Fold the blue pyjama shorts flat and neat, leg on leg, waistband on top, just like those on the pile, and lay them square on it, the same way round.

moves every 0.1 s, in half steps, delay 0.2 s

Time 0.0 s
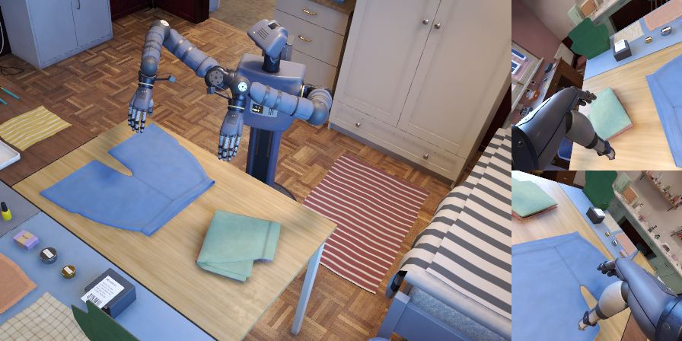C541 R415821672500600500479500402096t515488623i521606624m504606625r487607622l472604602e417774776 L497797613500600500521500598096t515512623i521394624m504394625r487393622l472396602e579775644

hold
R500496500 L500496500
R500488500e500488500 L500488500e500488500
R502476501e500474500 L500476500e500476500
R502464501e500462500 L502464501e500464500
R502454501e500460500 L502456501e500458500
R500446500e500456500 L500446500e497452503
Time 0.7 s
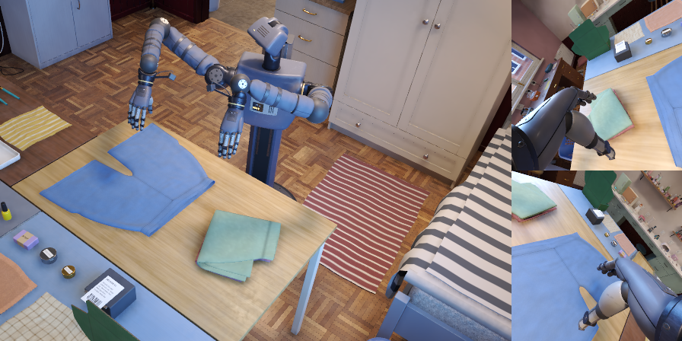C541 R415816672500600500479500402096t515488623i521606624m504606625r487607622l472604602e417769776 L497792613500600500521500598096t515512623i521394624m504394625r487393622l472396602e578770644

R500452500e500458500 L500450500e497454501
R500456500e500458500 L500454500e499456502
R500460500e500460500 L500460500e500460500
R500458500e500460500 L500460500e500460500
R500460500e500460500 L502462501e501460498
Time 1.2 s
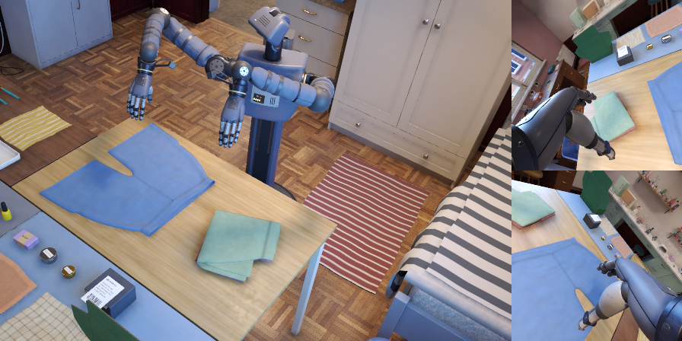C541 R415803672500600500479500402096t515488623i521606624m504606625r487607622l472604602e417758776 L496779613500600500521500598096t515512623i521394624m504394625r487393622l472396602e578758645

R500460500e500458500 L502460501e501460498
R500458500e500458500 L500458500e500458500
R500458500e500458500 L500458500e500458500
R500458500e500458500 L500458500e500458500
R502460501e500458500 L502460501e501460498
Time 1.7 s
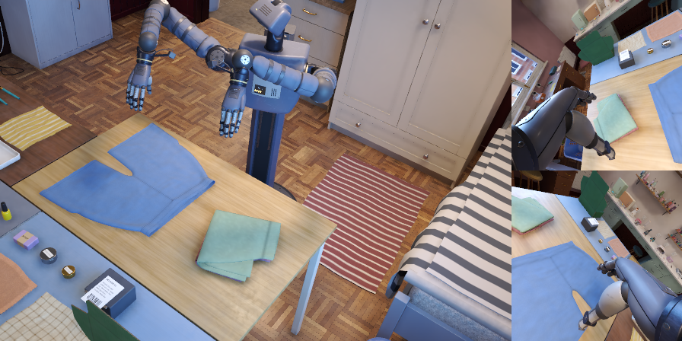C541 R415792672500600500479500402096t515488623i521606624m504606625r487607622l472604602e417747776 L497769613500600500521500598096t515512623i521394624m504394625r487393622l472396602e578747645

R502458501e500458500 L500456500e500458500
R500458500e500458500 L500458500e500458500
R500458500e500458500 L500458500e500458500
R500460500e500458500 L502460501e503458499
R500466500e500458500 L502466501e503462497
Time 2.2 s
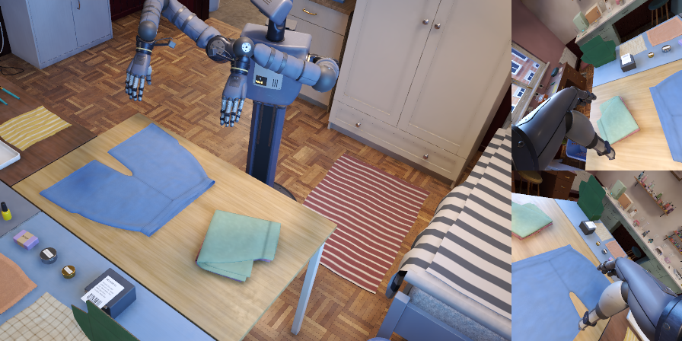C541 R415781672500600500479500402096t515488623i521606624m504606625r487607622l472604602e417735776 L496757613500600500521500598096t515512623i521394624m504394625r487393622l472396602e578736645

R502478501e500466500 L500478500e503472497
R502490501
hold
L500500500
hold
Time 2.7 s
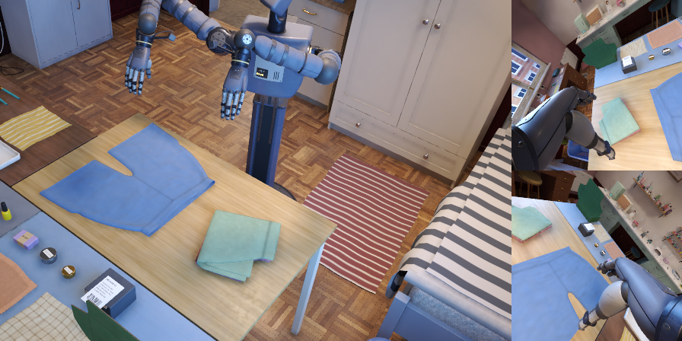C541 R415776672500600500479500402096t515488623i521606624m504606625r487607622l472604602e417729776 L497753613500600500521500598096t515512623i521394624m504394625r487393622l472396602e579730644

hold
hold
B500500493
B500500479
R497500501 B500500461
R496500505 L494498504 B500500447
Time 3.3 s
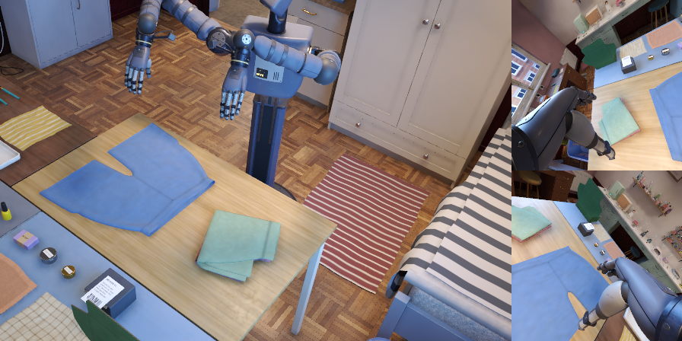C541 R413776675500600500477500403096t515488623i521606624m504606625r487607622l472604602e418729779 L494752614500600500523500597096t515512623i521394624m504394625r487393622l472396602e576730643

B500500437
R498500506 B500500432
B500500430
B500500432
B500500439
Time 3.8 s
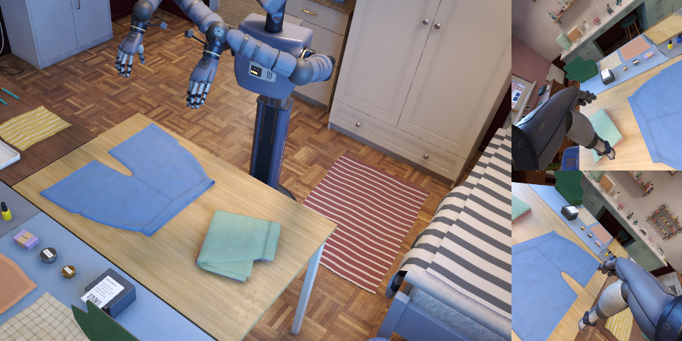C541 R400776708500600500455500411096t515488623i521606624m504606625r487607622l472604602e429729807 L464752629500600500545500589096t515512623i521394624m504394625r487393622l472396602e551730639

B500500450
B500500463
R501498496 B500500479
R502498494 L504500495 B503500493
R503500493 L505500493 B515500501
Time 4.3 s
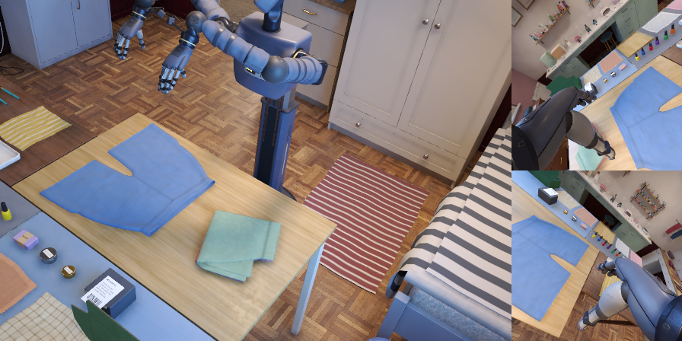C541 R395776732500600500441500419096t515488623i521606624m504606625r487607622l472604602e440729826 L445752644500600500559500581096t515512623i521394624m504394625r487393622l472396602e533730639

B531500501
B544500500
B548500500
R492504493 B544500500
B532500500
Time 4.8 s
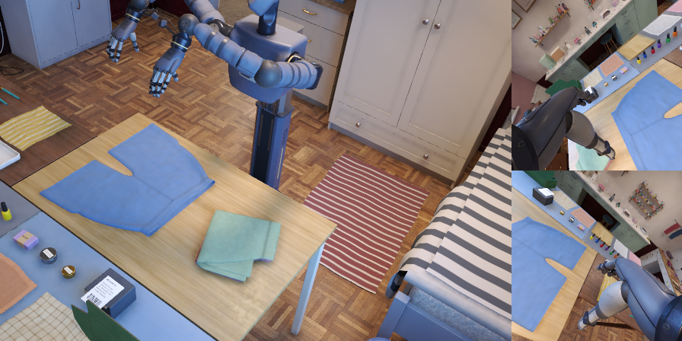C541 R385776718500600500441500419096t515488623i521606624m504606625r487607622l472604602e430729812 L435752630500600500559500581096t515512623i521394624m504394625r487393622l472396602e523730625

B515500500
hold
hold
hold
hold
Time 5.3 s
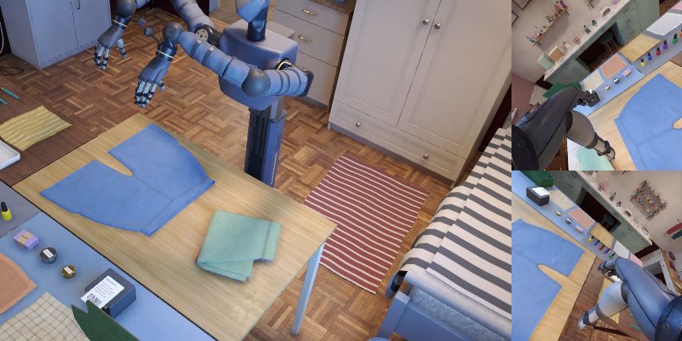C541 R381776712500600500441500419096t515488623i521606624m504606625r487607622l472604602e425729805 L431752624500600500559500581096t515512623i521394624m504394625r487393622l472396602e518730618

hold
hold
hold
hold
hold
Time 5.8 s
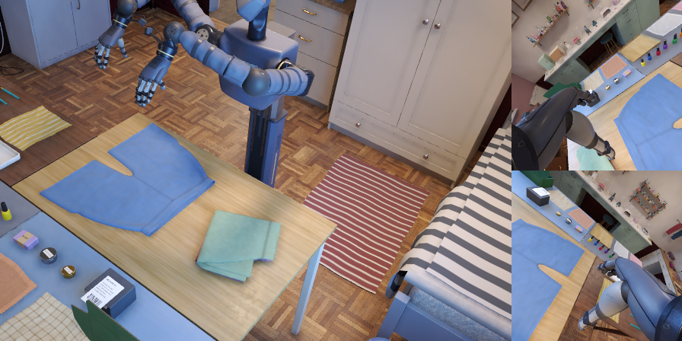C541 R380776711500600500441500419096t515488623i521606624m504606625r487607622l472604602e425729805 L430753623500600500559500581096t515512623i521394624m504394625r487393622l472396602e518730618

R501516498r500498500l500499501 L506518500r500502500l500501501
R501536498t500508502i500496501m500498500r500496500l500498501 L513538499t500492502i500504501m500502500r500504500l500502501
R506546500t500503501i500497501m500497500r500497500 L523552500t500497501i500503501m500503500r500503500
R509550504t500512503i500493502m500494500r500497500l500498501 L528554504t500488503i500507502m500506500r500503500l500502501
R511558506t500521503i500489502m500492500 L533562508t500480503i500511502m500508500
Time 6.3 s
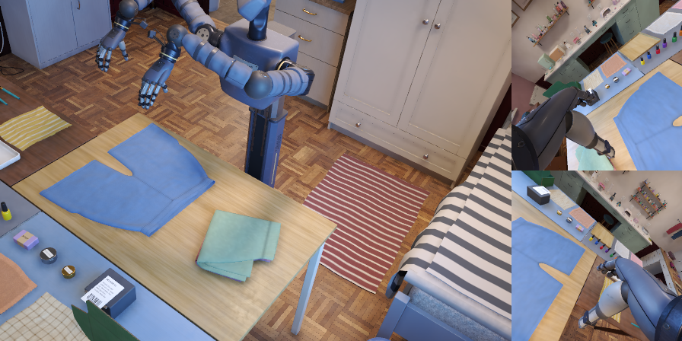C541 R381782711500600500441500419096t515493624i521603625m504605625r488603622l472602603e425729806 L433759624500600500559500581096t515507624i521397625m504395625r488397622l472398603e521733615

R511564506t500501500i500498500m500499500r500497500 L535568509t500499500i500502500m500501500r500503500l500502501
R509570504t500504500i500498500m500499500l500498501 L536578507t500496500i500502500m500501500l500502501e530534473
R511574504t500490498i500502499m500498500r500497500l500501500 L536582507t500509498i500498499m500502500r500503500l500499499
R514578508t500501500i500498500l500497502 L540586509t500498500i500502500r500503500l500502501
R515578510t500516501i500491501m500493500r500496500l500496502 L541588511t500484501i500509501m500507500r500504500l500504502
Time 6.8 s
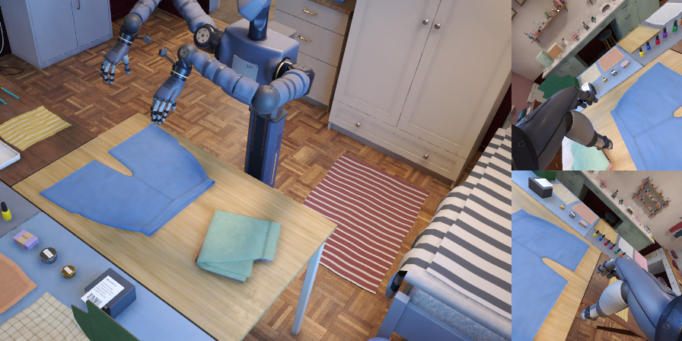C541 R384800713500600500441500419081t515502626i521596626m504599625r488600622l472601604e424730805 L443778626500600500559500581081t515499626i521404626m504401625r488400622l472400604e528743608

R515580510t500498499i500501499m500499500l500498501 L542590514t500501500i500499500m500501500
R517580511t500508500i500496500m500496500r500496500l501497502 L542590514t500490500i500505500m500504500r500503500l500504502e523542485
R519580512t500489498i500503499m500499500l501500500 L540592513t500511498i500497499m500501500e525538486
R519576512t500499500i500499500m500498500r500497500l501496502 L541592516t500507498i500500499m500503500r500504500l501503501
R520574514t501514500i500492501m500494500 L541592516t500507498i500500499r500503500
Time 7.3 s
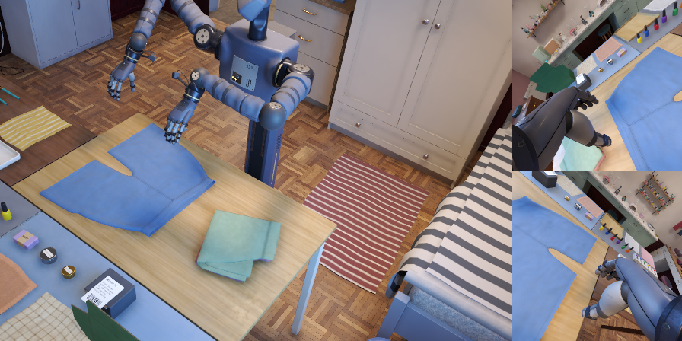C541 R388821716500600500441500419071t515506626i521592626m504593625r488594622l473596607e420735804 L453802629500600500559500581069t515492626i521409626m504407625r488405622l472405607e535755602

R522572517t500499499i500497500m500497500r500497500l500496502 L541590516t500501499m500503500r500504500l500503501
R522570517i500499499m500498500 L539588517t500497500i500503500
R521566519t500493498i500501499m500498500r500496500l500497501 L536586518t500490501i500505501m500504500r500503500l500503501e513548499
R523562519t500500499m500498500 L536582518t501475499i500513500m500507499e510542502
R525558520t500508500i500496500m500497500r500496500l499498500 L533578519t500498500i500503500m500504500r500503500l500503501e510542502
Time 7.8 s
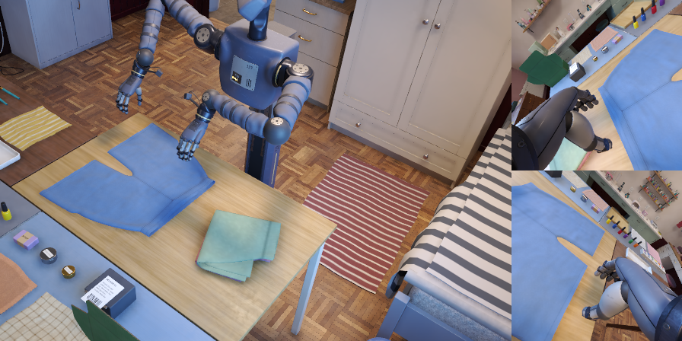C541 R394841720500600500441500419071t515503625i521589626m504589625r488590622l473590609e416745805 L464826634500600500559500581070t515496625i521411626m504410625r488410621l472409608e540769601

R525554520t501523498i500487499m500492499 L532576518t500501499m500503500e509544504
R524550522t500501500i500501500m500499500r500497500l499499500 L530572518t499508500i500498500r500504500l500503501e509544505
R524546522t500508499i500495500m500496500 L527566519e506542507
R522542521t499493500i500501500m500499500r500497500l500500499 L525562518t500499499i500502499m500502500r500504500l500503500e505540508
R522536521m500498500r500497500l499502499 L523558517t500495500i500500499m500501500e503536510
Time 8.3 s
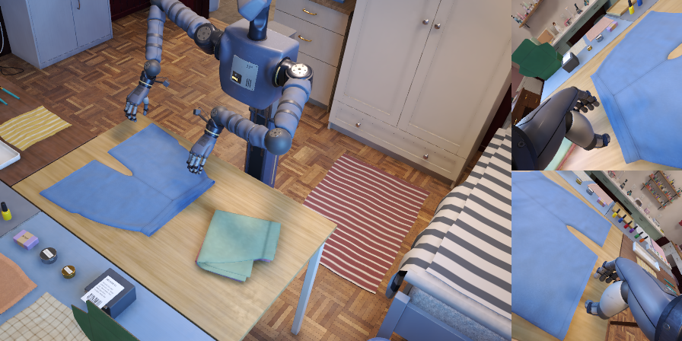C541 R401856726500600500441500419052t515516624i521582626m504583625r488585622l473583611e414752805 L473848639500600500559500581060t515490625i521416626m504416625r488415621l472413609e542780602

R523532519t500497500i500499500m500498500r500496500l499501499 L522554517t501484498i500506499m500505499r500503500l500503500
R521528519i500499500l499501499 L519548518t500496500i500503500m500501500l500502500
R519524518t500502500i500497500m500497500r500497500l499505498 L518544515t501487498i500510500m500505500r500503500l500503500
R517522517t501508500i500496500m500498500l499501498 L514538514t500505501i500501501m500502501
R518518515t500503500i500497500m500497500r500497500l499507498 L512532513t500504500i500502500m500503500r500504500l500503500
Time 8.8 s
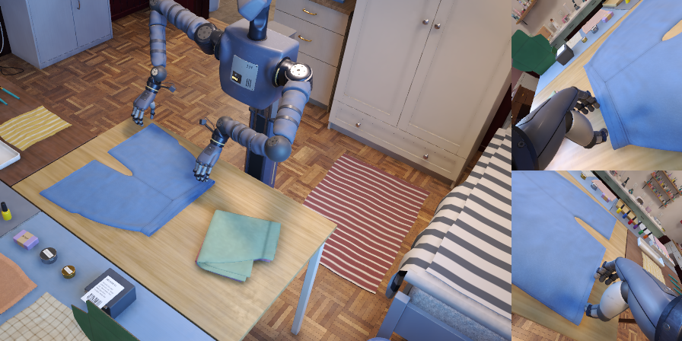C541 R406863731500600500441500419052t515513624i521580625m504580625r488581622l473580611e414756804 L478860643500600500559500581044t515480624i521422625m504419625r488419621l472417609e543790604

R514514514t500508500i500495500r500497500l500497498 L508526512t499506501i500499500m500502500e495514507
R511510511t501519496i500489498m500494499l500497499 L508522507
R506506507t500498500i500501500m500499500l500498500 L505512504
Ri500504500l500499500
Ri500506501
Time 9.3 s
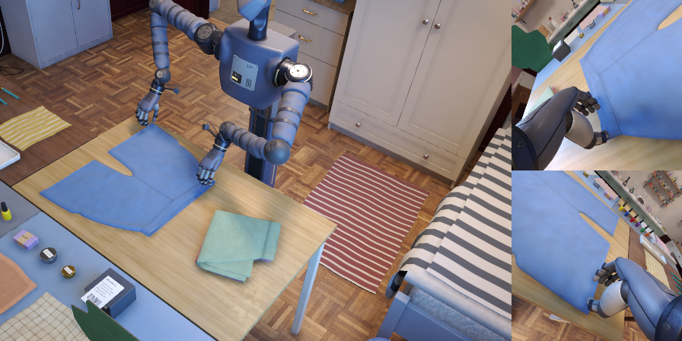C541 R409867734500600500441500419030t516528622i521571624m504575625r488577622l473580609e413757804 L480867646500600500559500581045t515483624i521423625m504423625r488423622l472420609e543794606

L500500500
R500502500 L500502500
R502510501 L500510500
R502518501 L500518500
R502526501500498500500 L499526497
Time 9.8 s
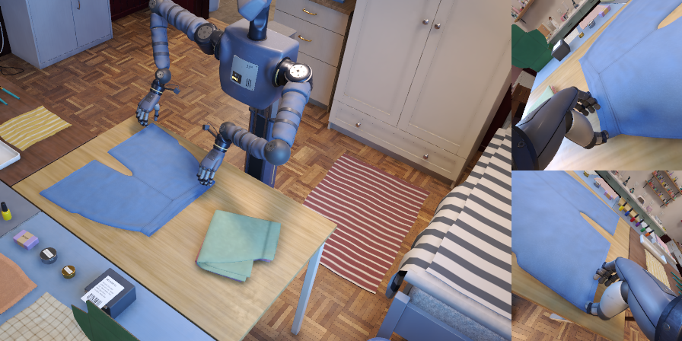C541 R409868734500600500441500419045t515517624i521577625m504577625r488577622l473579609e413757804 L480868646500600500559500581045t515483625i521423625m504423625r488423622l472420609e543794606

R502528501 L499528497500498500500
R501526503 L501524498
R501522503 L500512500
R501516503 L500502500
R502508501
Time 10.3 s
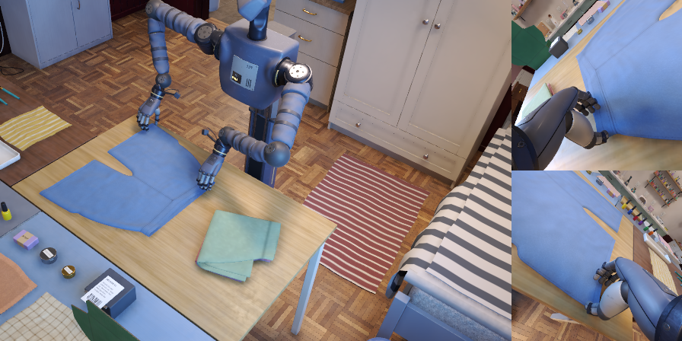C541 R410874734500600500442500419045t515517624i521577625m504577625r488577622l473579609e409762800 L480874645500600500558500581045t515483625i521423625m504423625r488423622l472420609e544798608

R502506501
L500502500
hold
hold
R501504503m500501501 L498502499
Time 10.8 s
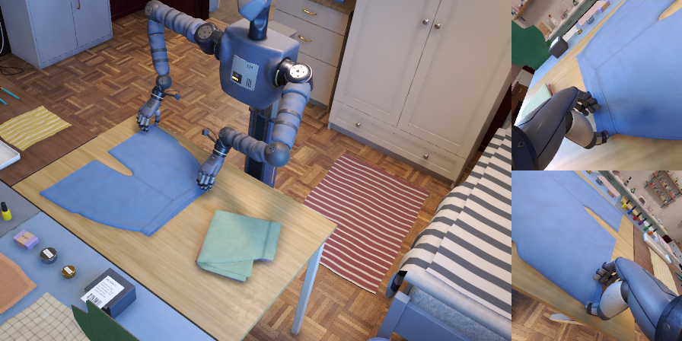C541 R410875734499600499442499419045t515516624i521577625m504577625r488577622l473579609e409762799 L480874645500600500558500581045t515483625i521423625m504423625r488423622l472420609e544798608

hold
L500502500
L500502500
L500504500
hold
Ri501500500m500501501 L500502500
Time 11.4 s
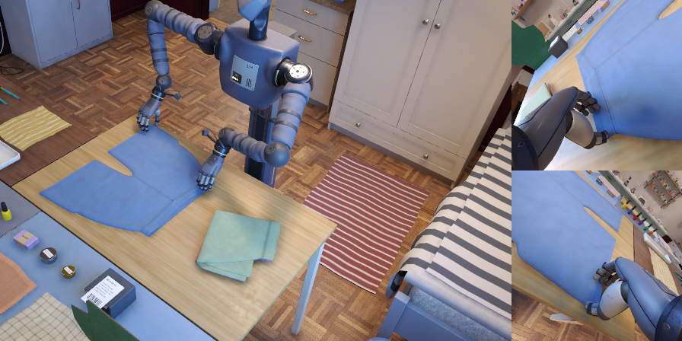C541 R410875734499600499442499419045t515516624i521577625m504577625r488577622l473579609e409762799 L480874645500600500558500581045t515483625i521423625m504423625r488423622l472420609e544798608

L500502500
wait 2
L500502500
L500504500
Lm499501501
Ri500499500m499501501 L500502500
hold
L500504500
R500506500t500506500i500497500m500499500r500494500l500494500 Lt501495499i500502500m500502499r500506500l500507500
R498504499t501519497i500490499m500495499 L499504497t501485498i500507500m500505499
R498504499t503533491i500483496m501491498 L497504497t502472493i500514498m500508498r500505500
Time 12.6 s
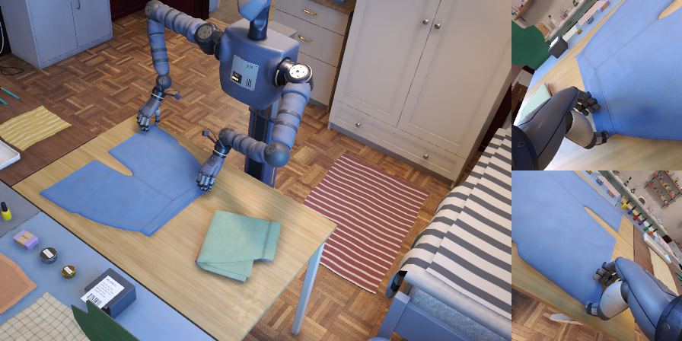C541 R410875734499600499442499419044t515517624i521576625m504576625r488576622l473578610e409762799 L480875645500600500558501581044t515482624i521424625m504424625r488424622l472422609e544799608

R499504497t504539484i499477494m501487497r500496500l500497500 L497504497t504462485i500522494m501513497r500503500l500503500
R497504497t503526489i499482495m500488498r500494500l500495500 L499504497t504468486i499521494m501513497r500505500l500505500
R497504497t500507498i500492498r500493500l500493500 L500502496t501488495i499511497r500507500l500507500
R497502497t500503500i500492498m500497500 L498502495t500501502i500507499m500504500r500507500l500507500
R497504497t499492504i500498500m500502501r499500500l500499500 L498504495t499507505i500504500m500502501r500506500l500506500
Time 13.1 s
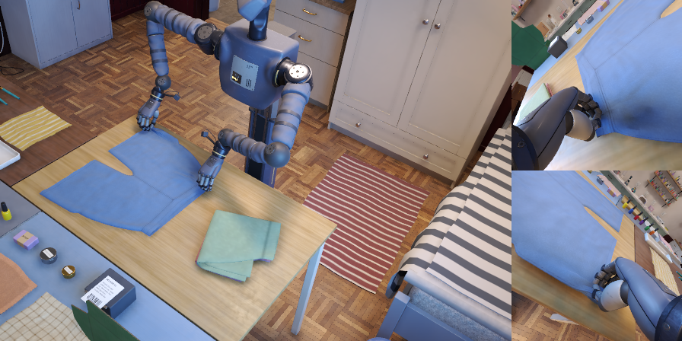C541 R409875733500600500442500419000t517549616i520562623m504562623r488566622l473569610e408763799 L479875645500600500559500581000t517449615i520438623m505437623r488433622l472431609e544798608

R495504496t498482507i500503502m500504502r500502500l500502500 L495506496t499507504i500501500l500503500
R495504496t498479507i500506502r500503500l500503500 L496506494t499511504i500497501m499498501r500499500l500499500
R495506496t499486505i501505503m500502503r500499500l500500499 Lt498514505i500494502m499496502r500497500l500497500
R497508497t498487504i501504502m500502502r500499500l500499500 L498504495t498514504i501492503r500496500l501496500
R497506497t499500501i500502501m500502501r500494500l500494500 L496506494t499505502i500494502m500497502r500504500l501503500
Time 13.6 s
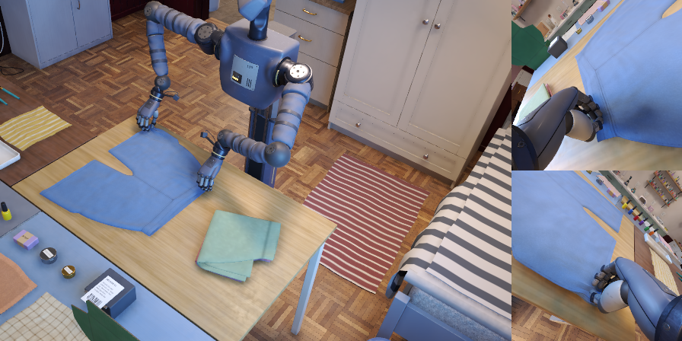C541 R408875732500600500442499419013t516534623i521562624m504563624r488567622l472569609e408763798 L478875644500600500558500581005t516461621i520442623m504439623r488437622l472435609e544798608

R497508497t500515495i500495498m500498499r500494500l500494500 L496508494t500496499i500498501m500500501l500505500
R495508496t502528488i499487495m500494498 L496506494t501484495i500504499m500502500
R493506495t504534482i499483493m500491497 L497506492t503473488i500511496m500506498
R495504496t504528483i499484493m500492497r500499500l500499500 L496506494t505468482i499515494m501508497r500501500l500501500
R497504497t504529483i500483493m500493498r500498500l500498500 L498504495i499515494m501507498r500502500l500502500
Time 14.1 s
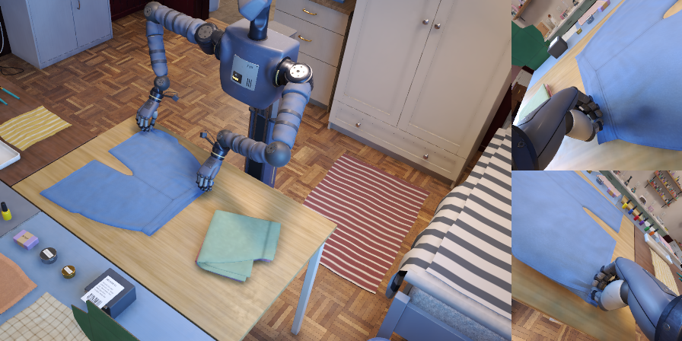C541 R408875731500600500442500419000t516545620i520558623m504559623r488560622l472562609e408763798 L478875643500600500558500581000t516453619i521444623m504442623r488440622l472439609e544798608

R495504496i500482493 L498504495t505477485i499516493m500506498
Rt505529482i500481492m501492497r500498500l500498500 L496504494t506477486i500517493m500507498r500503500l500503500
R495506496t505530482i500479492m501492497r500498500l500497500 Lt501510507i501498503m499500503r500505500l500506500
Rr500498500 L498504495m500500503
Rt505530481m501491497r500498500 Lt501506505i499500502m500501502r500505500l501506500
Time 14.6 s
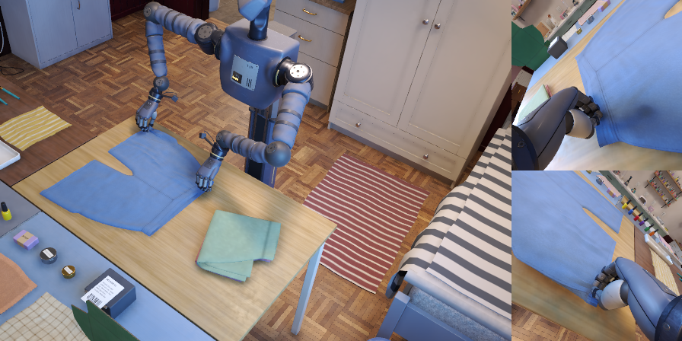C541 R407875730500600500442500419000t515546620i517558624m504558623r488557622l472559609e407764798 L477875642500600500558500581000t514450619i522445624m504446623r488444622l472443610e544798607

Rt506532480i502478491r500498500l500499500 Lt501500502i500502501m500503501r500505500l501506500
R498506499l500499500 Lt501497501i500503501m500504501r500505500
Rm500491496 Lt501496500i500504500m500504500r500504500
Ri495478490m500492497r500498500l500498500 Li500505499m500505500
L502508501t502488496i499505498m500503498
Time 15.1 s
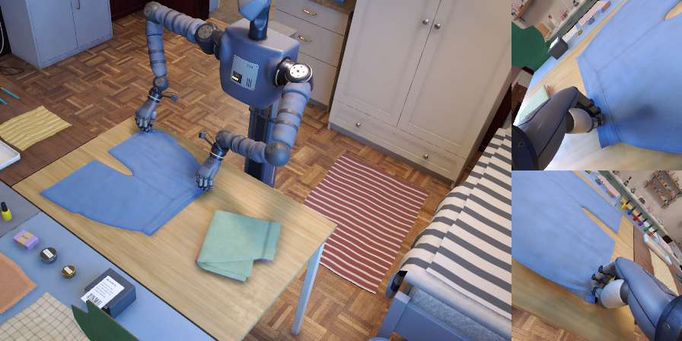C541 R407875730499600499441499419000t518549620i526557624m505555623r488555622l472557609e407764798 L477875641499600500558501581000t514457625i521448626m504449626r488452622l473451610e544797607

Rt504529481 Lt504470487i498514494m501507496
R499506502i498478490 Lt507456475i498523488m501510493
Rr500499500 Lt508454471i498526486m501511493
Rt506529481i499477489m501491496l501499500 L501506498
Lt509459473
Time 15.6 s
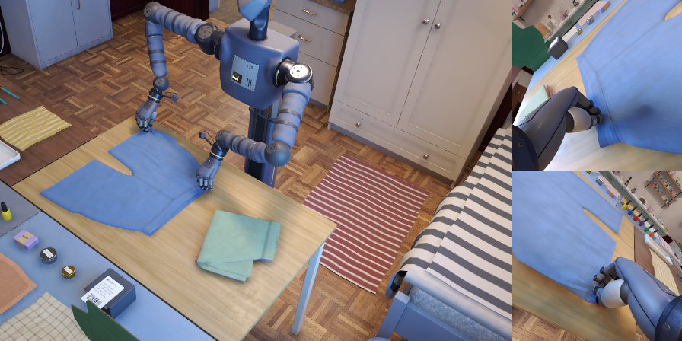C541 R407875730500600499442499419000t515550620i521557625m504555623r488553622l472555609e407764798 L477875642500600500558500581000t512450623i521448626m503450625r488453622l473451610e544797607

Li497525487
L499508502
hold
R499506502
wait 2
L500498500
L499494502501502498500t508461474i497524487
L497492501501502498500t506472484i498517492m500508496r499497500l499497500
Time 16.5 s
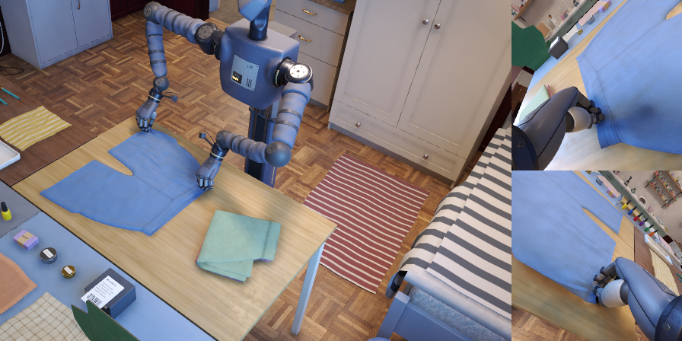C541 R407875730500600500442499419000t515550620i521557625m504555624r488552622l473554609e407764798 L477874641500600500558500581000t513449623i522449626m504449625r488453622l473451610e544797607

L497492501t503492495i499508496m500503498r500496500l499495500
L500494500t502516501i500490500m500490500r500490500l499487500
Lt502509501i500501499m500498500r500496500l500496500
L499498502t501516502i500493500m500491501r500491500l500493500
L499500504t500508501i500498500m500497501r500495500l501497500
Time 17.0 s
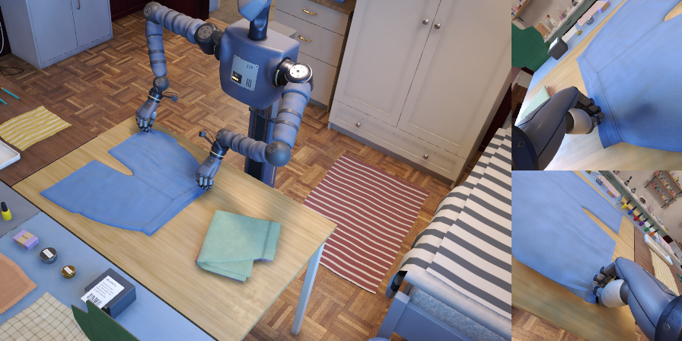C541 R407875730500600500442500419000t515550620i521557625m504555624r488552622l473554609e407764798 L477873642500600500559499581000t515458623i521443626m504444625r488445622l472442610e544796607

Lt500513500i500489500m501488500r500491500l501489500
L501500503498500499500t500503500i500498500m500498500r500497500l501497500
L501500503t500509500i500491500m500491500r500491500l500492500
L500502504499500502500t500503500i500497500m500498500r500496500l500497500
L500502504t500510500i500491500m500491500r500490500l500490500
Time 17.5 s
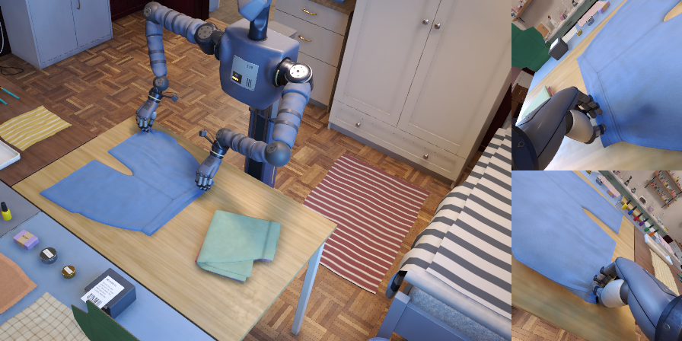C541 R407875730500600500442500419000t515550620i521557625m504555624r488552622l473554609e407764798 L477873642501600499559500581019t515470624i521436626m504436625r488436622l473434610e544797607

Lt500503500i500498500m500498500r500498500l500497500
L501500503t500508500i500492500m500492500r500492500l500492499
L500500504498500499500t500502500i500498500m500498500r500498500l500498499
Lt500508500i500492500m500492500r500492500l500492500
L499500504t500503500i500498500m500498500r500498500l500498500
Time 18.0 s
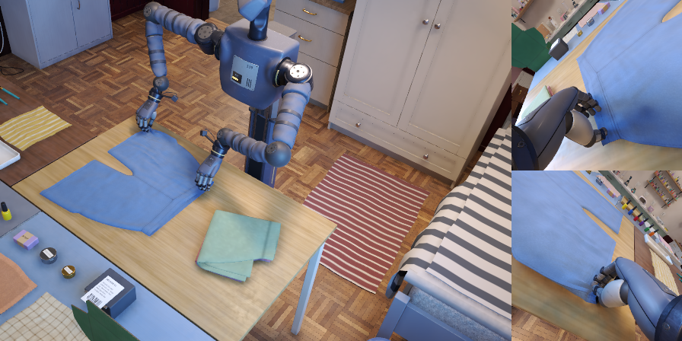C541 R407875730500600500442500419000t515550620i521557625m504555624r488552622l473554609e407764798 L478873643500600499559501581038t515479624i521427626m504426625r487426622l472424609e544798607

L501500503499500502500t501508500i500493500m500493500r500493500l500493500
L501500503t501503500i500498500m500498500r500498500l500498500
Lt500507500i500493500m500493500r500493500l500494500
L499500502t500505500
Ll500496500
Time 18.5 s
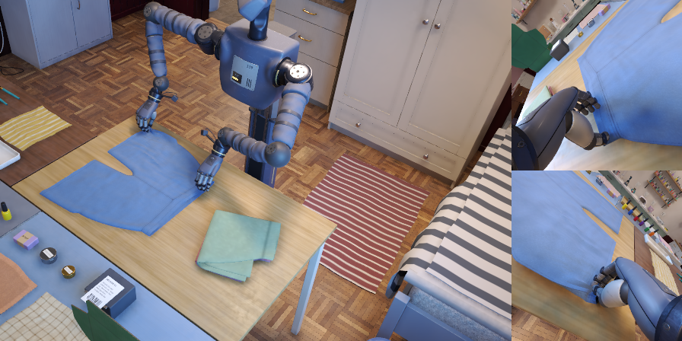C541 R407875730500600500442500419000t515550620i521557625m504555624r488552622l473554609e407764798 L478873644499600498559502581052t515486624i521420626m504420626r487419622l472417609e544798608

hold
hold
L498502499
L498506499
L499510502
L500510500
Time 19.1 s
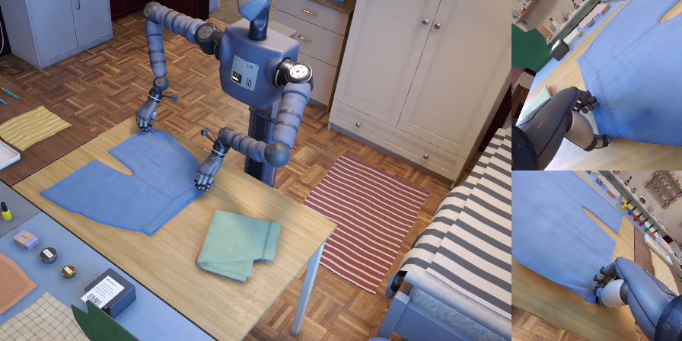C541 R407875730500600500442500419000t515550620i521557625m504555624r488552622l473554609e407764798 L478873644499600498559502581059t515490624i521416626m504416626r487415622l472413609e544798608

L498510499
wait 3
L500504500i500499499
L500506500
Li499499499
L500506500m501499500
hold
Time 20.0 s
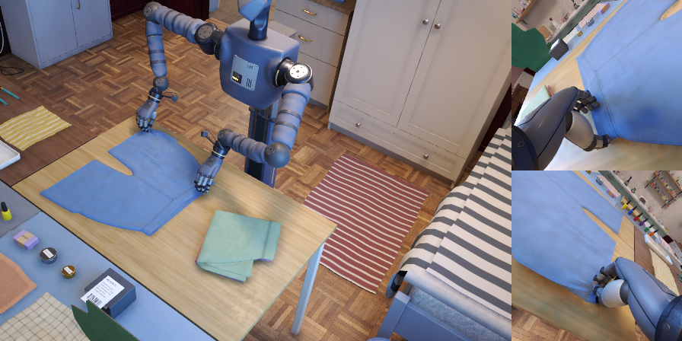C541 R407875730500600500442499419000t515550620i521557625m504555624r488552622l473554609e407764798 L478875644499600498559502581060t515491624i520415625m504416625r487415622l472413609e544799608

L500508500i500500501
hold
hold
Lm500499500
L500506500
hold
Lt501500500i501500500
hold
L500508500
hold
L500506500t501500501
Lm499499501
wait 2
Lt502500500
L500508500497500501500t501496500i500503500m500502500r500506500l500506500
Lt501489499i500506499m500504499
L502510501495500502500t501483498i499509499m500505499l500505500
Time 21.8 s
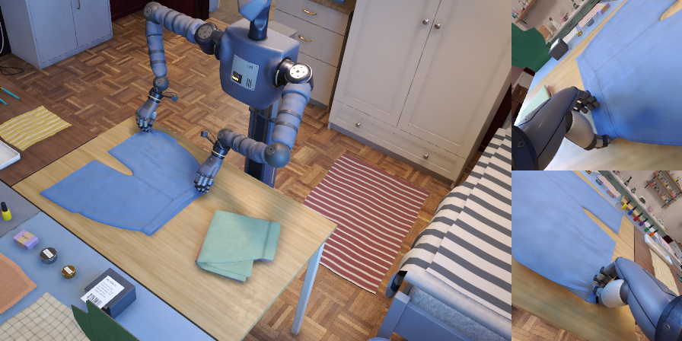C541 R407875730500600499442499419000t515550620i521557625m504555624r488552622l473554609e407764798 L478875644498600498559503581060t515491625i521416626m504416626r487417622l472415610e544799608

Lt501487499m500505500r500504500l500503500
L500508500t501492499i500505500m500505500r500505500l500505500
Lt501498500m500504500r500506500l500506500
Li500502500m500504500r500506500l500506500
Lt501500500
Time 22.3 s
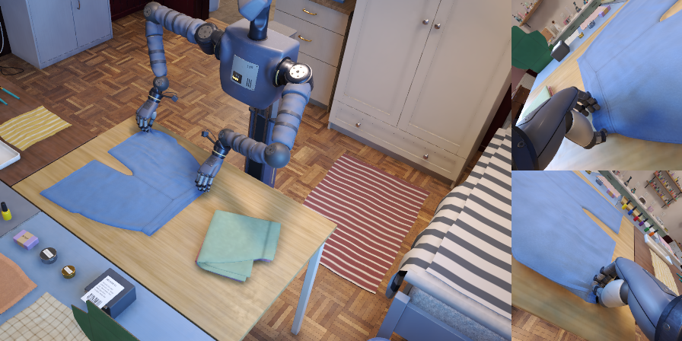C541 R407875730500600499442499419000t515550620i521557625m504555624r488552622l473554609e407764798 L478875644498600496559505580040t514479623i521425625m504423625r487425622l472424609e544800609

L499508497t501502501i500499501m500500501r500499500l500499500
L498508495t501505501i500496501m500497500r500493500l500493500
L498508495t501507501i500494500m500495500r500491500l501491500
L498508495t501504501i500497500m500497500r500495500l501495500
L498510495t501503501i500498500
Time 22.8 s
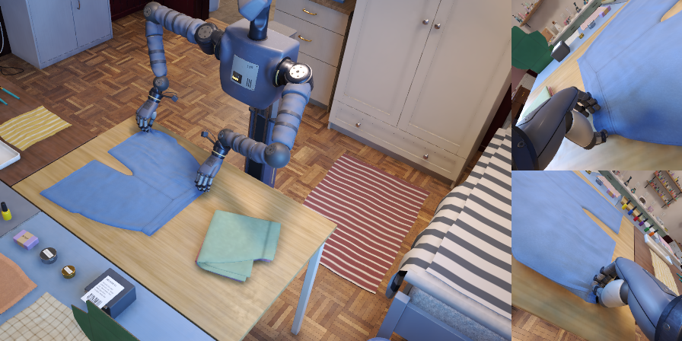C541 R407875730500600499442499419000t515550620i521557625m504555624r488552622l473554609e407764798 L478875644497600496559505580045t514482624i521423625m504422625r487423622l472420610e544800609

Lt501500500r500504500l500504500
L500510496t501490499i500504500m500502500r500505500l500506500
L498508495t502479496i500510499m500505499
L497508492t504464490i500518497m500509498
L496508494t505459483i500523494m501513497r500504500l500503500
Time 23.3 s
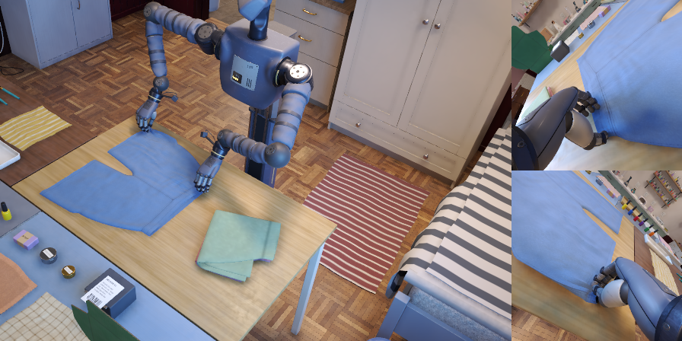C541 R407875730500600499442499419000t515550620i521557625m504555624r488552622l473554609e407764798 L477875643498600496559504580038t515477623i521425625m504423625r487425622l473424610e544800608

L497508497t503474489m501511498r500506500l500505500
L499506497t501490496i499512497r500506500l500506500
L499508497500500500500t500500501i499507498m500502500r500503500l500503500
L497508497t498515506i500499500m499498501r500499500l500499500
Lt498524508i501494502m499496502r500497500l500497500
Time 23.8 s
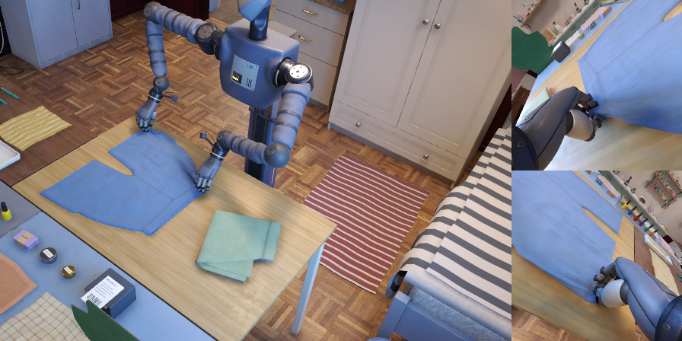C541 R407875730500600499442499419000t515550620i521557625m504555624r488552622l473554609e407764798 L476875642497600495559506580002t517452617i520436624m505434623r487432622l473430610e544800608

L499508497t498524506i501493502m500495502
Lt499520504i500491503m500495503
Lt499518503i500493502m500496502
Lt500516502i500495501
Lt500515501
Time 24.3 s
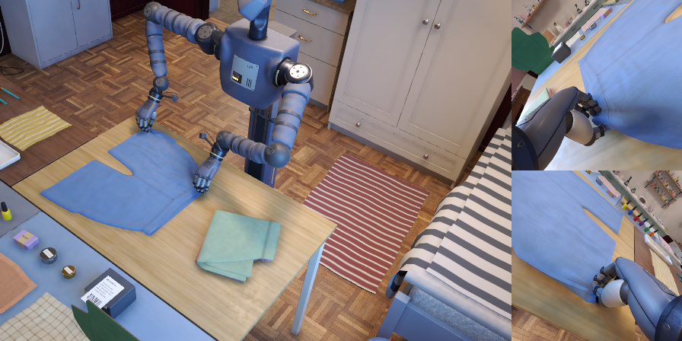C541 R407875730500600499442499419000t515550620i521557625m504555624r488552622l473554609e407764798 L475875641496600495559506581028t515473624i521429626m504429626r487429622l473427610e544799608

Lt500514501
hold
Lt501510502m500500499
Lt501499500i500504499m500503499r500506500l500506500
L504512501t503481496i500513497m500507498
L503510499t504465488i499521494m500511497
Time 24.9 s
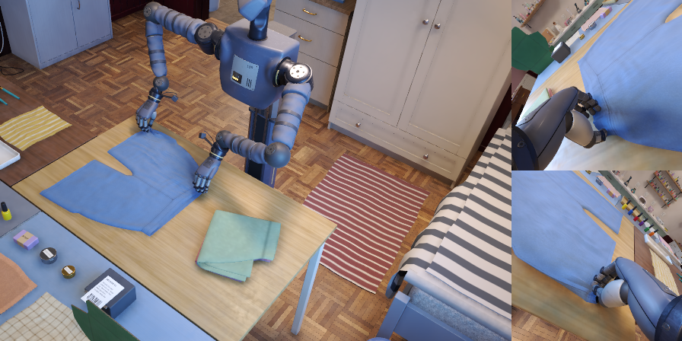C541 R407875730500600499442499419000t515550620i521557625m504555624r488552622l473554609e407764798 L475875641497600496559505581035t514479624i521428626m504429625r487430622l472429610e544799608

L498508495t506458482i499523492m500512496r500503500l500502500
Lt504471485i499518493m500511497r500505500l500504500
L497506497t503478489i500516494r500505500l500505500
L498506495i500517494m501508498r500505500l500505500
L498506495t503479490i500517494m501508498r500504500l500504500
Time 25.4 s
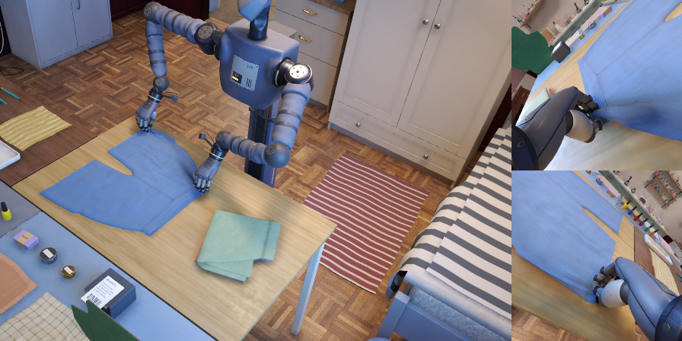C541 R407875730500600499442499419000t515550620i521557625m504555624r488552622l473554609e407764798 L475875641497600495559506580002t516457619i520440623m504440623r487439622l472437610e544799608

Ri499476489 L496506494t502478489i499518494m500509498r500504500l500504500
L496508494i499518493m500509497
L496508494t503475487i499520492m500510496r500503499l500503499
Lt503473486i499520492
L500506496t503471484i498521491m500511496l500502500
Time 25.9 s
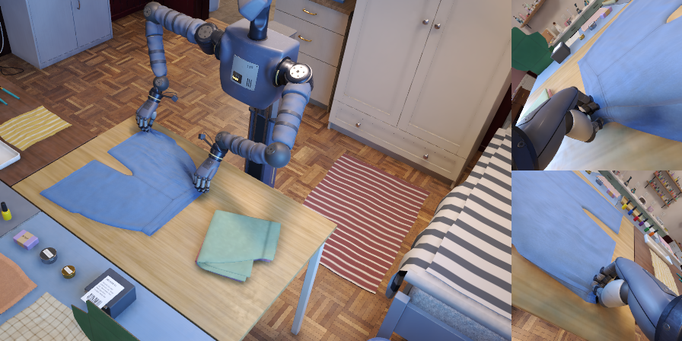C541 R407875730500600499442499419000t515550620i521557625m504555624r488552622l473554609e407764798 L475875640497600495559506580002t517458620i522441624m504441624r487444622l472442609e544799608

Lt502469482i496522490r500501500
L499508497t502468482i495523490m501512495r500502500l500502500
Li496524489
Lt503467481i498525489m501512495r500502500
Ll500501500
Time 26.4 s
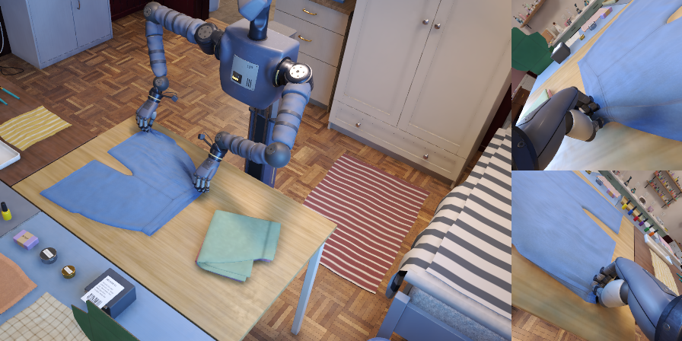C541 R407875730500600499442499419000t515550620i521557625m504555624r488552622l473554609e407764798 L474875639496600495559506580001t518458621i523441625m504443624r487447621l472445609e544799608

Li497526488r500502500l500502500
L501508498t503466480m502513494
Li498527488
Lr500501500
Lt504465479m501513494l501501500
Li498528487r500501500
Lm501514494
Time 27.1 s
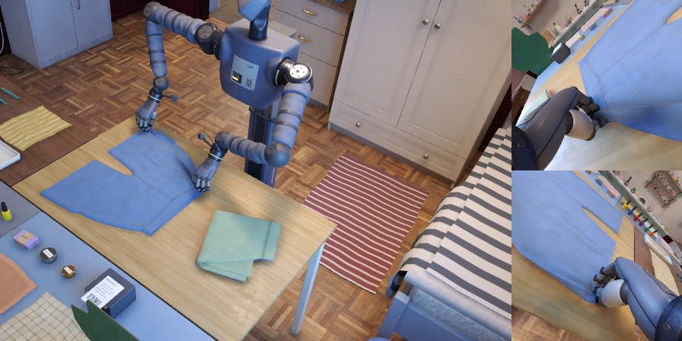C541 R407875730500600499442499419000t515550620i521557625m504555624r488552622l473554609e407764798 L474875639496600495559506580000t518458622i521442626m503444625r487450621l473448609e544799608

Lt504464478r500501500l500501500
hold
Li497528487r500501500l500501500
R499504502 L503508499
R499496502 L503500499
R499488502 L503494499501498496500t504462477m502514493r500501500l500501500
R500480500 L503490499i497528486
R500476500 L500488500503500499500i497529486
R500474500500502500500 L501486498503500499500m502514493
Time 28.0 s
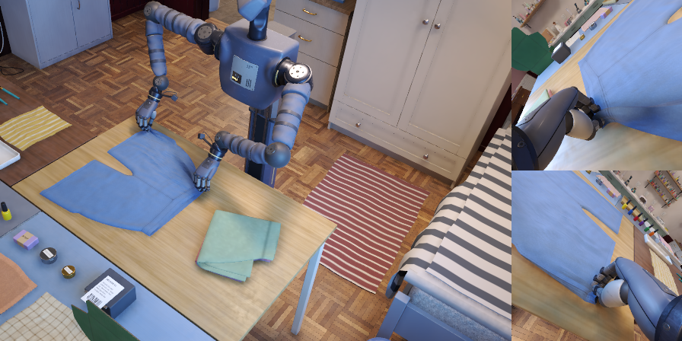C541 R407873730500600500442500419000t515550620i521557625m504555624r488552622l473554609e409762799 L474874639498600496559505581000t518459622i522442627m503445626r487452621l472450609e544798608

R499474497 L499486497
R497472497 L499486497503500499500r500501500l500501500
R497470497 L499486497503500497500m502514493
R497468497 L499484497503500497500
R498466495 L498484499
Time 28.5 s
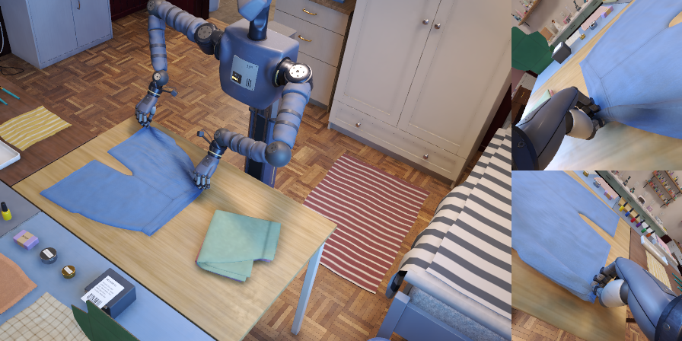C541 R406866730500600500441500419000t515550620i521557625m504555624r488552622l473554609e412757803 L474870639499600498559503581000t518459623i522442627m503445626r487452621l472451609e545796606

R496468494 L499484497503500499500t503461476
R496472494 L499486497e498484493
R497484497 L499492497503500499500
R501494498
hold
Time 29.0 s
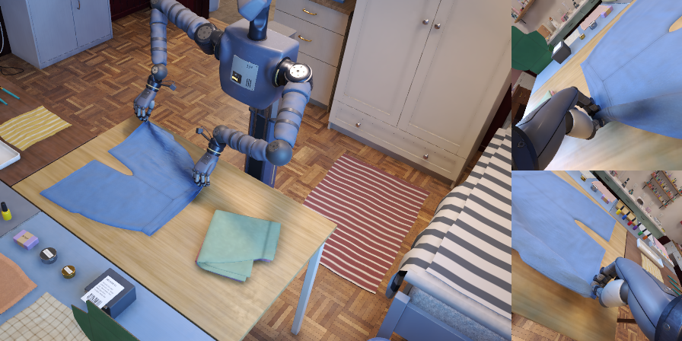C541 R406858729500600500441500419000t515550620i521557625m504555624r488552622l473554609e415753806 L474866639500600500559499581000t519459623i522442627m506445626r487453621l472451609e544793605

hold
hold
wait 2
R498476495 L499492497
R493454489 L497486497497498501500
R492446486 L498482495
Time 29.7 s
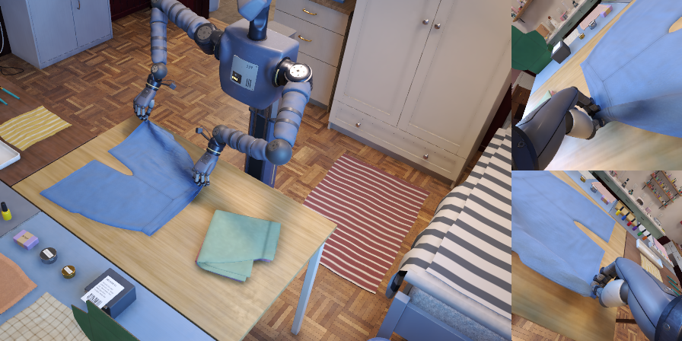C541 R405856728500600500441500419000t515550620i521557625m504555624r488552622l473554609e416752806 L474866638501600501559499581000t519459623i522442627m506445626r487453621l472451609e544793605

R491450484500498500500 L497484497500500500500m499515492
R490454481 L496484494
R486456480 L496486494
R486456480 L496486494
R485456477 L498486495
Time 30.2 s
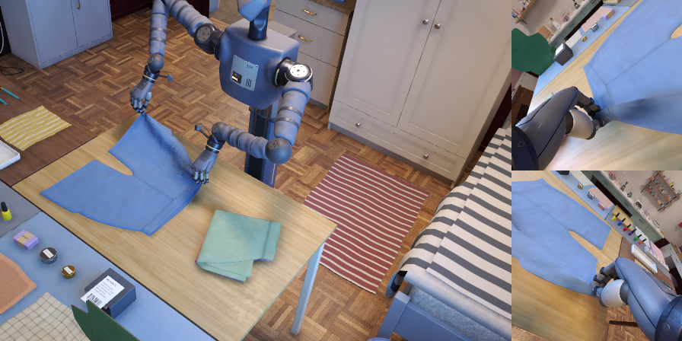C541 R402842723500600500442500419000t515550620i521557625m504555624r488552622l473554609e418745807 L472861637500600500559500581000t519459623i522442627m506445626r487453621l472451609e544791604

R485456477e503492497 L498484495
R483458477e501492498 L496486494
R482458474 L496486494
R480462473 L496486494
R479464471 L494486493
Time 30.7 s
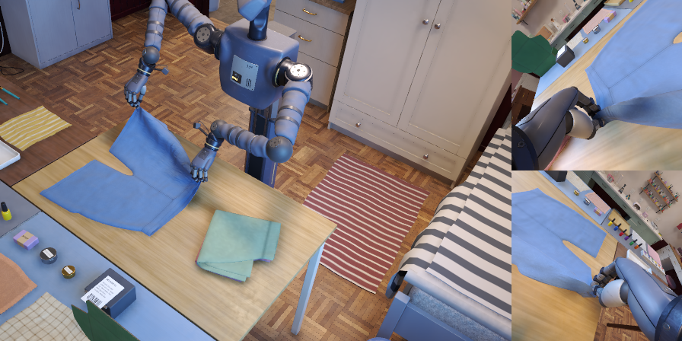C541 R398832717500600500442500419000t515550620i521557625m504555624r488552622l473554609e419741806 L471858636500600500559500581000t519459623i522442627m506445626r487453621l472451609e544789604

R479464471 L495486492
R480464469 L495486492
R478466468 L494488493
R478470468 L494488493
R476470467 L494488493
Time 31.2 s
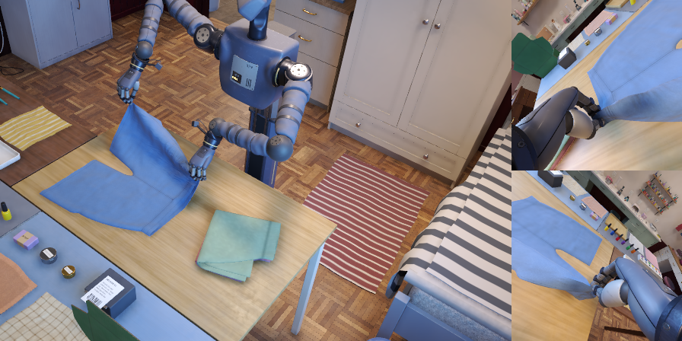C541 R393822709500600500442500419000t515550620i521557625m504555624r488552622l473554609e415742803 L470854634500600500558500581000t519459623i522442627m506445626r487453621l472451609e544786603

R475472465 L495488492e497486497
R475474465 L495488492
R474476462 L493488491
R474476462 L493488491
R474480462 L493488491
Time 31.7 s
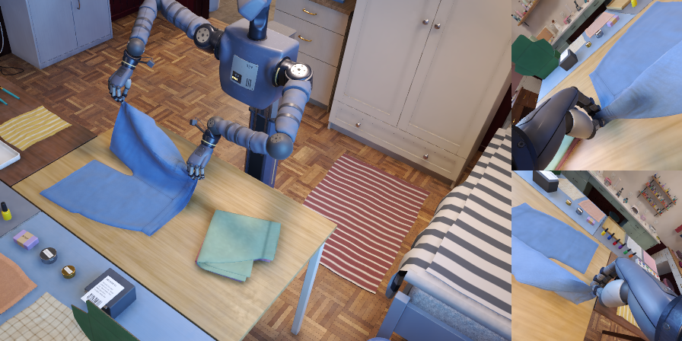C541 R386815700500600500442500419000t515550620i521557625m504555624r488552622l473554609e409751798 L468851632500600500558500581000t519459623i522442627m506445626r487453621l472451609e544784602

R475482465 L495490492
R485488477 L498494495
hold
hold
hold
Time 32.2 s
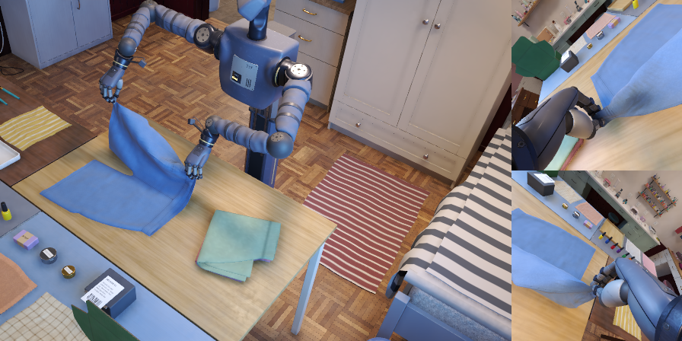C541 R381811693500600500442500419000t515550620i521557625m504555624r488552622l473554609e404760793 L467849630500600500559500581000t519459623i522442627m506445626r487453621l472451609e544782602

hold
L500500500
hold
hold
hold
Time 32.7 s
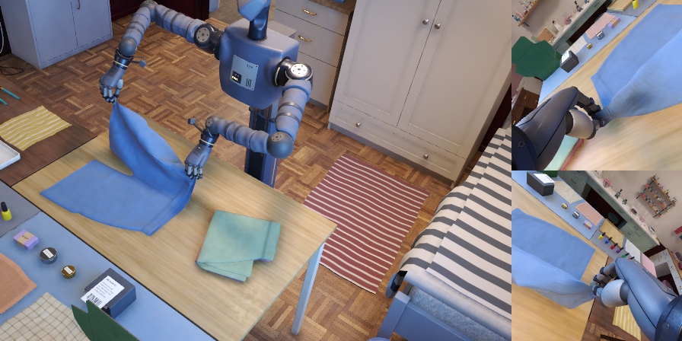C541 R381812693500600500442500419000t515550620i521557625m504555624r488552622l473554609e404760793 L467849630500600500558500581000t519459623i522442627m506445626r487453621l472451609e544782602

B503500500
B513500500
B528500500
B542500500
B552500500
B558500499
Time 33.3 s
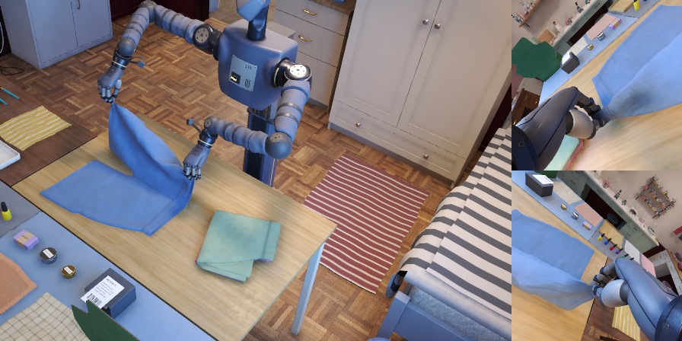C541 R377811688500600500442499419000t515550620i521557625m504555624r488552622l473554609e398760785 L463848625500600499559501581000t519459623i522442627m506445626r487453621l472451609e538782593

B558500499
R501498503 B552500499
B543500500
B530500500
B514500500
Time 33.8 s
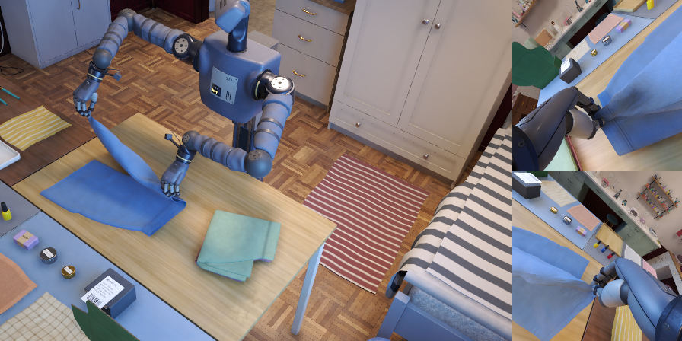C541 R359812663500600500441501419000t515550620i521557625m504555624r488552622l473554609e381760762 L444849600501600500559500581000t519459623i522442627m506445626r487453621l472451609e521782571

hold
hold
hold
hold
hold
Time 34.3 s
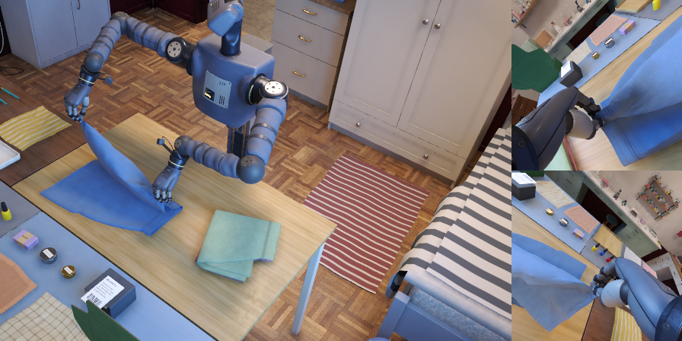C541 R356811660500600500441500419000t515550620i521557625m504555624r488552622l473554609e379760759 L442849596500600499559500581000t519459623i522442627m506446626r487453621l472451609e519782568

hold
hold
hold
hold
hold
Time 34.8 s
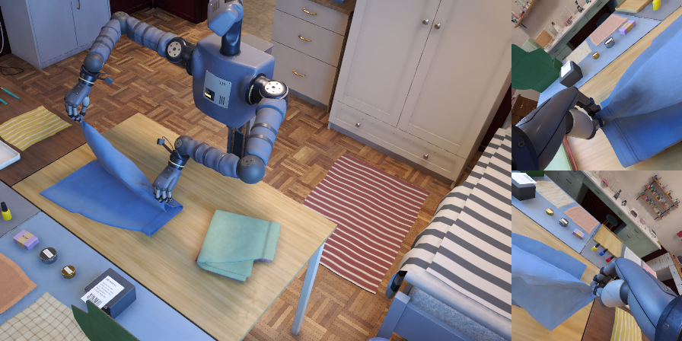C541 R356812659500600500441500419000t515550620i521557625m504555624r488552622l473554609e379760759 L442849596500600500559500581000t519459623i522442627m506446626r487453621l472451609e519782568

hold
hold
hold
hold
hold
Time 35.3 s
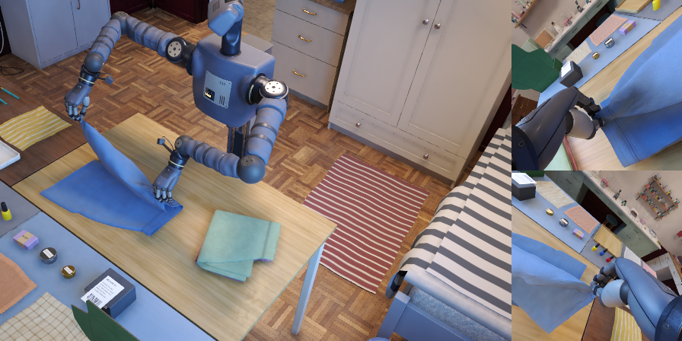C541 R356812659500600500441500419000t515550620i521557625m504555624r488552622l473554609e379760759 L441849596500600500559500581000t519459623i522442627m506446626r487453621l472451609e519782568

hold
hold
hold
hold
hold
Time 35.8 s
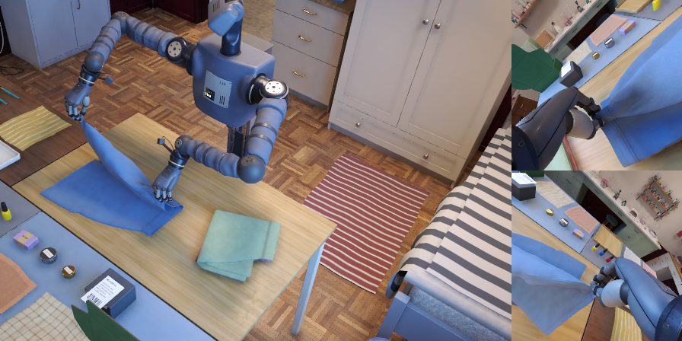C541 R356812659500600500441500419000t515550620i521557625m504555624r488552622l473554609e379760759 L441849596500600500559500581000t519459623i522442627m506446626r487453621l472451609e519782568

hold
hold
hold
hold
hold
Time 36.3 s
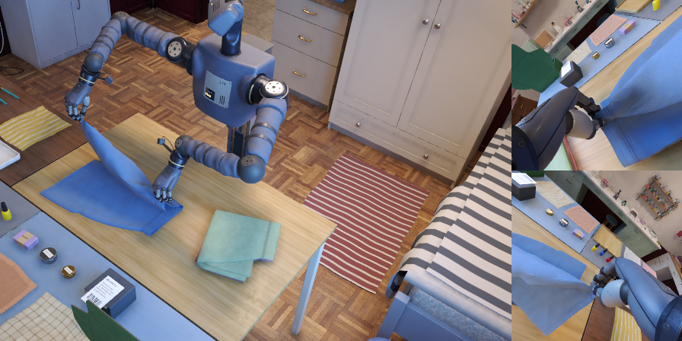C541 R356812659500600500441500419000t515550620i521557625m504555624r488552622l473554609e379760759 L441849596500600500559500581000t519459623i522442627m506446626r487453621l472451609e519782568

hold
hold
hold
R500500500
R496502494 L499502497503500499500
R490506486503502499500 L498504495
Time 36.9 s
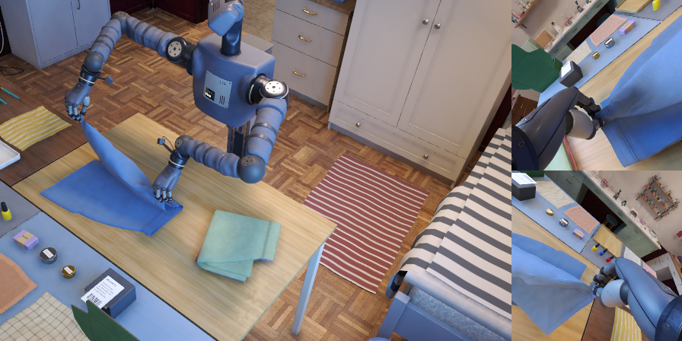C541 R356812659500600500441500419000t515550620i521557625m504555624r488552622l473554609e379760759 L441849596500600500559500581000t519459623i522442627m506445626r487453621l472451609e519782568

R486508480 L498504495505500498500
R483512477503500497500 L497506492505500498500
R482514474503500497500 L497508492505500498500
R479516471503500497500 L496508494506500496500
R478518468505500498500 L495508492506500496500
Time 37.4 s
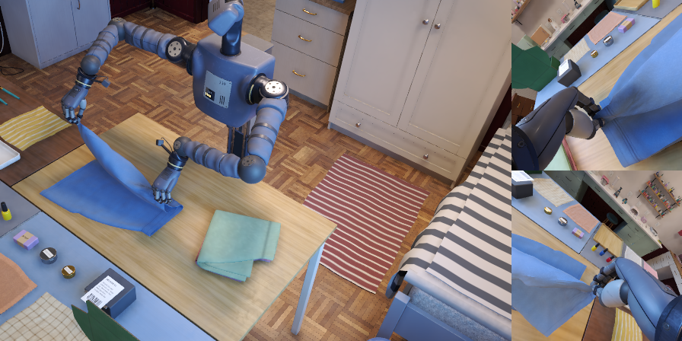C541 R352814655502600502441503419000t515550620i521557625m504555624r488552622l473554609e375769753 L441850595502600503559496581000t519459623i522442627m506446626r487453621l472451609e519783568

R476520467505500498500 L493508491506500496500
R474524467505500498500 L495512492507500494500
R474526467506500496500 L495512492508500495500
R475532465506500496500 L495512492508500495500
R475534465506500496500 L495514490508500495500
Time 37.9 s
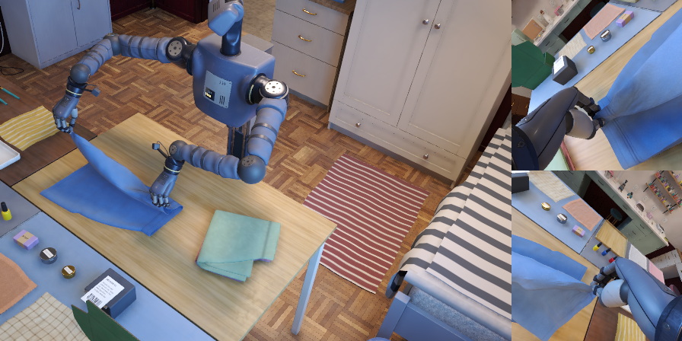C541 R346820646505600507441509420000t515550620i521557625m504555624r488552622l473554609e371780740 L439853593507599509558489580000t519459623i522442627m506446626r487453621l472451609e519783568

R475536465506500496500 L495514492508500495500
R475538465506500496500 L495514492508500495500
R476542467508500497500r500499500 L495516492508500495500
R476544467508500497500 L495516492509500493500
R478546468506500496500 L495516492509500493500
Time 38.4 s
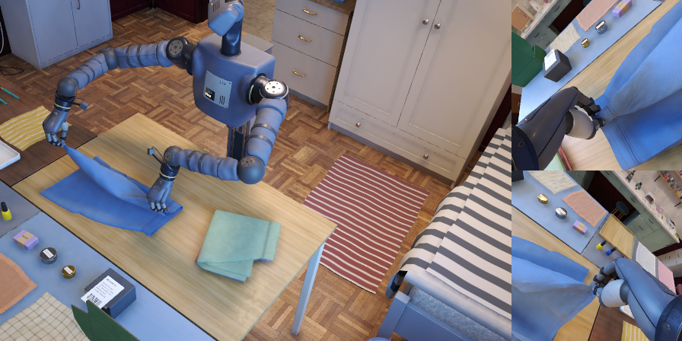C541 R339830637510599513442517420000t515550620i521557625m504555624r488552622l473554609e370788726 L438857591512598517558479579000t519459623i522442627m506446626r487453621l472451609e518784568

R479548471506500496500m500490495 L497516492508500495500e490500503
R481550476505500498500 L498516493507500494500
R483550477505500498500l500499500 L496516494507500494500
R484550479506500496500 L496516494508500495500i497529486
R486550482506500496500 L498516495508500495500
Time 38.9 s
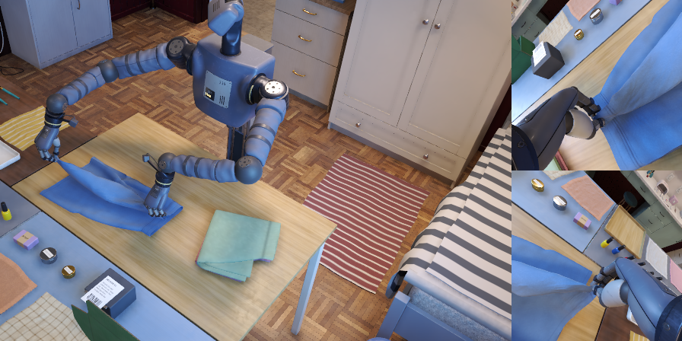C541 R334843630514597519443524422000t515551620i521557625m503555624r488551622l473554609e371794712 L437861589518595524556470577000t519459623i522443627m506446626r487453621l472451609e516785569

R487550484506500496500 L498516493508500495500
R490548486506500496500 L498514495508500495500
R492546488505500498500 L499514497507500494500
R493544489505500498500 L499514497507500494500
R495540492505500498500 L499512497506500496500
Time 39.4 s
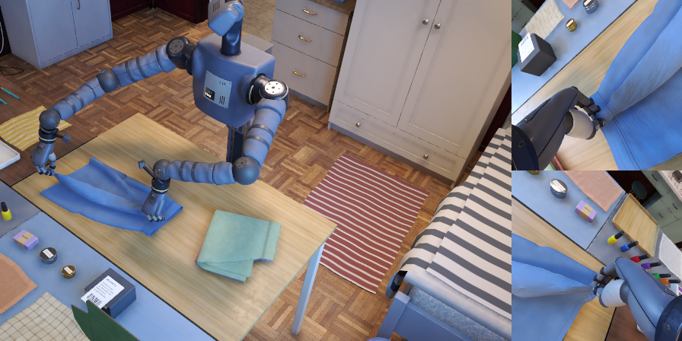C541 R331856625519595525444531423000t515551620i521558625m503555624r488551622l473553609e373798701 L436865588523592532554461574000t518460623i521443627m506446626r487453621l472451609e514787571

R496538494505500498500 L499510497506500496500
R496534494t506529481 L501510498506500496500
R497530497503500499500 L501510498
R499526497503500499500 L500508500503500497500
R500522500503500499500i499475488 L500506500503500497500
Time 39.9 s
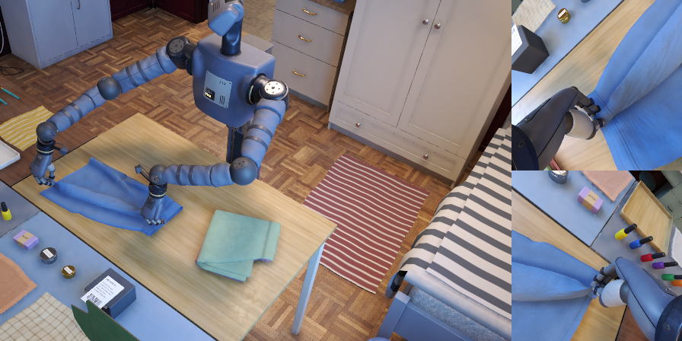C541 R329866623521594528445535424000t515551620i521558625m503555624r488551622l473553609e376800693 L436869587526589536553455572000t518460623i521443627m506446626r487453621l472451609e512789572

R500512500503500499500
L500502500i498529486
hold
hold
hold
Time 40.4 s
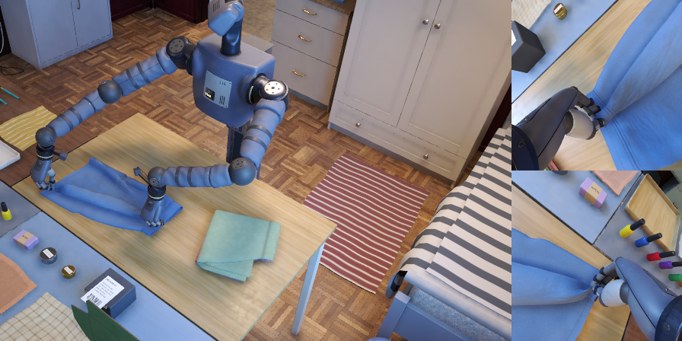C541 R329870623522593530445537425000t515551620i521558626m503555624r488551622l473553609e377800690 L436870587528588538552453571000t518460623i521443627m506447626r487453621l472451609e511789572

hold
hold
hold
hold
hold
hold
hold
hold
hold
Lt504460476
hold
hold
Lt504460475
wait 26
Rt506527482i498476489r500501500l500501500 Lt503462477i498528486m499513493r500499500l500499500
Rt503514492i499484493m501495497r500504500l499504500 Lt501475488i499518492m499506496r500495501l499495501
Rt501493502i499496498m501502500r500507500l500507500 Lt498496498i500504497m498498499r500489501l499489501
Rt499483505i498502500m501505501r500508500l500507500 Lt497507501i500497499m499494500r500489500l501491500
Rt500480505i499502500l500506500 Lt497508502m499494500r500492499l500493499
Rt500483504i499502500m500504501 Lt497508501i501498499r500496500l501495499
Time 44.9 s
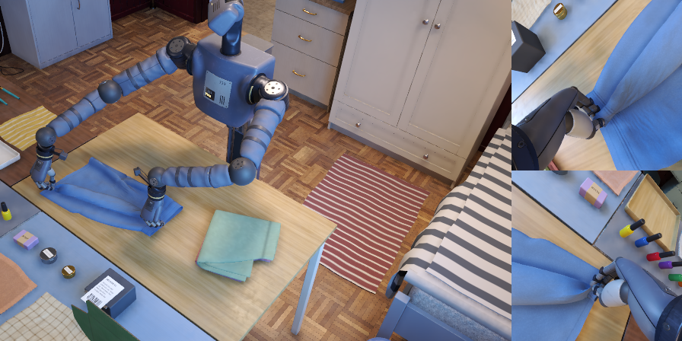C541 R329870623522593530445537425000t515545622i521559626m504558625r488558622l473560609e377800690 L436870587528588538552453571004t518461623i521441626m504443626r487444622l472442610e511789572

Rt500494501i500501500m500501501 Lm500498500r500498500
Rt500501500 Lt499500500i500499500m500500499
Rt500500499i500503500m500502500r500503500l500503500 Lt500502500i500497500m500498500r500496500l500496500
hold
Rr500503500 Li500498500
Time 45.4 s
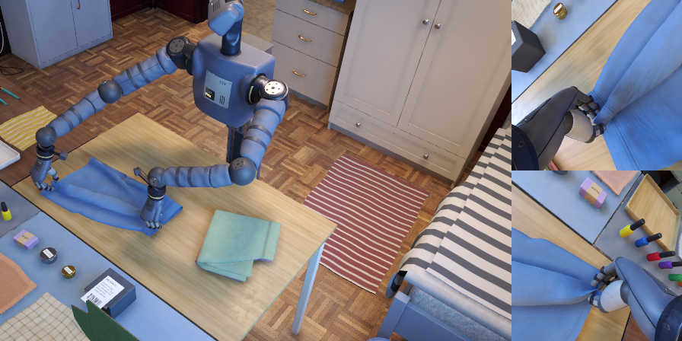C541 R329870623522593530445537425014t515532625i521560626m504561626r488561622l472563609e377800690 L436870587528588538552453571014t515468625i521439625m504439625r487439621l473437609e511790572

hold
Rt500497500i500503500m500504500r500504500l500503500 Lt500503500i500497500m500496500r500497500l500497500
Rr500503500
hold
hold
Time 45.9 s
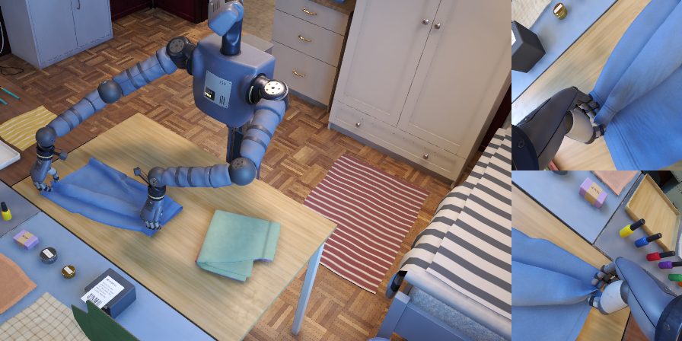C541 R329870623522593530445537425022t515528624i521565625m504566626r488566622l472568609e377800690 L436870587528588538552453571023t515472624i521435625m504434625r487434622l473432609e511789572

Rt500496500i500503500m500503500r500503500l500504500 Lt500503500i500497500m500497500r500497500l500497500
R500498500 L500498500
Rt500494500i500506500m500505500r500505500l500506500 Lt500505500i500495500m500495500r500495500l500495500
R500496500i500504500r500504500 L500496500r500496500
R500494500t501495500i500505500m500505500r500505500l500505500 L502494501t500506500i500495500m500495500r500495500l500495500
R500494500t501496500i500504500r500504500 L500494500i500496500m500496500r500496500l500496500
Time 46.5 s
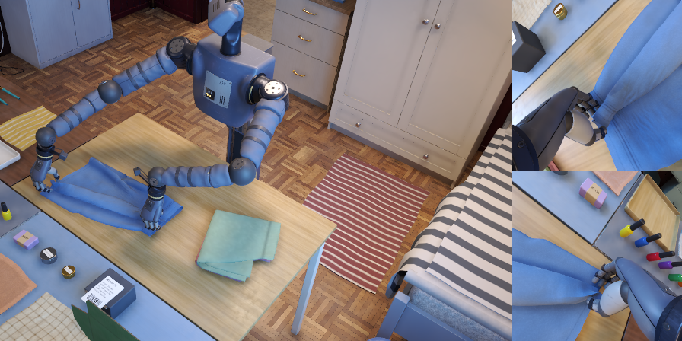C541 R329870623522593530445537425033t514523624i521571626m504571626r487571622l472574609e377800690 L436869587528588538552453571032t515476624i521430625m504429625r487429622l472427609e511789572

R500494500t500495500i500505500m500505500r500505500l501504500 L500494500t500505500i500495500m500495500r500495500l500495500
R502492501497500501500 L500492500497500503500
R502488501497500503500t500496500i500504500m500504500r500504500l500504500 L502488501494500504500t501504500i500496500m500496500r500496500l500496500
R502484505494500504500 L501484503493500506500
R502480505494500504500t500496500i500504500m500504500r500504500l500504500 L501480503491500507500t500504500i499496500m500496500r500496500l500496500e507482492
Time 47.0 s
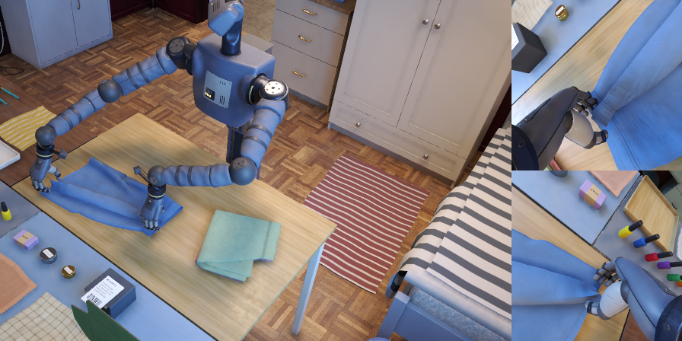C541 R329868623521593529445536425046t515517624i521577626m504577626r487578622l473579609e376800692 L436868587526589536553455572045t514483624i522423625m504423625r487422622l472421609e512788571

R504480506493500506500 L501478503488500508500t500503500
R503478503492500505500t500496500i500504500m500504500r500504500l500504500e488494536 L502476501488500508500t500504500i500496500m500497500r500496500l500497500
R504476506492500505500 L504476501488500508500t500503500m500498500l500498500
R504474506492500505500t500496500i500503500m500503500r500504500l500503500 L501474503488500508500t500504500i500496500m500496500r500496500l500496500
R504476506492500505500i500502500 L501476503488500508500
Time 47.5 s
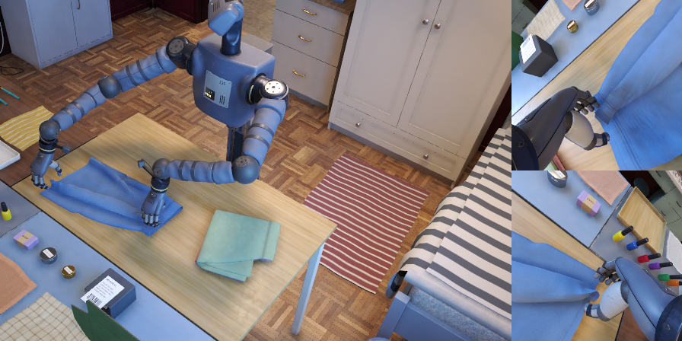C541 R329863624517596523443529423056t515512624i521583626m504583626r487583622l472585609e374799702 L436862587520594528555466576055t515488624i521418625m504418625r487417622l472415609e515785569

R503478503492500505500t500496500i500504500m500504500r500504500l500503500 L502478501488500508500t500504500i500496500m500496500r500496500l500497500
R503480503492500505500i500503500 L502480501488500508500
R505482504494500504500t500496500i500504500m500504500r500503500l501501500 L501482503491500507500t500504500i500497500m500496500r500497500l501499500
R503484503497500503500r500502500l500502499 L501486503493500506500i500498500l501499500
R501490503497500501500 L502490501494500504500l500498500
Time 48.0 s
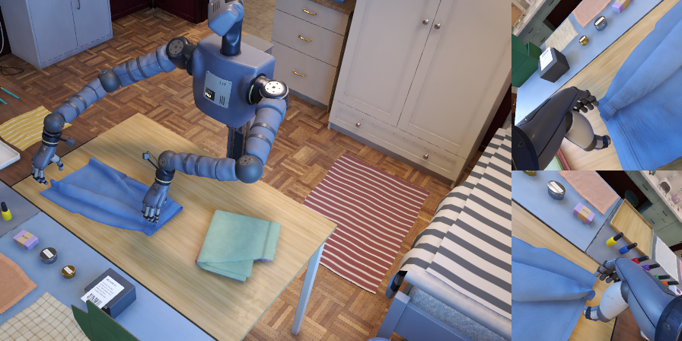C541 R330857625511598516442519421065t515507624i521587626m504587626r487588622l472590609e373799709 L436856587512598517558479579065t515493625i521413625m504413625r487412622l472411609e517783568

R499496502497500501500
Rl501500500 L500498500
Rl501500500
hold
R504498500t500498500i500502500m500502500r500502500l500501500 L497500501t500502500i500498500m500498500r500498500l500496499
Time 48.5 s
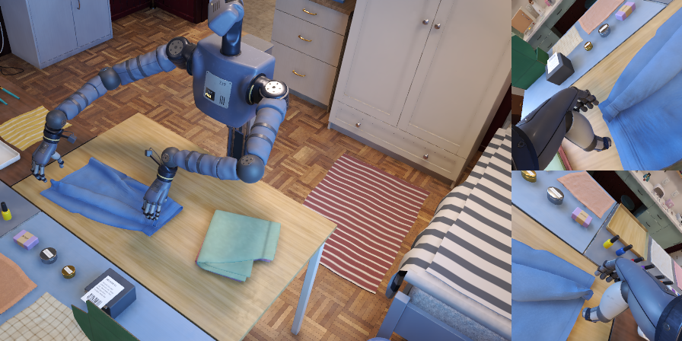C541 R330855625510599514442517420070t515504624i521589626m504589626r487589622l473591608e373798711 L436855587510599514558483580069t515495625i521411625m504410625r487411622l473410609e518782568

R514498497497500503500 L490500505497500503500
R521500495492500505500t500496500i500503500m500504500r500504500l499503499 L480500507492500505500t500504500i500496500m500497500r500496500l500496498
R528500494488500508500 L473500509489500507500e476502508
R533502493488500508500t500496500i500504500m500504500r500504500l500504499 L471502508488500508500t500504500i500496500m500497500r500496500l500497499e470502510
R537504493486500510500 L469504508485500511500
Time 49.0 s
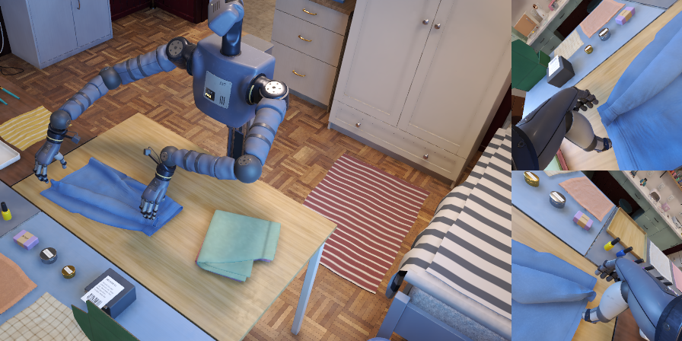C541 R334855624506599509441511420076t515501624i521592626m504593626r487593622l472593608e373799715 L432855588507599509559488580076t515499625i521407625m504407625r487407622l473406607e514783569

R538506491485500511500t500497500i500504500m500503500r500503500l500504498 L467508509482500513500t500504500i500497500m500496500r500496500l500497499
R535508492482500513500 L467508509482500513500
R533512491482500513500t500497500i500503500m500503500r500503500l500502499 L469512510482500513500t500503500i500497500m500496500r500497500l500497499
R531516492482500513500r500503500 L471516508482500514500
R529518492480500514500t501496500i500503500m500504500r500504500l500502499 L474518507482500514500t500503500i500496500m500497500r501497500l500497499
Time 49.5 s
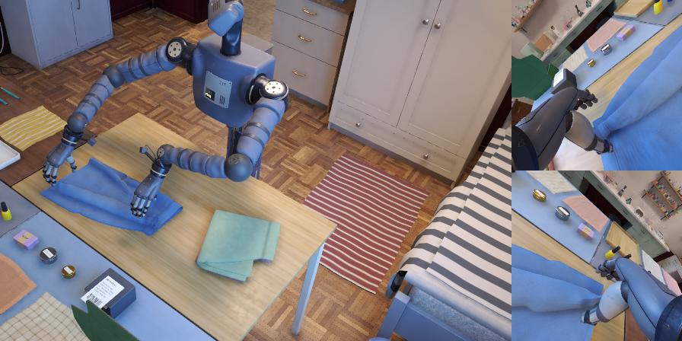C541 R344857621494600493441491420087t514496624i521598626m504597626r487598622l472598605e376803722 L422857590495600492559509580087t515504625i521402625m503402626r487402622l472402606e507787573

R524520492480500514500 L480520503482500514500
R519522494482500513500t500497500i500503500m500504500r500503500l500503499 L484524503482500513500t500503500i500497500m501496500r500496500l500497498e480520518
R513524494483500511500t500498500 L486524503482500513500
R508526495485500511500t500497499i500503499m500503499r500504500l500503499 L489524502483500511500t500503499i500497500m500496500r500496500l500497499
R506526496485500511500 L494524500486500510500l500499500
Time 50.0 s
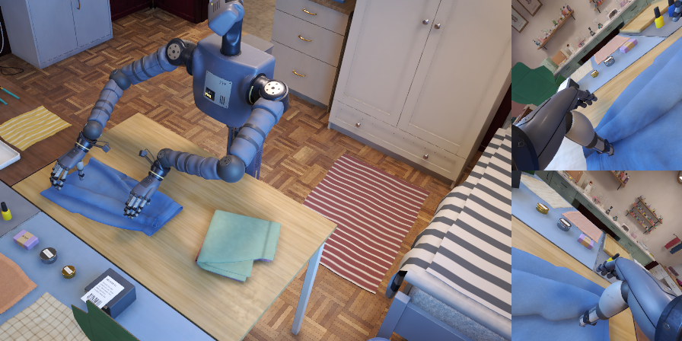C541 R349862619484596477443472423096t515491624i521602625m504602626r487602622l472601604e382810728 L417862590484596478557528578095t515508624i521398625m504398626r487397622l472399604e501793578

R503522497488500510500t500497499i500503499m500504500r500504500l500502499 L496524499488500510500t500504499i500497499m500497500r500497500l500499499
R501518498491500507500 L498520499490500509500l500498499
R499514497494500504500 L496514499493500506500
R496508494497500503500 L494506493
R493502489 L493502489
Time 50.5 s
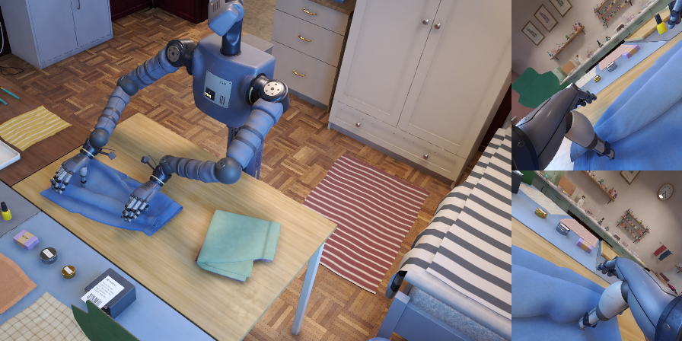C541 R349868617477592468446460426096t515488623i521606624m504607625r487607622l472604603e388818729 L415868590476592468554540574096t515512623i521395624m504394626r487393622l472397603e500798582

R490498488 L492500486
R492500486 L492500486
R492500486 L492498488e494492500
R492500488 L492498488
R492498488 L492500488
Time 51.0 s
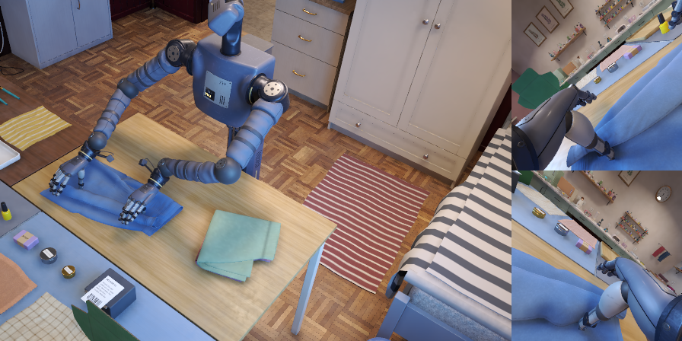C541 R347868614476591467446460426096t515488623i521606624m504607626r487607622l472604602e388818725 L413868587476592468554540574096t515512623i521394624m504394626r487393622l472395602e499798582

R492500488 L492500488
R492498488 L492500488
R492500488 L490500486
R492500488 L492500488
R492500488 L492498488
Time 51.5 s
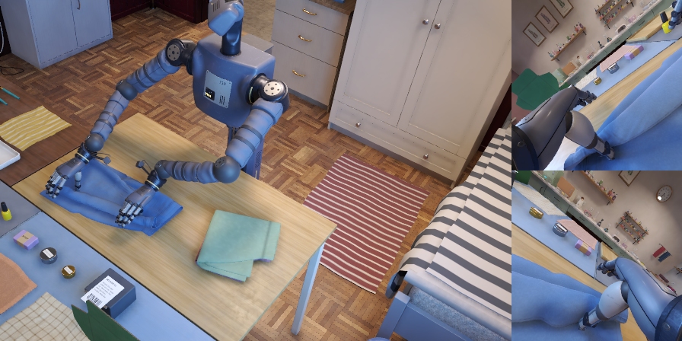C541 R344868611476592468446460426096t515488623i521606624m504607626r487607622l472604602e387818722 L411868583476592468554540574096t515512623i521394624m504394626r487393622l472395602e499797582

R492500488 L492498488
R493500489 L493498489
R496498494 L496500494
hold
hold
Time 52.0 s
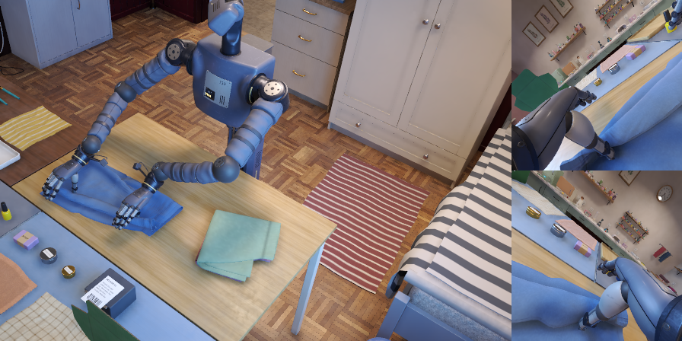C541 R343868608476592468446460426096t515488623i521606624m504607626r487607622l472604602e387818719 L409868581476592468554540574096t515512623i521394624m504394626r487393622l472395602e498797582

hold
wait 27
R498500495 L497500497
R494500487 L493500491
R491500484 L490500488e491492501
R491500484 L490500486
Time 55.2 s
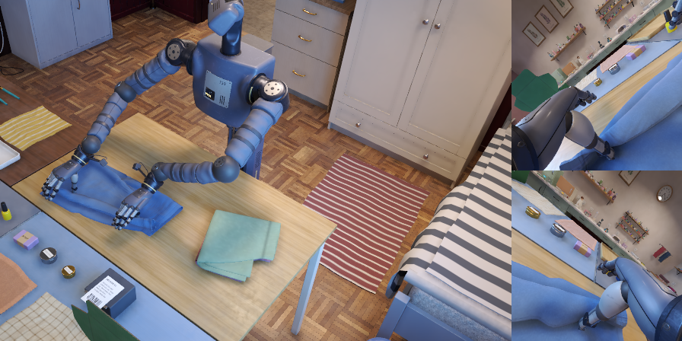C541 R342868608476591468446460426096t515488623i521606624m504607626r487607622l472604602e386818717 L408868580476592468554540574096t515512623i521394624m504394626r487393622l472395602e498797582

R492500486 L490498486
R492498486 L492500488
R490498486 L492500488
R493500485 L492500488
R493500485 L492500488
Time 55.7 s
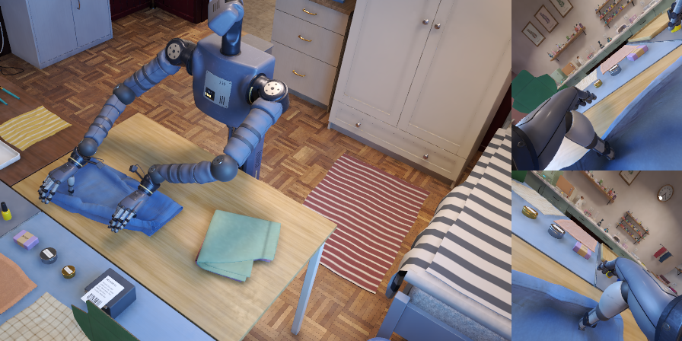C541 R340868604476591467446460426096t515488623i521606624m504607626r487607622l472604602e386818713 L406868577476592468554540574096t515512623i521394624m504394626r487393622l472395602e496796582

R490498486 L492500488
R490500486 L492500488
R493500485e494492483 L490498488
R493500485 L490498486
R490498488 L492500488
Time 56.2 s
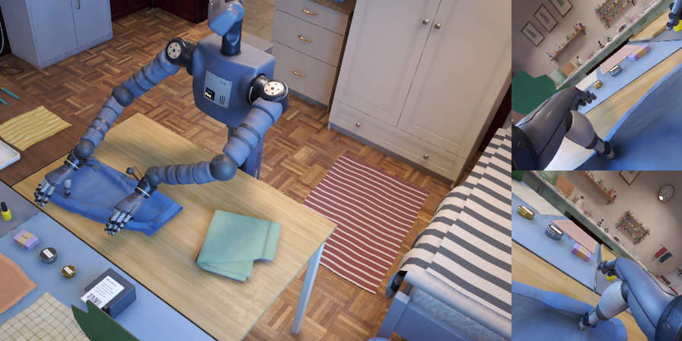C541 R337868600476591467446460426096t515488623i521606624m504607626r487607622l472604602e385817708 L403868573476592468554540574096t515512623i521394624m504394626r487393622l472395602e495796583

R492500486 L492500488
R492498486 L492500488
R493498485 L492500486
R492500486 L492500486
R491500484 L490500488
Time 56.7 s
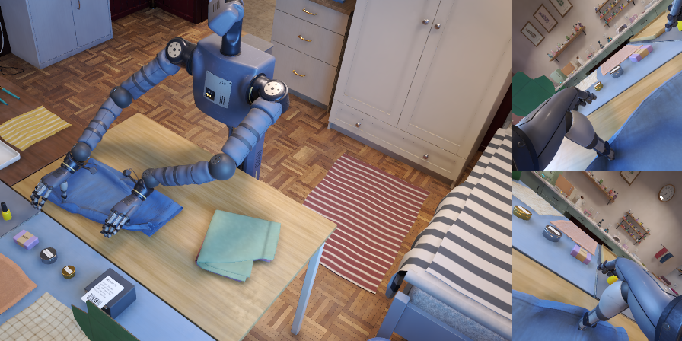C541 R335868596476591467446460426096t515488623i521606624m504607626r487607622l472604602e384815703 L401868570476592468554540574096t515513623i521394624m504394626r487393622l472395602e494796584

R492500486 L492500488e490494503
R495500492 L494500493
hold
hold
hold
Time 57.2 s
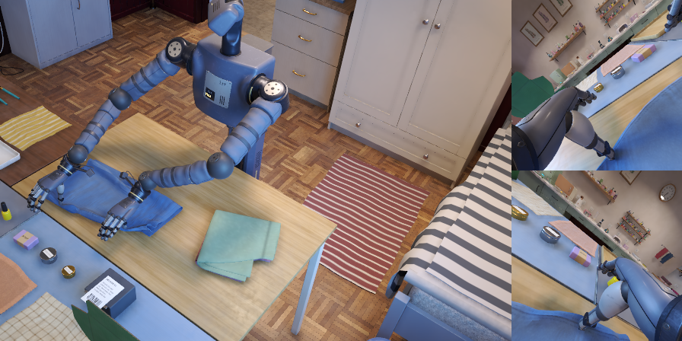C541 R333868593476592468446460426096t515488623i521606624m504607626r487607622l472604602e384815700 L399868567476592468554540574096t515513623i521394624m504394626r487393622l472395602e493795584

hold
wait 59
R500492500500496500500m500499500r500499500 L502492501499504497500
R500484500502492501500 L502484501499508497500t500498501i500501501r500503500l500502501
R501478503504490501500 L501478503501512498500t500499500i500501500r500501500l500501500
R501476503504488500500t500501500i500499500 L502476505501512496500t500498501m500501500r500502500l500502501
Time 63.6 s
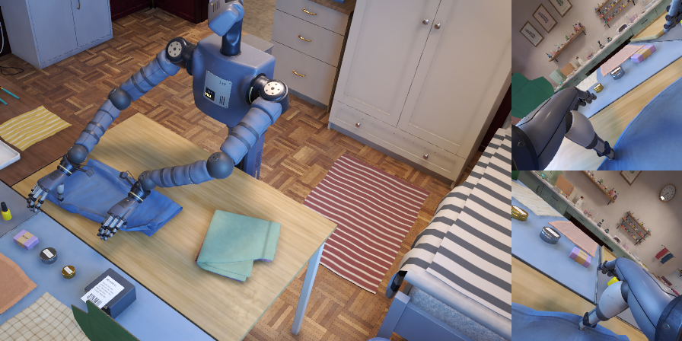C541 R333867593477591467448460425096t515488623i521606624m504606625r487607622l472604602e383813700 L399867567477592468556540573096t515512623i521394624m504394626r487394622l472395602e494794583

R501472503504486500500 L506474507500514496500t501500500r500499500l500499500
R500470506504484500500m500499500r500499500 L507474511501516496500l500501501
R503472510504482500500 L507472515502518494500l500499500
R502470511504482500500l500499500 L507468520502518494500t500499500e514466480
R504470512506480500500 L511470528500520494500t499499500l500499500e513466482
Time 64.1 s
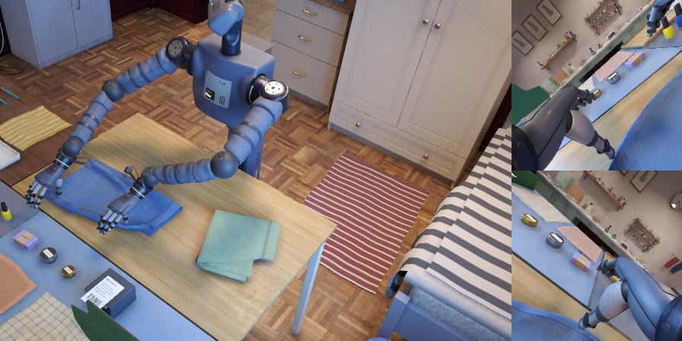C541 R334860594480593468458463417096t515489623i521605624m504606625r487606622l472604602e375803703 L400860569476593471566537565096t515511623i521395624m504395626r487395622l472397603e498788578

R505470515506478500500t500501501i500499501m500499500 L511472532500520494500i500501501m500501500r500501500e515466482
R509472516506478500500 L512472537502522494500e513466483
R508472518506478500500r500499500l500500501 L512472541503524493500
R510474519508476501500e484448509 L513474545501524492500
R510476519506478500500e489466511 L512478547500522494500
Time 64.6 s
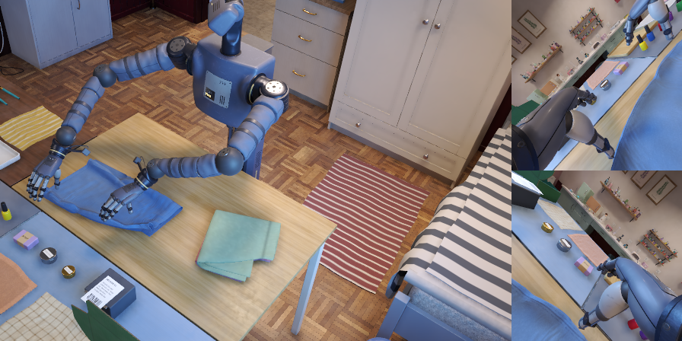C541 R335853597485594470475467409096t515489623i521604625m504605625r487605622l472603602e368787706 L403852578476594477579533551096t515510623i521396625m504396626r487395622l472397603e501778573

R511486511504484500500e496486509 L507488533501514496500
L502496511
hold
hold
L501500498500500500500
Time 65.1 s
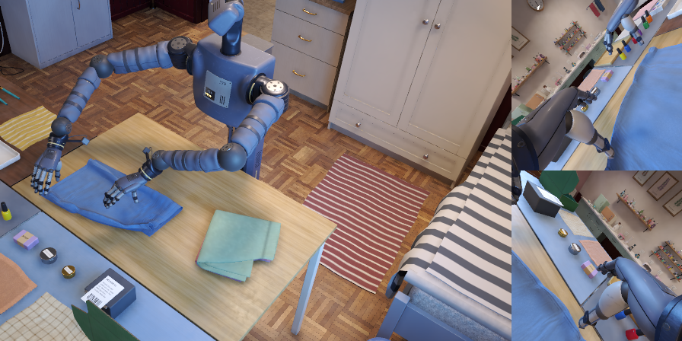C541 R337849601489595472488471405096t515490624i521604625m504604625r487604622l472603603e367783708 L404849586477595481587529541096t515510623i521396625m504396626r487395622l472397603e502775572

hold
R503494503500494500500m500499500 L503496514501506498500m500501500l500501500
R509488510504484501500 L507490537500516494500
R515484516506478502500t500501500 L509486557501524492500t500499501r500501500l500501501
R522486517508474501500 L506486564501526492500l500502501e489472502
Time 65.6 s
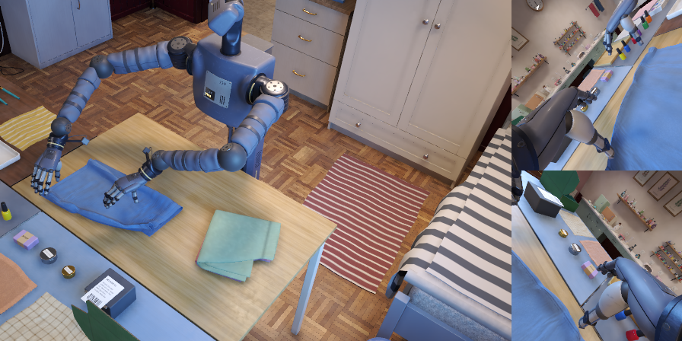C541 R338848601490596473493472404096t515490624i521604625m504604625r487604622l472603603e367783709 L405848589478596482589527536096t515510623i521396625m504396626r487395622l472398603e502773572

R522488515508472501500i500499500m500499500r500499500 L503488565501528492500m500501500e483474506
R524492511508472501500 L501492565503528493500i500501500l500499500e483474506
R527496508508472501500l500499500 L499496564503528493500l500498500e485486507
R528500506508472501500 L498500563501528492500e484500509
R529502502508474501500t500501501m500499500 L494502562501526492500t500499500m500501500r500501500e475498514
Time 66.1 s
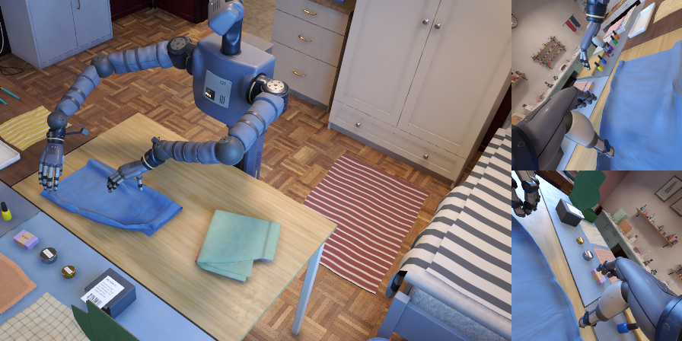C541 R343845605494597477515479403096t515491624i521602625m504603625r487603622l472603603e367784710 L406846605481597488597521515096t515509624i521397625m504397626r488396622l472398603e498767573

R532508501508474501500l501498501 L493506559501526492500
R531508497508474501500i500499501r500499500 L488506553503526493500i500501500
R530512494508474501500 L487512551503526493500
R531514490508474501500m500499500l500499501 L484514547501526492500r500501500l499499500e468500522
R530516490508474501500 L484516543500526494500e470508523
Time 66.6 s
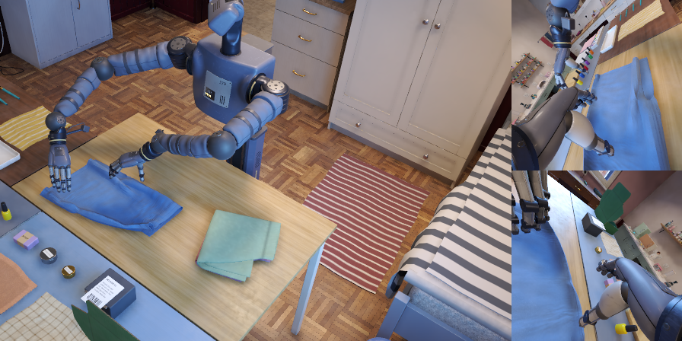C541 R352847605498599484539486409095t515492624i521602625m504602625r487603622l473600604e368785705 L404847621486599493599513491095t515508624i521398625m504398626r488397622l473400605e490765578

R530518490508476501500t500501500l499501500 L485518539502526494500m500501500e473508522
R528520489506476500500 L485520533503524493500e475506521
R526522488506478500500i500499500r500499500 L486522527501522492500t500499501i500501501e474506522
R525520486506478500500 L485520524500522494500e474504524
R523522485506480500500m500499500 L486522520502522494500i500501500m500501500r500501500e476508523
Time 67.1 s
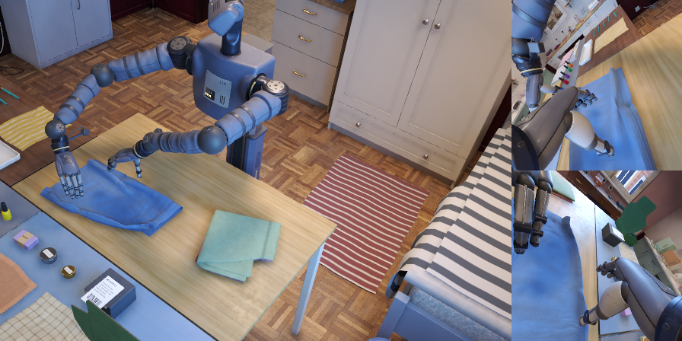C541 R359852603500600490559492420093t515493624i521601626m504601625r487602622l472600604e370788695 L400852632492600497595507468095t515508624i521399625m504399625r488398622l472399604e483767584

R522524487506480502500 L490524515502520494500i500501500e482514519
R518522487506482502500t500501500r500499500 L491522512500518496500t500498501i500498500l501501500e488520515
R515522489506484502500 L492522510500516496500t500486502i500502500m500504500
R514522492506484500500i500499500m500499500l500499500 L493522506501516496500t501500500i500497499m499500500r500501500l500501500
R511520493504486500500 L496520505501514496500t500491501i500502501m500503500
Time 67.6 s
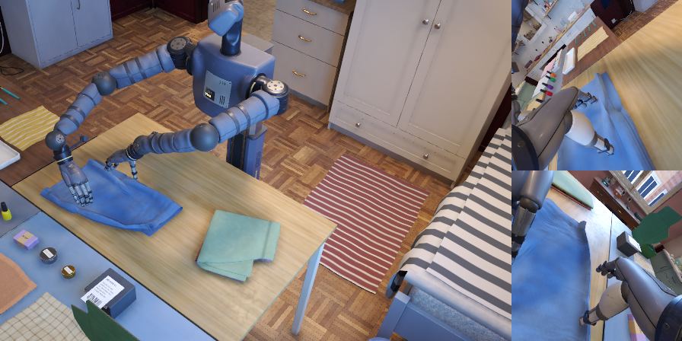C541 R365858600501600496573497431092t515494624i521600626m504601625r487601622l472601604e374790684 L397858636497600499587502451091t515506625i521401626m504400625r488399622l472400604e478771589

R509516493504488501500r500499500 L499518504501512498500t500507498i500499499m500499500
R508514495504490501500 L499514502501512498500t499500500i500501500m500501500e507540503
R506510496502492501500 L500510500499508497500t500507499i500499499m500499500e507536503
Le504516501
L500502500500500500500
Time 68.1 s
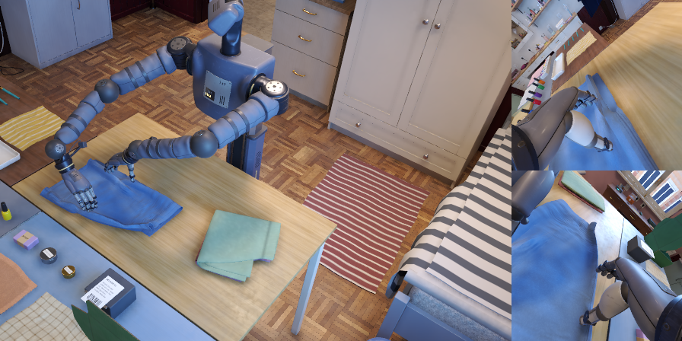C541 R367863598500600500580500440091t515494624i521599626m504600625r487600622l472599604e379792676 L396863637500600500581500441086t515502625i521402626m504402626r488400622l472401604e479781590

hold
hold
R500504500 L500504500
R502510501 L501510498
R502516501 L501514498
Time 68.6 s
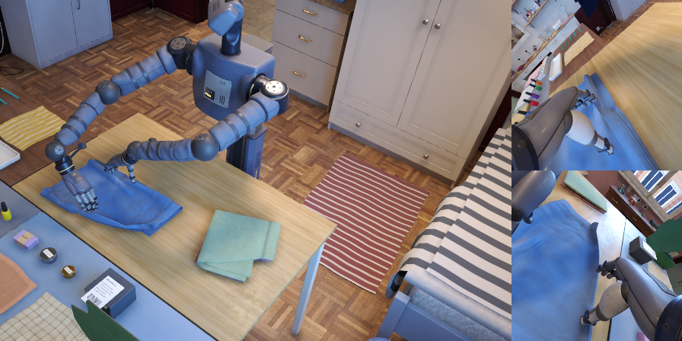C541 R367863598500600500581500441091t515494624i521599626m504600625r487600622l472599604e379792676 L396863637500600500581500441090t515506625i521401625m504401625r488400622l472401604e479782590

R499516502 L498516499501500503500
R501516503498500499500 L496518499
R501518503499500497500 L499524497
R501518503 L499528497502500501500
R501514503 L499530497
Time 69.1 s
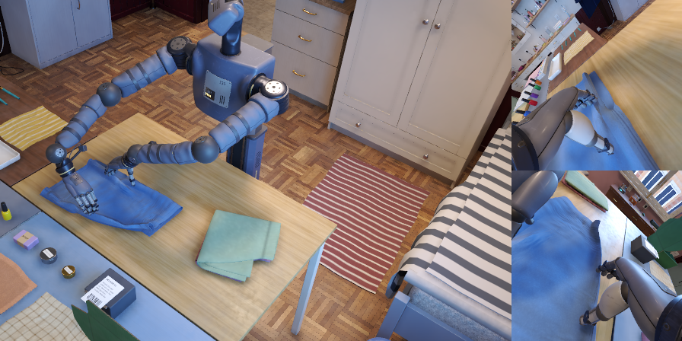C541 R368867598501600499581499441091t515494624i521599626m504600625r487600622l472599604e381794675 L396868637499600500581501441090t515506625i521401625m504401625r488400622l472401604e480786592

R500512500498500499500 L499524497501500503500
R500512500 L498512499
Li500501500r500502500l500502501
R499502502 L500502500t500493502i500504501m500502500r500507500l500505503
R499502502 L500504500t500486502i500508501m500504500
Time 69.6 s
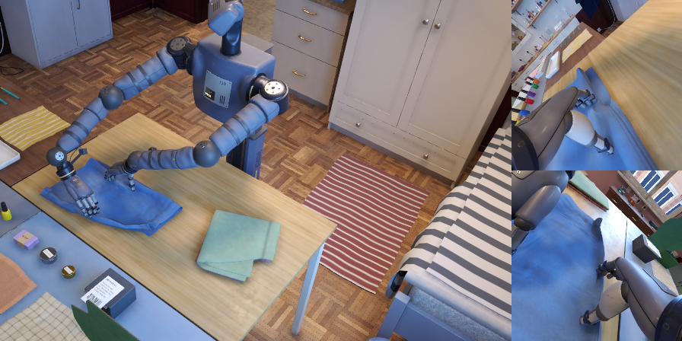C541 R368871599502600498581497441091t515494624i521599626m504600625r487600622l472599604e382796673 L395873636498600502581503441090t515506625i521401625m504401625r488400622l472401604e481791593

R500504500 L500504500t500483502i500509501m500505500
R500506500 L500504500t500489501l501502501
L500506500t500497500i500502500r500502500l501502501
R500504500 Lt500502499i500499499r500503500
R501504498 Lt500504499i500497499l500502501
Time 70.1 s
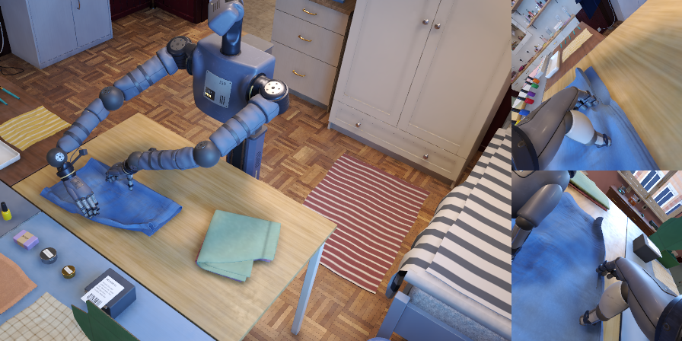C541 R368872599502600498581497441091t515494624i521599626m504600625r487600622l472599604e383796673 L395874636498600501581503441070t515493627i521411627m504406625r488407622l472406607e481791594

R500504500 L500506500t500504499r500502500
R500504500 L503508499m500501500r500502500l500502501
R500506500 L503508499t500504499
Lr500502500
R500504500 L503510499l500501500
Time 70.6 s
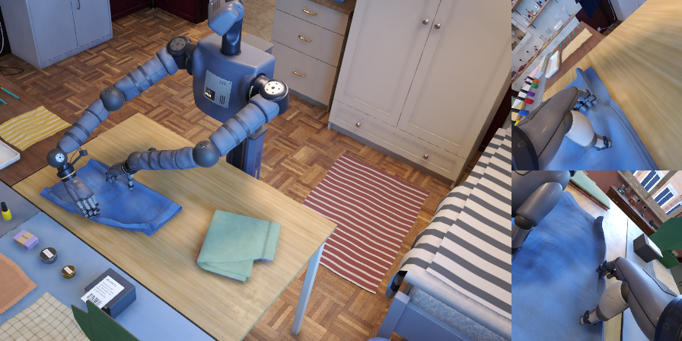C541 R368873599502600498581497441090t515494624i521599626m504599625r487600622l472599604e384797672 L395874637498600501581503441074t514496626i521409626m504406625r488410622l472409608e480792594

R500504500 Lm500501500
R500506500 L503510497r500501500l500501500
Rm501500500
R499504497
L503512497
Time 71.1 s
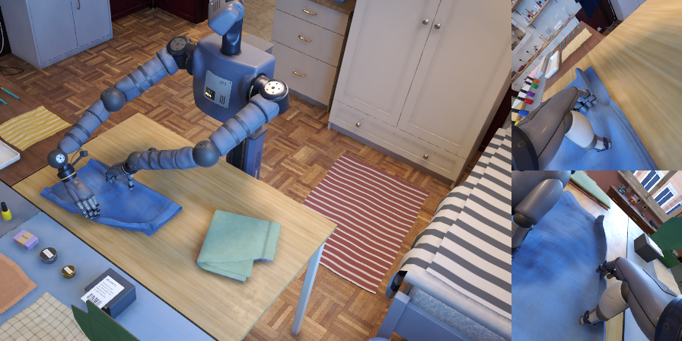C541 R368874599502600498581497441090t515494624i521599626m504599625r487600622l472599604e384797672 L395874637498600501581502441075t514498625i521409626m504407625r488412622l473411609e480792594

R499504497
hold
Rm499500500
hold
Rt499501500
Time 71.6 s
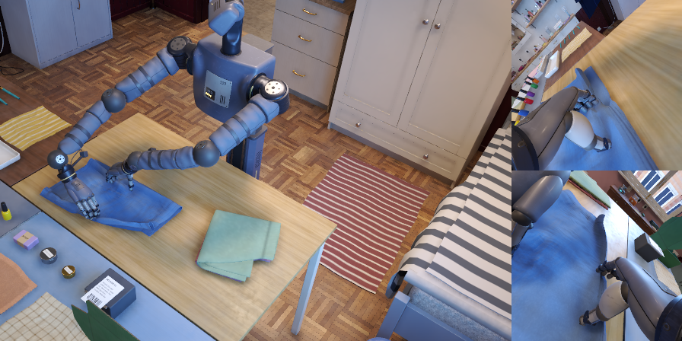C541 R368874599502600498581497441090t515494624i521599626m504599625r487600622l472599604e385797671 L395874637498600501581502441075t514498625i521409626m504407625r488412622l473411609e480792594

hold
R500506500
L504510495
R499506497
R499508497
Rt499501501m499501501
Rt499502501 L503512497
hold
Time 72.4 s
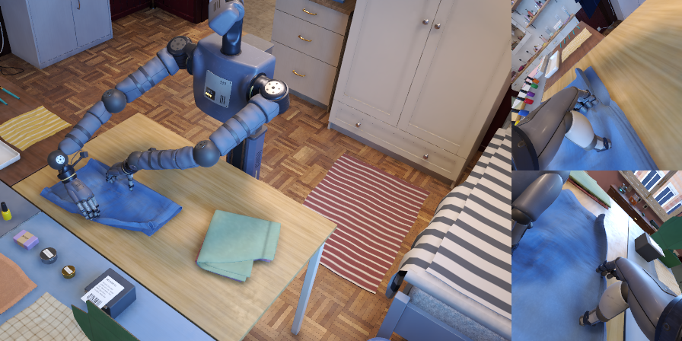C541 R368875599502600498581498441091t516493624i521599626m504599625r487600622l472599604e385797670 L395874637498600501581502441075t514498625i521409626m504407625r488412622l473411609e480792594

R497508501m500501500r500498500l500498501
Rt499508502i500497501m500499500r500494500l500496502
Rt500514502i500493501m500497499
Rt500518502i500491501m500496499
R500510500t500521502i500492501m500495500
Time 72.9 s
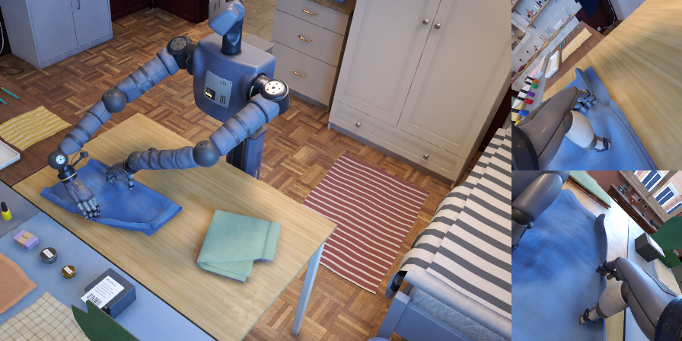C541 R368874599501600498581498441086t516496625i521597626m504598626r487595622l472596606e385797670 L395874637498600501581502441075t514498625i521409626m504407625r488412622l473411609e480792594

Rt500514500r500499500l501499501
Rt499507500i500499500r500498500l501498501
Rt499502499i500501499m500499500
Rt499501500r500497500l500497501 Lt501504500i500498500m500499500r500498500l500498499
R502510501t499500499i500502499 Lt501505500i500496500m500497500r500493500l500495498
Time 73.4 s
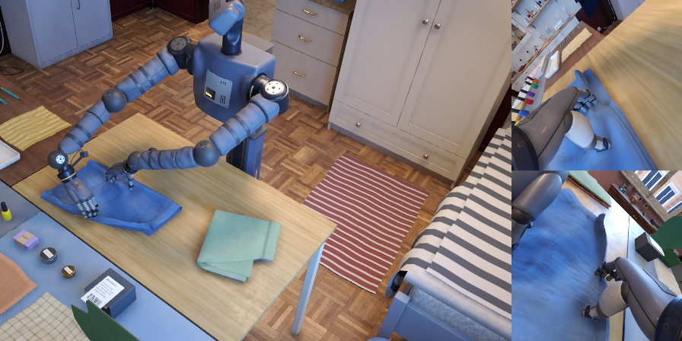C541 R368874599501600499581498441072t516505626i521590627m504594625r487593622l473594607e385797670 L395874637498600501581502441075t514498625i521409626m504407625r488412622l473411609e480792594

Rt500499500m500499500r500497500l500498501 Lt501506499i500495500m501496500r500490500l500494498
Lt502506499i500495500m501496500
Rt500499500r500498500l500498501 L502510494t502507499m501496500
R499510502 Lt502503499m501500500r500503500
Rt500498499i500501500r500501500l500501500 Lt501501500m500501500l500502501
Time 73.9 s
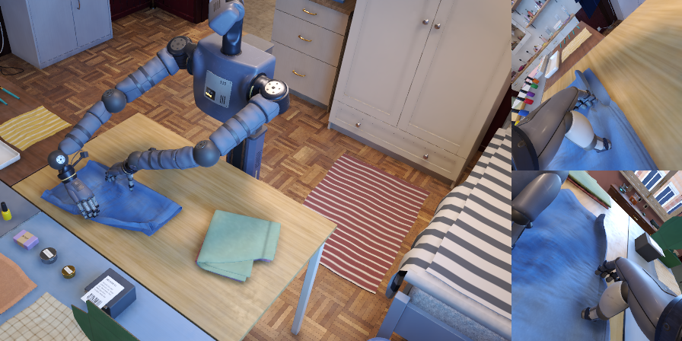C541 R368874599501600498581498441075t515503625i521592626m504593625r487589622l473591609e385797670 L395874637498600501581502441081t514499625i521403626m504403625r488402622l472404607e480792594

Rt499497499i500502500m500502500r500505500l500504498 Lt501493500i499503500m500503500r500505500
Rt499496499i500503499m500503500r500507500l500506498 L503512497t501485501i499508501m500506500l500502501
R497510501t500498500i500501500m500501500r500503500l500504498 Lt502479500i499511501m500507500r500503500l500502501
Rt500499500 L501510498t502472498i500513501m500509500r500503500l500502501
R497510503t500501500i500499500r500496500l499499501 Lt503470496i500513500m500509500r500503500l500503501
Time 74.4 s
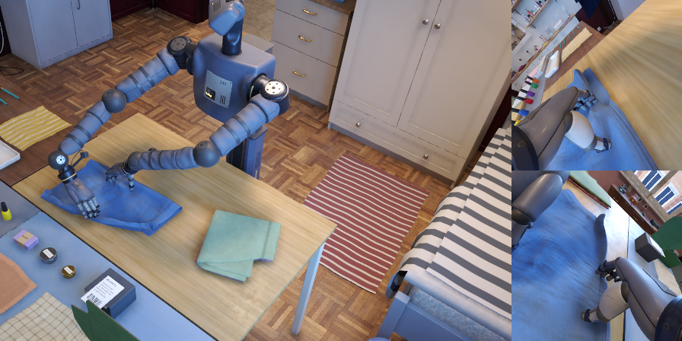C541 R368874598501600498581498441079t515500624i521594625m504594625r487594622l473593608e386797670 L395874637498600501581502441071t514494625i521409627m504407625r488408622l472407608e480792594

R497512503t500513500i500494500m500497500r500494500l499498501 L498510499t502479496i500511498m500509499r500506500l500506501
Rt501526499i500487500m500493500 Lt502491498i500509498m500510499r500511500l500511501
Rt501535497i499483500m500490500r500497500l500498501 Lt500499500i500508498m500511500r500514500l500513500
R502510501t501525498i500488500m500491500r500495500l500496500 L501510496t500503501r500512500l500511500
Rt500513498i500491499m500490499r500490500l500490500 Lt500504501i500503500m501506500r500508500l500507500
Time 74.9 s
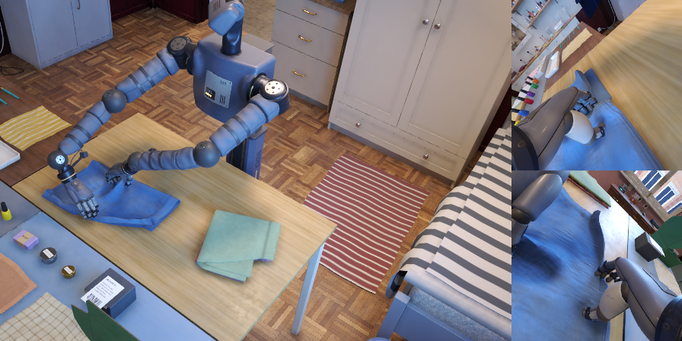C541 R367874599501600499580498441054t516517624i521582626m504589625r488588622l472590609e385797670 L395875637497600501581503441032t516469622i521424625m504421624r488420622l473420609e481792594

Ri500492499m500489500r500486500l500487500 L503510497t500505501r500505500l500504500
Rt500499500i500495499r500488500l500489500 L503512497t500505501l500503500
Rt500497501i500498500m500495500r500493500l500494500 Lt500505501i500499500m500502500l500501500
R499510502t499492501i500504500m500501500r500502500l500502501 Lt499510502i500495501m500498501r499496500l500496501
Rt499483502i500512501m499508500r500512500l500512500 Lt499519502i500489501m500491501r499487500l500488501
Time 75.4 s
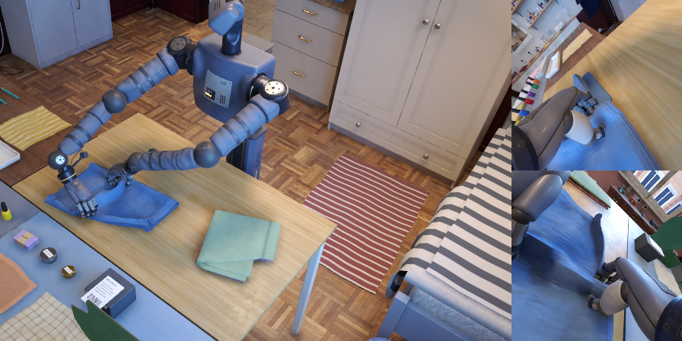C541 R368875598502600498581497441032t516528623i521573625m505577625r488573622l472575609e386798670 L395875637497600502581504441031t516471622i521426625m504425624r488429622l472428609e481793594

Rt499478502i500516501m499512501r500514500l501513500 Lt500523502i500486501m500487501r500482500l501486500
Rt500478501i500514500m500511500r500512499l501509499 Lt500522501i500487500m500488501l500487498
Rt500480500i500510500m500508500 Lt501520500i500490499m500491500
Rt500484499l500503499 Lt501517499i500493499m501494500
Rt500488499i500501500 L502512494t502515499
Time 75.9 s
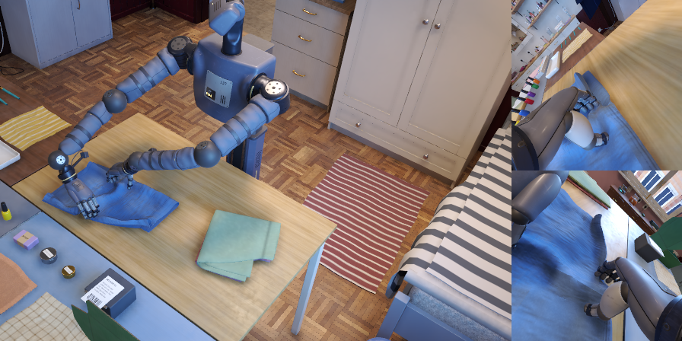C541 R368874598502600498581498441067t515508625i521590625m504590625r487589621l473587610e386797670 L395874637497600501581503441065t514490624i521411626m504411625r488411622l472410609e480792594

Rt500499500i500497500m500497500r500499500l499503499 Lt501504500i500499500m500498500r500502500l500501500
Rt500504500m500496500 Lt501488500i500507501m500503500r500504500l500502500
Rt500502500i500501500m500499500r500497500l500498501 Lt502470497i499516500m500508499
R497512503t501520500i500491500m500495500r500497500l500497500 Lt504455491i499524499m500513499
Rt502538496i500481499m500490499r500497500 L501512498t504461490i499520498m500514499r500504500l499501499
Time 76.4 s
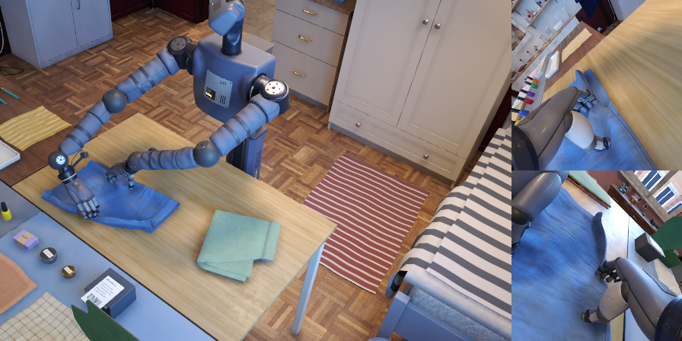C541 R368875598501600498581498441074t515501624i521590626m504590625r487588621l472590609e386797670 L395874637498600501581503441060t514488624i521414626m504411625r488414622l473415610e480792594

Rt504550489i500474497m500486498r500498500l500498500 Lt502480494i500516497m500514499r500512500l499508499
Rt503540489i500479496m500485498r500492500l499495499 Lt500497500i500510498r500512500l500512499
Rt501518494i500484497m500486499r500485500l499488499 Lt499510504i500501500m501502501r500505500l499503498
Rt499498502i500491499m500490500r500484500l500486498 Lt498526506i500490501m500493501r500494500l499491499
R499510504t499492504i500495500m500494501r500488500l500490499 Lt498534505i500484501m500488501r500489500l500486499
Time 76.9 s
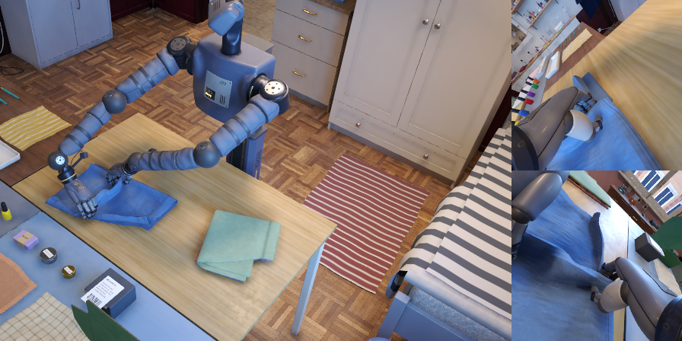C541 R368875598502600498581497441010t517545617i521568623m504572623r487578621l473578610e386798669 L395875637497600502581504441013t517457619i521432624m504427624r488425622l473426610e481793594

Rt499491504i500497501m500496501r500492500l500493500 Lt498531503i500483501m500488501
Rt499492503i500499501r500494500l500495500 Lt499526501i500486500m501491501
R497512503t499493503i500500501 L501512496t500520500i500491500m501495501
Rt499494502r500496500l500497500 Lt500516500i500494500m501497501
Rt499494502i500501501r500498500l500499500 Lt501505500i500498500r500502500l500502500
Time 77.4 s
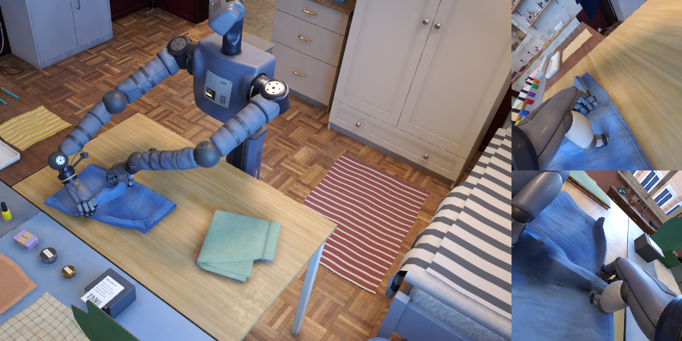C541 R368875598502600498581497441015t517536622i521564624m504567624r487564622l473565609e386798669 L395874637497600501581503441065t514492624i521412625m504413625r488415622l473413609e480792594

Rt499490502i500506501m500504501r500505501l499505501 Lt502482500i500510500m500504500r500504500l500504500
Rt499481502i500514501m500512501r500515500l500513501 Lt503463495i499520499m500509499
Rt499477502i500519501m500516501r500520500l500515500 Lt504449487i499526497m500514498
Rt499478501i500517500m500515500l501513499 L501512498i499522496m500515498r500506500l500505500
Rt499480501i500514500m500510500l500510499 Lt502482494i500515497m500513499r500512500l500511500
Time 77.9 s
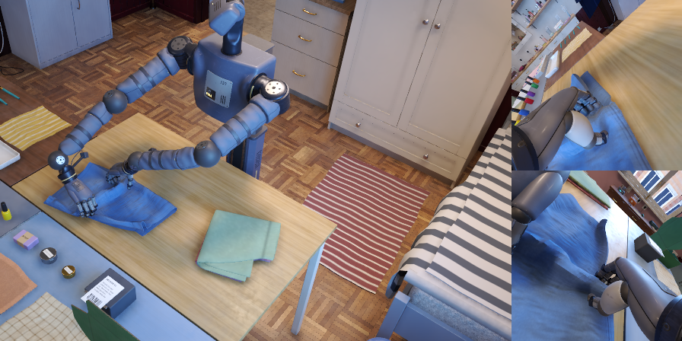C541 R368875598502600498581497441035t516525623i521574625m504577625r487576622l472576610e386798669 L395875637497600501581503441026t516465621i521427625m504421624r488418622l473417609e480792594

Rt499482501i500510500m500506500 Lt500500502i500509499m500509500r500513499l500513500
Rt500483500i500506500 L501510496t500507504i500505500r500510499l500510500
Rt500486500m500501500 L501512496t499508504i500504500m500504501r500507500l500507500
R495514507 Lt499507503i500502500r500505500l500505500
Rt501511500i500495500m500498500r500499500l500499500 L501514496t499506502i500501500
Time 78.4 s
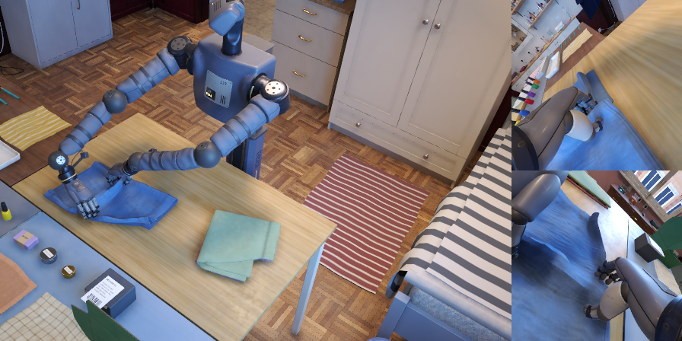C541 R368875598501600498581498441065t515507624i521588625m504587625r487583622l472586609e386797669 L395875637496600502581504441012t516460621i521435625m504431624r488434621l473432609e481793594

Rt502532495i500485499m500492499 Lt500506502r500503500l500502500
Rt504548488i499476498m500487499 Lt500506502i500499501
Rt504543486i499478496m500487498r500496500l500496500 L504514495t500506502l500501500
Rt502523491i500484497m500491499r500493500l500493500 Lm500500501
Rt499498502i500496499m500498500r500496500l500496500 Lt499510502i500494501m500496501r500494500l500495501
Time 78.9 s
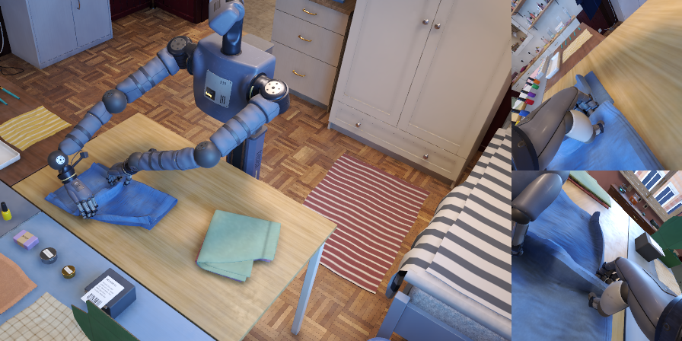C541 R368875598502600498581497441011t518547616i520570624m504575624r487582622l472583609e386798670 L395875637496600502581504441015t516464622i521436625m504433624r488438622l473435609e481793594

Rt498476508i501506501m500505501r500501500l500502500 L504512495t499518502i500488500m500490501r500486500l500488501
Rt497465509i501512502m500508502r500504500l501505500 Lt500521502i500484501m500487501l500487500
Rt498466506i501513502m500509502 Lt500520501i500485500m501488501r500488500l500486499
Rt499473502i501512501m500508501 Lt500519500i500489499m501490500r500492500
Rt499477501i500508501m500505501 Lt500517500m501493500
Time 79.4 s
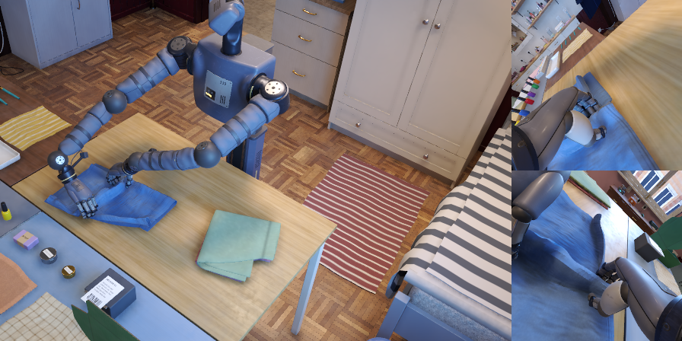C541 R368875598502600498581497441040t515524623i521578625m504580625r487581622l473584609e386798670 L395874637497600502581504441042t515478624i521421626m504421625r488424622l472421610e481793594

Rt500482500i500505500 L501514496t501514500i500496500
Rt500495500i500502500m500501500r500498500l500497500 Lt501503501i500499501m500498501r500502500l500503500
Rt501518499i500492499m500496499r500497500l500496500 Lt501487499i500507500m500503500r500504500l500504500
Rt502537493i499482498m500491498 Lt502470495i500516499m500508499
Rt504550485i499475496m500486498 L501516496t504456487i499523496m500512498
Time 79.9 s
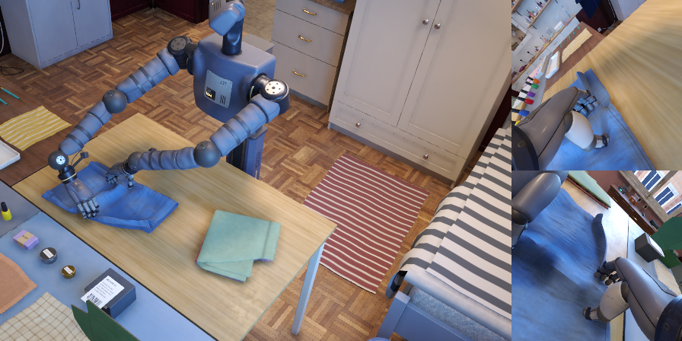C541 R368875598501600498581498441060t515509624i521584625m504584625r487580622l473581609e386797670 L395874637497600501581503441056t514488624i521417625m504416625r488421622l472419609e480792594

Rt504539486i499479496m500487498r500496500l500496500 Lt504464487i499520496m500512498r500503500l500503500
Rt502515495i500486497m500490499r500491500l500491500 Lt502485495i500513497m500509499r500507500l500507500
Rt500500503i500491499m500494500r500489499l500490500 Lt500502503i500508499m500505501r500508500l500509500
Rt499494505i500495500m500496501r500491499l500492500 Lt499508505i500504500m500503501r500507500l500507500
Rt499492505i500496500r500494500l500494500 Lt499509504i500503500r500505500l500505500
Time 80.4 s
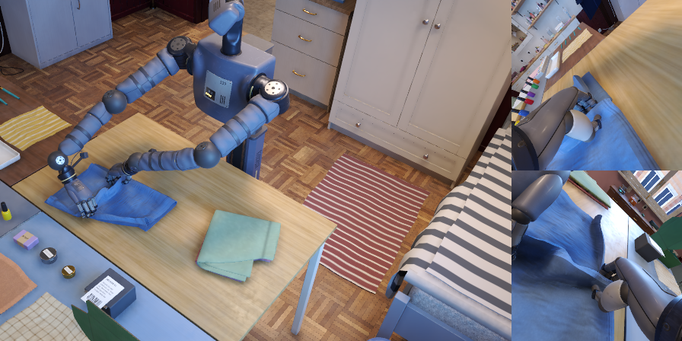C541 R368875598502600498581497441006t517546618i520566624m504569624r487569622l473571609e386798670 L395875637496600502581504441010t517455618i521432624m504428624r488430622l472428609e481793594

Rt499492503i500498500r500495500l500496500 Lt499508503i500501500m500502501
Rt499493502l500496500 Lt500507503i500500501r500502500
Rt499493502i501500500r500497500 Lt500507502i500499501m500501501
Rt499494502 Ll500501500
Rm500499501 Lr500501500
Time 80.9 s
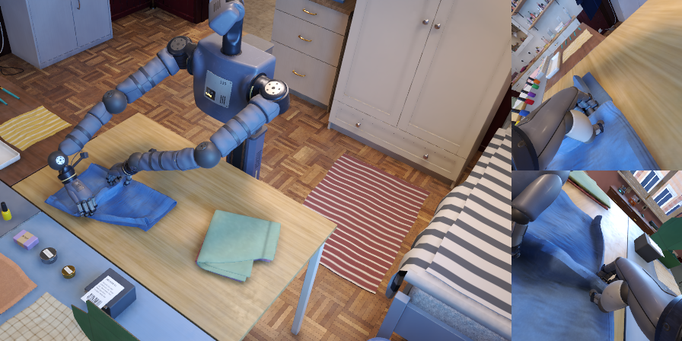C541 R368875598502600498581497441013t516538622i520565624m504567624r487563622l473565609e386798669 L395875637496600502581504441018t516464622i521433625m504429624r488434622l472431609e481793594

Rt499494502i500501501m500500501 Lt499505502
hold
Rt499491502i500504501m500502500r500503500l500504500 L504512495t499507502i500497501m500499501r500498500l500498500
R497510503t499485502i500508501m500506500r500510500l500510500 L504510495t499513502i500494501m500497501r500493500l500493500
Rt499482502i500511501m500508501r500513500l500512500 Lt500516502i500492501m500495501r500490500l500490500
R497510503t500483501i500510500m500508500r500511500l500510500 L503510497t500516501i500492500r500491500l501492500
R497508503t500484501i500508500m500506500 L503508497t500515501i500493500m500496501
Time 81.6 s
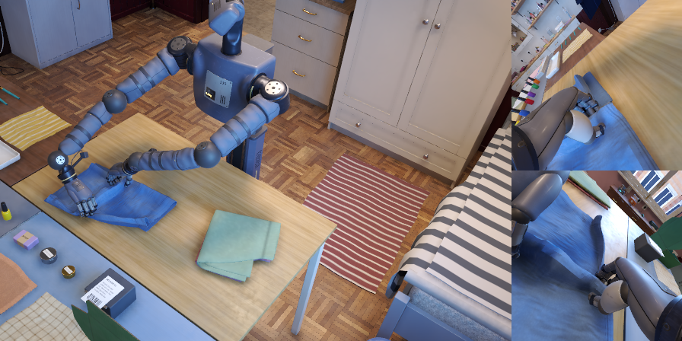C541 R368875598502600498581497441028t515529623i521570625m504572625r487571622l472573610e386798670 L395874637497600502581504441029t515472624i521429625m504427625r488428622l472426609e481793594

Rt500486501i501506500 Lt500513501i500495500l500498500
Rt500488501 Lt501511501m501497501
Rt500497501i500498500m500497500r500497500l500498500 L501508496t501503500i500502500m501502500r500503500l500503500
Rt500509500i500496500m500498500r500496500l500497500 Lt501489498i500506499m500503499r500506500l500506500
Rt502527494i499487498m500494499 Lt502473494i500513498m500507498
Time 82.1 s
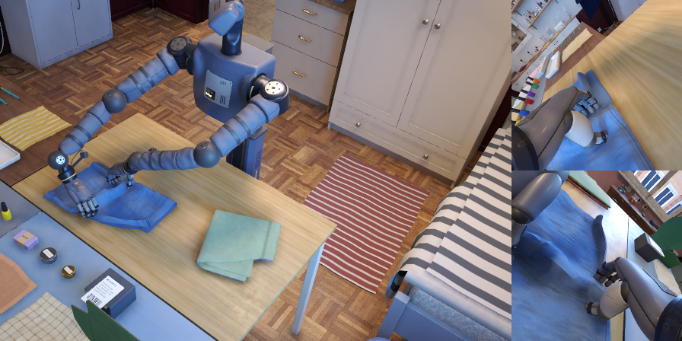C541 R368874598502600498581497441046t515517624i521578625m504578625r487577622l472578610e386797670 L395874637497600501581503441045t515483624i521423625m504424625r488423622l472422609e481792594

Rt504541485i499480495m500490497 Lt504461487i499519495m500510497
R499508502t505540482i499478494m500487497r500496500l500496500 L501506498t504464485i499520494m500512497r500503500l500502500
Rt503523489m500490498r500494500l500494500 Lt503480491i499514496m500510498r500505500l500505500
R499504502t501509497i500488497m500494499r500494500l500494500 L503506499t501491497i500511498m500507500r500506500l500506500
R499506502t500503500i500491498m500496500r500495500l500495500 Lt501497500i500507499m501505500r500505500l500505500
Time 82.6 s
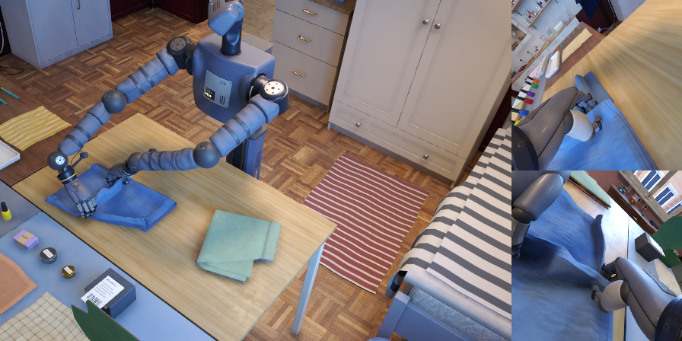C541 R368875599502600498581497441004t517547617i520566623m504568623r487570622l472572610e386798670 L395875637497600502581503441007t516455618i520435623m504432623r488431622l472429609e481793594

R500508500t499497503i501494500m500497501r501495500l500496500 Lt500502502i500504500m501504500r500504500l500504500
Rt499493504i501496500m500498501 Lt500504502i500503500m500503500r500503500l500503500
Rt499493503i500498500m500499500l500498500 Lt500504502i500502500
Rt499493502i500500501r500500499l500500499 Lt499505502i500501500m500501501r500500499l501500500
R499508504t498489503i500501501m500499501 Lt499509503i500500501m500502501r500498499l500498500
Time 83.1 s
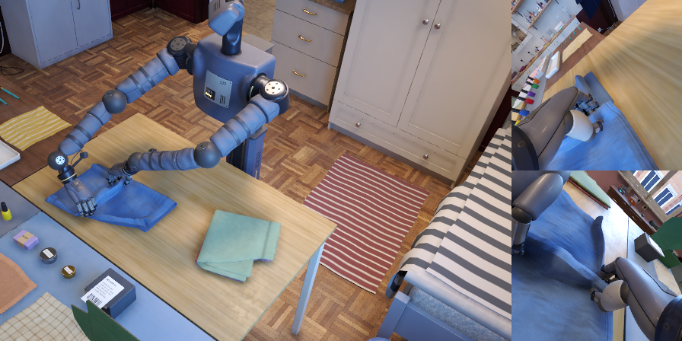C541 R368875598502600498581497441009t517540621i521563624m504566624r488564622l472566610e386798670 L395875637497600502581504441012t516461622i521436625m504434624r488437622l472435609e481793594

Rt499497502m500500501r500498500l500498500 Lt500501501i500501500m500500501r500501500l500501500
Rt500507499i500497499m500498500 Lt501492498i500505499m500502500r500502500
Rt501513496i500494498m500497499 Lt501489497i500506498m500503499r500503500l500503500
Rt501515495i500492498m500495499r500498500l501498500 Lt501489497r500502500
R497506501t503522489i500486495m501493497 Lt502481492i500511496m501506498r500502500
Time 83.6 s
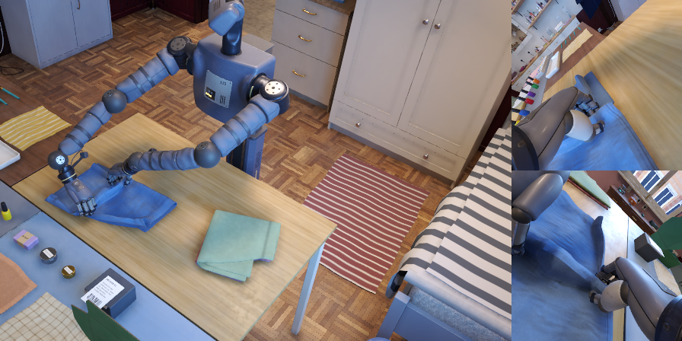C541 R368875598502600498581497441008t516540622i521562624m504565624r488562622l472564609e386798670 L395874637497600502581504441010t516461622i521437625m504435625r488438621l472437609e481793594

Rt504529484i500482493m501491497l500499500 Lt504471485i499518494m501510497
R497508501t505532481i499480492m501489496r500498500l500499500 Lt505467480i499521492m501511496l500501500
L503506499t505467480i499521491m500511496r500502500
Rt504532480i499479491l500499500 Lt505467480i499522491m500512496l500502500
Rt505532480m500489496r500498499l500498500 Lt505467480
Ri499478491 Li498523491r500503500
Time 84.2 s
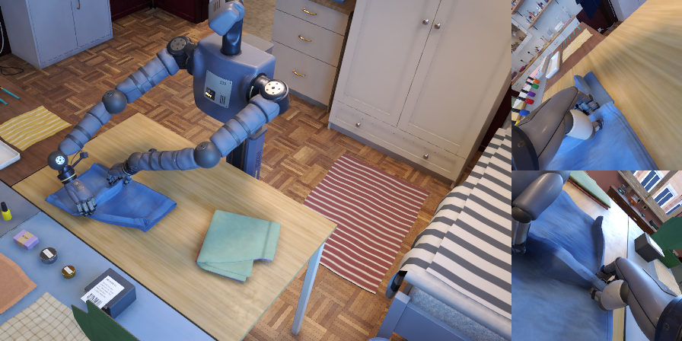C541 R368875598502600498581497441004t516543621i520562624m505563624r488560622l473562609e386798670 L395874637497600502581504441006t516458622i521438625m504436624r488439622l472438609e481793594

Lt505466479m501512496l500501500
Rt503533480m500489496
Rr500498500 Lt506466479i503524490r500502499l500501500
R499508504 L501506496m502511495
Rm500488496l500499500 Lr500502499
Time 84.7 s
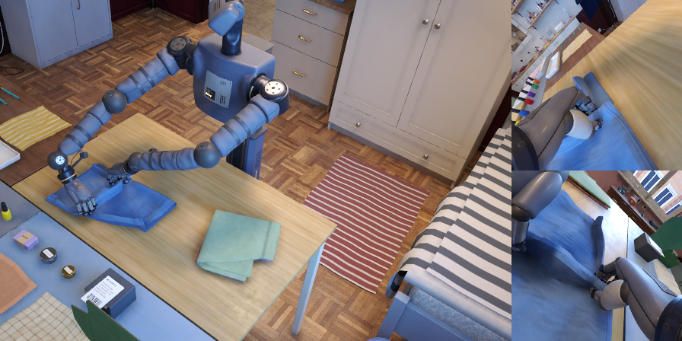C541 R368875598502600498581497441004t518543621i524562624m505563624r488559622l472560609e386798670 L395874637497600502581504441004t515457621i516438625m503438624r487441622l472440609e481793594

Lm501512495l500501500
hold
Ri496477491m500488495
hold
Rt504534479
Rr500498500
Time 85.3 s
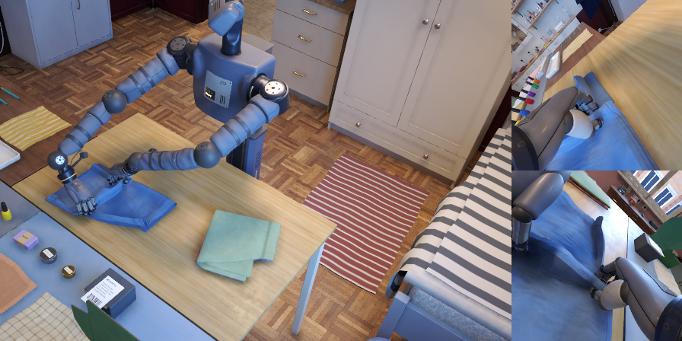C541 R368875598502600498581497441003t517543621i521562625m504562624r488559622l472559609e386798670 L395874637497600502581504441004t516457622i520438625m504438625r487441622l472442609e481793594

hold
Ri500476490l500499500
hold
Rm500488495
Rt503534479i490480492m500487495r500498499
hold
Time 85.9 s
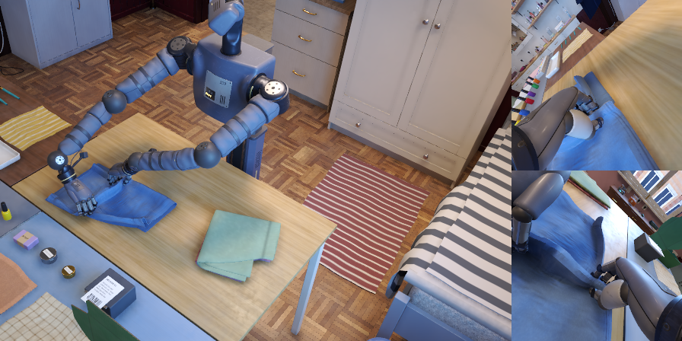C541 R368875598502600498581497441002t519544622i530559624m504562625r488558622l472558609e386798670 L395874637497600502581504441004t517457622i520438625m504438625r487441622l472442609e481793594

Ri492479491
R497508501t505533479i497476489
R497502501 L501500498
R499496502i494477490 L503494499e503504497
R499488502r500498500l500499500 L502488501499500497500e506504496
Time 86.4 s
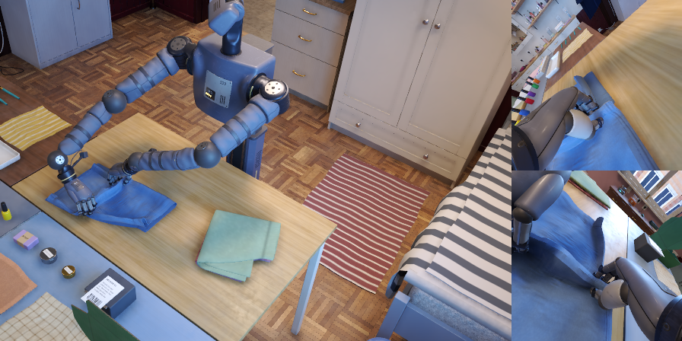C541 R368874598502600498581497441002t518545621i528560625m503562625r487557622l472558609e385798670 L395874637497600502581503441004t517457622i520438625m504438625r487441622l472442609e481792594

R499480502502500501500 L502482501e504500495
R500476500t504534479i489480491m501486494 L503476499e503494493
R500474500t504534479 L501472498499500497500i500525490e505494491
R501470498501500503500i491478490 L500472500e505500493
R500468500i495475489 L499470502t505466479e508504495
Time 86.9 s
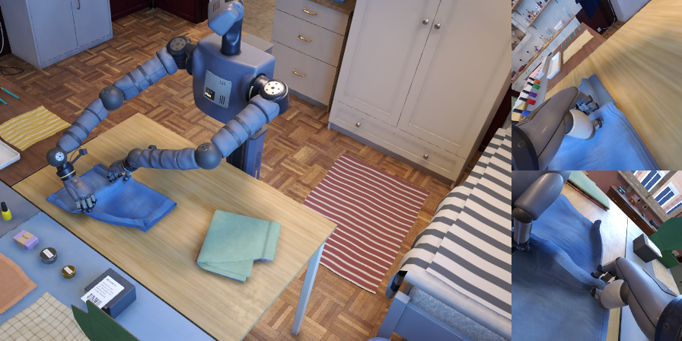C541 R368870599502600499581498441001t515546621i525561626m503562625r487557622l472557609e382796674 L395869636499600501581502441004t516457622i519438625m505438625r487441622l472442609e482792592

R500468500 L501468503i501525489m500512495r500503500e508506495
R500468500 L501468503501500498500l501501500e508508497
R503470499 L502470501499500497500m500513495e507510498
R500470500502500501500 L502472501e507508498
R500472500 L502472501t504465479e505504498
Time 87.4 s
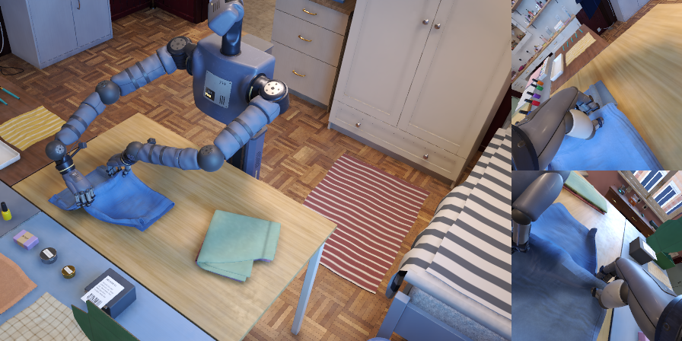C541 R368861599501600500581499441001t516546621i523562626m503562625r487557622l472557609e378792678 L395861637500600501581500441003t517457622i521438626m504438625r487443622l473442609e485794591

R500472500 L500474500t504465478e499498497
R500476500 L500478500499500497500e499494497
R500478500 L500480500i498526489e499492497
R501482498 L501482503e499492497
R501488498502500501500 L502488501e499494497
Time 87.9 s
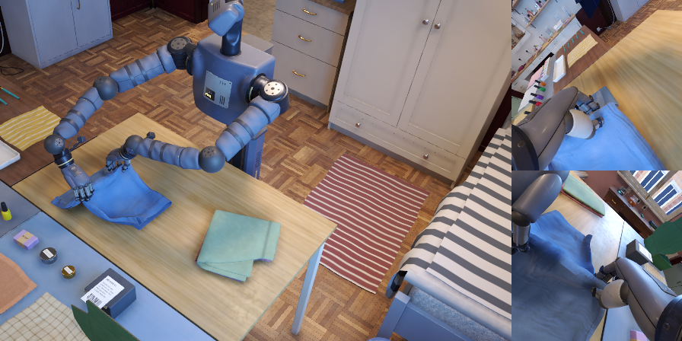C541 R368855599500600500581500441001t516546621i523562626m503562625r487557622l472557609e376789680 L395855636501600500581499441003t517457622i522438626m504439625r487443622l473442609e485793590

R500494500 L500494500t504464478r501503499l500501500e499494497
Lm501513494
R500500500
Lt504464477m501514494
L502498501
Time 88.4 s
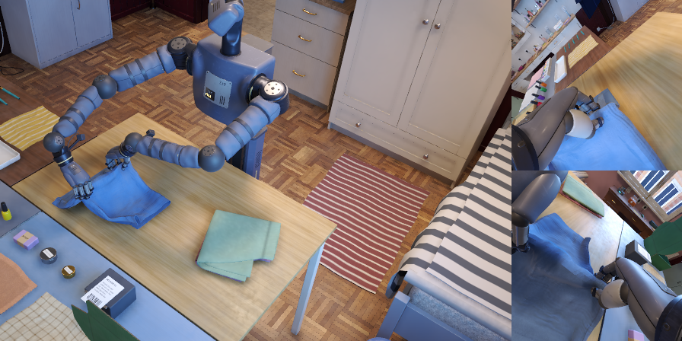C541 R367853599500600501581501441001t516546621i523562626m503562625r487557622l472557609e376788680 L395853636501600500581499441003t517457622i522438626m504439625r488443622l473443609e485792589

R500494500 L502494501
R500488500 L502488501
R500480500 L501482503
R500478500 L501478503
R500474500 L500474500
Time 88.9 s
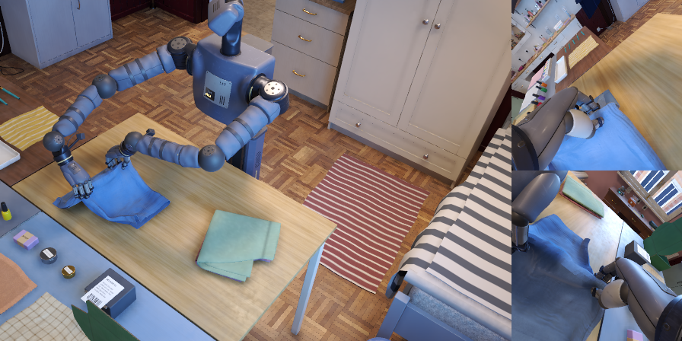C541 R368851599500600501581501441001t516546621i523562626m503562625r487557622l472557609e375787680 L395851637501600500581499441003t517457622i522438626m504439625r488443622l473443609e485791589

R501470498 L502472501
R501468498 L502470501
R500468500 L502468501
R500464500497500501500 L499464502
R500462500 L499462502
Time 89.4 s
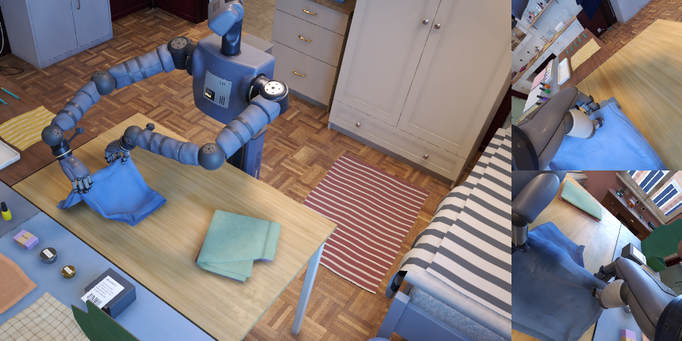C541 R368844598500600501581501441001t516546621i523562626m503562625r487557622l472557609e373784682 L396843636501600500581499441003t517457622i522438626m504439625r488443622l473443609e485788587

R500462500 L501462503
R503460499 L502460501i498527488
R503458499e493476502 L502460501
R501458498e494474500 L501458503
R500460500 L501460503
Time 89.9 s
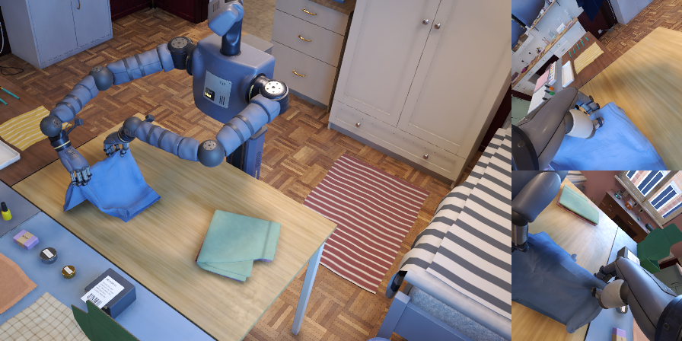C541 R368833598499600500581500441001t516546621i523562626m503562625r487557622l472557609e372780684 L395833637501600500581499441003t517457622i520438626m504439625r488443622l473443609e484783586

R500460500 L499460502e498474495
R500458500 L500458500e498472495
R501458498 L502458501502500501500e500480496
R501460498 L501460503e500478496
R503462499 L501464503e499480497
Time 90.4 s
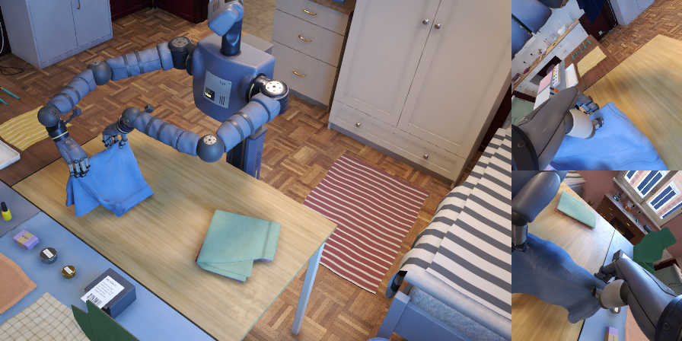C541 R367823598499600500581500441001t516546621i523562626m503562625r487557622l472557609e370774684 L395822637501600500581500441003t517457622i519438626m504439625r488443622l473443609e484776584

R501464498 L501464503
R500464500 L499466502
R500468500 L501468503
R501470498 L502470501
R501472498 L502472501499500502500
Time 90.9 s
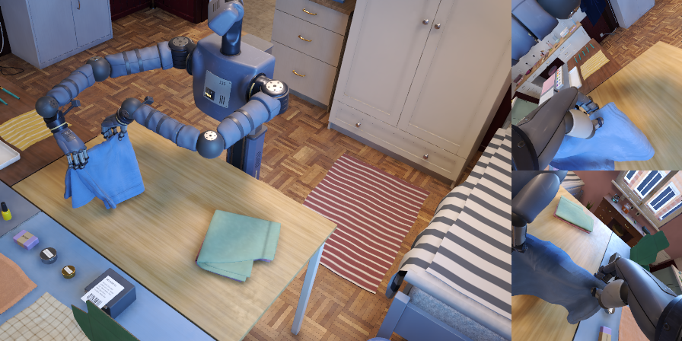C541 R368813598500600500581500441001t516546621i523562626m503562625r487557622l472557609e370770684 L395813637501600500581500441003t516457622i519438626m504439625r488443622l473443609e483772584

R501474498498500499500 L502476501
R500480500 L501480503
R500484500500500500500 L501482503
R500490500
hold
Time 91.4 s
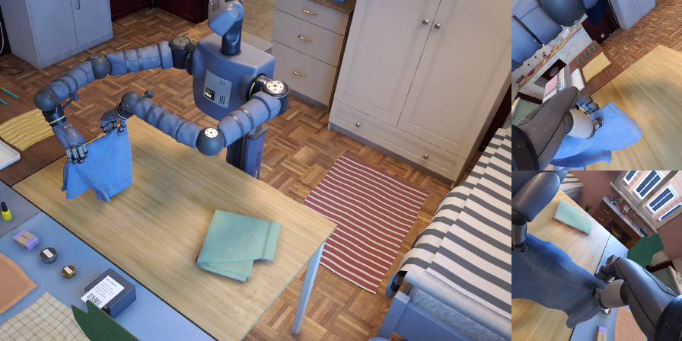C541 R368807598500600499581500441001t516546621i523562626m503562625r487557622l472557609e370768684 L395807637500600500581500441003t516457622i519438626m504439625r488443622l473443609e483769584

hold
hold
hold
hold
hold
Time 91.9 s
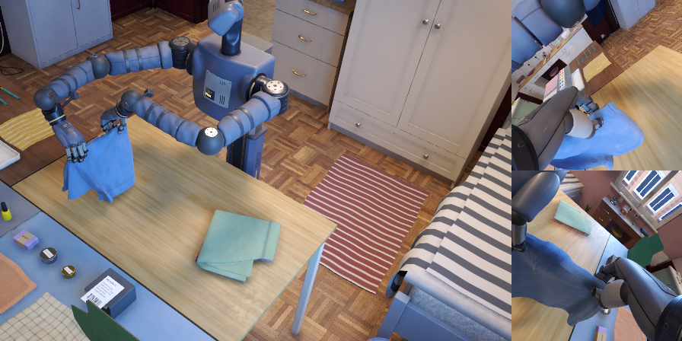C541 R368807598500600500581500441001t516546621i523562626m503562625r487557622l472557609e370768684 L395807637500600500581500441003t516457622i519438626m504439625r488443622l473443609e483769584

hold
hold
hold
hold
hold
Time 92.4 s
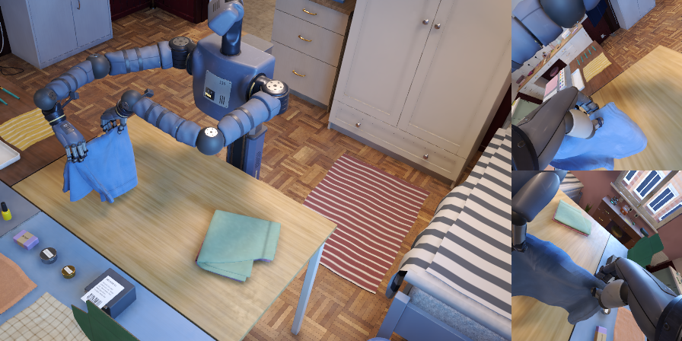C541 R368807598500600500581500441001t516546621i523562626m503562625r487557622l472557609e370768684 L395807637500600500581500441003t516457622i519438626m504439625r488443622l473443609e483769584

hold
hold
hold
hold
hold
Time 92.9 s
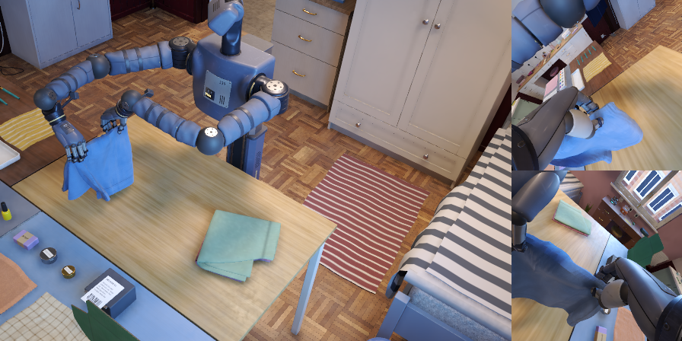C541 R368807598500600500581500441001t516546621i523562626m503562625r487557622l472557609e370768684 L395807637500600500581500441003t516457622i519438626m504439625r488443622l473443609e483769584

hold
hold
hold
hold
hold
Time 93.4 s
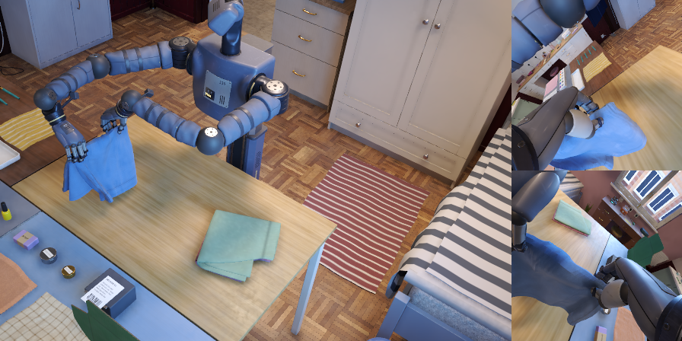C541 R368807598500600500581500441001t516546621i523562626m503562625r487557622l472557609e370768684 L395807637500600500581500441003t516457622i519438626m504439625r488443622l473443609e483769584

hold
hold
hold
hold
hold
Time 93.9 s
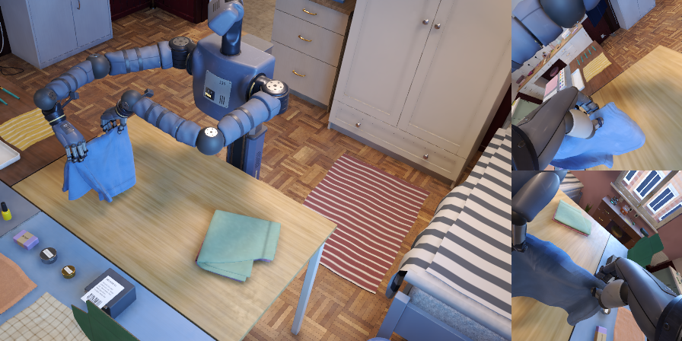C541 R368807598500600500581500441001t516546621i523562626m503562625r487557622l472557609e370768684 L395807637500600500581500441003t516457622i519438626m504439625r488443622l473443609e483769584

hold
hold
hold
hold
hold
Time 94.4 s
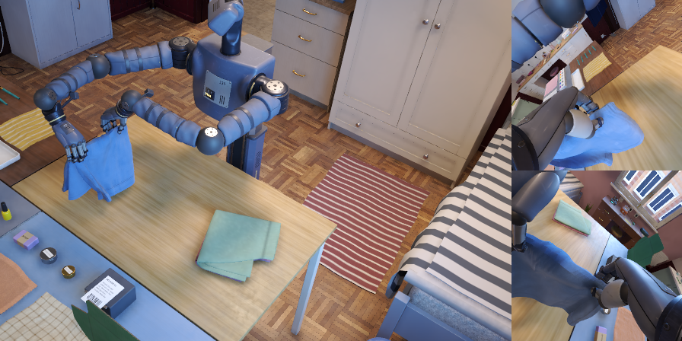C541 R368807598500600500581500441001t516546621i523562626m503562625r487557622l472557609e370768684 L395807637500600500581500441003t516457622i519438626m504439625r488443622l473443609e483769584

hold
hold
hold
hold
hold
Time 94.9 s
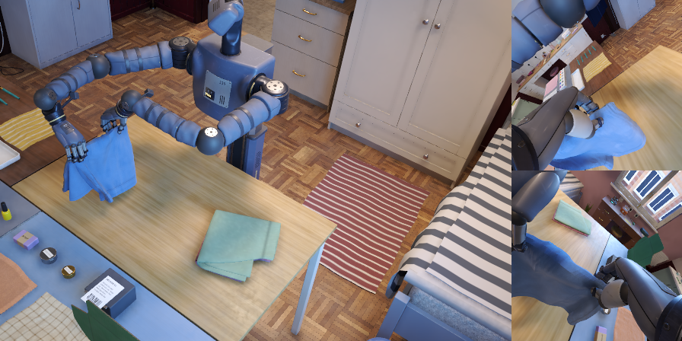C541 R368807598500600500581500441001t516546621i523562626m503562625r487557622l472557609e370768684 L395807637500600500581500441003t516457622i519438626m504439625r488443622l473443609e483769584

hold
hold
hold
hold
hold
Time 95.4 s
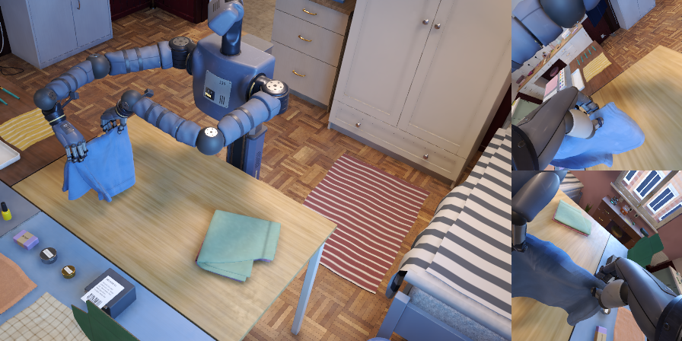C541 R368807598500600500581500441001t516546621i523562626m503562625r487557622l472557609e370768684 L395807637500600500581500441003t516457622i519438626m504439625r488443622l473443609e483769584

hold
hold
hold
hold
hold
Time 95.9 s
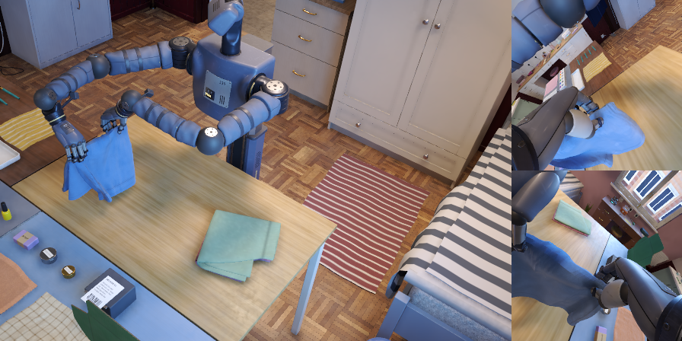C541 R368807598500600500581500441001t516546621i523562626m503562625r487557622l472557609e370768684 L395807637500600500581500441003t516457622i519438626m504439625r488443622l473443609e483769584

B500500504
B500500514
B500500529
R504500495 L503498497 B500500545
Ll500501500 B500500557
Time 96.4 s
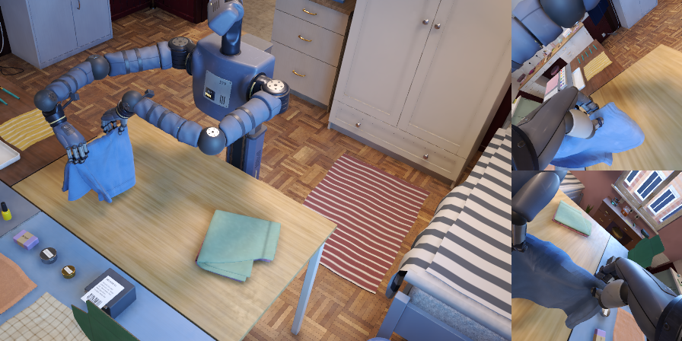C541 R371807593500600499583500444001t516546621i523562626m503562625r487557622l472557609e370768678 L397807633500600500583500444003t517456622i519437626m504439626r488443622l473443609e487769583

R505500493 B500500566
L504500500 B500500571
R503498499 L502500501 B500500573
Lt503466478 B500500570
Rm501486494 B500500565
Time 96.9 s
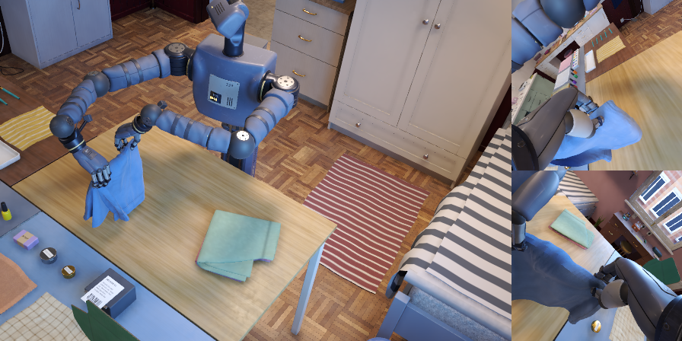C541 R400807564500600500594500466001t516546621i523562626m503562625r487557622l472557609e378768646 L415807609500600500594500466002t519455622i519437626m504439626r488443622l473444609e515769583

B500500557
Rr500498499 B500500546
R497498503l500499500 B500500532
L496500505 B500500516
R494500504
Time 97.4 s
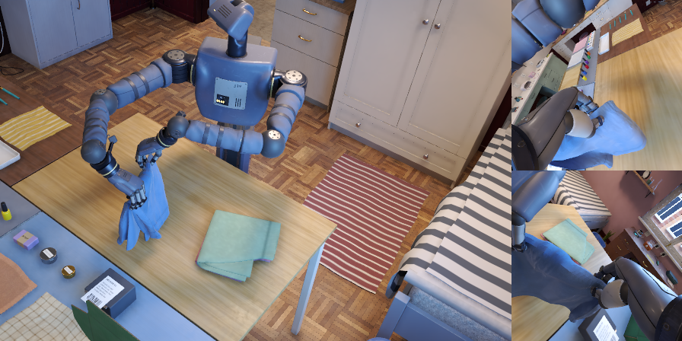C541 R427807546500600500599500485001t516546621i523562626m503562625r487556622l472557609e390768623 L434807593500600500599501485002t519455621i519437626m504439626r488443622l473444609e536769587

hold
L497498503
hold
hold
hold
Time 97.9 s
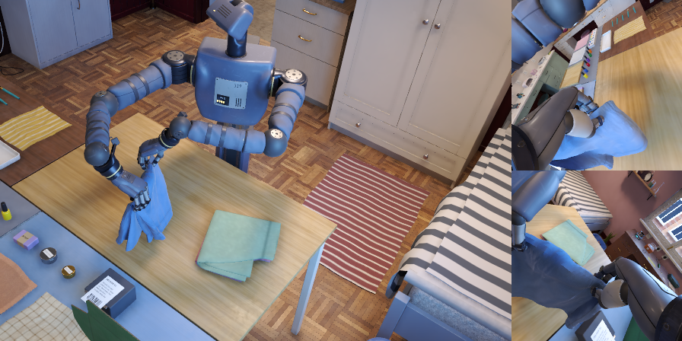C541 R427807546500600500599500486001t516546621i523562626m503562625r487556622l472556609e390768623 L434807593500600500599500485002t519455621i519437626m504439626r488443622l473444609e536769587

hold
hold
hold
hold
hold
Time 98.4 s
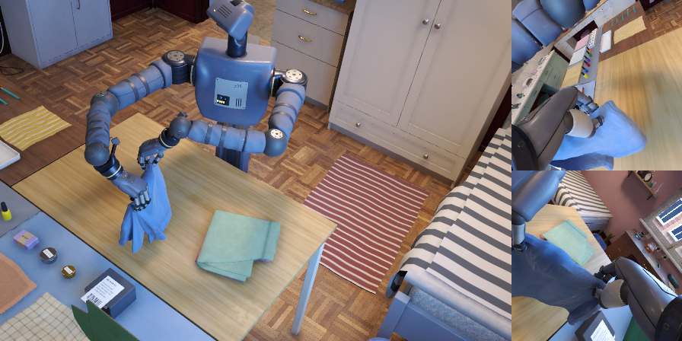C541 R427807546500600500599500486001t516546621i523562626m503562625r487556622l472556609e390768623 L434807593500600500599500485002t519455621i519437626m504439626r488443622l473444609e536769587

hold
hold
hold
hold
hold
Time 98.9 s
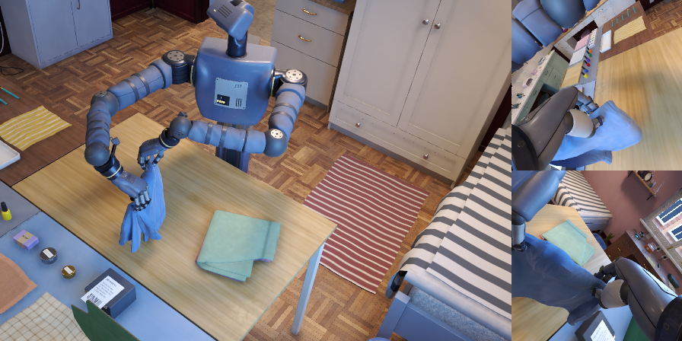C541 R427807546500600500599500486001t516546621i523562626m503562625r487556622l472556609e390768623 L434807593500600500599500485002t519455621i519437626m504439626r488443622l473444609e536769587

hold
hold
hold
hold
hold
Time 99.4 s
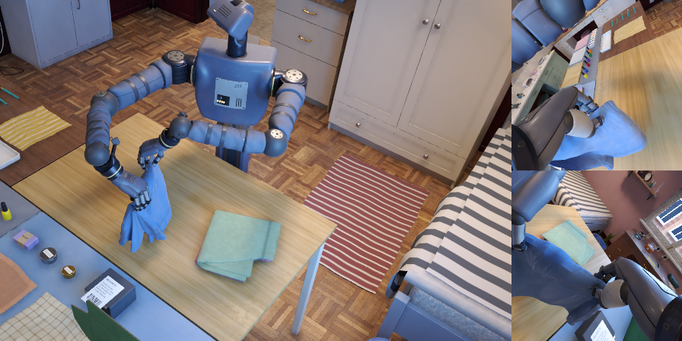C541 R428807546500600500599500486001t516546621i523562626m503562625r487556622l472556609e390768623 L434807593500600500599500485002t519455621i519437626m504439626r488443622l473444609e536769587

hold
hold
hold
hold
hold
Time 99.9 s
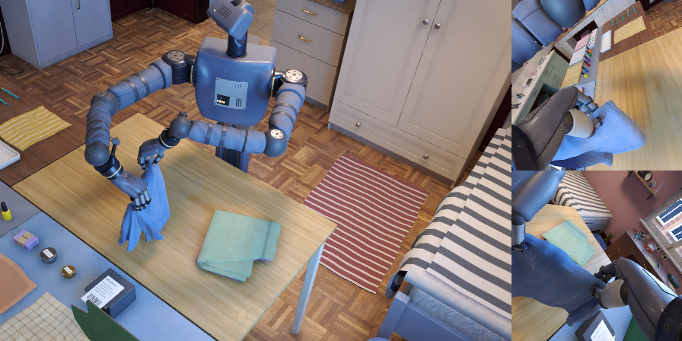C541 R428807546500600500599500486001t516546621i523562626m503562625r487556622l472556609e390768623 L434807593500600500599500485002t519455621i519437626m504439626r488443622l473444609e536769587

hold
hold
hold
hold
hold
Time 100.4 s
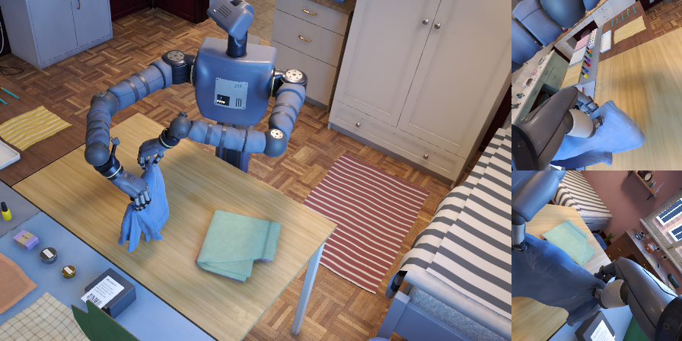C541 R428807546500600500599500486001t516546621i523562626m503562625r487556622l472556609e390768623 L434807593500600500599500485002t519455621i519437626m504439626r488443622l473444609e536769587

hold
hold
hold
hold
hold
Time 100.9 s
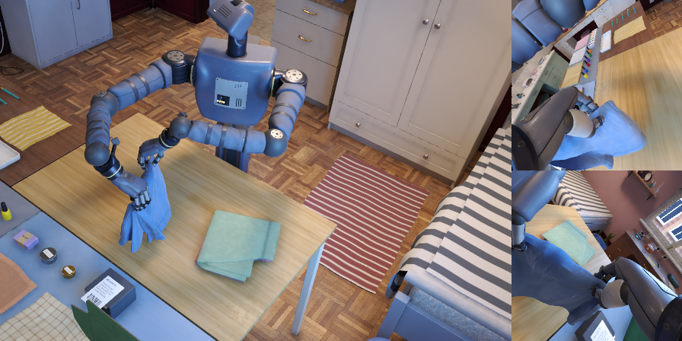C541 R428807546500600500599500486001t516546621i523562626m503562625r487556622l472556609e390768623 L434807593500600500599500485002t519455621i519437626m504439626r488443622l473444609e536769587

hold
hold
hold
hold
hold
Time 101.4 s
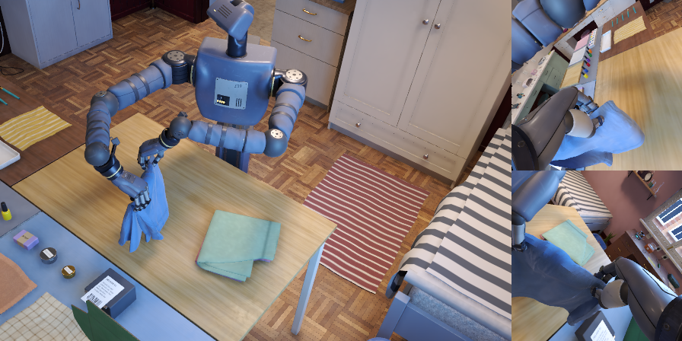C541 R428807546500600500599500486001t516546621i523562626m503562625r487556622l472556609e390768623 L434807593500600500599500485002t519455621i519437626m504439626r488443622l473444609e536769587

hold
hold
hold
hold
hold
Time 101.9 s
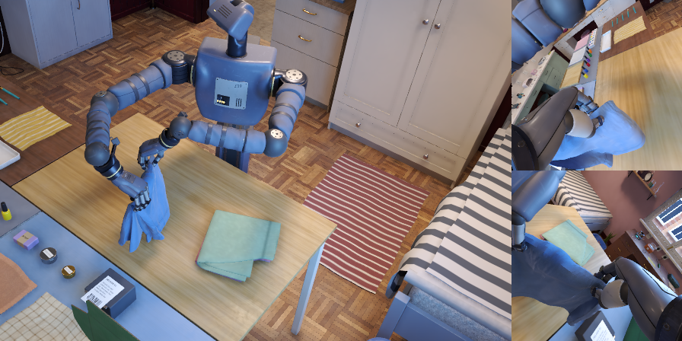C541 R428807546500600500599500486001t516546621i523562626m503562625r487556622l472556609e390768623 L434807593500600500599500485002t519455621i519437626m504439626r488443622l473444609e536769587

R508496501 L508496501
R515492501499500497500 L515494501499500497500
R521490501 L521490501500500496500
R523490502500500496500 L525490503500500496500
R525490501500500496500 L529488502
R529488502500502496500 L532488501500500496500
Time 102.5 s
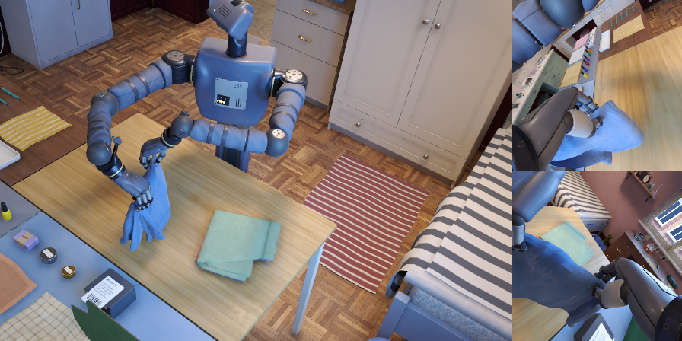C541 R431806546501600499599499486001t516546621i523562626m503562625r487556622l472556609e390768622 L437806593502600500599498485002t519455621i519437626m504439626r488443622l473444609e539768587

R533488502500502496500 L536488501500500496500
R538488501498500495500 L540488500498502495500
R543488499498500493500 L545486500498502495500
R545486500498500493500 L549486499498500493500
R549488499500502494500 L554488499500500494500
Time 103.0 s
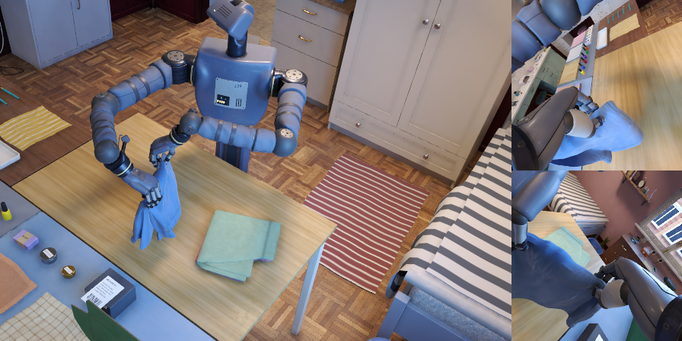C541 R439803546506600498599494485001t516546621i523562626m503562625r487556622l472556609e391769621 L446803593505600499599494484002t519455622i519437626m504439626r488443622l473444609e547766585

R554488499498502493500e510494491 L556488500500500494500e543486495
R558490498498500493500e512494490 L560488499498502493500e548482497
R559488497498500493500e518502487 L563490496499502491500
R563488496498502493500e521504484 L568490496499500491500
R566490495499502491500 L570490496498500493500
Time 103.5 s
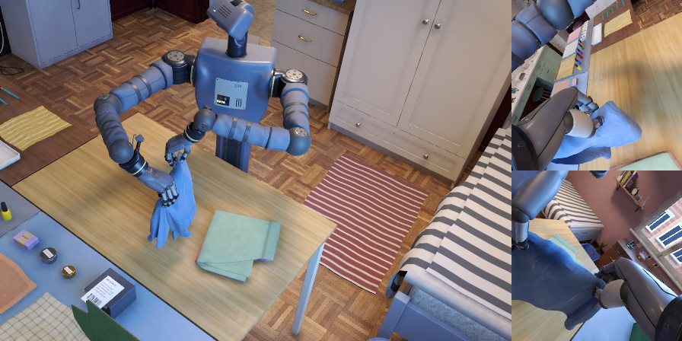C541 R454800546512599497598488484001t516546621i523562626m503562625r487556622l472556609e395769619 L462800593511599498598489484002t519455622i519437626m504439626r488443622l473444609e559762585

R570492496499500491500 L572492495498502493500
R572494495499500491500 L575492494499502491500
R575494494497502492500 L577494495499500491500
R576494492497502492500 L577494493499500491500
R576494492499502491500e535500481 L577496493499502491500
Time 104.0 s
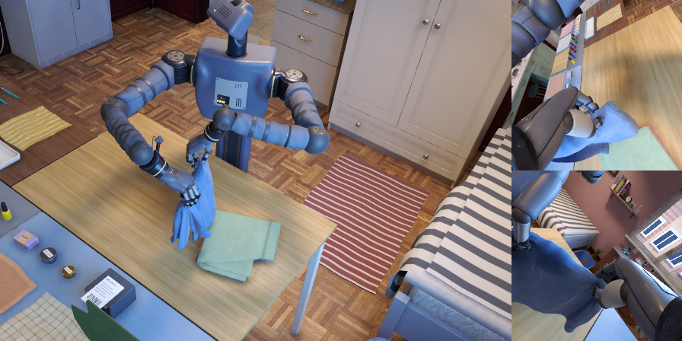C541 R472798544520598496597480484001t516547621i523562626m503562625r487556622l472556609e402771614 L481798591518598496597482483002t519455622i519437626m504439626r488443622l473444609e575761587

R576496492499502491500e537500480 L578496491499502491500
R576498492497500490500e539502481 L578498491499500491500
R576502492497500490500e544508480 L577500493499500491500
R574502491498502493500 L578500491499502491500
R574502491498502493500m502486494 L576502492499502491500
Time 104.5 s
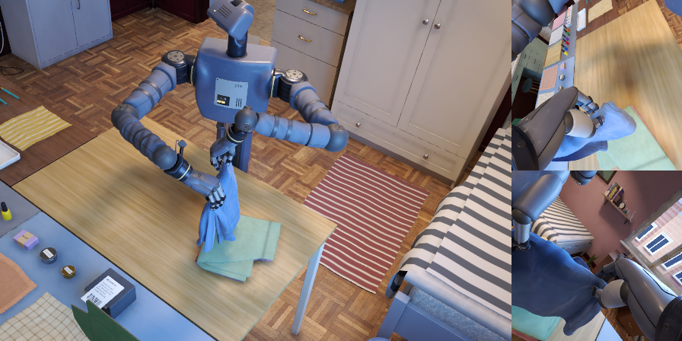C541 R493797542527596495595472483001t516547621i523562626m503562625r487556622l472556609e413771608 L502798589525597495595475483002t519455622i519437626m504439626r488444622l473444609e591761593

R572502491497502490500 L574502491497500490500e553494531
R569504492497502490500 L569504492497500492500e552496532
R566504491497502490500 L567504491498500493500e546498532
R563506492498500493500 L565506492499502491500e540498530
R561508491498500493500 L561508491499502491500
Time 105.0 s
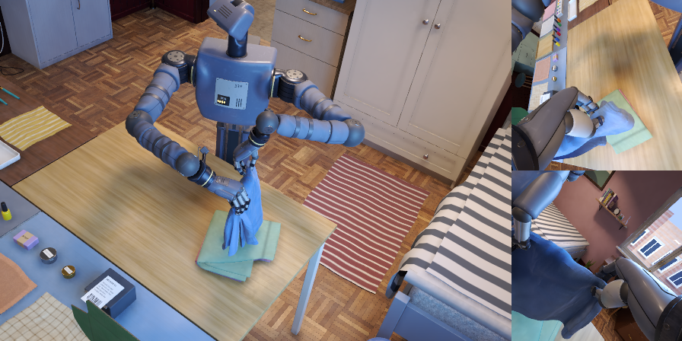C541 R513798540534594493592465482000t517547621i523563626m504562626r487556622l472556609e426774605 L522798586531595493593468482002t519455622i519437626m504439626r488444622l473444609e605761601

R557508491498502493500 L557508491498500493500
R552508492498502493500 L554508493498500493500
R548506492497502492500 L550508493499500491500
R545508494497500492500e537500497 L545508494498500493500
R541510494498500493500i496473488e533492497 L541508494498500493500
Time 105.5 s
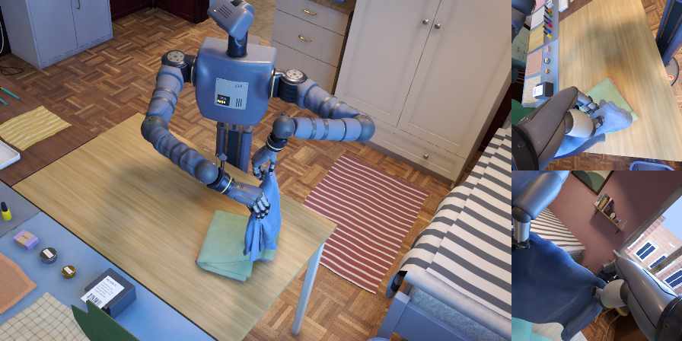C541 R529801537540591492589459482000t517547621i523563626m504562626r487556622l472556609e439777603 L539801584538592492590462482002t520455622i519437626m504439626r488444622l473444609e614761609

R536508494500502494500e529490498 L538508495498502493500
R532510495500502494500e529496498 L534510494
R527508495498500495500m500485493e525498501 L528510494500500496500
R525508497498500495500e526500499 L525508497500500494500
R521508495498502495500e522500500 L522506498
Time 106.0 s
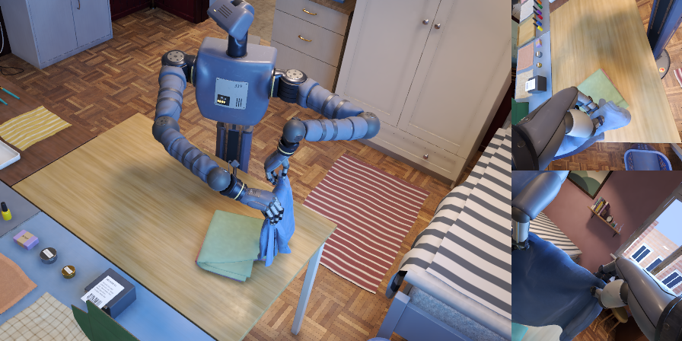C541 R539803535545589490587454482000t518547621i526562626m505562626r487556622l472556609e447775603 L549803582542590491588457481001t520455622i519437626m504439626r488444622l473444609e619762614

R518508496500502496500t504533479e522502500 L518506498498500495500
R513506499e517502500 L514506497
R513504500499500497500e513502500 L511504498499500497500
R507502498499500497500r501498500e508498501 L506502500
hold
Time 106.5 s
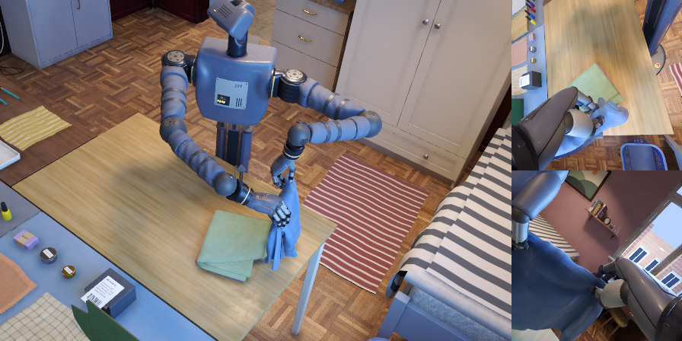C541 R545805534548587489585451481000t518547621i526562626m504562626r487556622l472556609e452775603 L555806581545589490587454481001t520455622i519437626m504439625r488444622l473444609e621763616

hold
hold
hold
hold
R497498501
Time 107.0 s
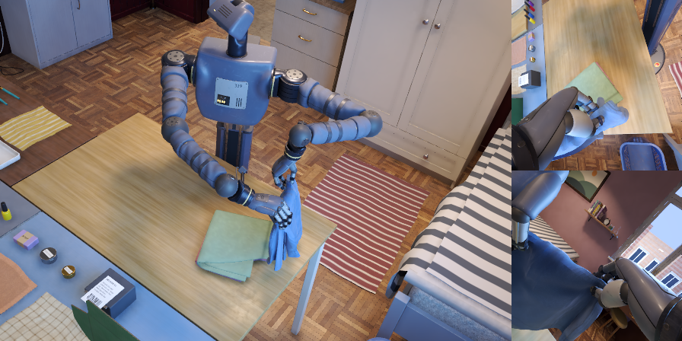C541 R545806534549587489585450482000t518547621i526562626m504562626r488555622l472556609e452775603 L555806581546588490586453481001t520455622i519437626m504439625r488444622l473444609e621763616

L499496502
hold
hold
hold
hold
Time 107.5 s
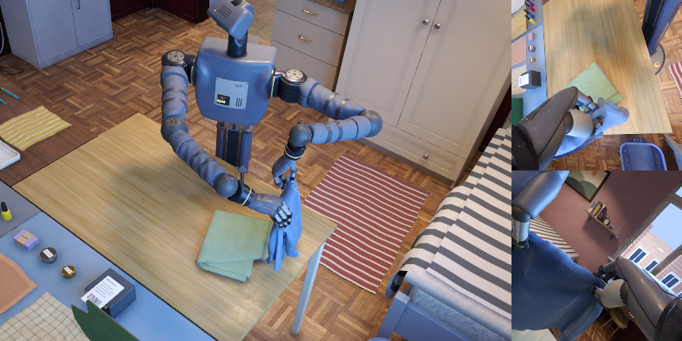C541 R545806534549587489585450482000t518547621i526562626m504562626r488555622l472556609e452775603 L555806581546588490586453481001t520455622i519437626m504439625r488444622l473444609e621762616

hold
hold
hold
hold
hold
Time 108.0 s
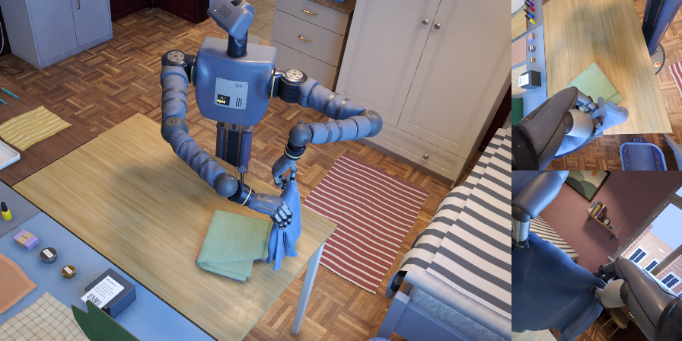C541 R545806534549587489585450482000t518547621i526562626m504562626r488555622l472556609e452775603 L555806581546588490586453481001t520455622i519437626m504439625r488444622l473444609e621762616

hold
hold
hold
hold
hold
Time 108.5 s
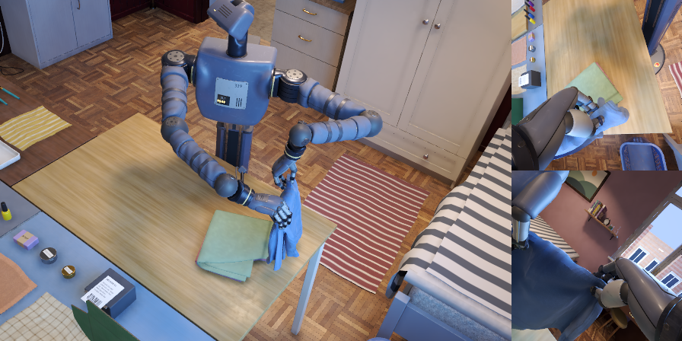C541 R545806534549587489585450482000t518547621i526562626m504562626r488555622l472556609e452775603 L555806581546588490586453481001t520455622i519437626m504439625r488444622l473444609e621762616

hold
hold
R496504500 L495504502499500497500
R491508501 L490510503
R489512502 L489514502
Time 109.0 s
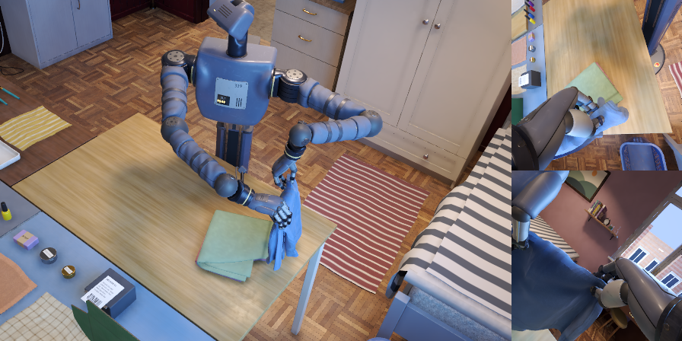C541 R545806534549587489585450482000t518547621i526562626m504562626r488555622l472556609e452775603 L555806581546588490586453481001t520455622i519437626m504439625r488444622l473444609e621763616

R489512502 L489512502499500497500
R490512503 L490512503
R492512503 L490512503
R490512503499500497500 L490512503501500498500
R490512503 L490512505499500497500
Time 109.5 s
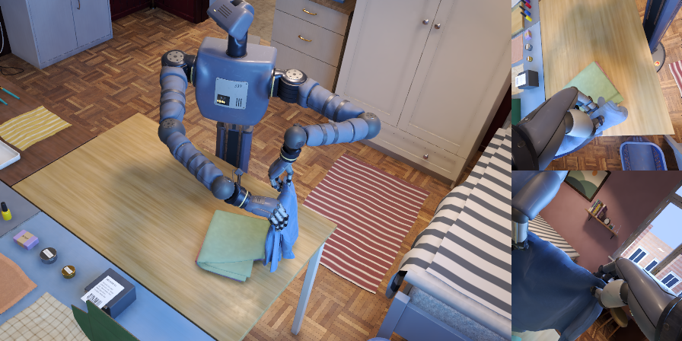C541 R542810535549587489585450482000t518547621i526562626m504562626r488555622l472556609e449778603 L552810581547588490586452482001t520455622i519437626m504439625r488444622l473444609e619764614

R489512502 L488512504499500497500
R490510503 L488512504
R490510503 L490512503499500497500
R490512503 L490512503
R488512504 L490512503
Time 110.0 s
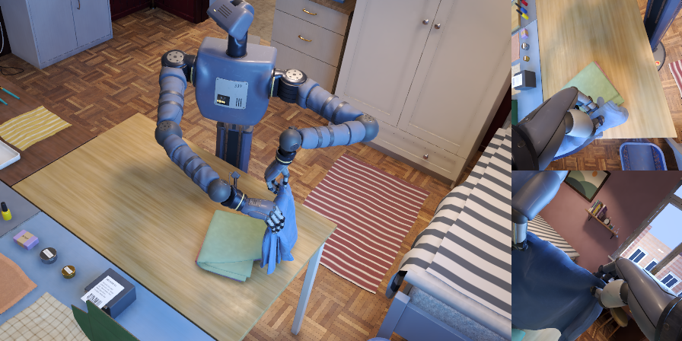C541 R540813535550586489584449482000t518547621i526562626m504562626r488555622l472556609e446781604 L550814582549586489584450482001t520455622i519437626m504439625r488444622l473444609e617765612

R488512504 L488512504499500497500
R488512504 L488512504
R488512504501498498500 L488512504499500497500
R487514501 L488514504
R487516501 L486514503501500498500
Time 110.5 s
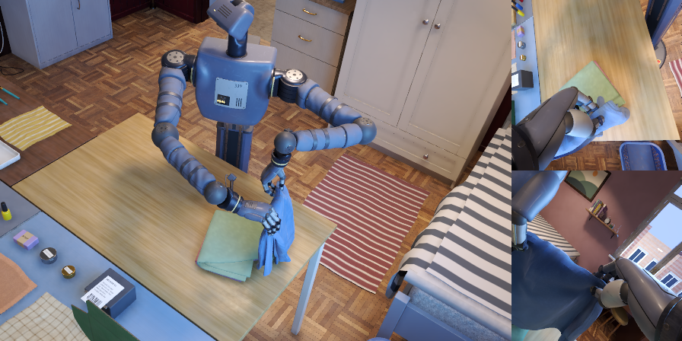C541 R537817536550586489584449482000t518547621i526562626m504562626r488555622l472556609e443784604 L547817582550586489584448482001t520455622i519437626m504439625r488444622l473444609e615767610

R488514504 L486514503
R488514504 L486514503499500497500
R485514505 L486514503
R483514504 L486514503499500497500
R484514503 L485516505
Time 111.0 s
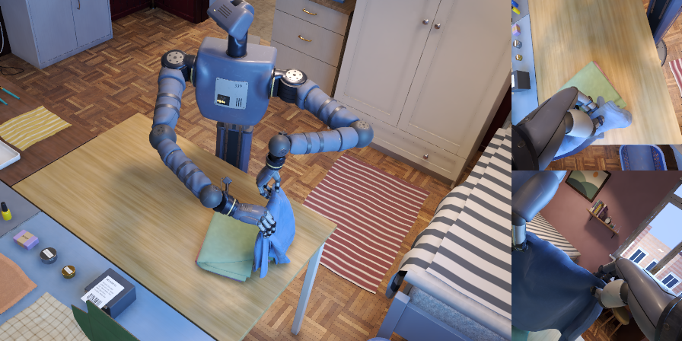C541 R534821537550586489584449482000t518547621i526562626m504562626r488555622l472556609e441787605 L543821583552585488583447482001t520455622i519437626m504440625r488444622l473444609e612768607

R484516503499500497500 L483516504499500497500
R483516504 L483518504
R483518506e482506504 L483518504
R483516504e484504503 L481518506499500497500
R480518503 L481516506e482504487
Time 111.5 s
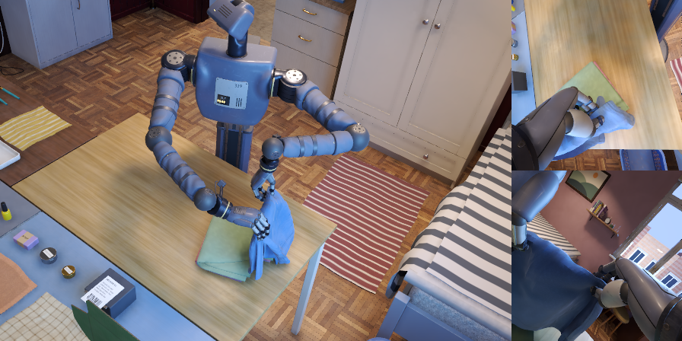C541 R529825538551585489583447482000t518547621i526562626m504562626r488555622l472556609e437790607 L539826584553584488582446482001t520455622i519437626m504440625r488444622l473444609e608771604

R479518505 L481518506e482500487
R479518505 L479520505501500498500e480506486
R479522505 L479520505
R479520505 L479520505499500497500
R478522507 L478522507
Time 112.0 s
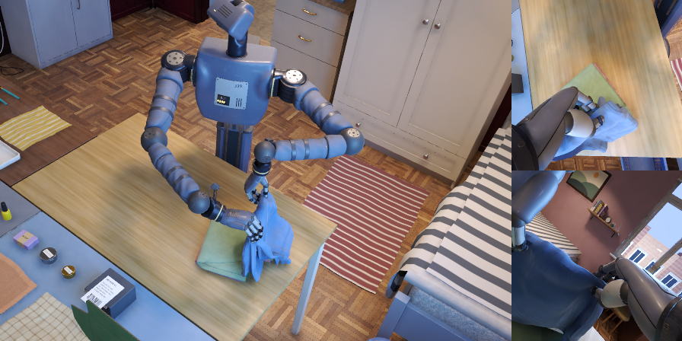C541 R523831539551585489583447482000t518547621i526562626m504562626r488555622l472556609e433793608 L533831585555583488581444482001t520455622i519437626m504440625r488444622l473444609e603773600

R476522506501500498500 L476522506
R474522505 L474522505499500497500
R474522505 L472522506
R472524506 L471524508
R472524506 L474524507
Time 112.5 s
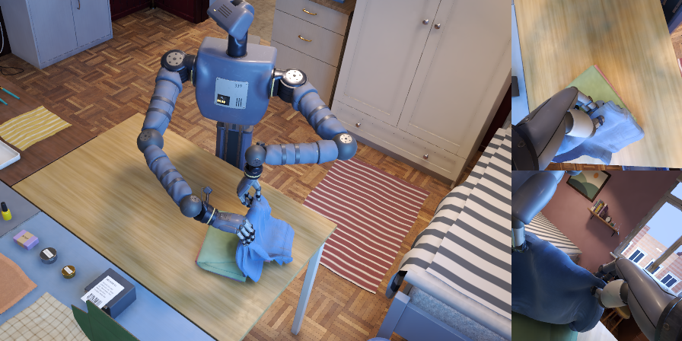C541 R517837540552585489583447482000t518547621i526562626m504562626r488555622l472556609e429797611 L527837587556582488580442482001t520455622i519437626m504440625r488444622l473444609e596776597

R483514504 L483514504
hold
hold
R502500501 L502500501
hold
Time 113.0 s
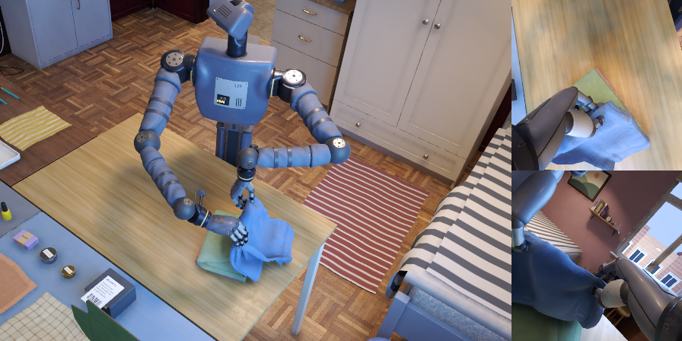C541 R514840541552585489583447482000t518547621i526562626m504562626r488555622l472556609e426799613 L524840587556582488580442482001t520455622i519437626m504440625r488444622l473444609e593779595

hold
hold
R500500500 L502500501
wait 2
L500500500499500497500
hold
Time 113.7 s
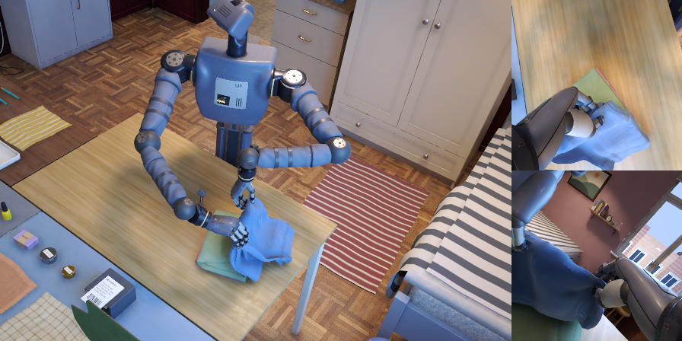C541 R514840541552585489583447482000t518547621i526562626m504562626r488555622l472556609e427799613 L524840587556582488580443483001t520455622i519437626m504440625r488444622l473444609e593779596

R497502501 L496500500
R493506502 L493504502
R489510502 L488508504
R486512503 L485512505
R483514504498500499500 L483514504
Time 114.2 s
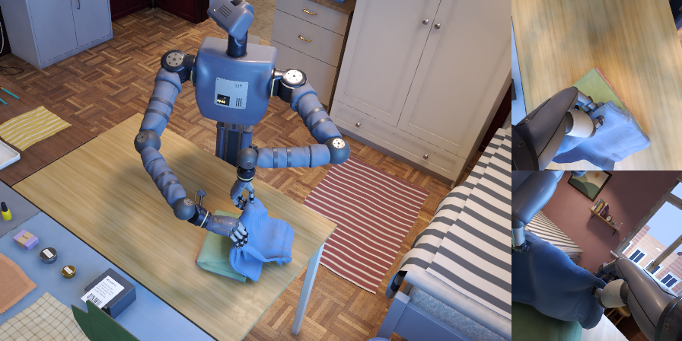C541 R513841541552585489583447482000t518547621i526562626m504562626r488555622l472556609e426800613 L523841587557581487579442483001t520455622i519437626m504440625r488444622l473444609e592779595

R481516506 L482516504
R479516505 L479518505
R477518504 L478518507499500497500
R476520506501500498500 L476520506
R474522505 L474520505
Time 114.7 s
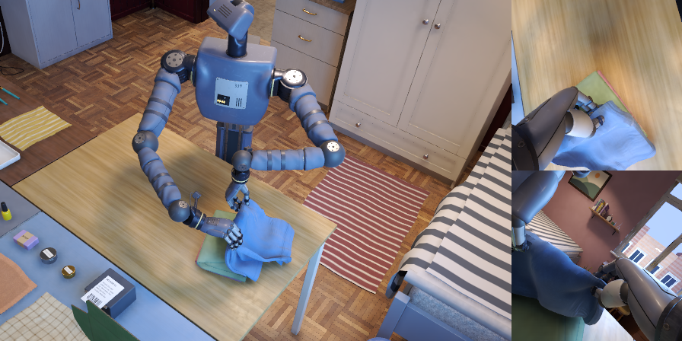C541 R508845542552585488583447483000t518547621i526562626m504562626r488555622l472556609e423803615 L518845588557581487579441483001t520455622i519437626m504440625r488444622l473444609e586782593

R474522505e486506508 L474522507
R474522507 L474522507501498498500e471508491
R474522505 L474522507
R474522505 L474522505499500497500
R474522505 L474522505
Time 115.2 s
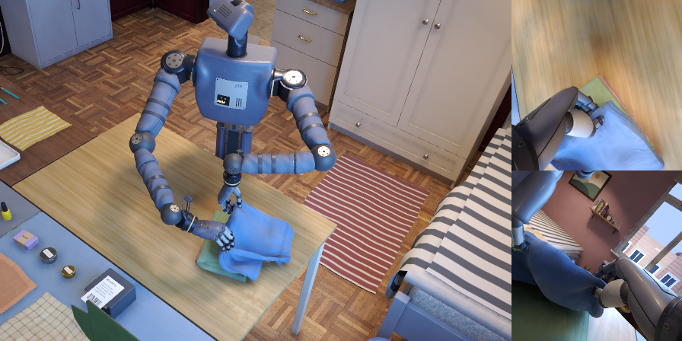C541 R501851544553584489582446483000t518547621i526562626m504562626r488555622l472556609e420805618 L511851590559580488578440483001t520455622i519437626m504440625r488444622l473444609e578785591

R474522507 L474522505
R474522505 L474522505
R474520505 L476520506
R478518507 L476518506499500497500
R479518505 L478518507
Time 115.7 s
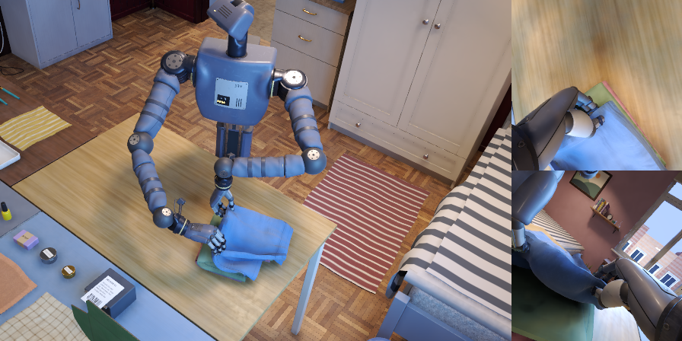C541 R495857545553584488582446483000t518547621i526562626m504562626r488555622l472556609e418808621 L505857591559579487578439483001t520455622i519437626m504440625r488444622l473444609e571789591

R479518505 L478518507
R482516504 L481516506
R483514504499500497500 L483514504
R486512503 L486512503
R486512503 L488510504
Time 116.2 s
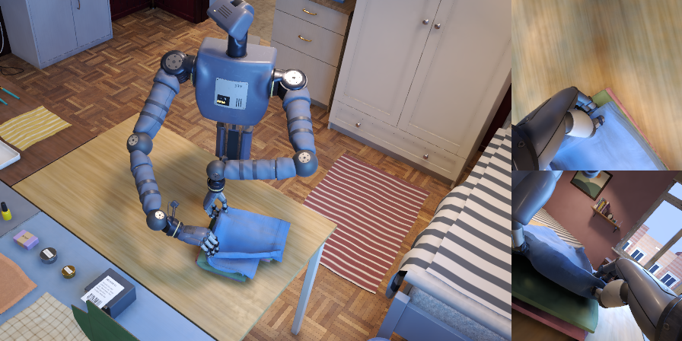C541 R489862546553584488582446483000t518547621i526562626m504562626r488556622l472556609e418810622 L499862592560579487577438484001t520455622i519437626m504440625r488444622l473444609e565792591

R489508502 L489508502501500498500
R491506501 L492506503
L495502502
hold
L500500500
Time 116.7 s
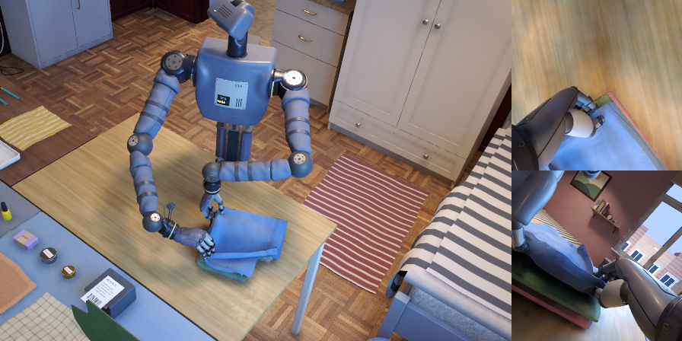C541 R486864547554583488582445483000t518547621i526562626m504562626r488556623l472556609e418811623 L497864593561578487576438483001t520455622i519437626m504440625r488445622l473444609e562794591

hold
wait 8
R497500501 L497500501
R495502502 L495502502498500499500
R492504503 L492504503
R490504505 L490504505
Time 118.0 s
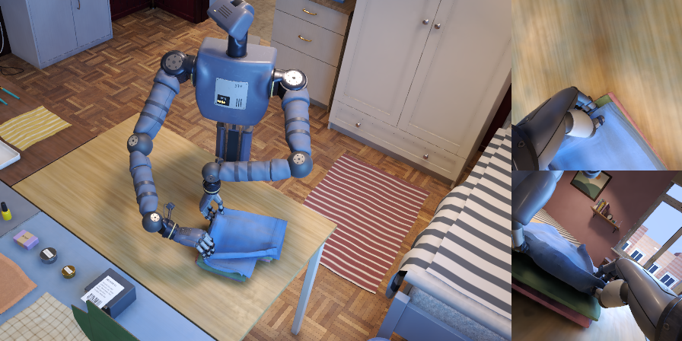C541 R486864547554583488582445483000t518547621i526562626m504562626r488556623l472556609e417811623 L496864593561578487576438483001t520455622i519437626m504440625r488445622l473444609e561794591

R490504505 L488504504
R490504505 L488504504499500497500
R490504503 L490504505
R490504503501502498500 L490504505
R490504503 L492504503
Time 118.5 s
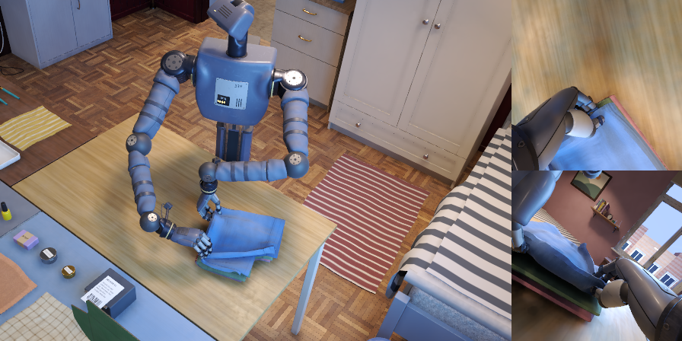C541 R484865548554583488582445483000t518547621i526562626m504562626r488556623l472556609e416812624 L494866594562577486575436484001t520455622i519437626m504440625r488445622l473444609e558795591

R492502503e494494500 L492502503
Rr500498499e495492496
hold
hold
hold
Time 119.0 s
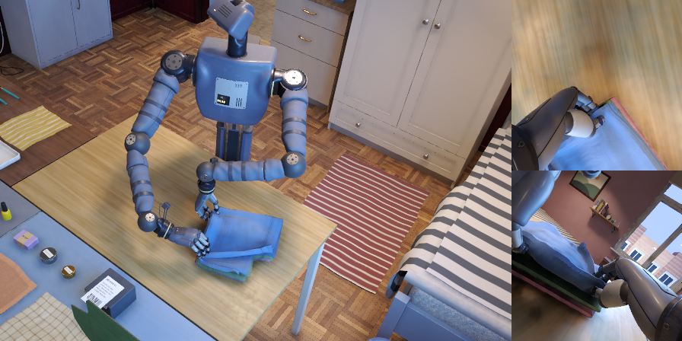C541 R482866548554583488581444482000t518547621i526562626m504562626r487556622l472556609e415811625 L492866595562577486575436484001t520455622i519437626m504440625r488445622l473444609e557795592

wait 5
Rt503530481i494475489m501486494r500499499 Lt501468481i501527489m500512495r500501500
Rt500516492i494483494m501490496r500501499l500503500 Lt498483492i501518494m500508497r500499500l500497500
Rt499495501i498493498m500496499r500504499l500505500 Lt496503500i502507498m500502499r500496500l500494500
R498500499t499487503i501496499m500499499r500505500l500506500 Lt496511503i503503499m501500500r500495500l500494500
Rt499486503i500496499m500498499r500504500 Lt495512503i502503499l500496500
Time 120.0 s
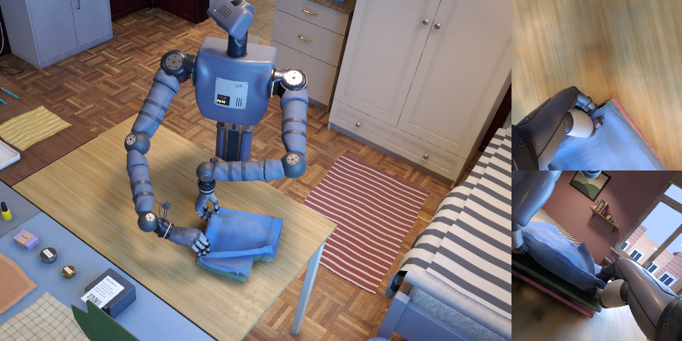C541 R482866548554583488581444482005t516542622i521563626m504562626r487559622l472560609e415811625 L492866595562577486575436484005t519459623i520438626m504439626r488442622l473440609e557795592

Rt499490502 Lt495509501i501502499
Rt500491501i500502499m501502500r500503500l500504500 Lt496509500i501498499m500497499r500496500l500496500
Li500497500
Rt500499500i500503500m501503500 Lt500502500
Rt500503500m500501500 Lt502498500
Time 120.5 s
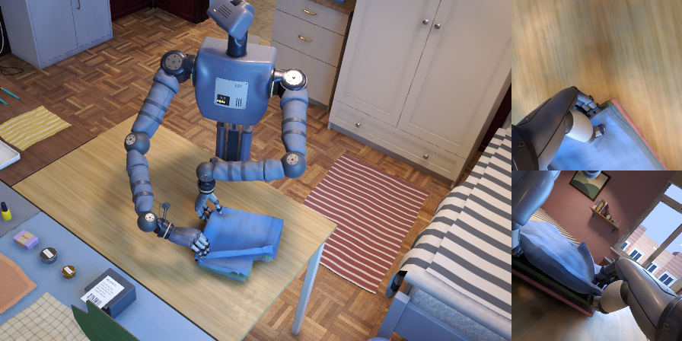C541 R482866548554583488581444482020t515527625i521562625m504563625r487563622l472565609e415811625 L492866595562577486575436484020t513473625i522438625m504437625r488437622l473435609e557795592

Rt500500499i500504501m500503500r500503500l500503500 Lt502500500i500497500m500497501r500497500l500497500
Ri500503500
R497498501t500496500i500505500m500505500r500506500l500505500 L497498501t500504500i500495500m500495500r500495500l500495500
R496496500r500504500 L496496500t500503500
R496494500t500495500i500506500m500506500r500506500l500506500 L495494502t500505500i500494500m500494500r500495499l500494500
R495494502t500496500 L495494502
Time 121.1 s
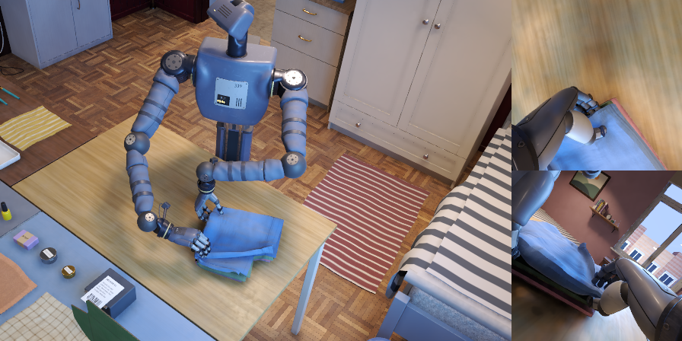C541 R482866548554583488581444482028t515526625i521568625m504569625r487569622l472571609e414811625 L492866595562577486575436484028t515475625i521432625m504432625r488431622l473429609e556795592

R493494502t500495500i500505500m500504500r500505500l501505500 L493494502t500505500i500495500m500495500r500495500l500495500
R490496503 L490496503
R486496503t500497500i500503500m500503500l500502500 L486496503t500503500i500497500m500497500r500497500l500498500
R483496504r500501500l500501500 L484496503l500499500
R483494504t500498500i500502500r500502500l500502500 L482494504t500502500i500498500m500498500r500498500l500498500
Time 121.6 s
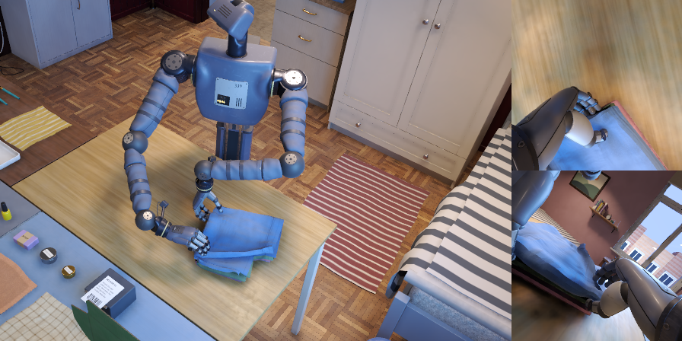C541 R479864549554583488581444482040t515519625i521575625m504575625r487575622l473577609e412811626 L489864595562577486575436484041t515481624i521425625m504425625r488425622l473423609e554795591

R481492506 L479494505
R477492504t500498500i500502500m500502500r500502500l500502500 L476492506t501502500i500498500m500498500r500498500l500498500
R474490505i500501500 L474490505
R476490506501500503500 L476488506500496500500
R481490506502500507500 L483488504497490503500t500501500
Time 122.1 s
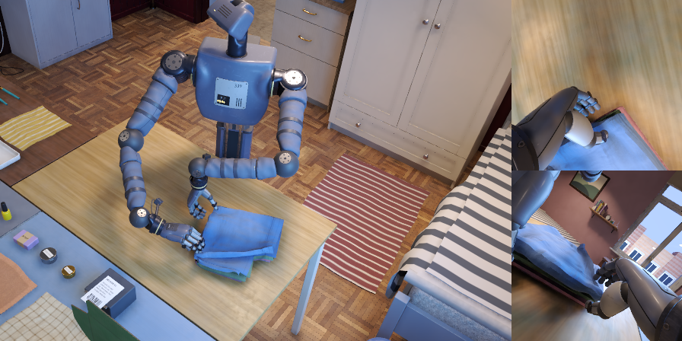C541 R474862550554583488581444482045t515517625i521577625m504577625r487577622l473579609e408810628 L484863596562577486575436484045t515483624i521423625m504423625r488422622l473421609e549795592

R486488503501500509500 L488488504495488509500
R489486502501500509500 L490488503494486511500
R490484503503498510500 L490486503496484509500
R489486502503498510500 L490486503496486509500
R489486502503500510500 L492486503495486509500e510492495
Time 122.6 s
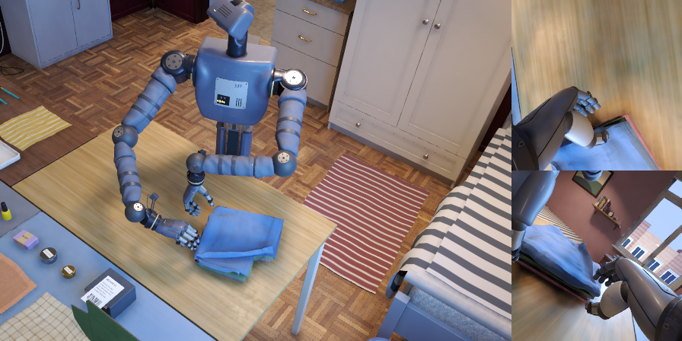C541 R469859551548587489585451481045t515517625i521577625m504578625r487578622l472580609e402806629 L480859598558581490581441495046t515484624i521423625m504422625r488422622l473420609e549794592

R488484504503500510500 L493484506495486509500
R488482504503500510500 L493482506495486509500
R489480502501500509500 L493482506494484511500
R490480503501500509500 L496482505496484511500
R490482505503500510500e482472496 L498480506496486509500
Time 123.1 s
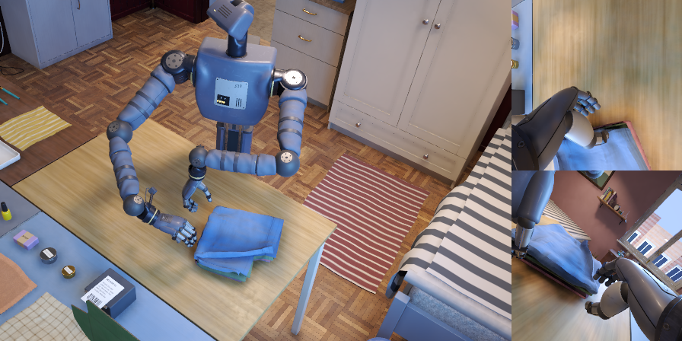C541 R466855552540591491589459481045t515517625i521577625m504578625r487578622l472580609e398801628 L477855599552585494585448509046t515484624i521423625m504422625r488422622l473420609e551793591

R490480503503500510500 L498480506495486509500
R489478502503500510500 L497478507495486509500
R490478505503500510500 L499478508495486509500
R490476505503500510500 L502478507495484509500
R490476505503500510500 L502476507496484509500
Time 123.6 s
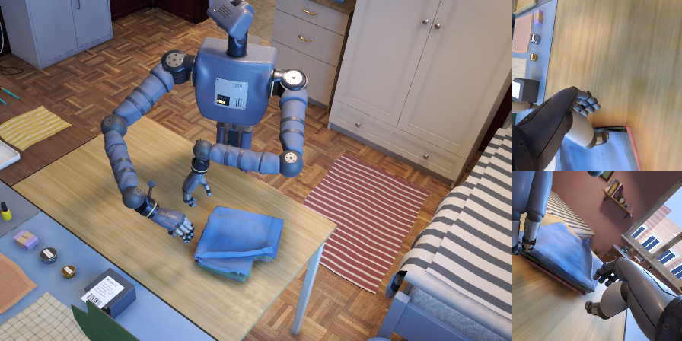C541 R463850553532595493592467480045t515517625i521577625m504578625r487578622l472580609e394795628 L476850601545589496587457523046t515484624i521423625m504422625r488422621l473420609e554793591

R490476503501500509500 L503476510496486509500
R490474503501500509500 L503474510495486509500
R490474503502500511500 L503474510495486509500
R492472503503500510500 L505472510495486509500
R492472503503500510500 L507472511495486509500
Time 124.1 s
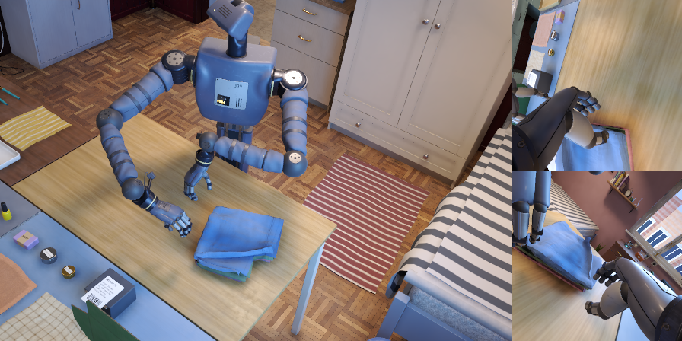C541 R460843554523597495595476479045t515517625i521577625m504578625r487578622l472580609e390788627 L477843603538593498586466537046t515484624i521423625m504422625r488422621l473420609e557793591

R492470503503498510500 L507472511495486509500
R490470503503498510500e493466495 L507470511496484509500
R492470503503500510500 L508470512497484507500
R492468503503500510500 L508468512495486509500
R492468505503500510500 L510468512495486509500e506488496
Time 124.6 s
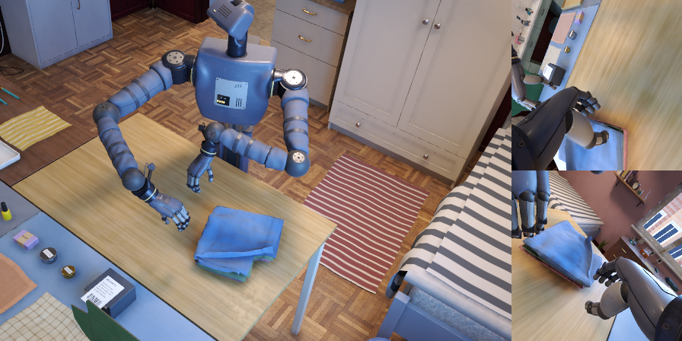C541 R457836555514599497597485479045t515517625i521577625m504578625r487578622l472580609e389780626 L478835606530595499583475550046t515484624i521423625m504422625r488422621l473420609e560792590

R492466503501500509500 L510468512495486509500
R492466503501500509500 L510466512495486509500
R492464503502500511500 L512464513496486509500
R492464503503500510500 L514464514496484509500
R494464504503500510500 L516464515495484509500e498484495
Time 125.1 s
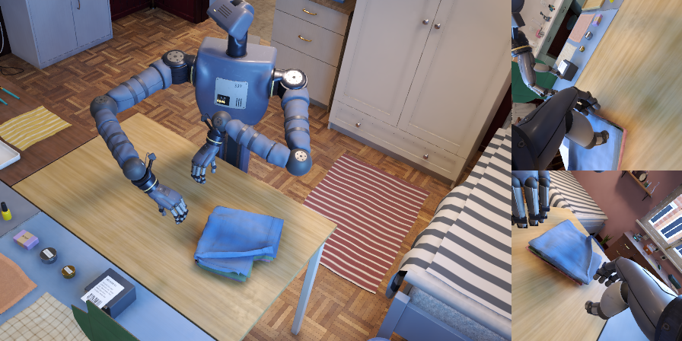C541 R454827556505600499598495479045t515517625i521577625m504578625r487578622l472580609e387773626 L481826609522598498577484562046t515484624i521423625m504422625r488422621l473420609e561790590

R494470504502500507500 L513470511495488507500e499476491
R497484503500500504500
hold
L500500500
R501500498
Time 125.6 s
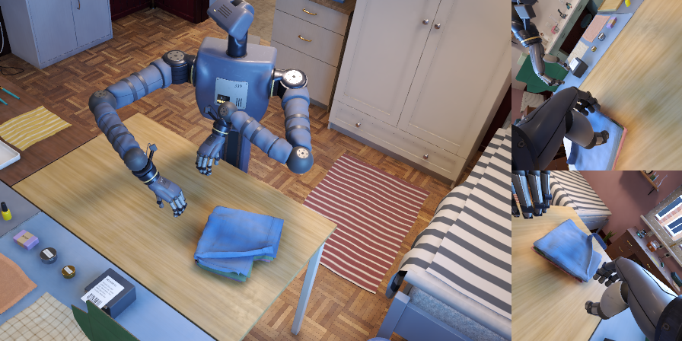C541 R453821557500600500598500479045t515517625i521577625m504578625r487578622l472580609e387769625 L483821611517598496572490568046t515484624i521423625m504422625r488422621l473420609e561787589

L508500497500498500500
L522504487502494501500
L536510477502492501500
L547514471502490501500
L555518467504486501500
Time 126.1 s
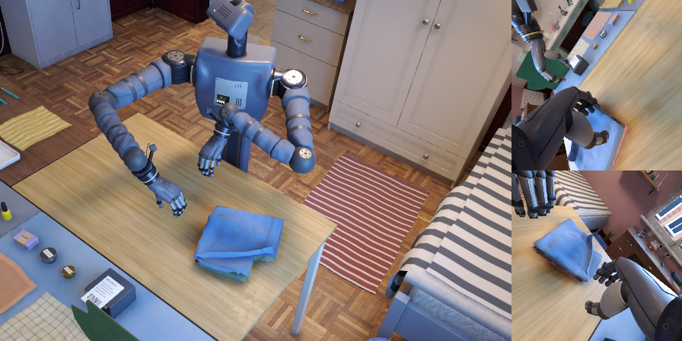C541 R453821556500600500598500479045t515517625i521577625m504578625r487578622l472580609e387769625 L487822609517599498570489571046t515484624i521423625m504422625r488422621l473420609e566787589

L558522464504484501500
L562524461504484501500
L562526459504482501500e582498531
L563532458504480501500e576498535
L561536457504478501500e571500538
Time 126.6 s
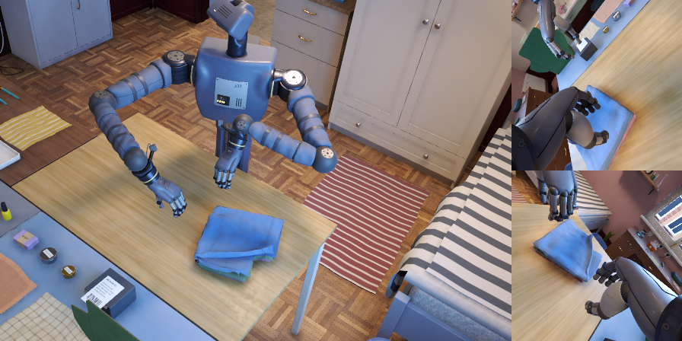C541 R453821556500600500598500479045t515517625i521577625m504578625r487578622l472580609e387769625 L503828599515599504559488580046t515484624i521423625m504422625r488422621l473420609e588788596

L559538458504476501500
L555540457504476501500
L550544459504476501500
L545544459504476501500
L542544462503476503500
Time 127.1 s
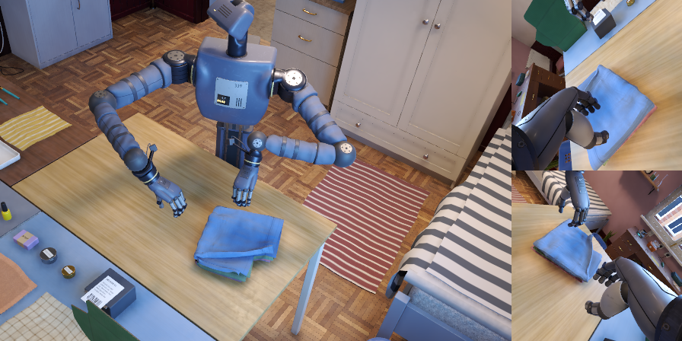C541 R453821556500600500598500479045t515517625i521577625m504578625r487578622l472580609e387769625 L518838588512599511541485590046t515484624i521423625m504422625r488422621l473420609e603789606

L537544465505476504500
L532544465506476502500
L529542468504476501500
L524540471504476501500
L519536473504478501500
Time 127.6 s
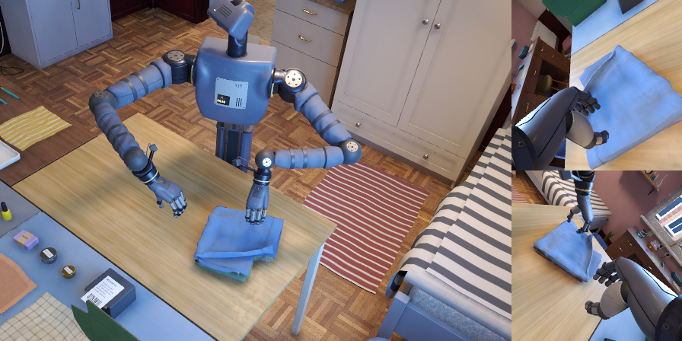C541 R453821556500600500598500479045t515517625i521577625m504578625r487578622l472580609e387769625 L527850579507598517520482596046t515484624i521423625m504422625r488422621l473420609e609792611

L514534475504478501500e494508498
L510530478504478501500
L510526480504480501500
L508522484502482501500
L506518485502484501500
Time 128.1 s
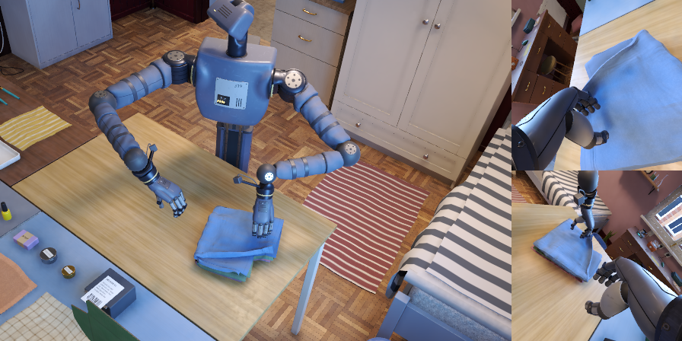C541 R453821556500600500598500479045t515517625i521577625m504578625r487578622l472580609e387769625 L531859572501597522501478597046t515484624i521423625m504422625r488422621l473420609e607795611

L505516487501486503500
L502512488501488503500
L502508490502488501500
L502506490502492501500
L503504486
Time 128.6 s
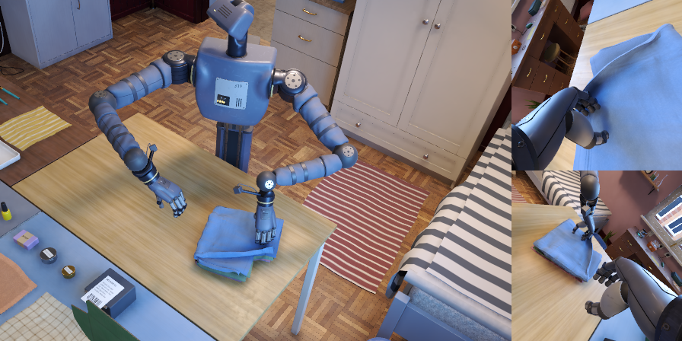C541 R453821556500600500598500479045t515517625i521577625m504578625r487578622l472580609e387769625 L532863569497597524488476596046t515484624i521423625m504422625r488422621l473420609e605797611

L503502482
L501500479
L501500481
L501502481
L501502479
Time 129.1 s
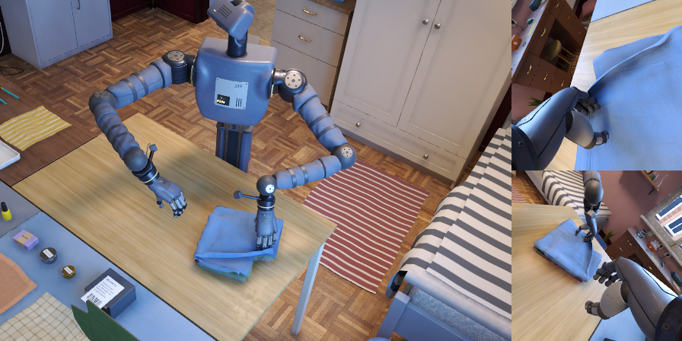C541 R453821556500600500598500479045t515517625i521577625m504578625r487578622l472580609e387769625 L533864564496597524487475596046t515484624i521423625m504422625r488422621l473420609e604797610

L503500480
L503500482
L503502482
L503502482
L501502481
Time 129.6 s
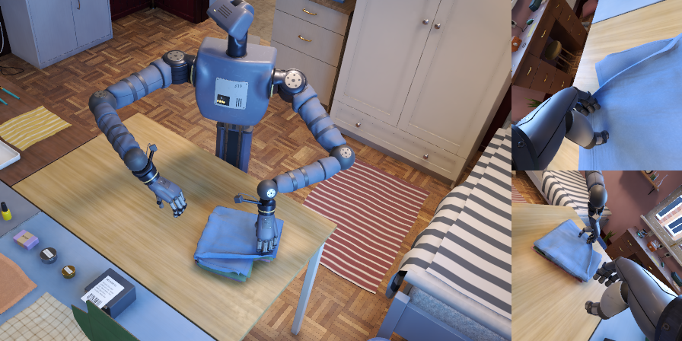C541 R453821556500600500598500479045t515517625i521577625m504578625r487578622l472580609e387769625 L533864559497597524487475596046t515484624i521423625m504422625r488422621l473420609e603797609

L501502481i499500500
L503500482
L503500482e495492492
L503502482
L503502482
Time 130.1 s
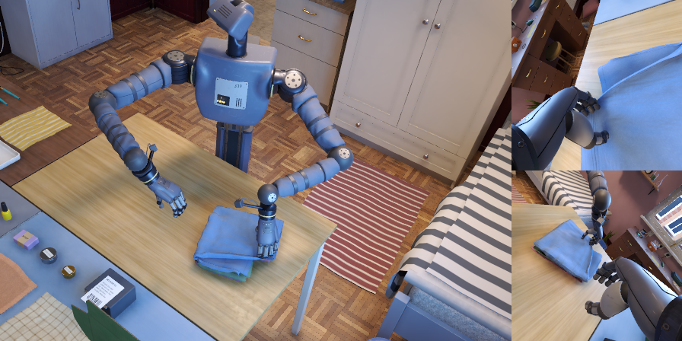C541 R453821556500600500598500479045t515517625i521577625m504578625r487578622l472580609e387769625 L534864554496597524487475596046t515484624i520423625m504423625r488422621l473420609e601797607

L502502484i501500500
L500500483
L500500483
L501500485
hold
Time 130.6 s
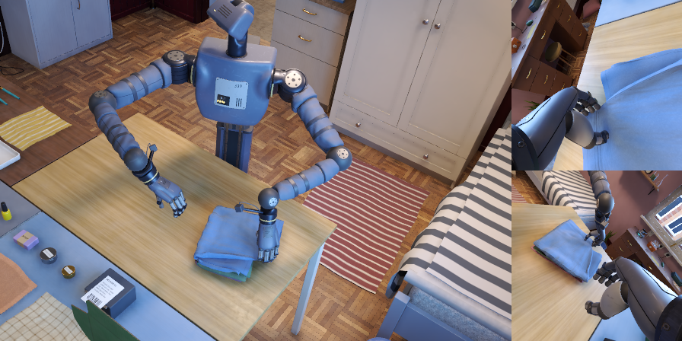C541 R453821556500600500598500479045t515517625i521577625m504578625r487578622l472580609e387769625 L534865549497597524487475596046t515484624i521423625m504422625r488422621l473420609e599796606

L501500498
hold
hold
L500492500t500502500i500497500m500498500r500498500l500498500
L502484501500502500500t500504500i500496500m500496500r500496500l500496500
L503476499498502499500i500496500
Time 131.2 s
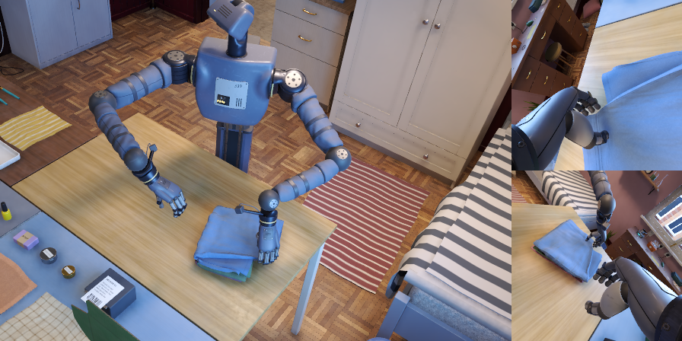C541 R453821556500600500598500479045t515517625i521577625m504578625r487578622l472580609e387769625 L534864548496597524487475596047t515484624i521423625m504422625r488422621l473420610e599796606

L504474500498504499500t500504500i500497500m500497500r500497500l500497500
L506470500498504499500t500503500i500497500m500497500r500497500l500497500
L510466502498504499500t500504500i500497500m500497500r500497500l500497500
L514464503497504501500t500504500i500496500m500497500r500496500l500497500
L517462506497506501500m500497500l500497500
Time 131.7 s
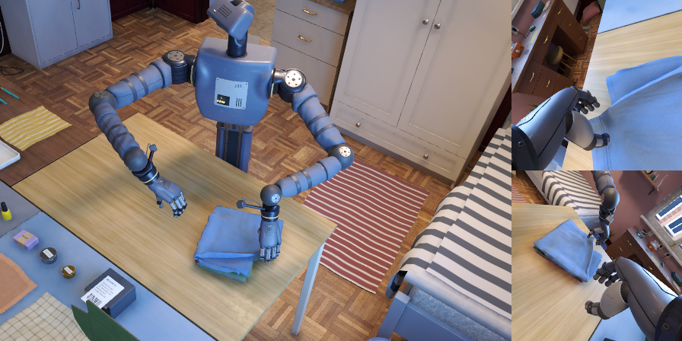C541 R453821556500600500598500479045t515517625i521577625m504578625r487578622l472580609e387769625 L536857548498597523490477597058t515489625i521417625m504417625r487416621l472414610e602793606

L520462510496506499500t500503500i500497500m500496500r500497500
L524460511496506499500t500504500i500496500m500496500r500496500l500497499
L529460515498506499500t500504500m500497500l500497499
L530460518497506501500t500504500i499496500m500497500r500496500l500497499
L533462521497506501500t500503500m500497500r500497500l500496499e538470525
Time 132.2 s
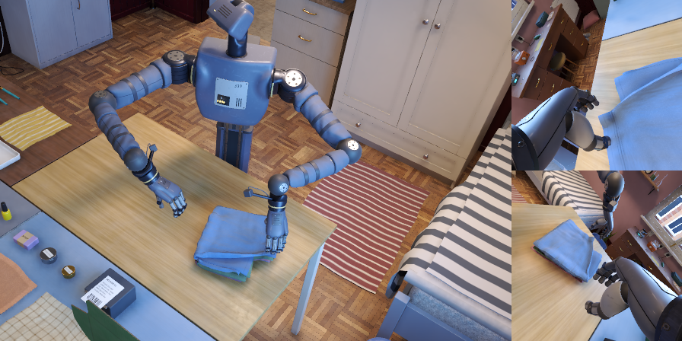C541 R453821556500600500598500479045t515517625i521577625m504578625r487578622l472580609e387769625 L541847551499598520495480598069t515495625i522411625m504411625r487411622l473410609e609788610

L536464522496506500500t500504500i500496500m500496500r500496500l500496499
L538466525496506499500m500496500r500497500
L537466527498508499500t500504500i500496500m500496500r500496500l500496498
L536468529498508499500t500503500i500497500m500497500
L536470529497506501500t500504500i500496500m500496500r500496500l500497499
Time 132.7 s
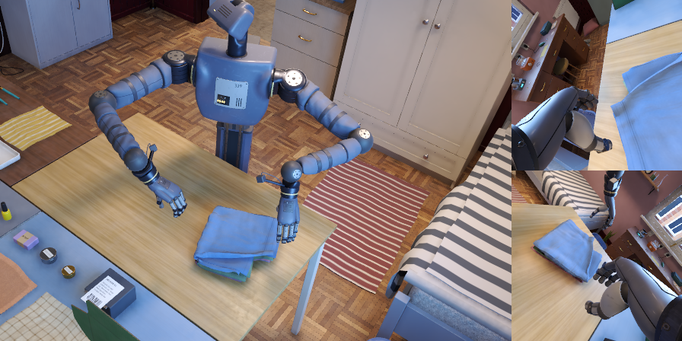C541 R453821556500600500598500479045t515517625i521577625m504578625r487578622l472580609e387769625 L551837557500599516501484599079t515500625i521406625m504406625r487406622l472405607e619781618

L534474530497506501500
L533476532498506499500t500504500i500496500m500496500r500496500l500497499
L532478529496506499500
L528482528497504501500t500504500i500497500m500496500r500496500l500497498
L524484526497504501500i500498500
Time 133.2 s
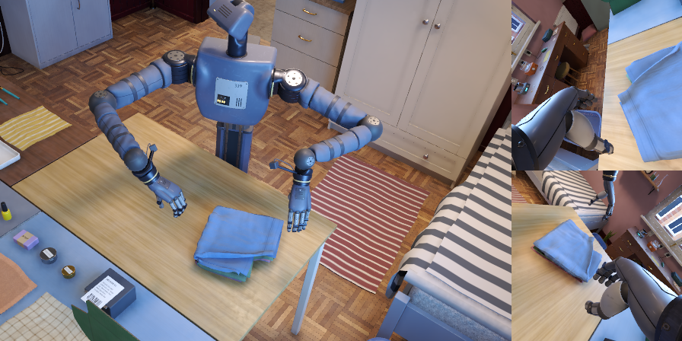C541 R453821556500600500598500479045t515517625i521577625m504578625r487578622l472580609e387769625 L561829565501599513508487599092t515507624i521400625m504400625r487400622l473401605e628774629

L521486525498504499500t500503499i500497499m500496500r500496500l499496498
L519488524498504499500
L516492521498504499500t500503499i500497499m500497500r500497500l499495497
L511494517500504500500m500497500r500497500
L508494514500502500500i500498500m500498500
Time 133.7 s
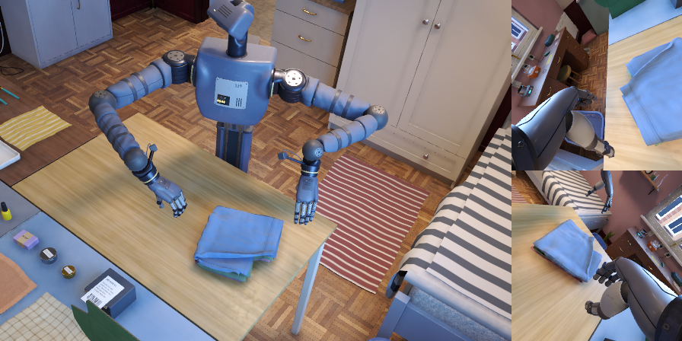C541 R453821556500600500598500479045t515517625i521577625m504578625r487578622l472580609e387769625 L566826571502599511511489599096t515510623i521396624m504396625r487395622l472397603e633769638

L505496508
hold
hold
hold
hold
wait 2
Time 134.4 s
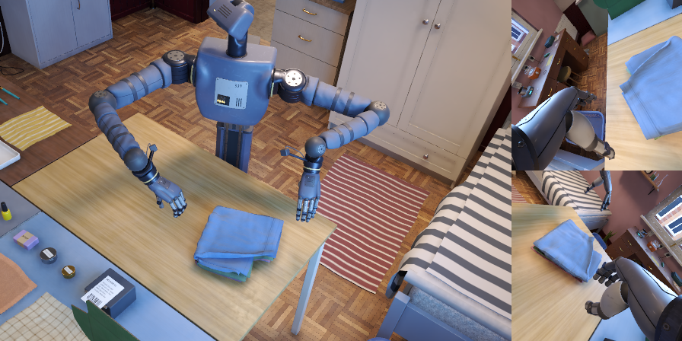C541 R453821556500600500598500479045t515517625i521577625m504578625r487578622l472580609e387769625 L567826573502599511512489599096t515512623i521395625m504394625r487393622l472398603e634768641

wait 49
R495498502t500498500i500501500m500501500r500501500l500501500 L491508496t500499501i500501500m500502500r500503500l500501500
R492498503t500496500i500504500m500503500r500504500l500504500 L481514495502500501500t500497501i500503501m500504500r500505500l500502501
R490498505t500495500i500504500m500504500r500505500l500505500 L475520493504500500500t500493502i500501500m500501500
R487500506r500503500l500503500 L471524491504500500500t501485503i500503501m500501500r500504500l499500500
R485500507t501496500i500504500m500504500r500504500l500503500 L469528491506500500500t501496501i500500499
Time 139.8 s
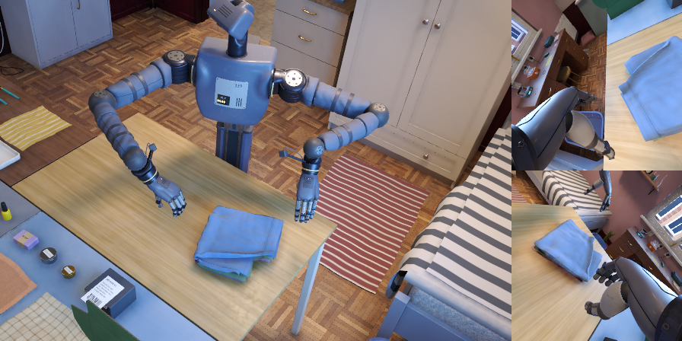C541 R452821557500600500598500479050t514515625i521579625m504579625r487580622l472582609e386769626 L564828572501599512512488599096t514510624i521399626m504396625r487397622l473400605e632771637

R482498508l500503500 L467530490506500500500t501487502i500504501m500505500r500503500l499500500
R480496507t500496500i500504500m500504500r500504500l500503500 L466532489507498498500t500504499i500497499m500503500r500503500
R480498507t500496500i500503500m500503500l500503500 L464534488507498498500t500502498i500497498m500505500r500504500l500501501
R479498509t500495500i500504500m500504500r500504500l500503499 L466536489507498498500i500496498m500505500e471522459
R477498510i500504500m500504500r500504500l500503499e486490514 L467538490509500499500t499500499i500501499r500504500l500502501
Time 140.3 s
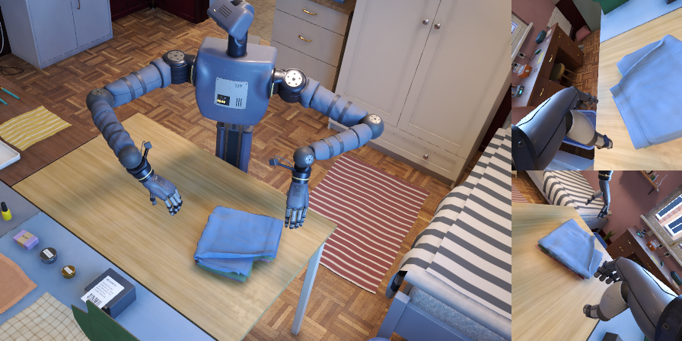C541 R448820559500600500598500479061t515509625i521585625m504585625r487586622l472588609e383769629 L556836570502598518511482598083t516499626i521404627m504400625r487401622l472403606e626778627

R477496510t500496500i500504500m500504500r500504500l500503499e489494511 L468536488509500499500t499498500i500503498m500505500
R477496510t500496500i500504500m500504500r500504500l500505498e489498513 L470538489508498501500t500489501i500497499m500502500r500501500l500501500
R477498510t500496500i500504500m500504500r500504500l500505498e489498513 L475538488506498500500t500497500i500492498m500503500r500503500l500502501
R475498510t500496500i500504500m500504500r500504500l500505498 L476536489507498498500t500497500i500501499m500505500r500505500l500504502
R475496510t500496500i500503500m500504500r501504500 L479532488509500499500i500509499
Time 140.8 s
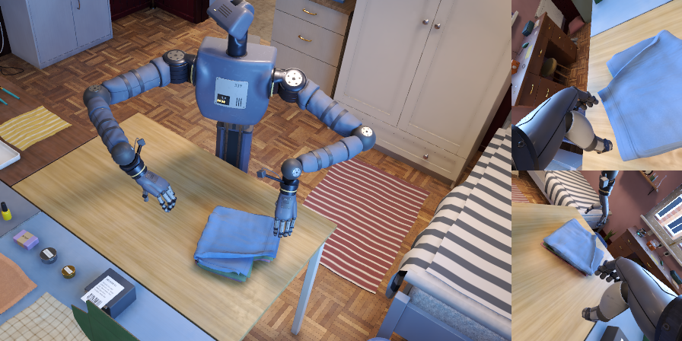C541 R441820561500600500598500479073t515503625i521591625m504591625r487592622l473591609e380768633 L547846567502597526510474596076t515496625i521405627m504406625r487406622l472406608e618784618

R477498510t500495500i500504500m500504500r501504500l499506497 L483534489509500499500t500497500m500505500r500505500l500504501
R477498510m500503500 L485532490509498499500i500502499m500504500
R477498510t500496500i500505500m500504500r500504500l500505498 L486528491507498498500t500497500i500504500m500505500r500504500l500503500
R477498510 L490524492506500500500t500497500i500505500r500503500l500502500
R479496509t500496500i500504500m500505500r500505500l499506497 L492522493506500500500i500505500m500504500r500504500l500503500
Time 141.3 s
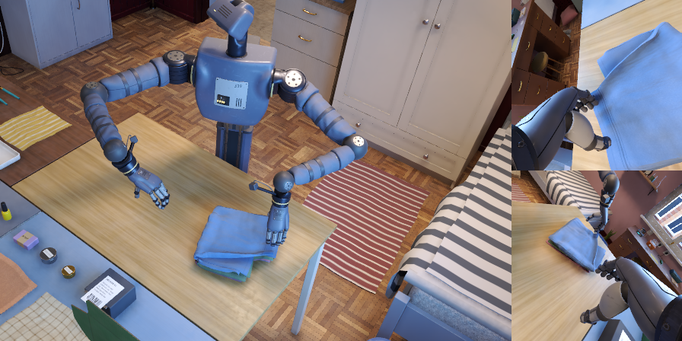C541 R435819564500600500598500479086t515496625i521597626m504597626r488597622l473595607e377768637 L542855564503594533508466594067t515494625i521411625m504413625r487413622l472412609e611789612

R482496508m500503500 L495520492506498500500t500497500i500504500r500503500
R483498506t500497499i500503499m500504500r500504499l499504498 L495520492507498498500t500497500i500505500m500504500r500504500l500504500
R485500507 L496516494t500497500r500503500
R486500508t500496499i500504499m500504500r500504500l500505497 L497512497504500500500t500497500i500505500m500504500r500505500l500504500
R489498507 L500510496504500500500t500496500m500503500r500503500
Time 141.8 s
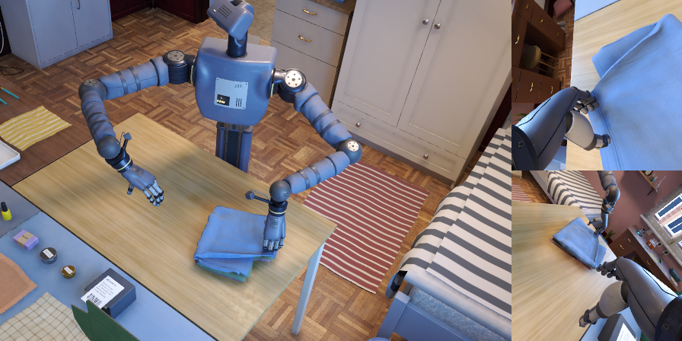C541 R430818566500600500598500479096t515491624i521603625m504603626r488604622l472601604e375768640 L540860562503592539507460592056t515490625i521419625m504419625r487418622l473417609e607792610

R492498505l500502499 L498508495504500500500t500496500
L499506491i500502500r500502500l500502500
R498500499 L498504489t501489498i500507499m500504499r500507500l500507500
L499504487t500499500i501500500m500500499r500500499l500499500
R500500500 L499504487m500499500r500498500l500498500
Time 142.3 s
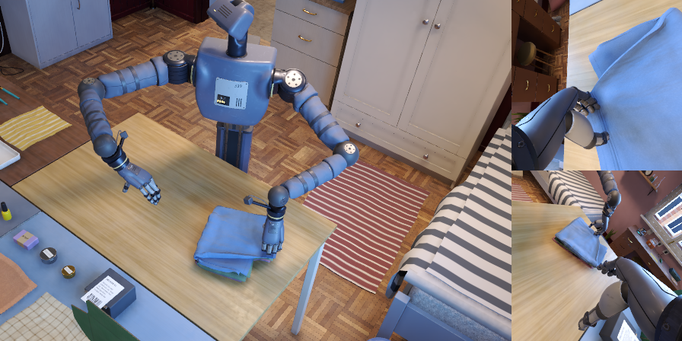C541 R427818567500600500598500479096t515488623i522606624m504606626r488607622l472604602e374768642 L540863560503591542507458590046t515484625i520424625m504423625r487423622l473421609e605793608

L499504487
L499504487i500498500
L499506487i500498500
L499506487
L499506487
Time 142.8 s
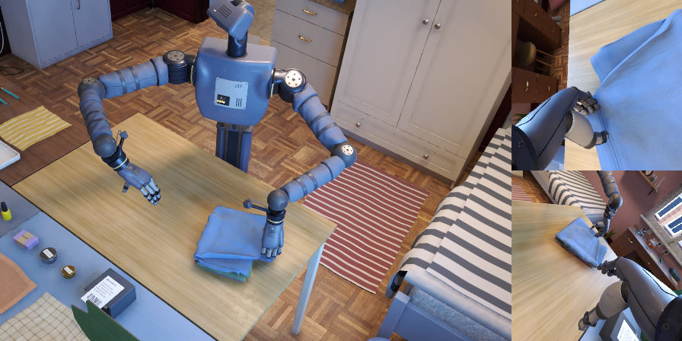C541 R427818567500600500598500479096t515488623i522606624m504606626r488607622l472604602e374768642 L540864557503591542507458590045t515484625i521424625m504423625r487422622l472421609e603793607

L499506487i499498501
L498506489
L498506489i499497501m500499501
L500506489i500496500
L500506489m500498501
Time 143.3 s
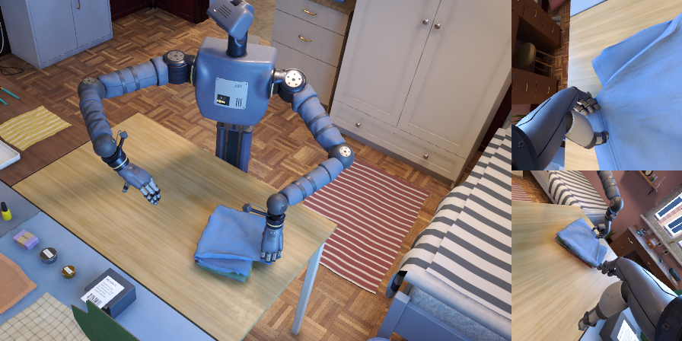C541 R427818567500600500598500479096t515488623i522606624m504606626r488607622l472604602e374768642 L539865554503591542507458590045t515484625i520425626m504423625r487422622l472421609e600794606

L500508489
L500506489i501497500
L500504494m500499500
Li501496500
hold
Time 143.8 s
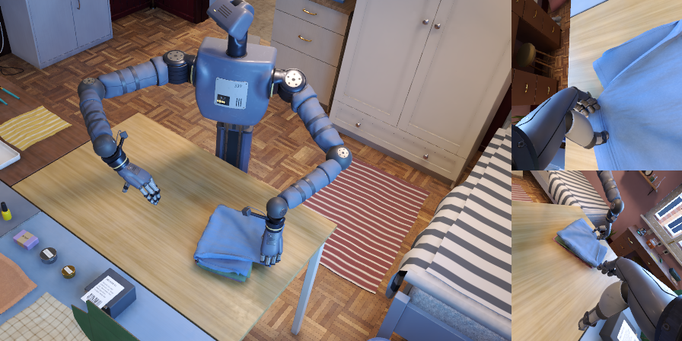C541 R427818567500600500598500479096t515488623i522606624m504606626r488607622l472604602e374768642 L539867551503591542507458590045t515484625i521424625m504423626r487422622l472421609e599795605

hold
Li500496500m499498500
L501500498
L500490496i500496500
L498476495i500496500m500499499
L495470496
L493470497i500500501m501501500e501482492
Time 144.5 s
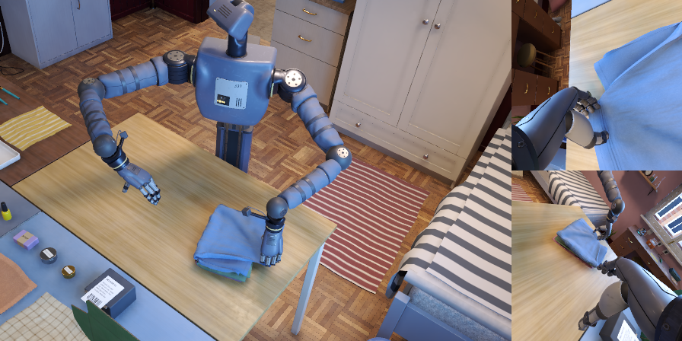C541 R427818567500600500598500479096t515488623i522606624m504606626r488607622l472604602e374768642 L539864550503591542507458590048t515484625i521420625m503422625r487422622l472421609e599794604

L493470497i500503501
L490470498i500503500
L487472500
L483472500
L482474502
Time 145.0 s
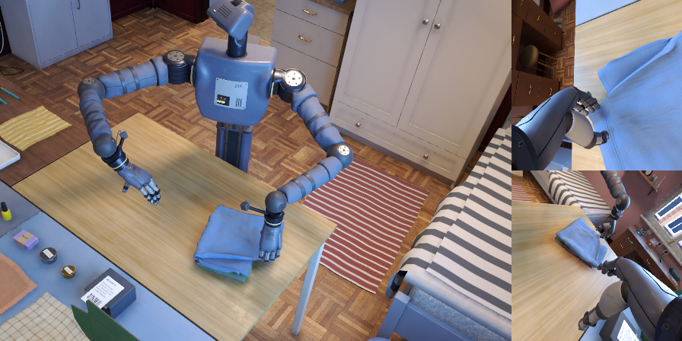C541 R427818567500600500598500479096t515488623i522606624m504606626r488607622l472604602e374768642 L536857550503591542507458590046t515484625i521422625m504423625r487422622l472421609e599790603

L480474503
L477476504
L477476504
L486486503
hold
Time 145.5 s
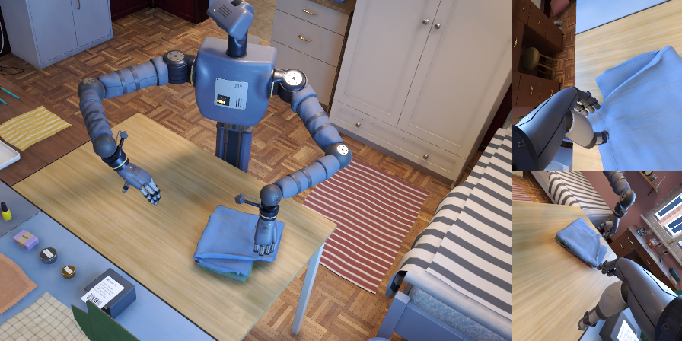C541 R427818567500600500598500479096t515488623i522606624m504606626r488607622l472604602e374768642 L531850550503591542507458590046t515484625i521422625m504423625r487422622l472421609e596789600

hold
hold
hold
L503492503497500501500t500503500i500498500m500497500r500497500l500497500
L507484505t500504500i500496500m500496500r500496500l500495500
L511478506496502500500t500505500i500495500m500495500r500495500l500495500
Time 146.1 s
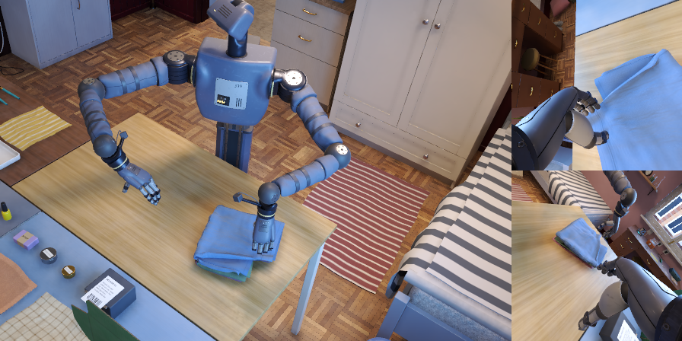C541 R427818567500600500598500479096t515488623i522606624m504606626r488607622l472604602e374768642 L530849551503591542507458591047t515484625i521422625m504422625r487422622l472420609e596788600

L512474507496502500500i500497500
L518470509493504502500t500504500i500496500m500496500r500496500l500498500
L522468510493504502500t500504500r500496500l500497500
L525466514493504502500t500505500i500495500m500495500r500495500l500496500
L529464515493504502500l500496500
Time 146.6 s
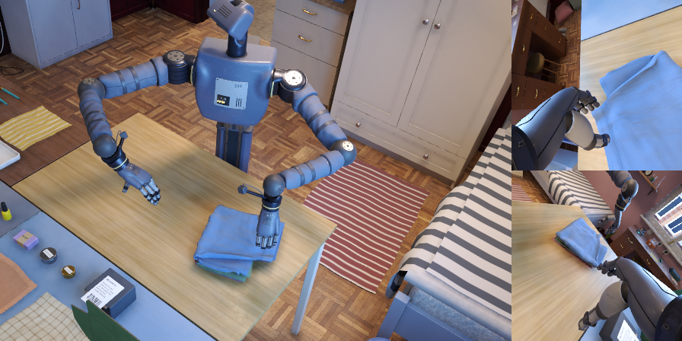C541 R427818567500600500598500479096t515488623i522606624m504606626r488607622l472604602e374768642 L534842552503593536510463593060t515491625i521416625m504415625r487415622l472413609e603785603

L534464517491504501500t500505500i500495500m500495500r500496500l500496499
L539464521491504501500t500504500i500496500m500496500r500496500l500497499
L543464523491504501500t500505500i500495500m500495500r500495500l500495498
L547464524491504501500t500505500i500496500m500495500r500495500l500496498
L548466527491504501500t500505500i500496500m500496500r500496500l500496498
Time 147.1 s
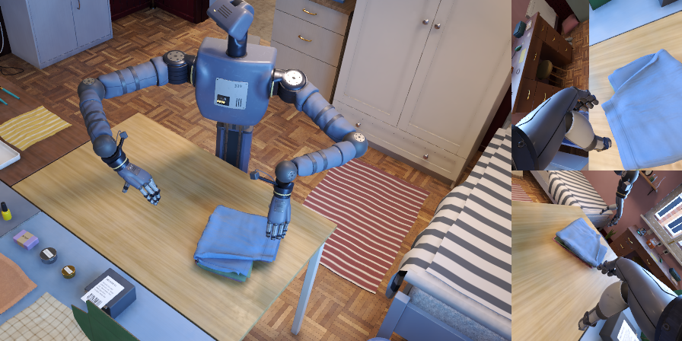C541 R427818567500600500598500479096t515488623i522606624m504606626r488607622l472604602e374768642 L544832557503596528514471595074t515497625i521409625m504409625r487408622l472407608e614781611

L549468529493504502500t500505500i500495500m500496500r500495500l500495498e547468550
L553470529493504502500t500504500m500496500r500496500l499494497
L553472529491504501500t500504500i500495500m500495500r500495500l499494497
L553474529493504502500t500503500m500496500r500496500l499495498
L551478528493504502500t500504499i500496500m500495500r500495500l499494497
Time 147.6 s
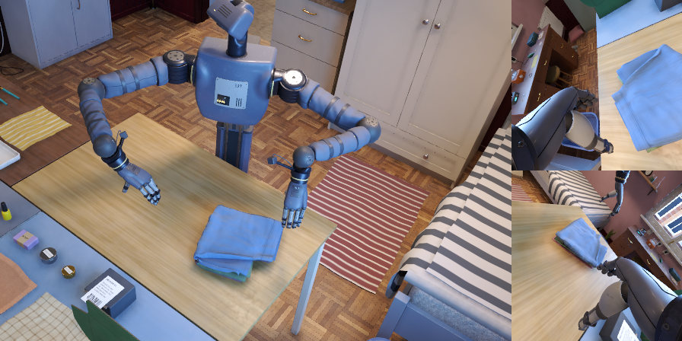C541 R427818567500600500598500479096t515488623i522606624m504606626r488607622l472604602e374768642 L557824564503598520517480596089t515505625i521401625m504402625r487401622l473404606e626773626

L546482526493504502500i500497500m500496500
L542484524496502500500t501504499i500496499m500495500r500496500l500495497
L537486520496502500500t501504499r500497500
L530488516
L516494508
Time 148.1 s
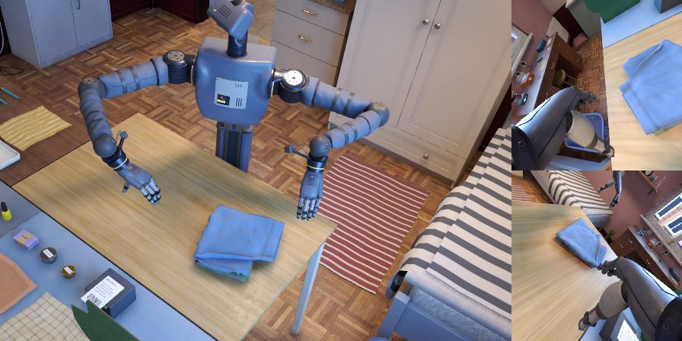C541 R427818567500600500598500479096t515488623i522606624m504606626r488607622l472604602e374768642 L569819571503599514521485597096t515511623i521395625m504395625r487394622l473399604e634766641

L506498502500500500500
hold
hold
hold
hold
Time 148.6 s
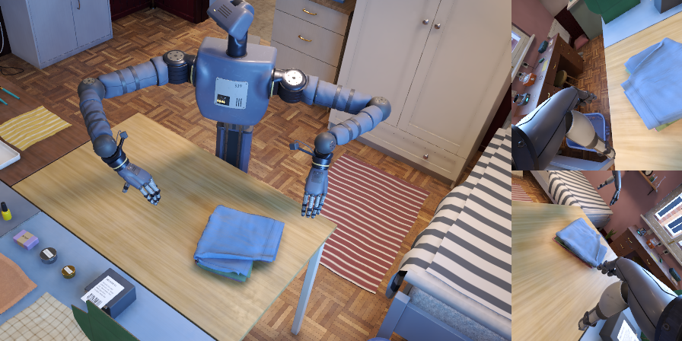C541 R427818567500600500598500479096t515488623i522606624m504606626r488607622l472604602e374768642 L572818572503599514521486597096t515512623i521395624m504394625r487393622l473399604e635765644

hold
hold
hold
hold
hold
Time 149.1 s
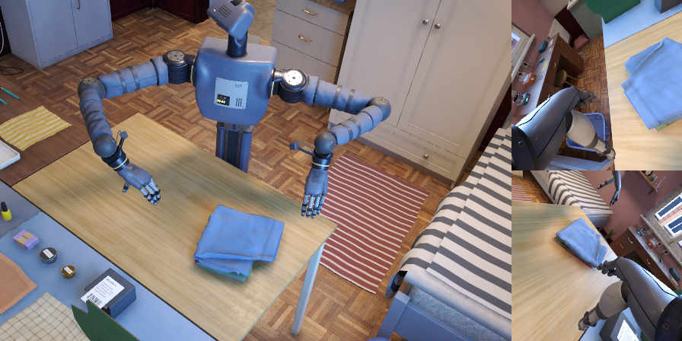C541 R427818567500600500598500479096t515488623i522606624m504606626r488607622l472604602e374768642 L572818572503599514521486597096t515512623i521395624m504394625r487393622l473399604e635765644

hold
hold
hold
hold
hold
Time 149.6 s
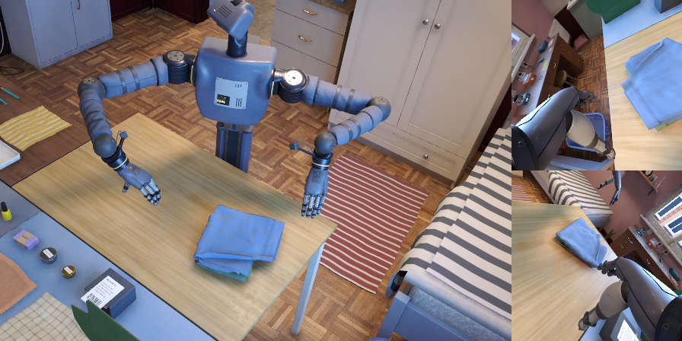C541 R427818567500600500598500479096t515488623i522606624m504606626r488607622l472604602e374768642 L572818572503599514521486597096t515512623i521395624m504394625r487393622l473399604e635765644

done
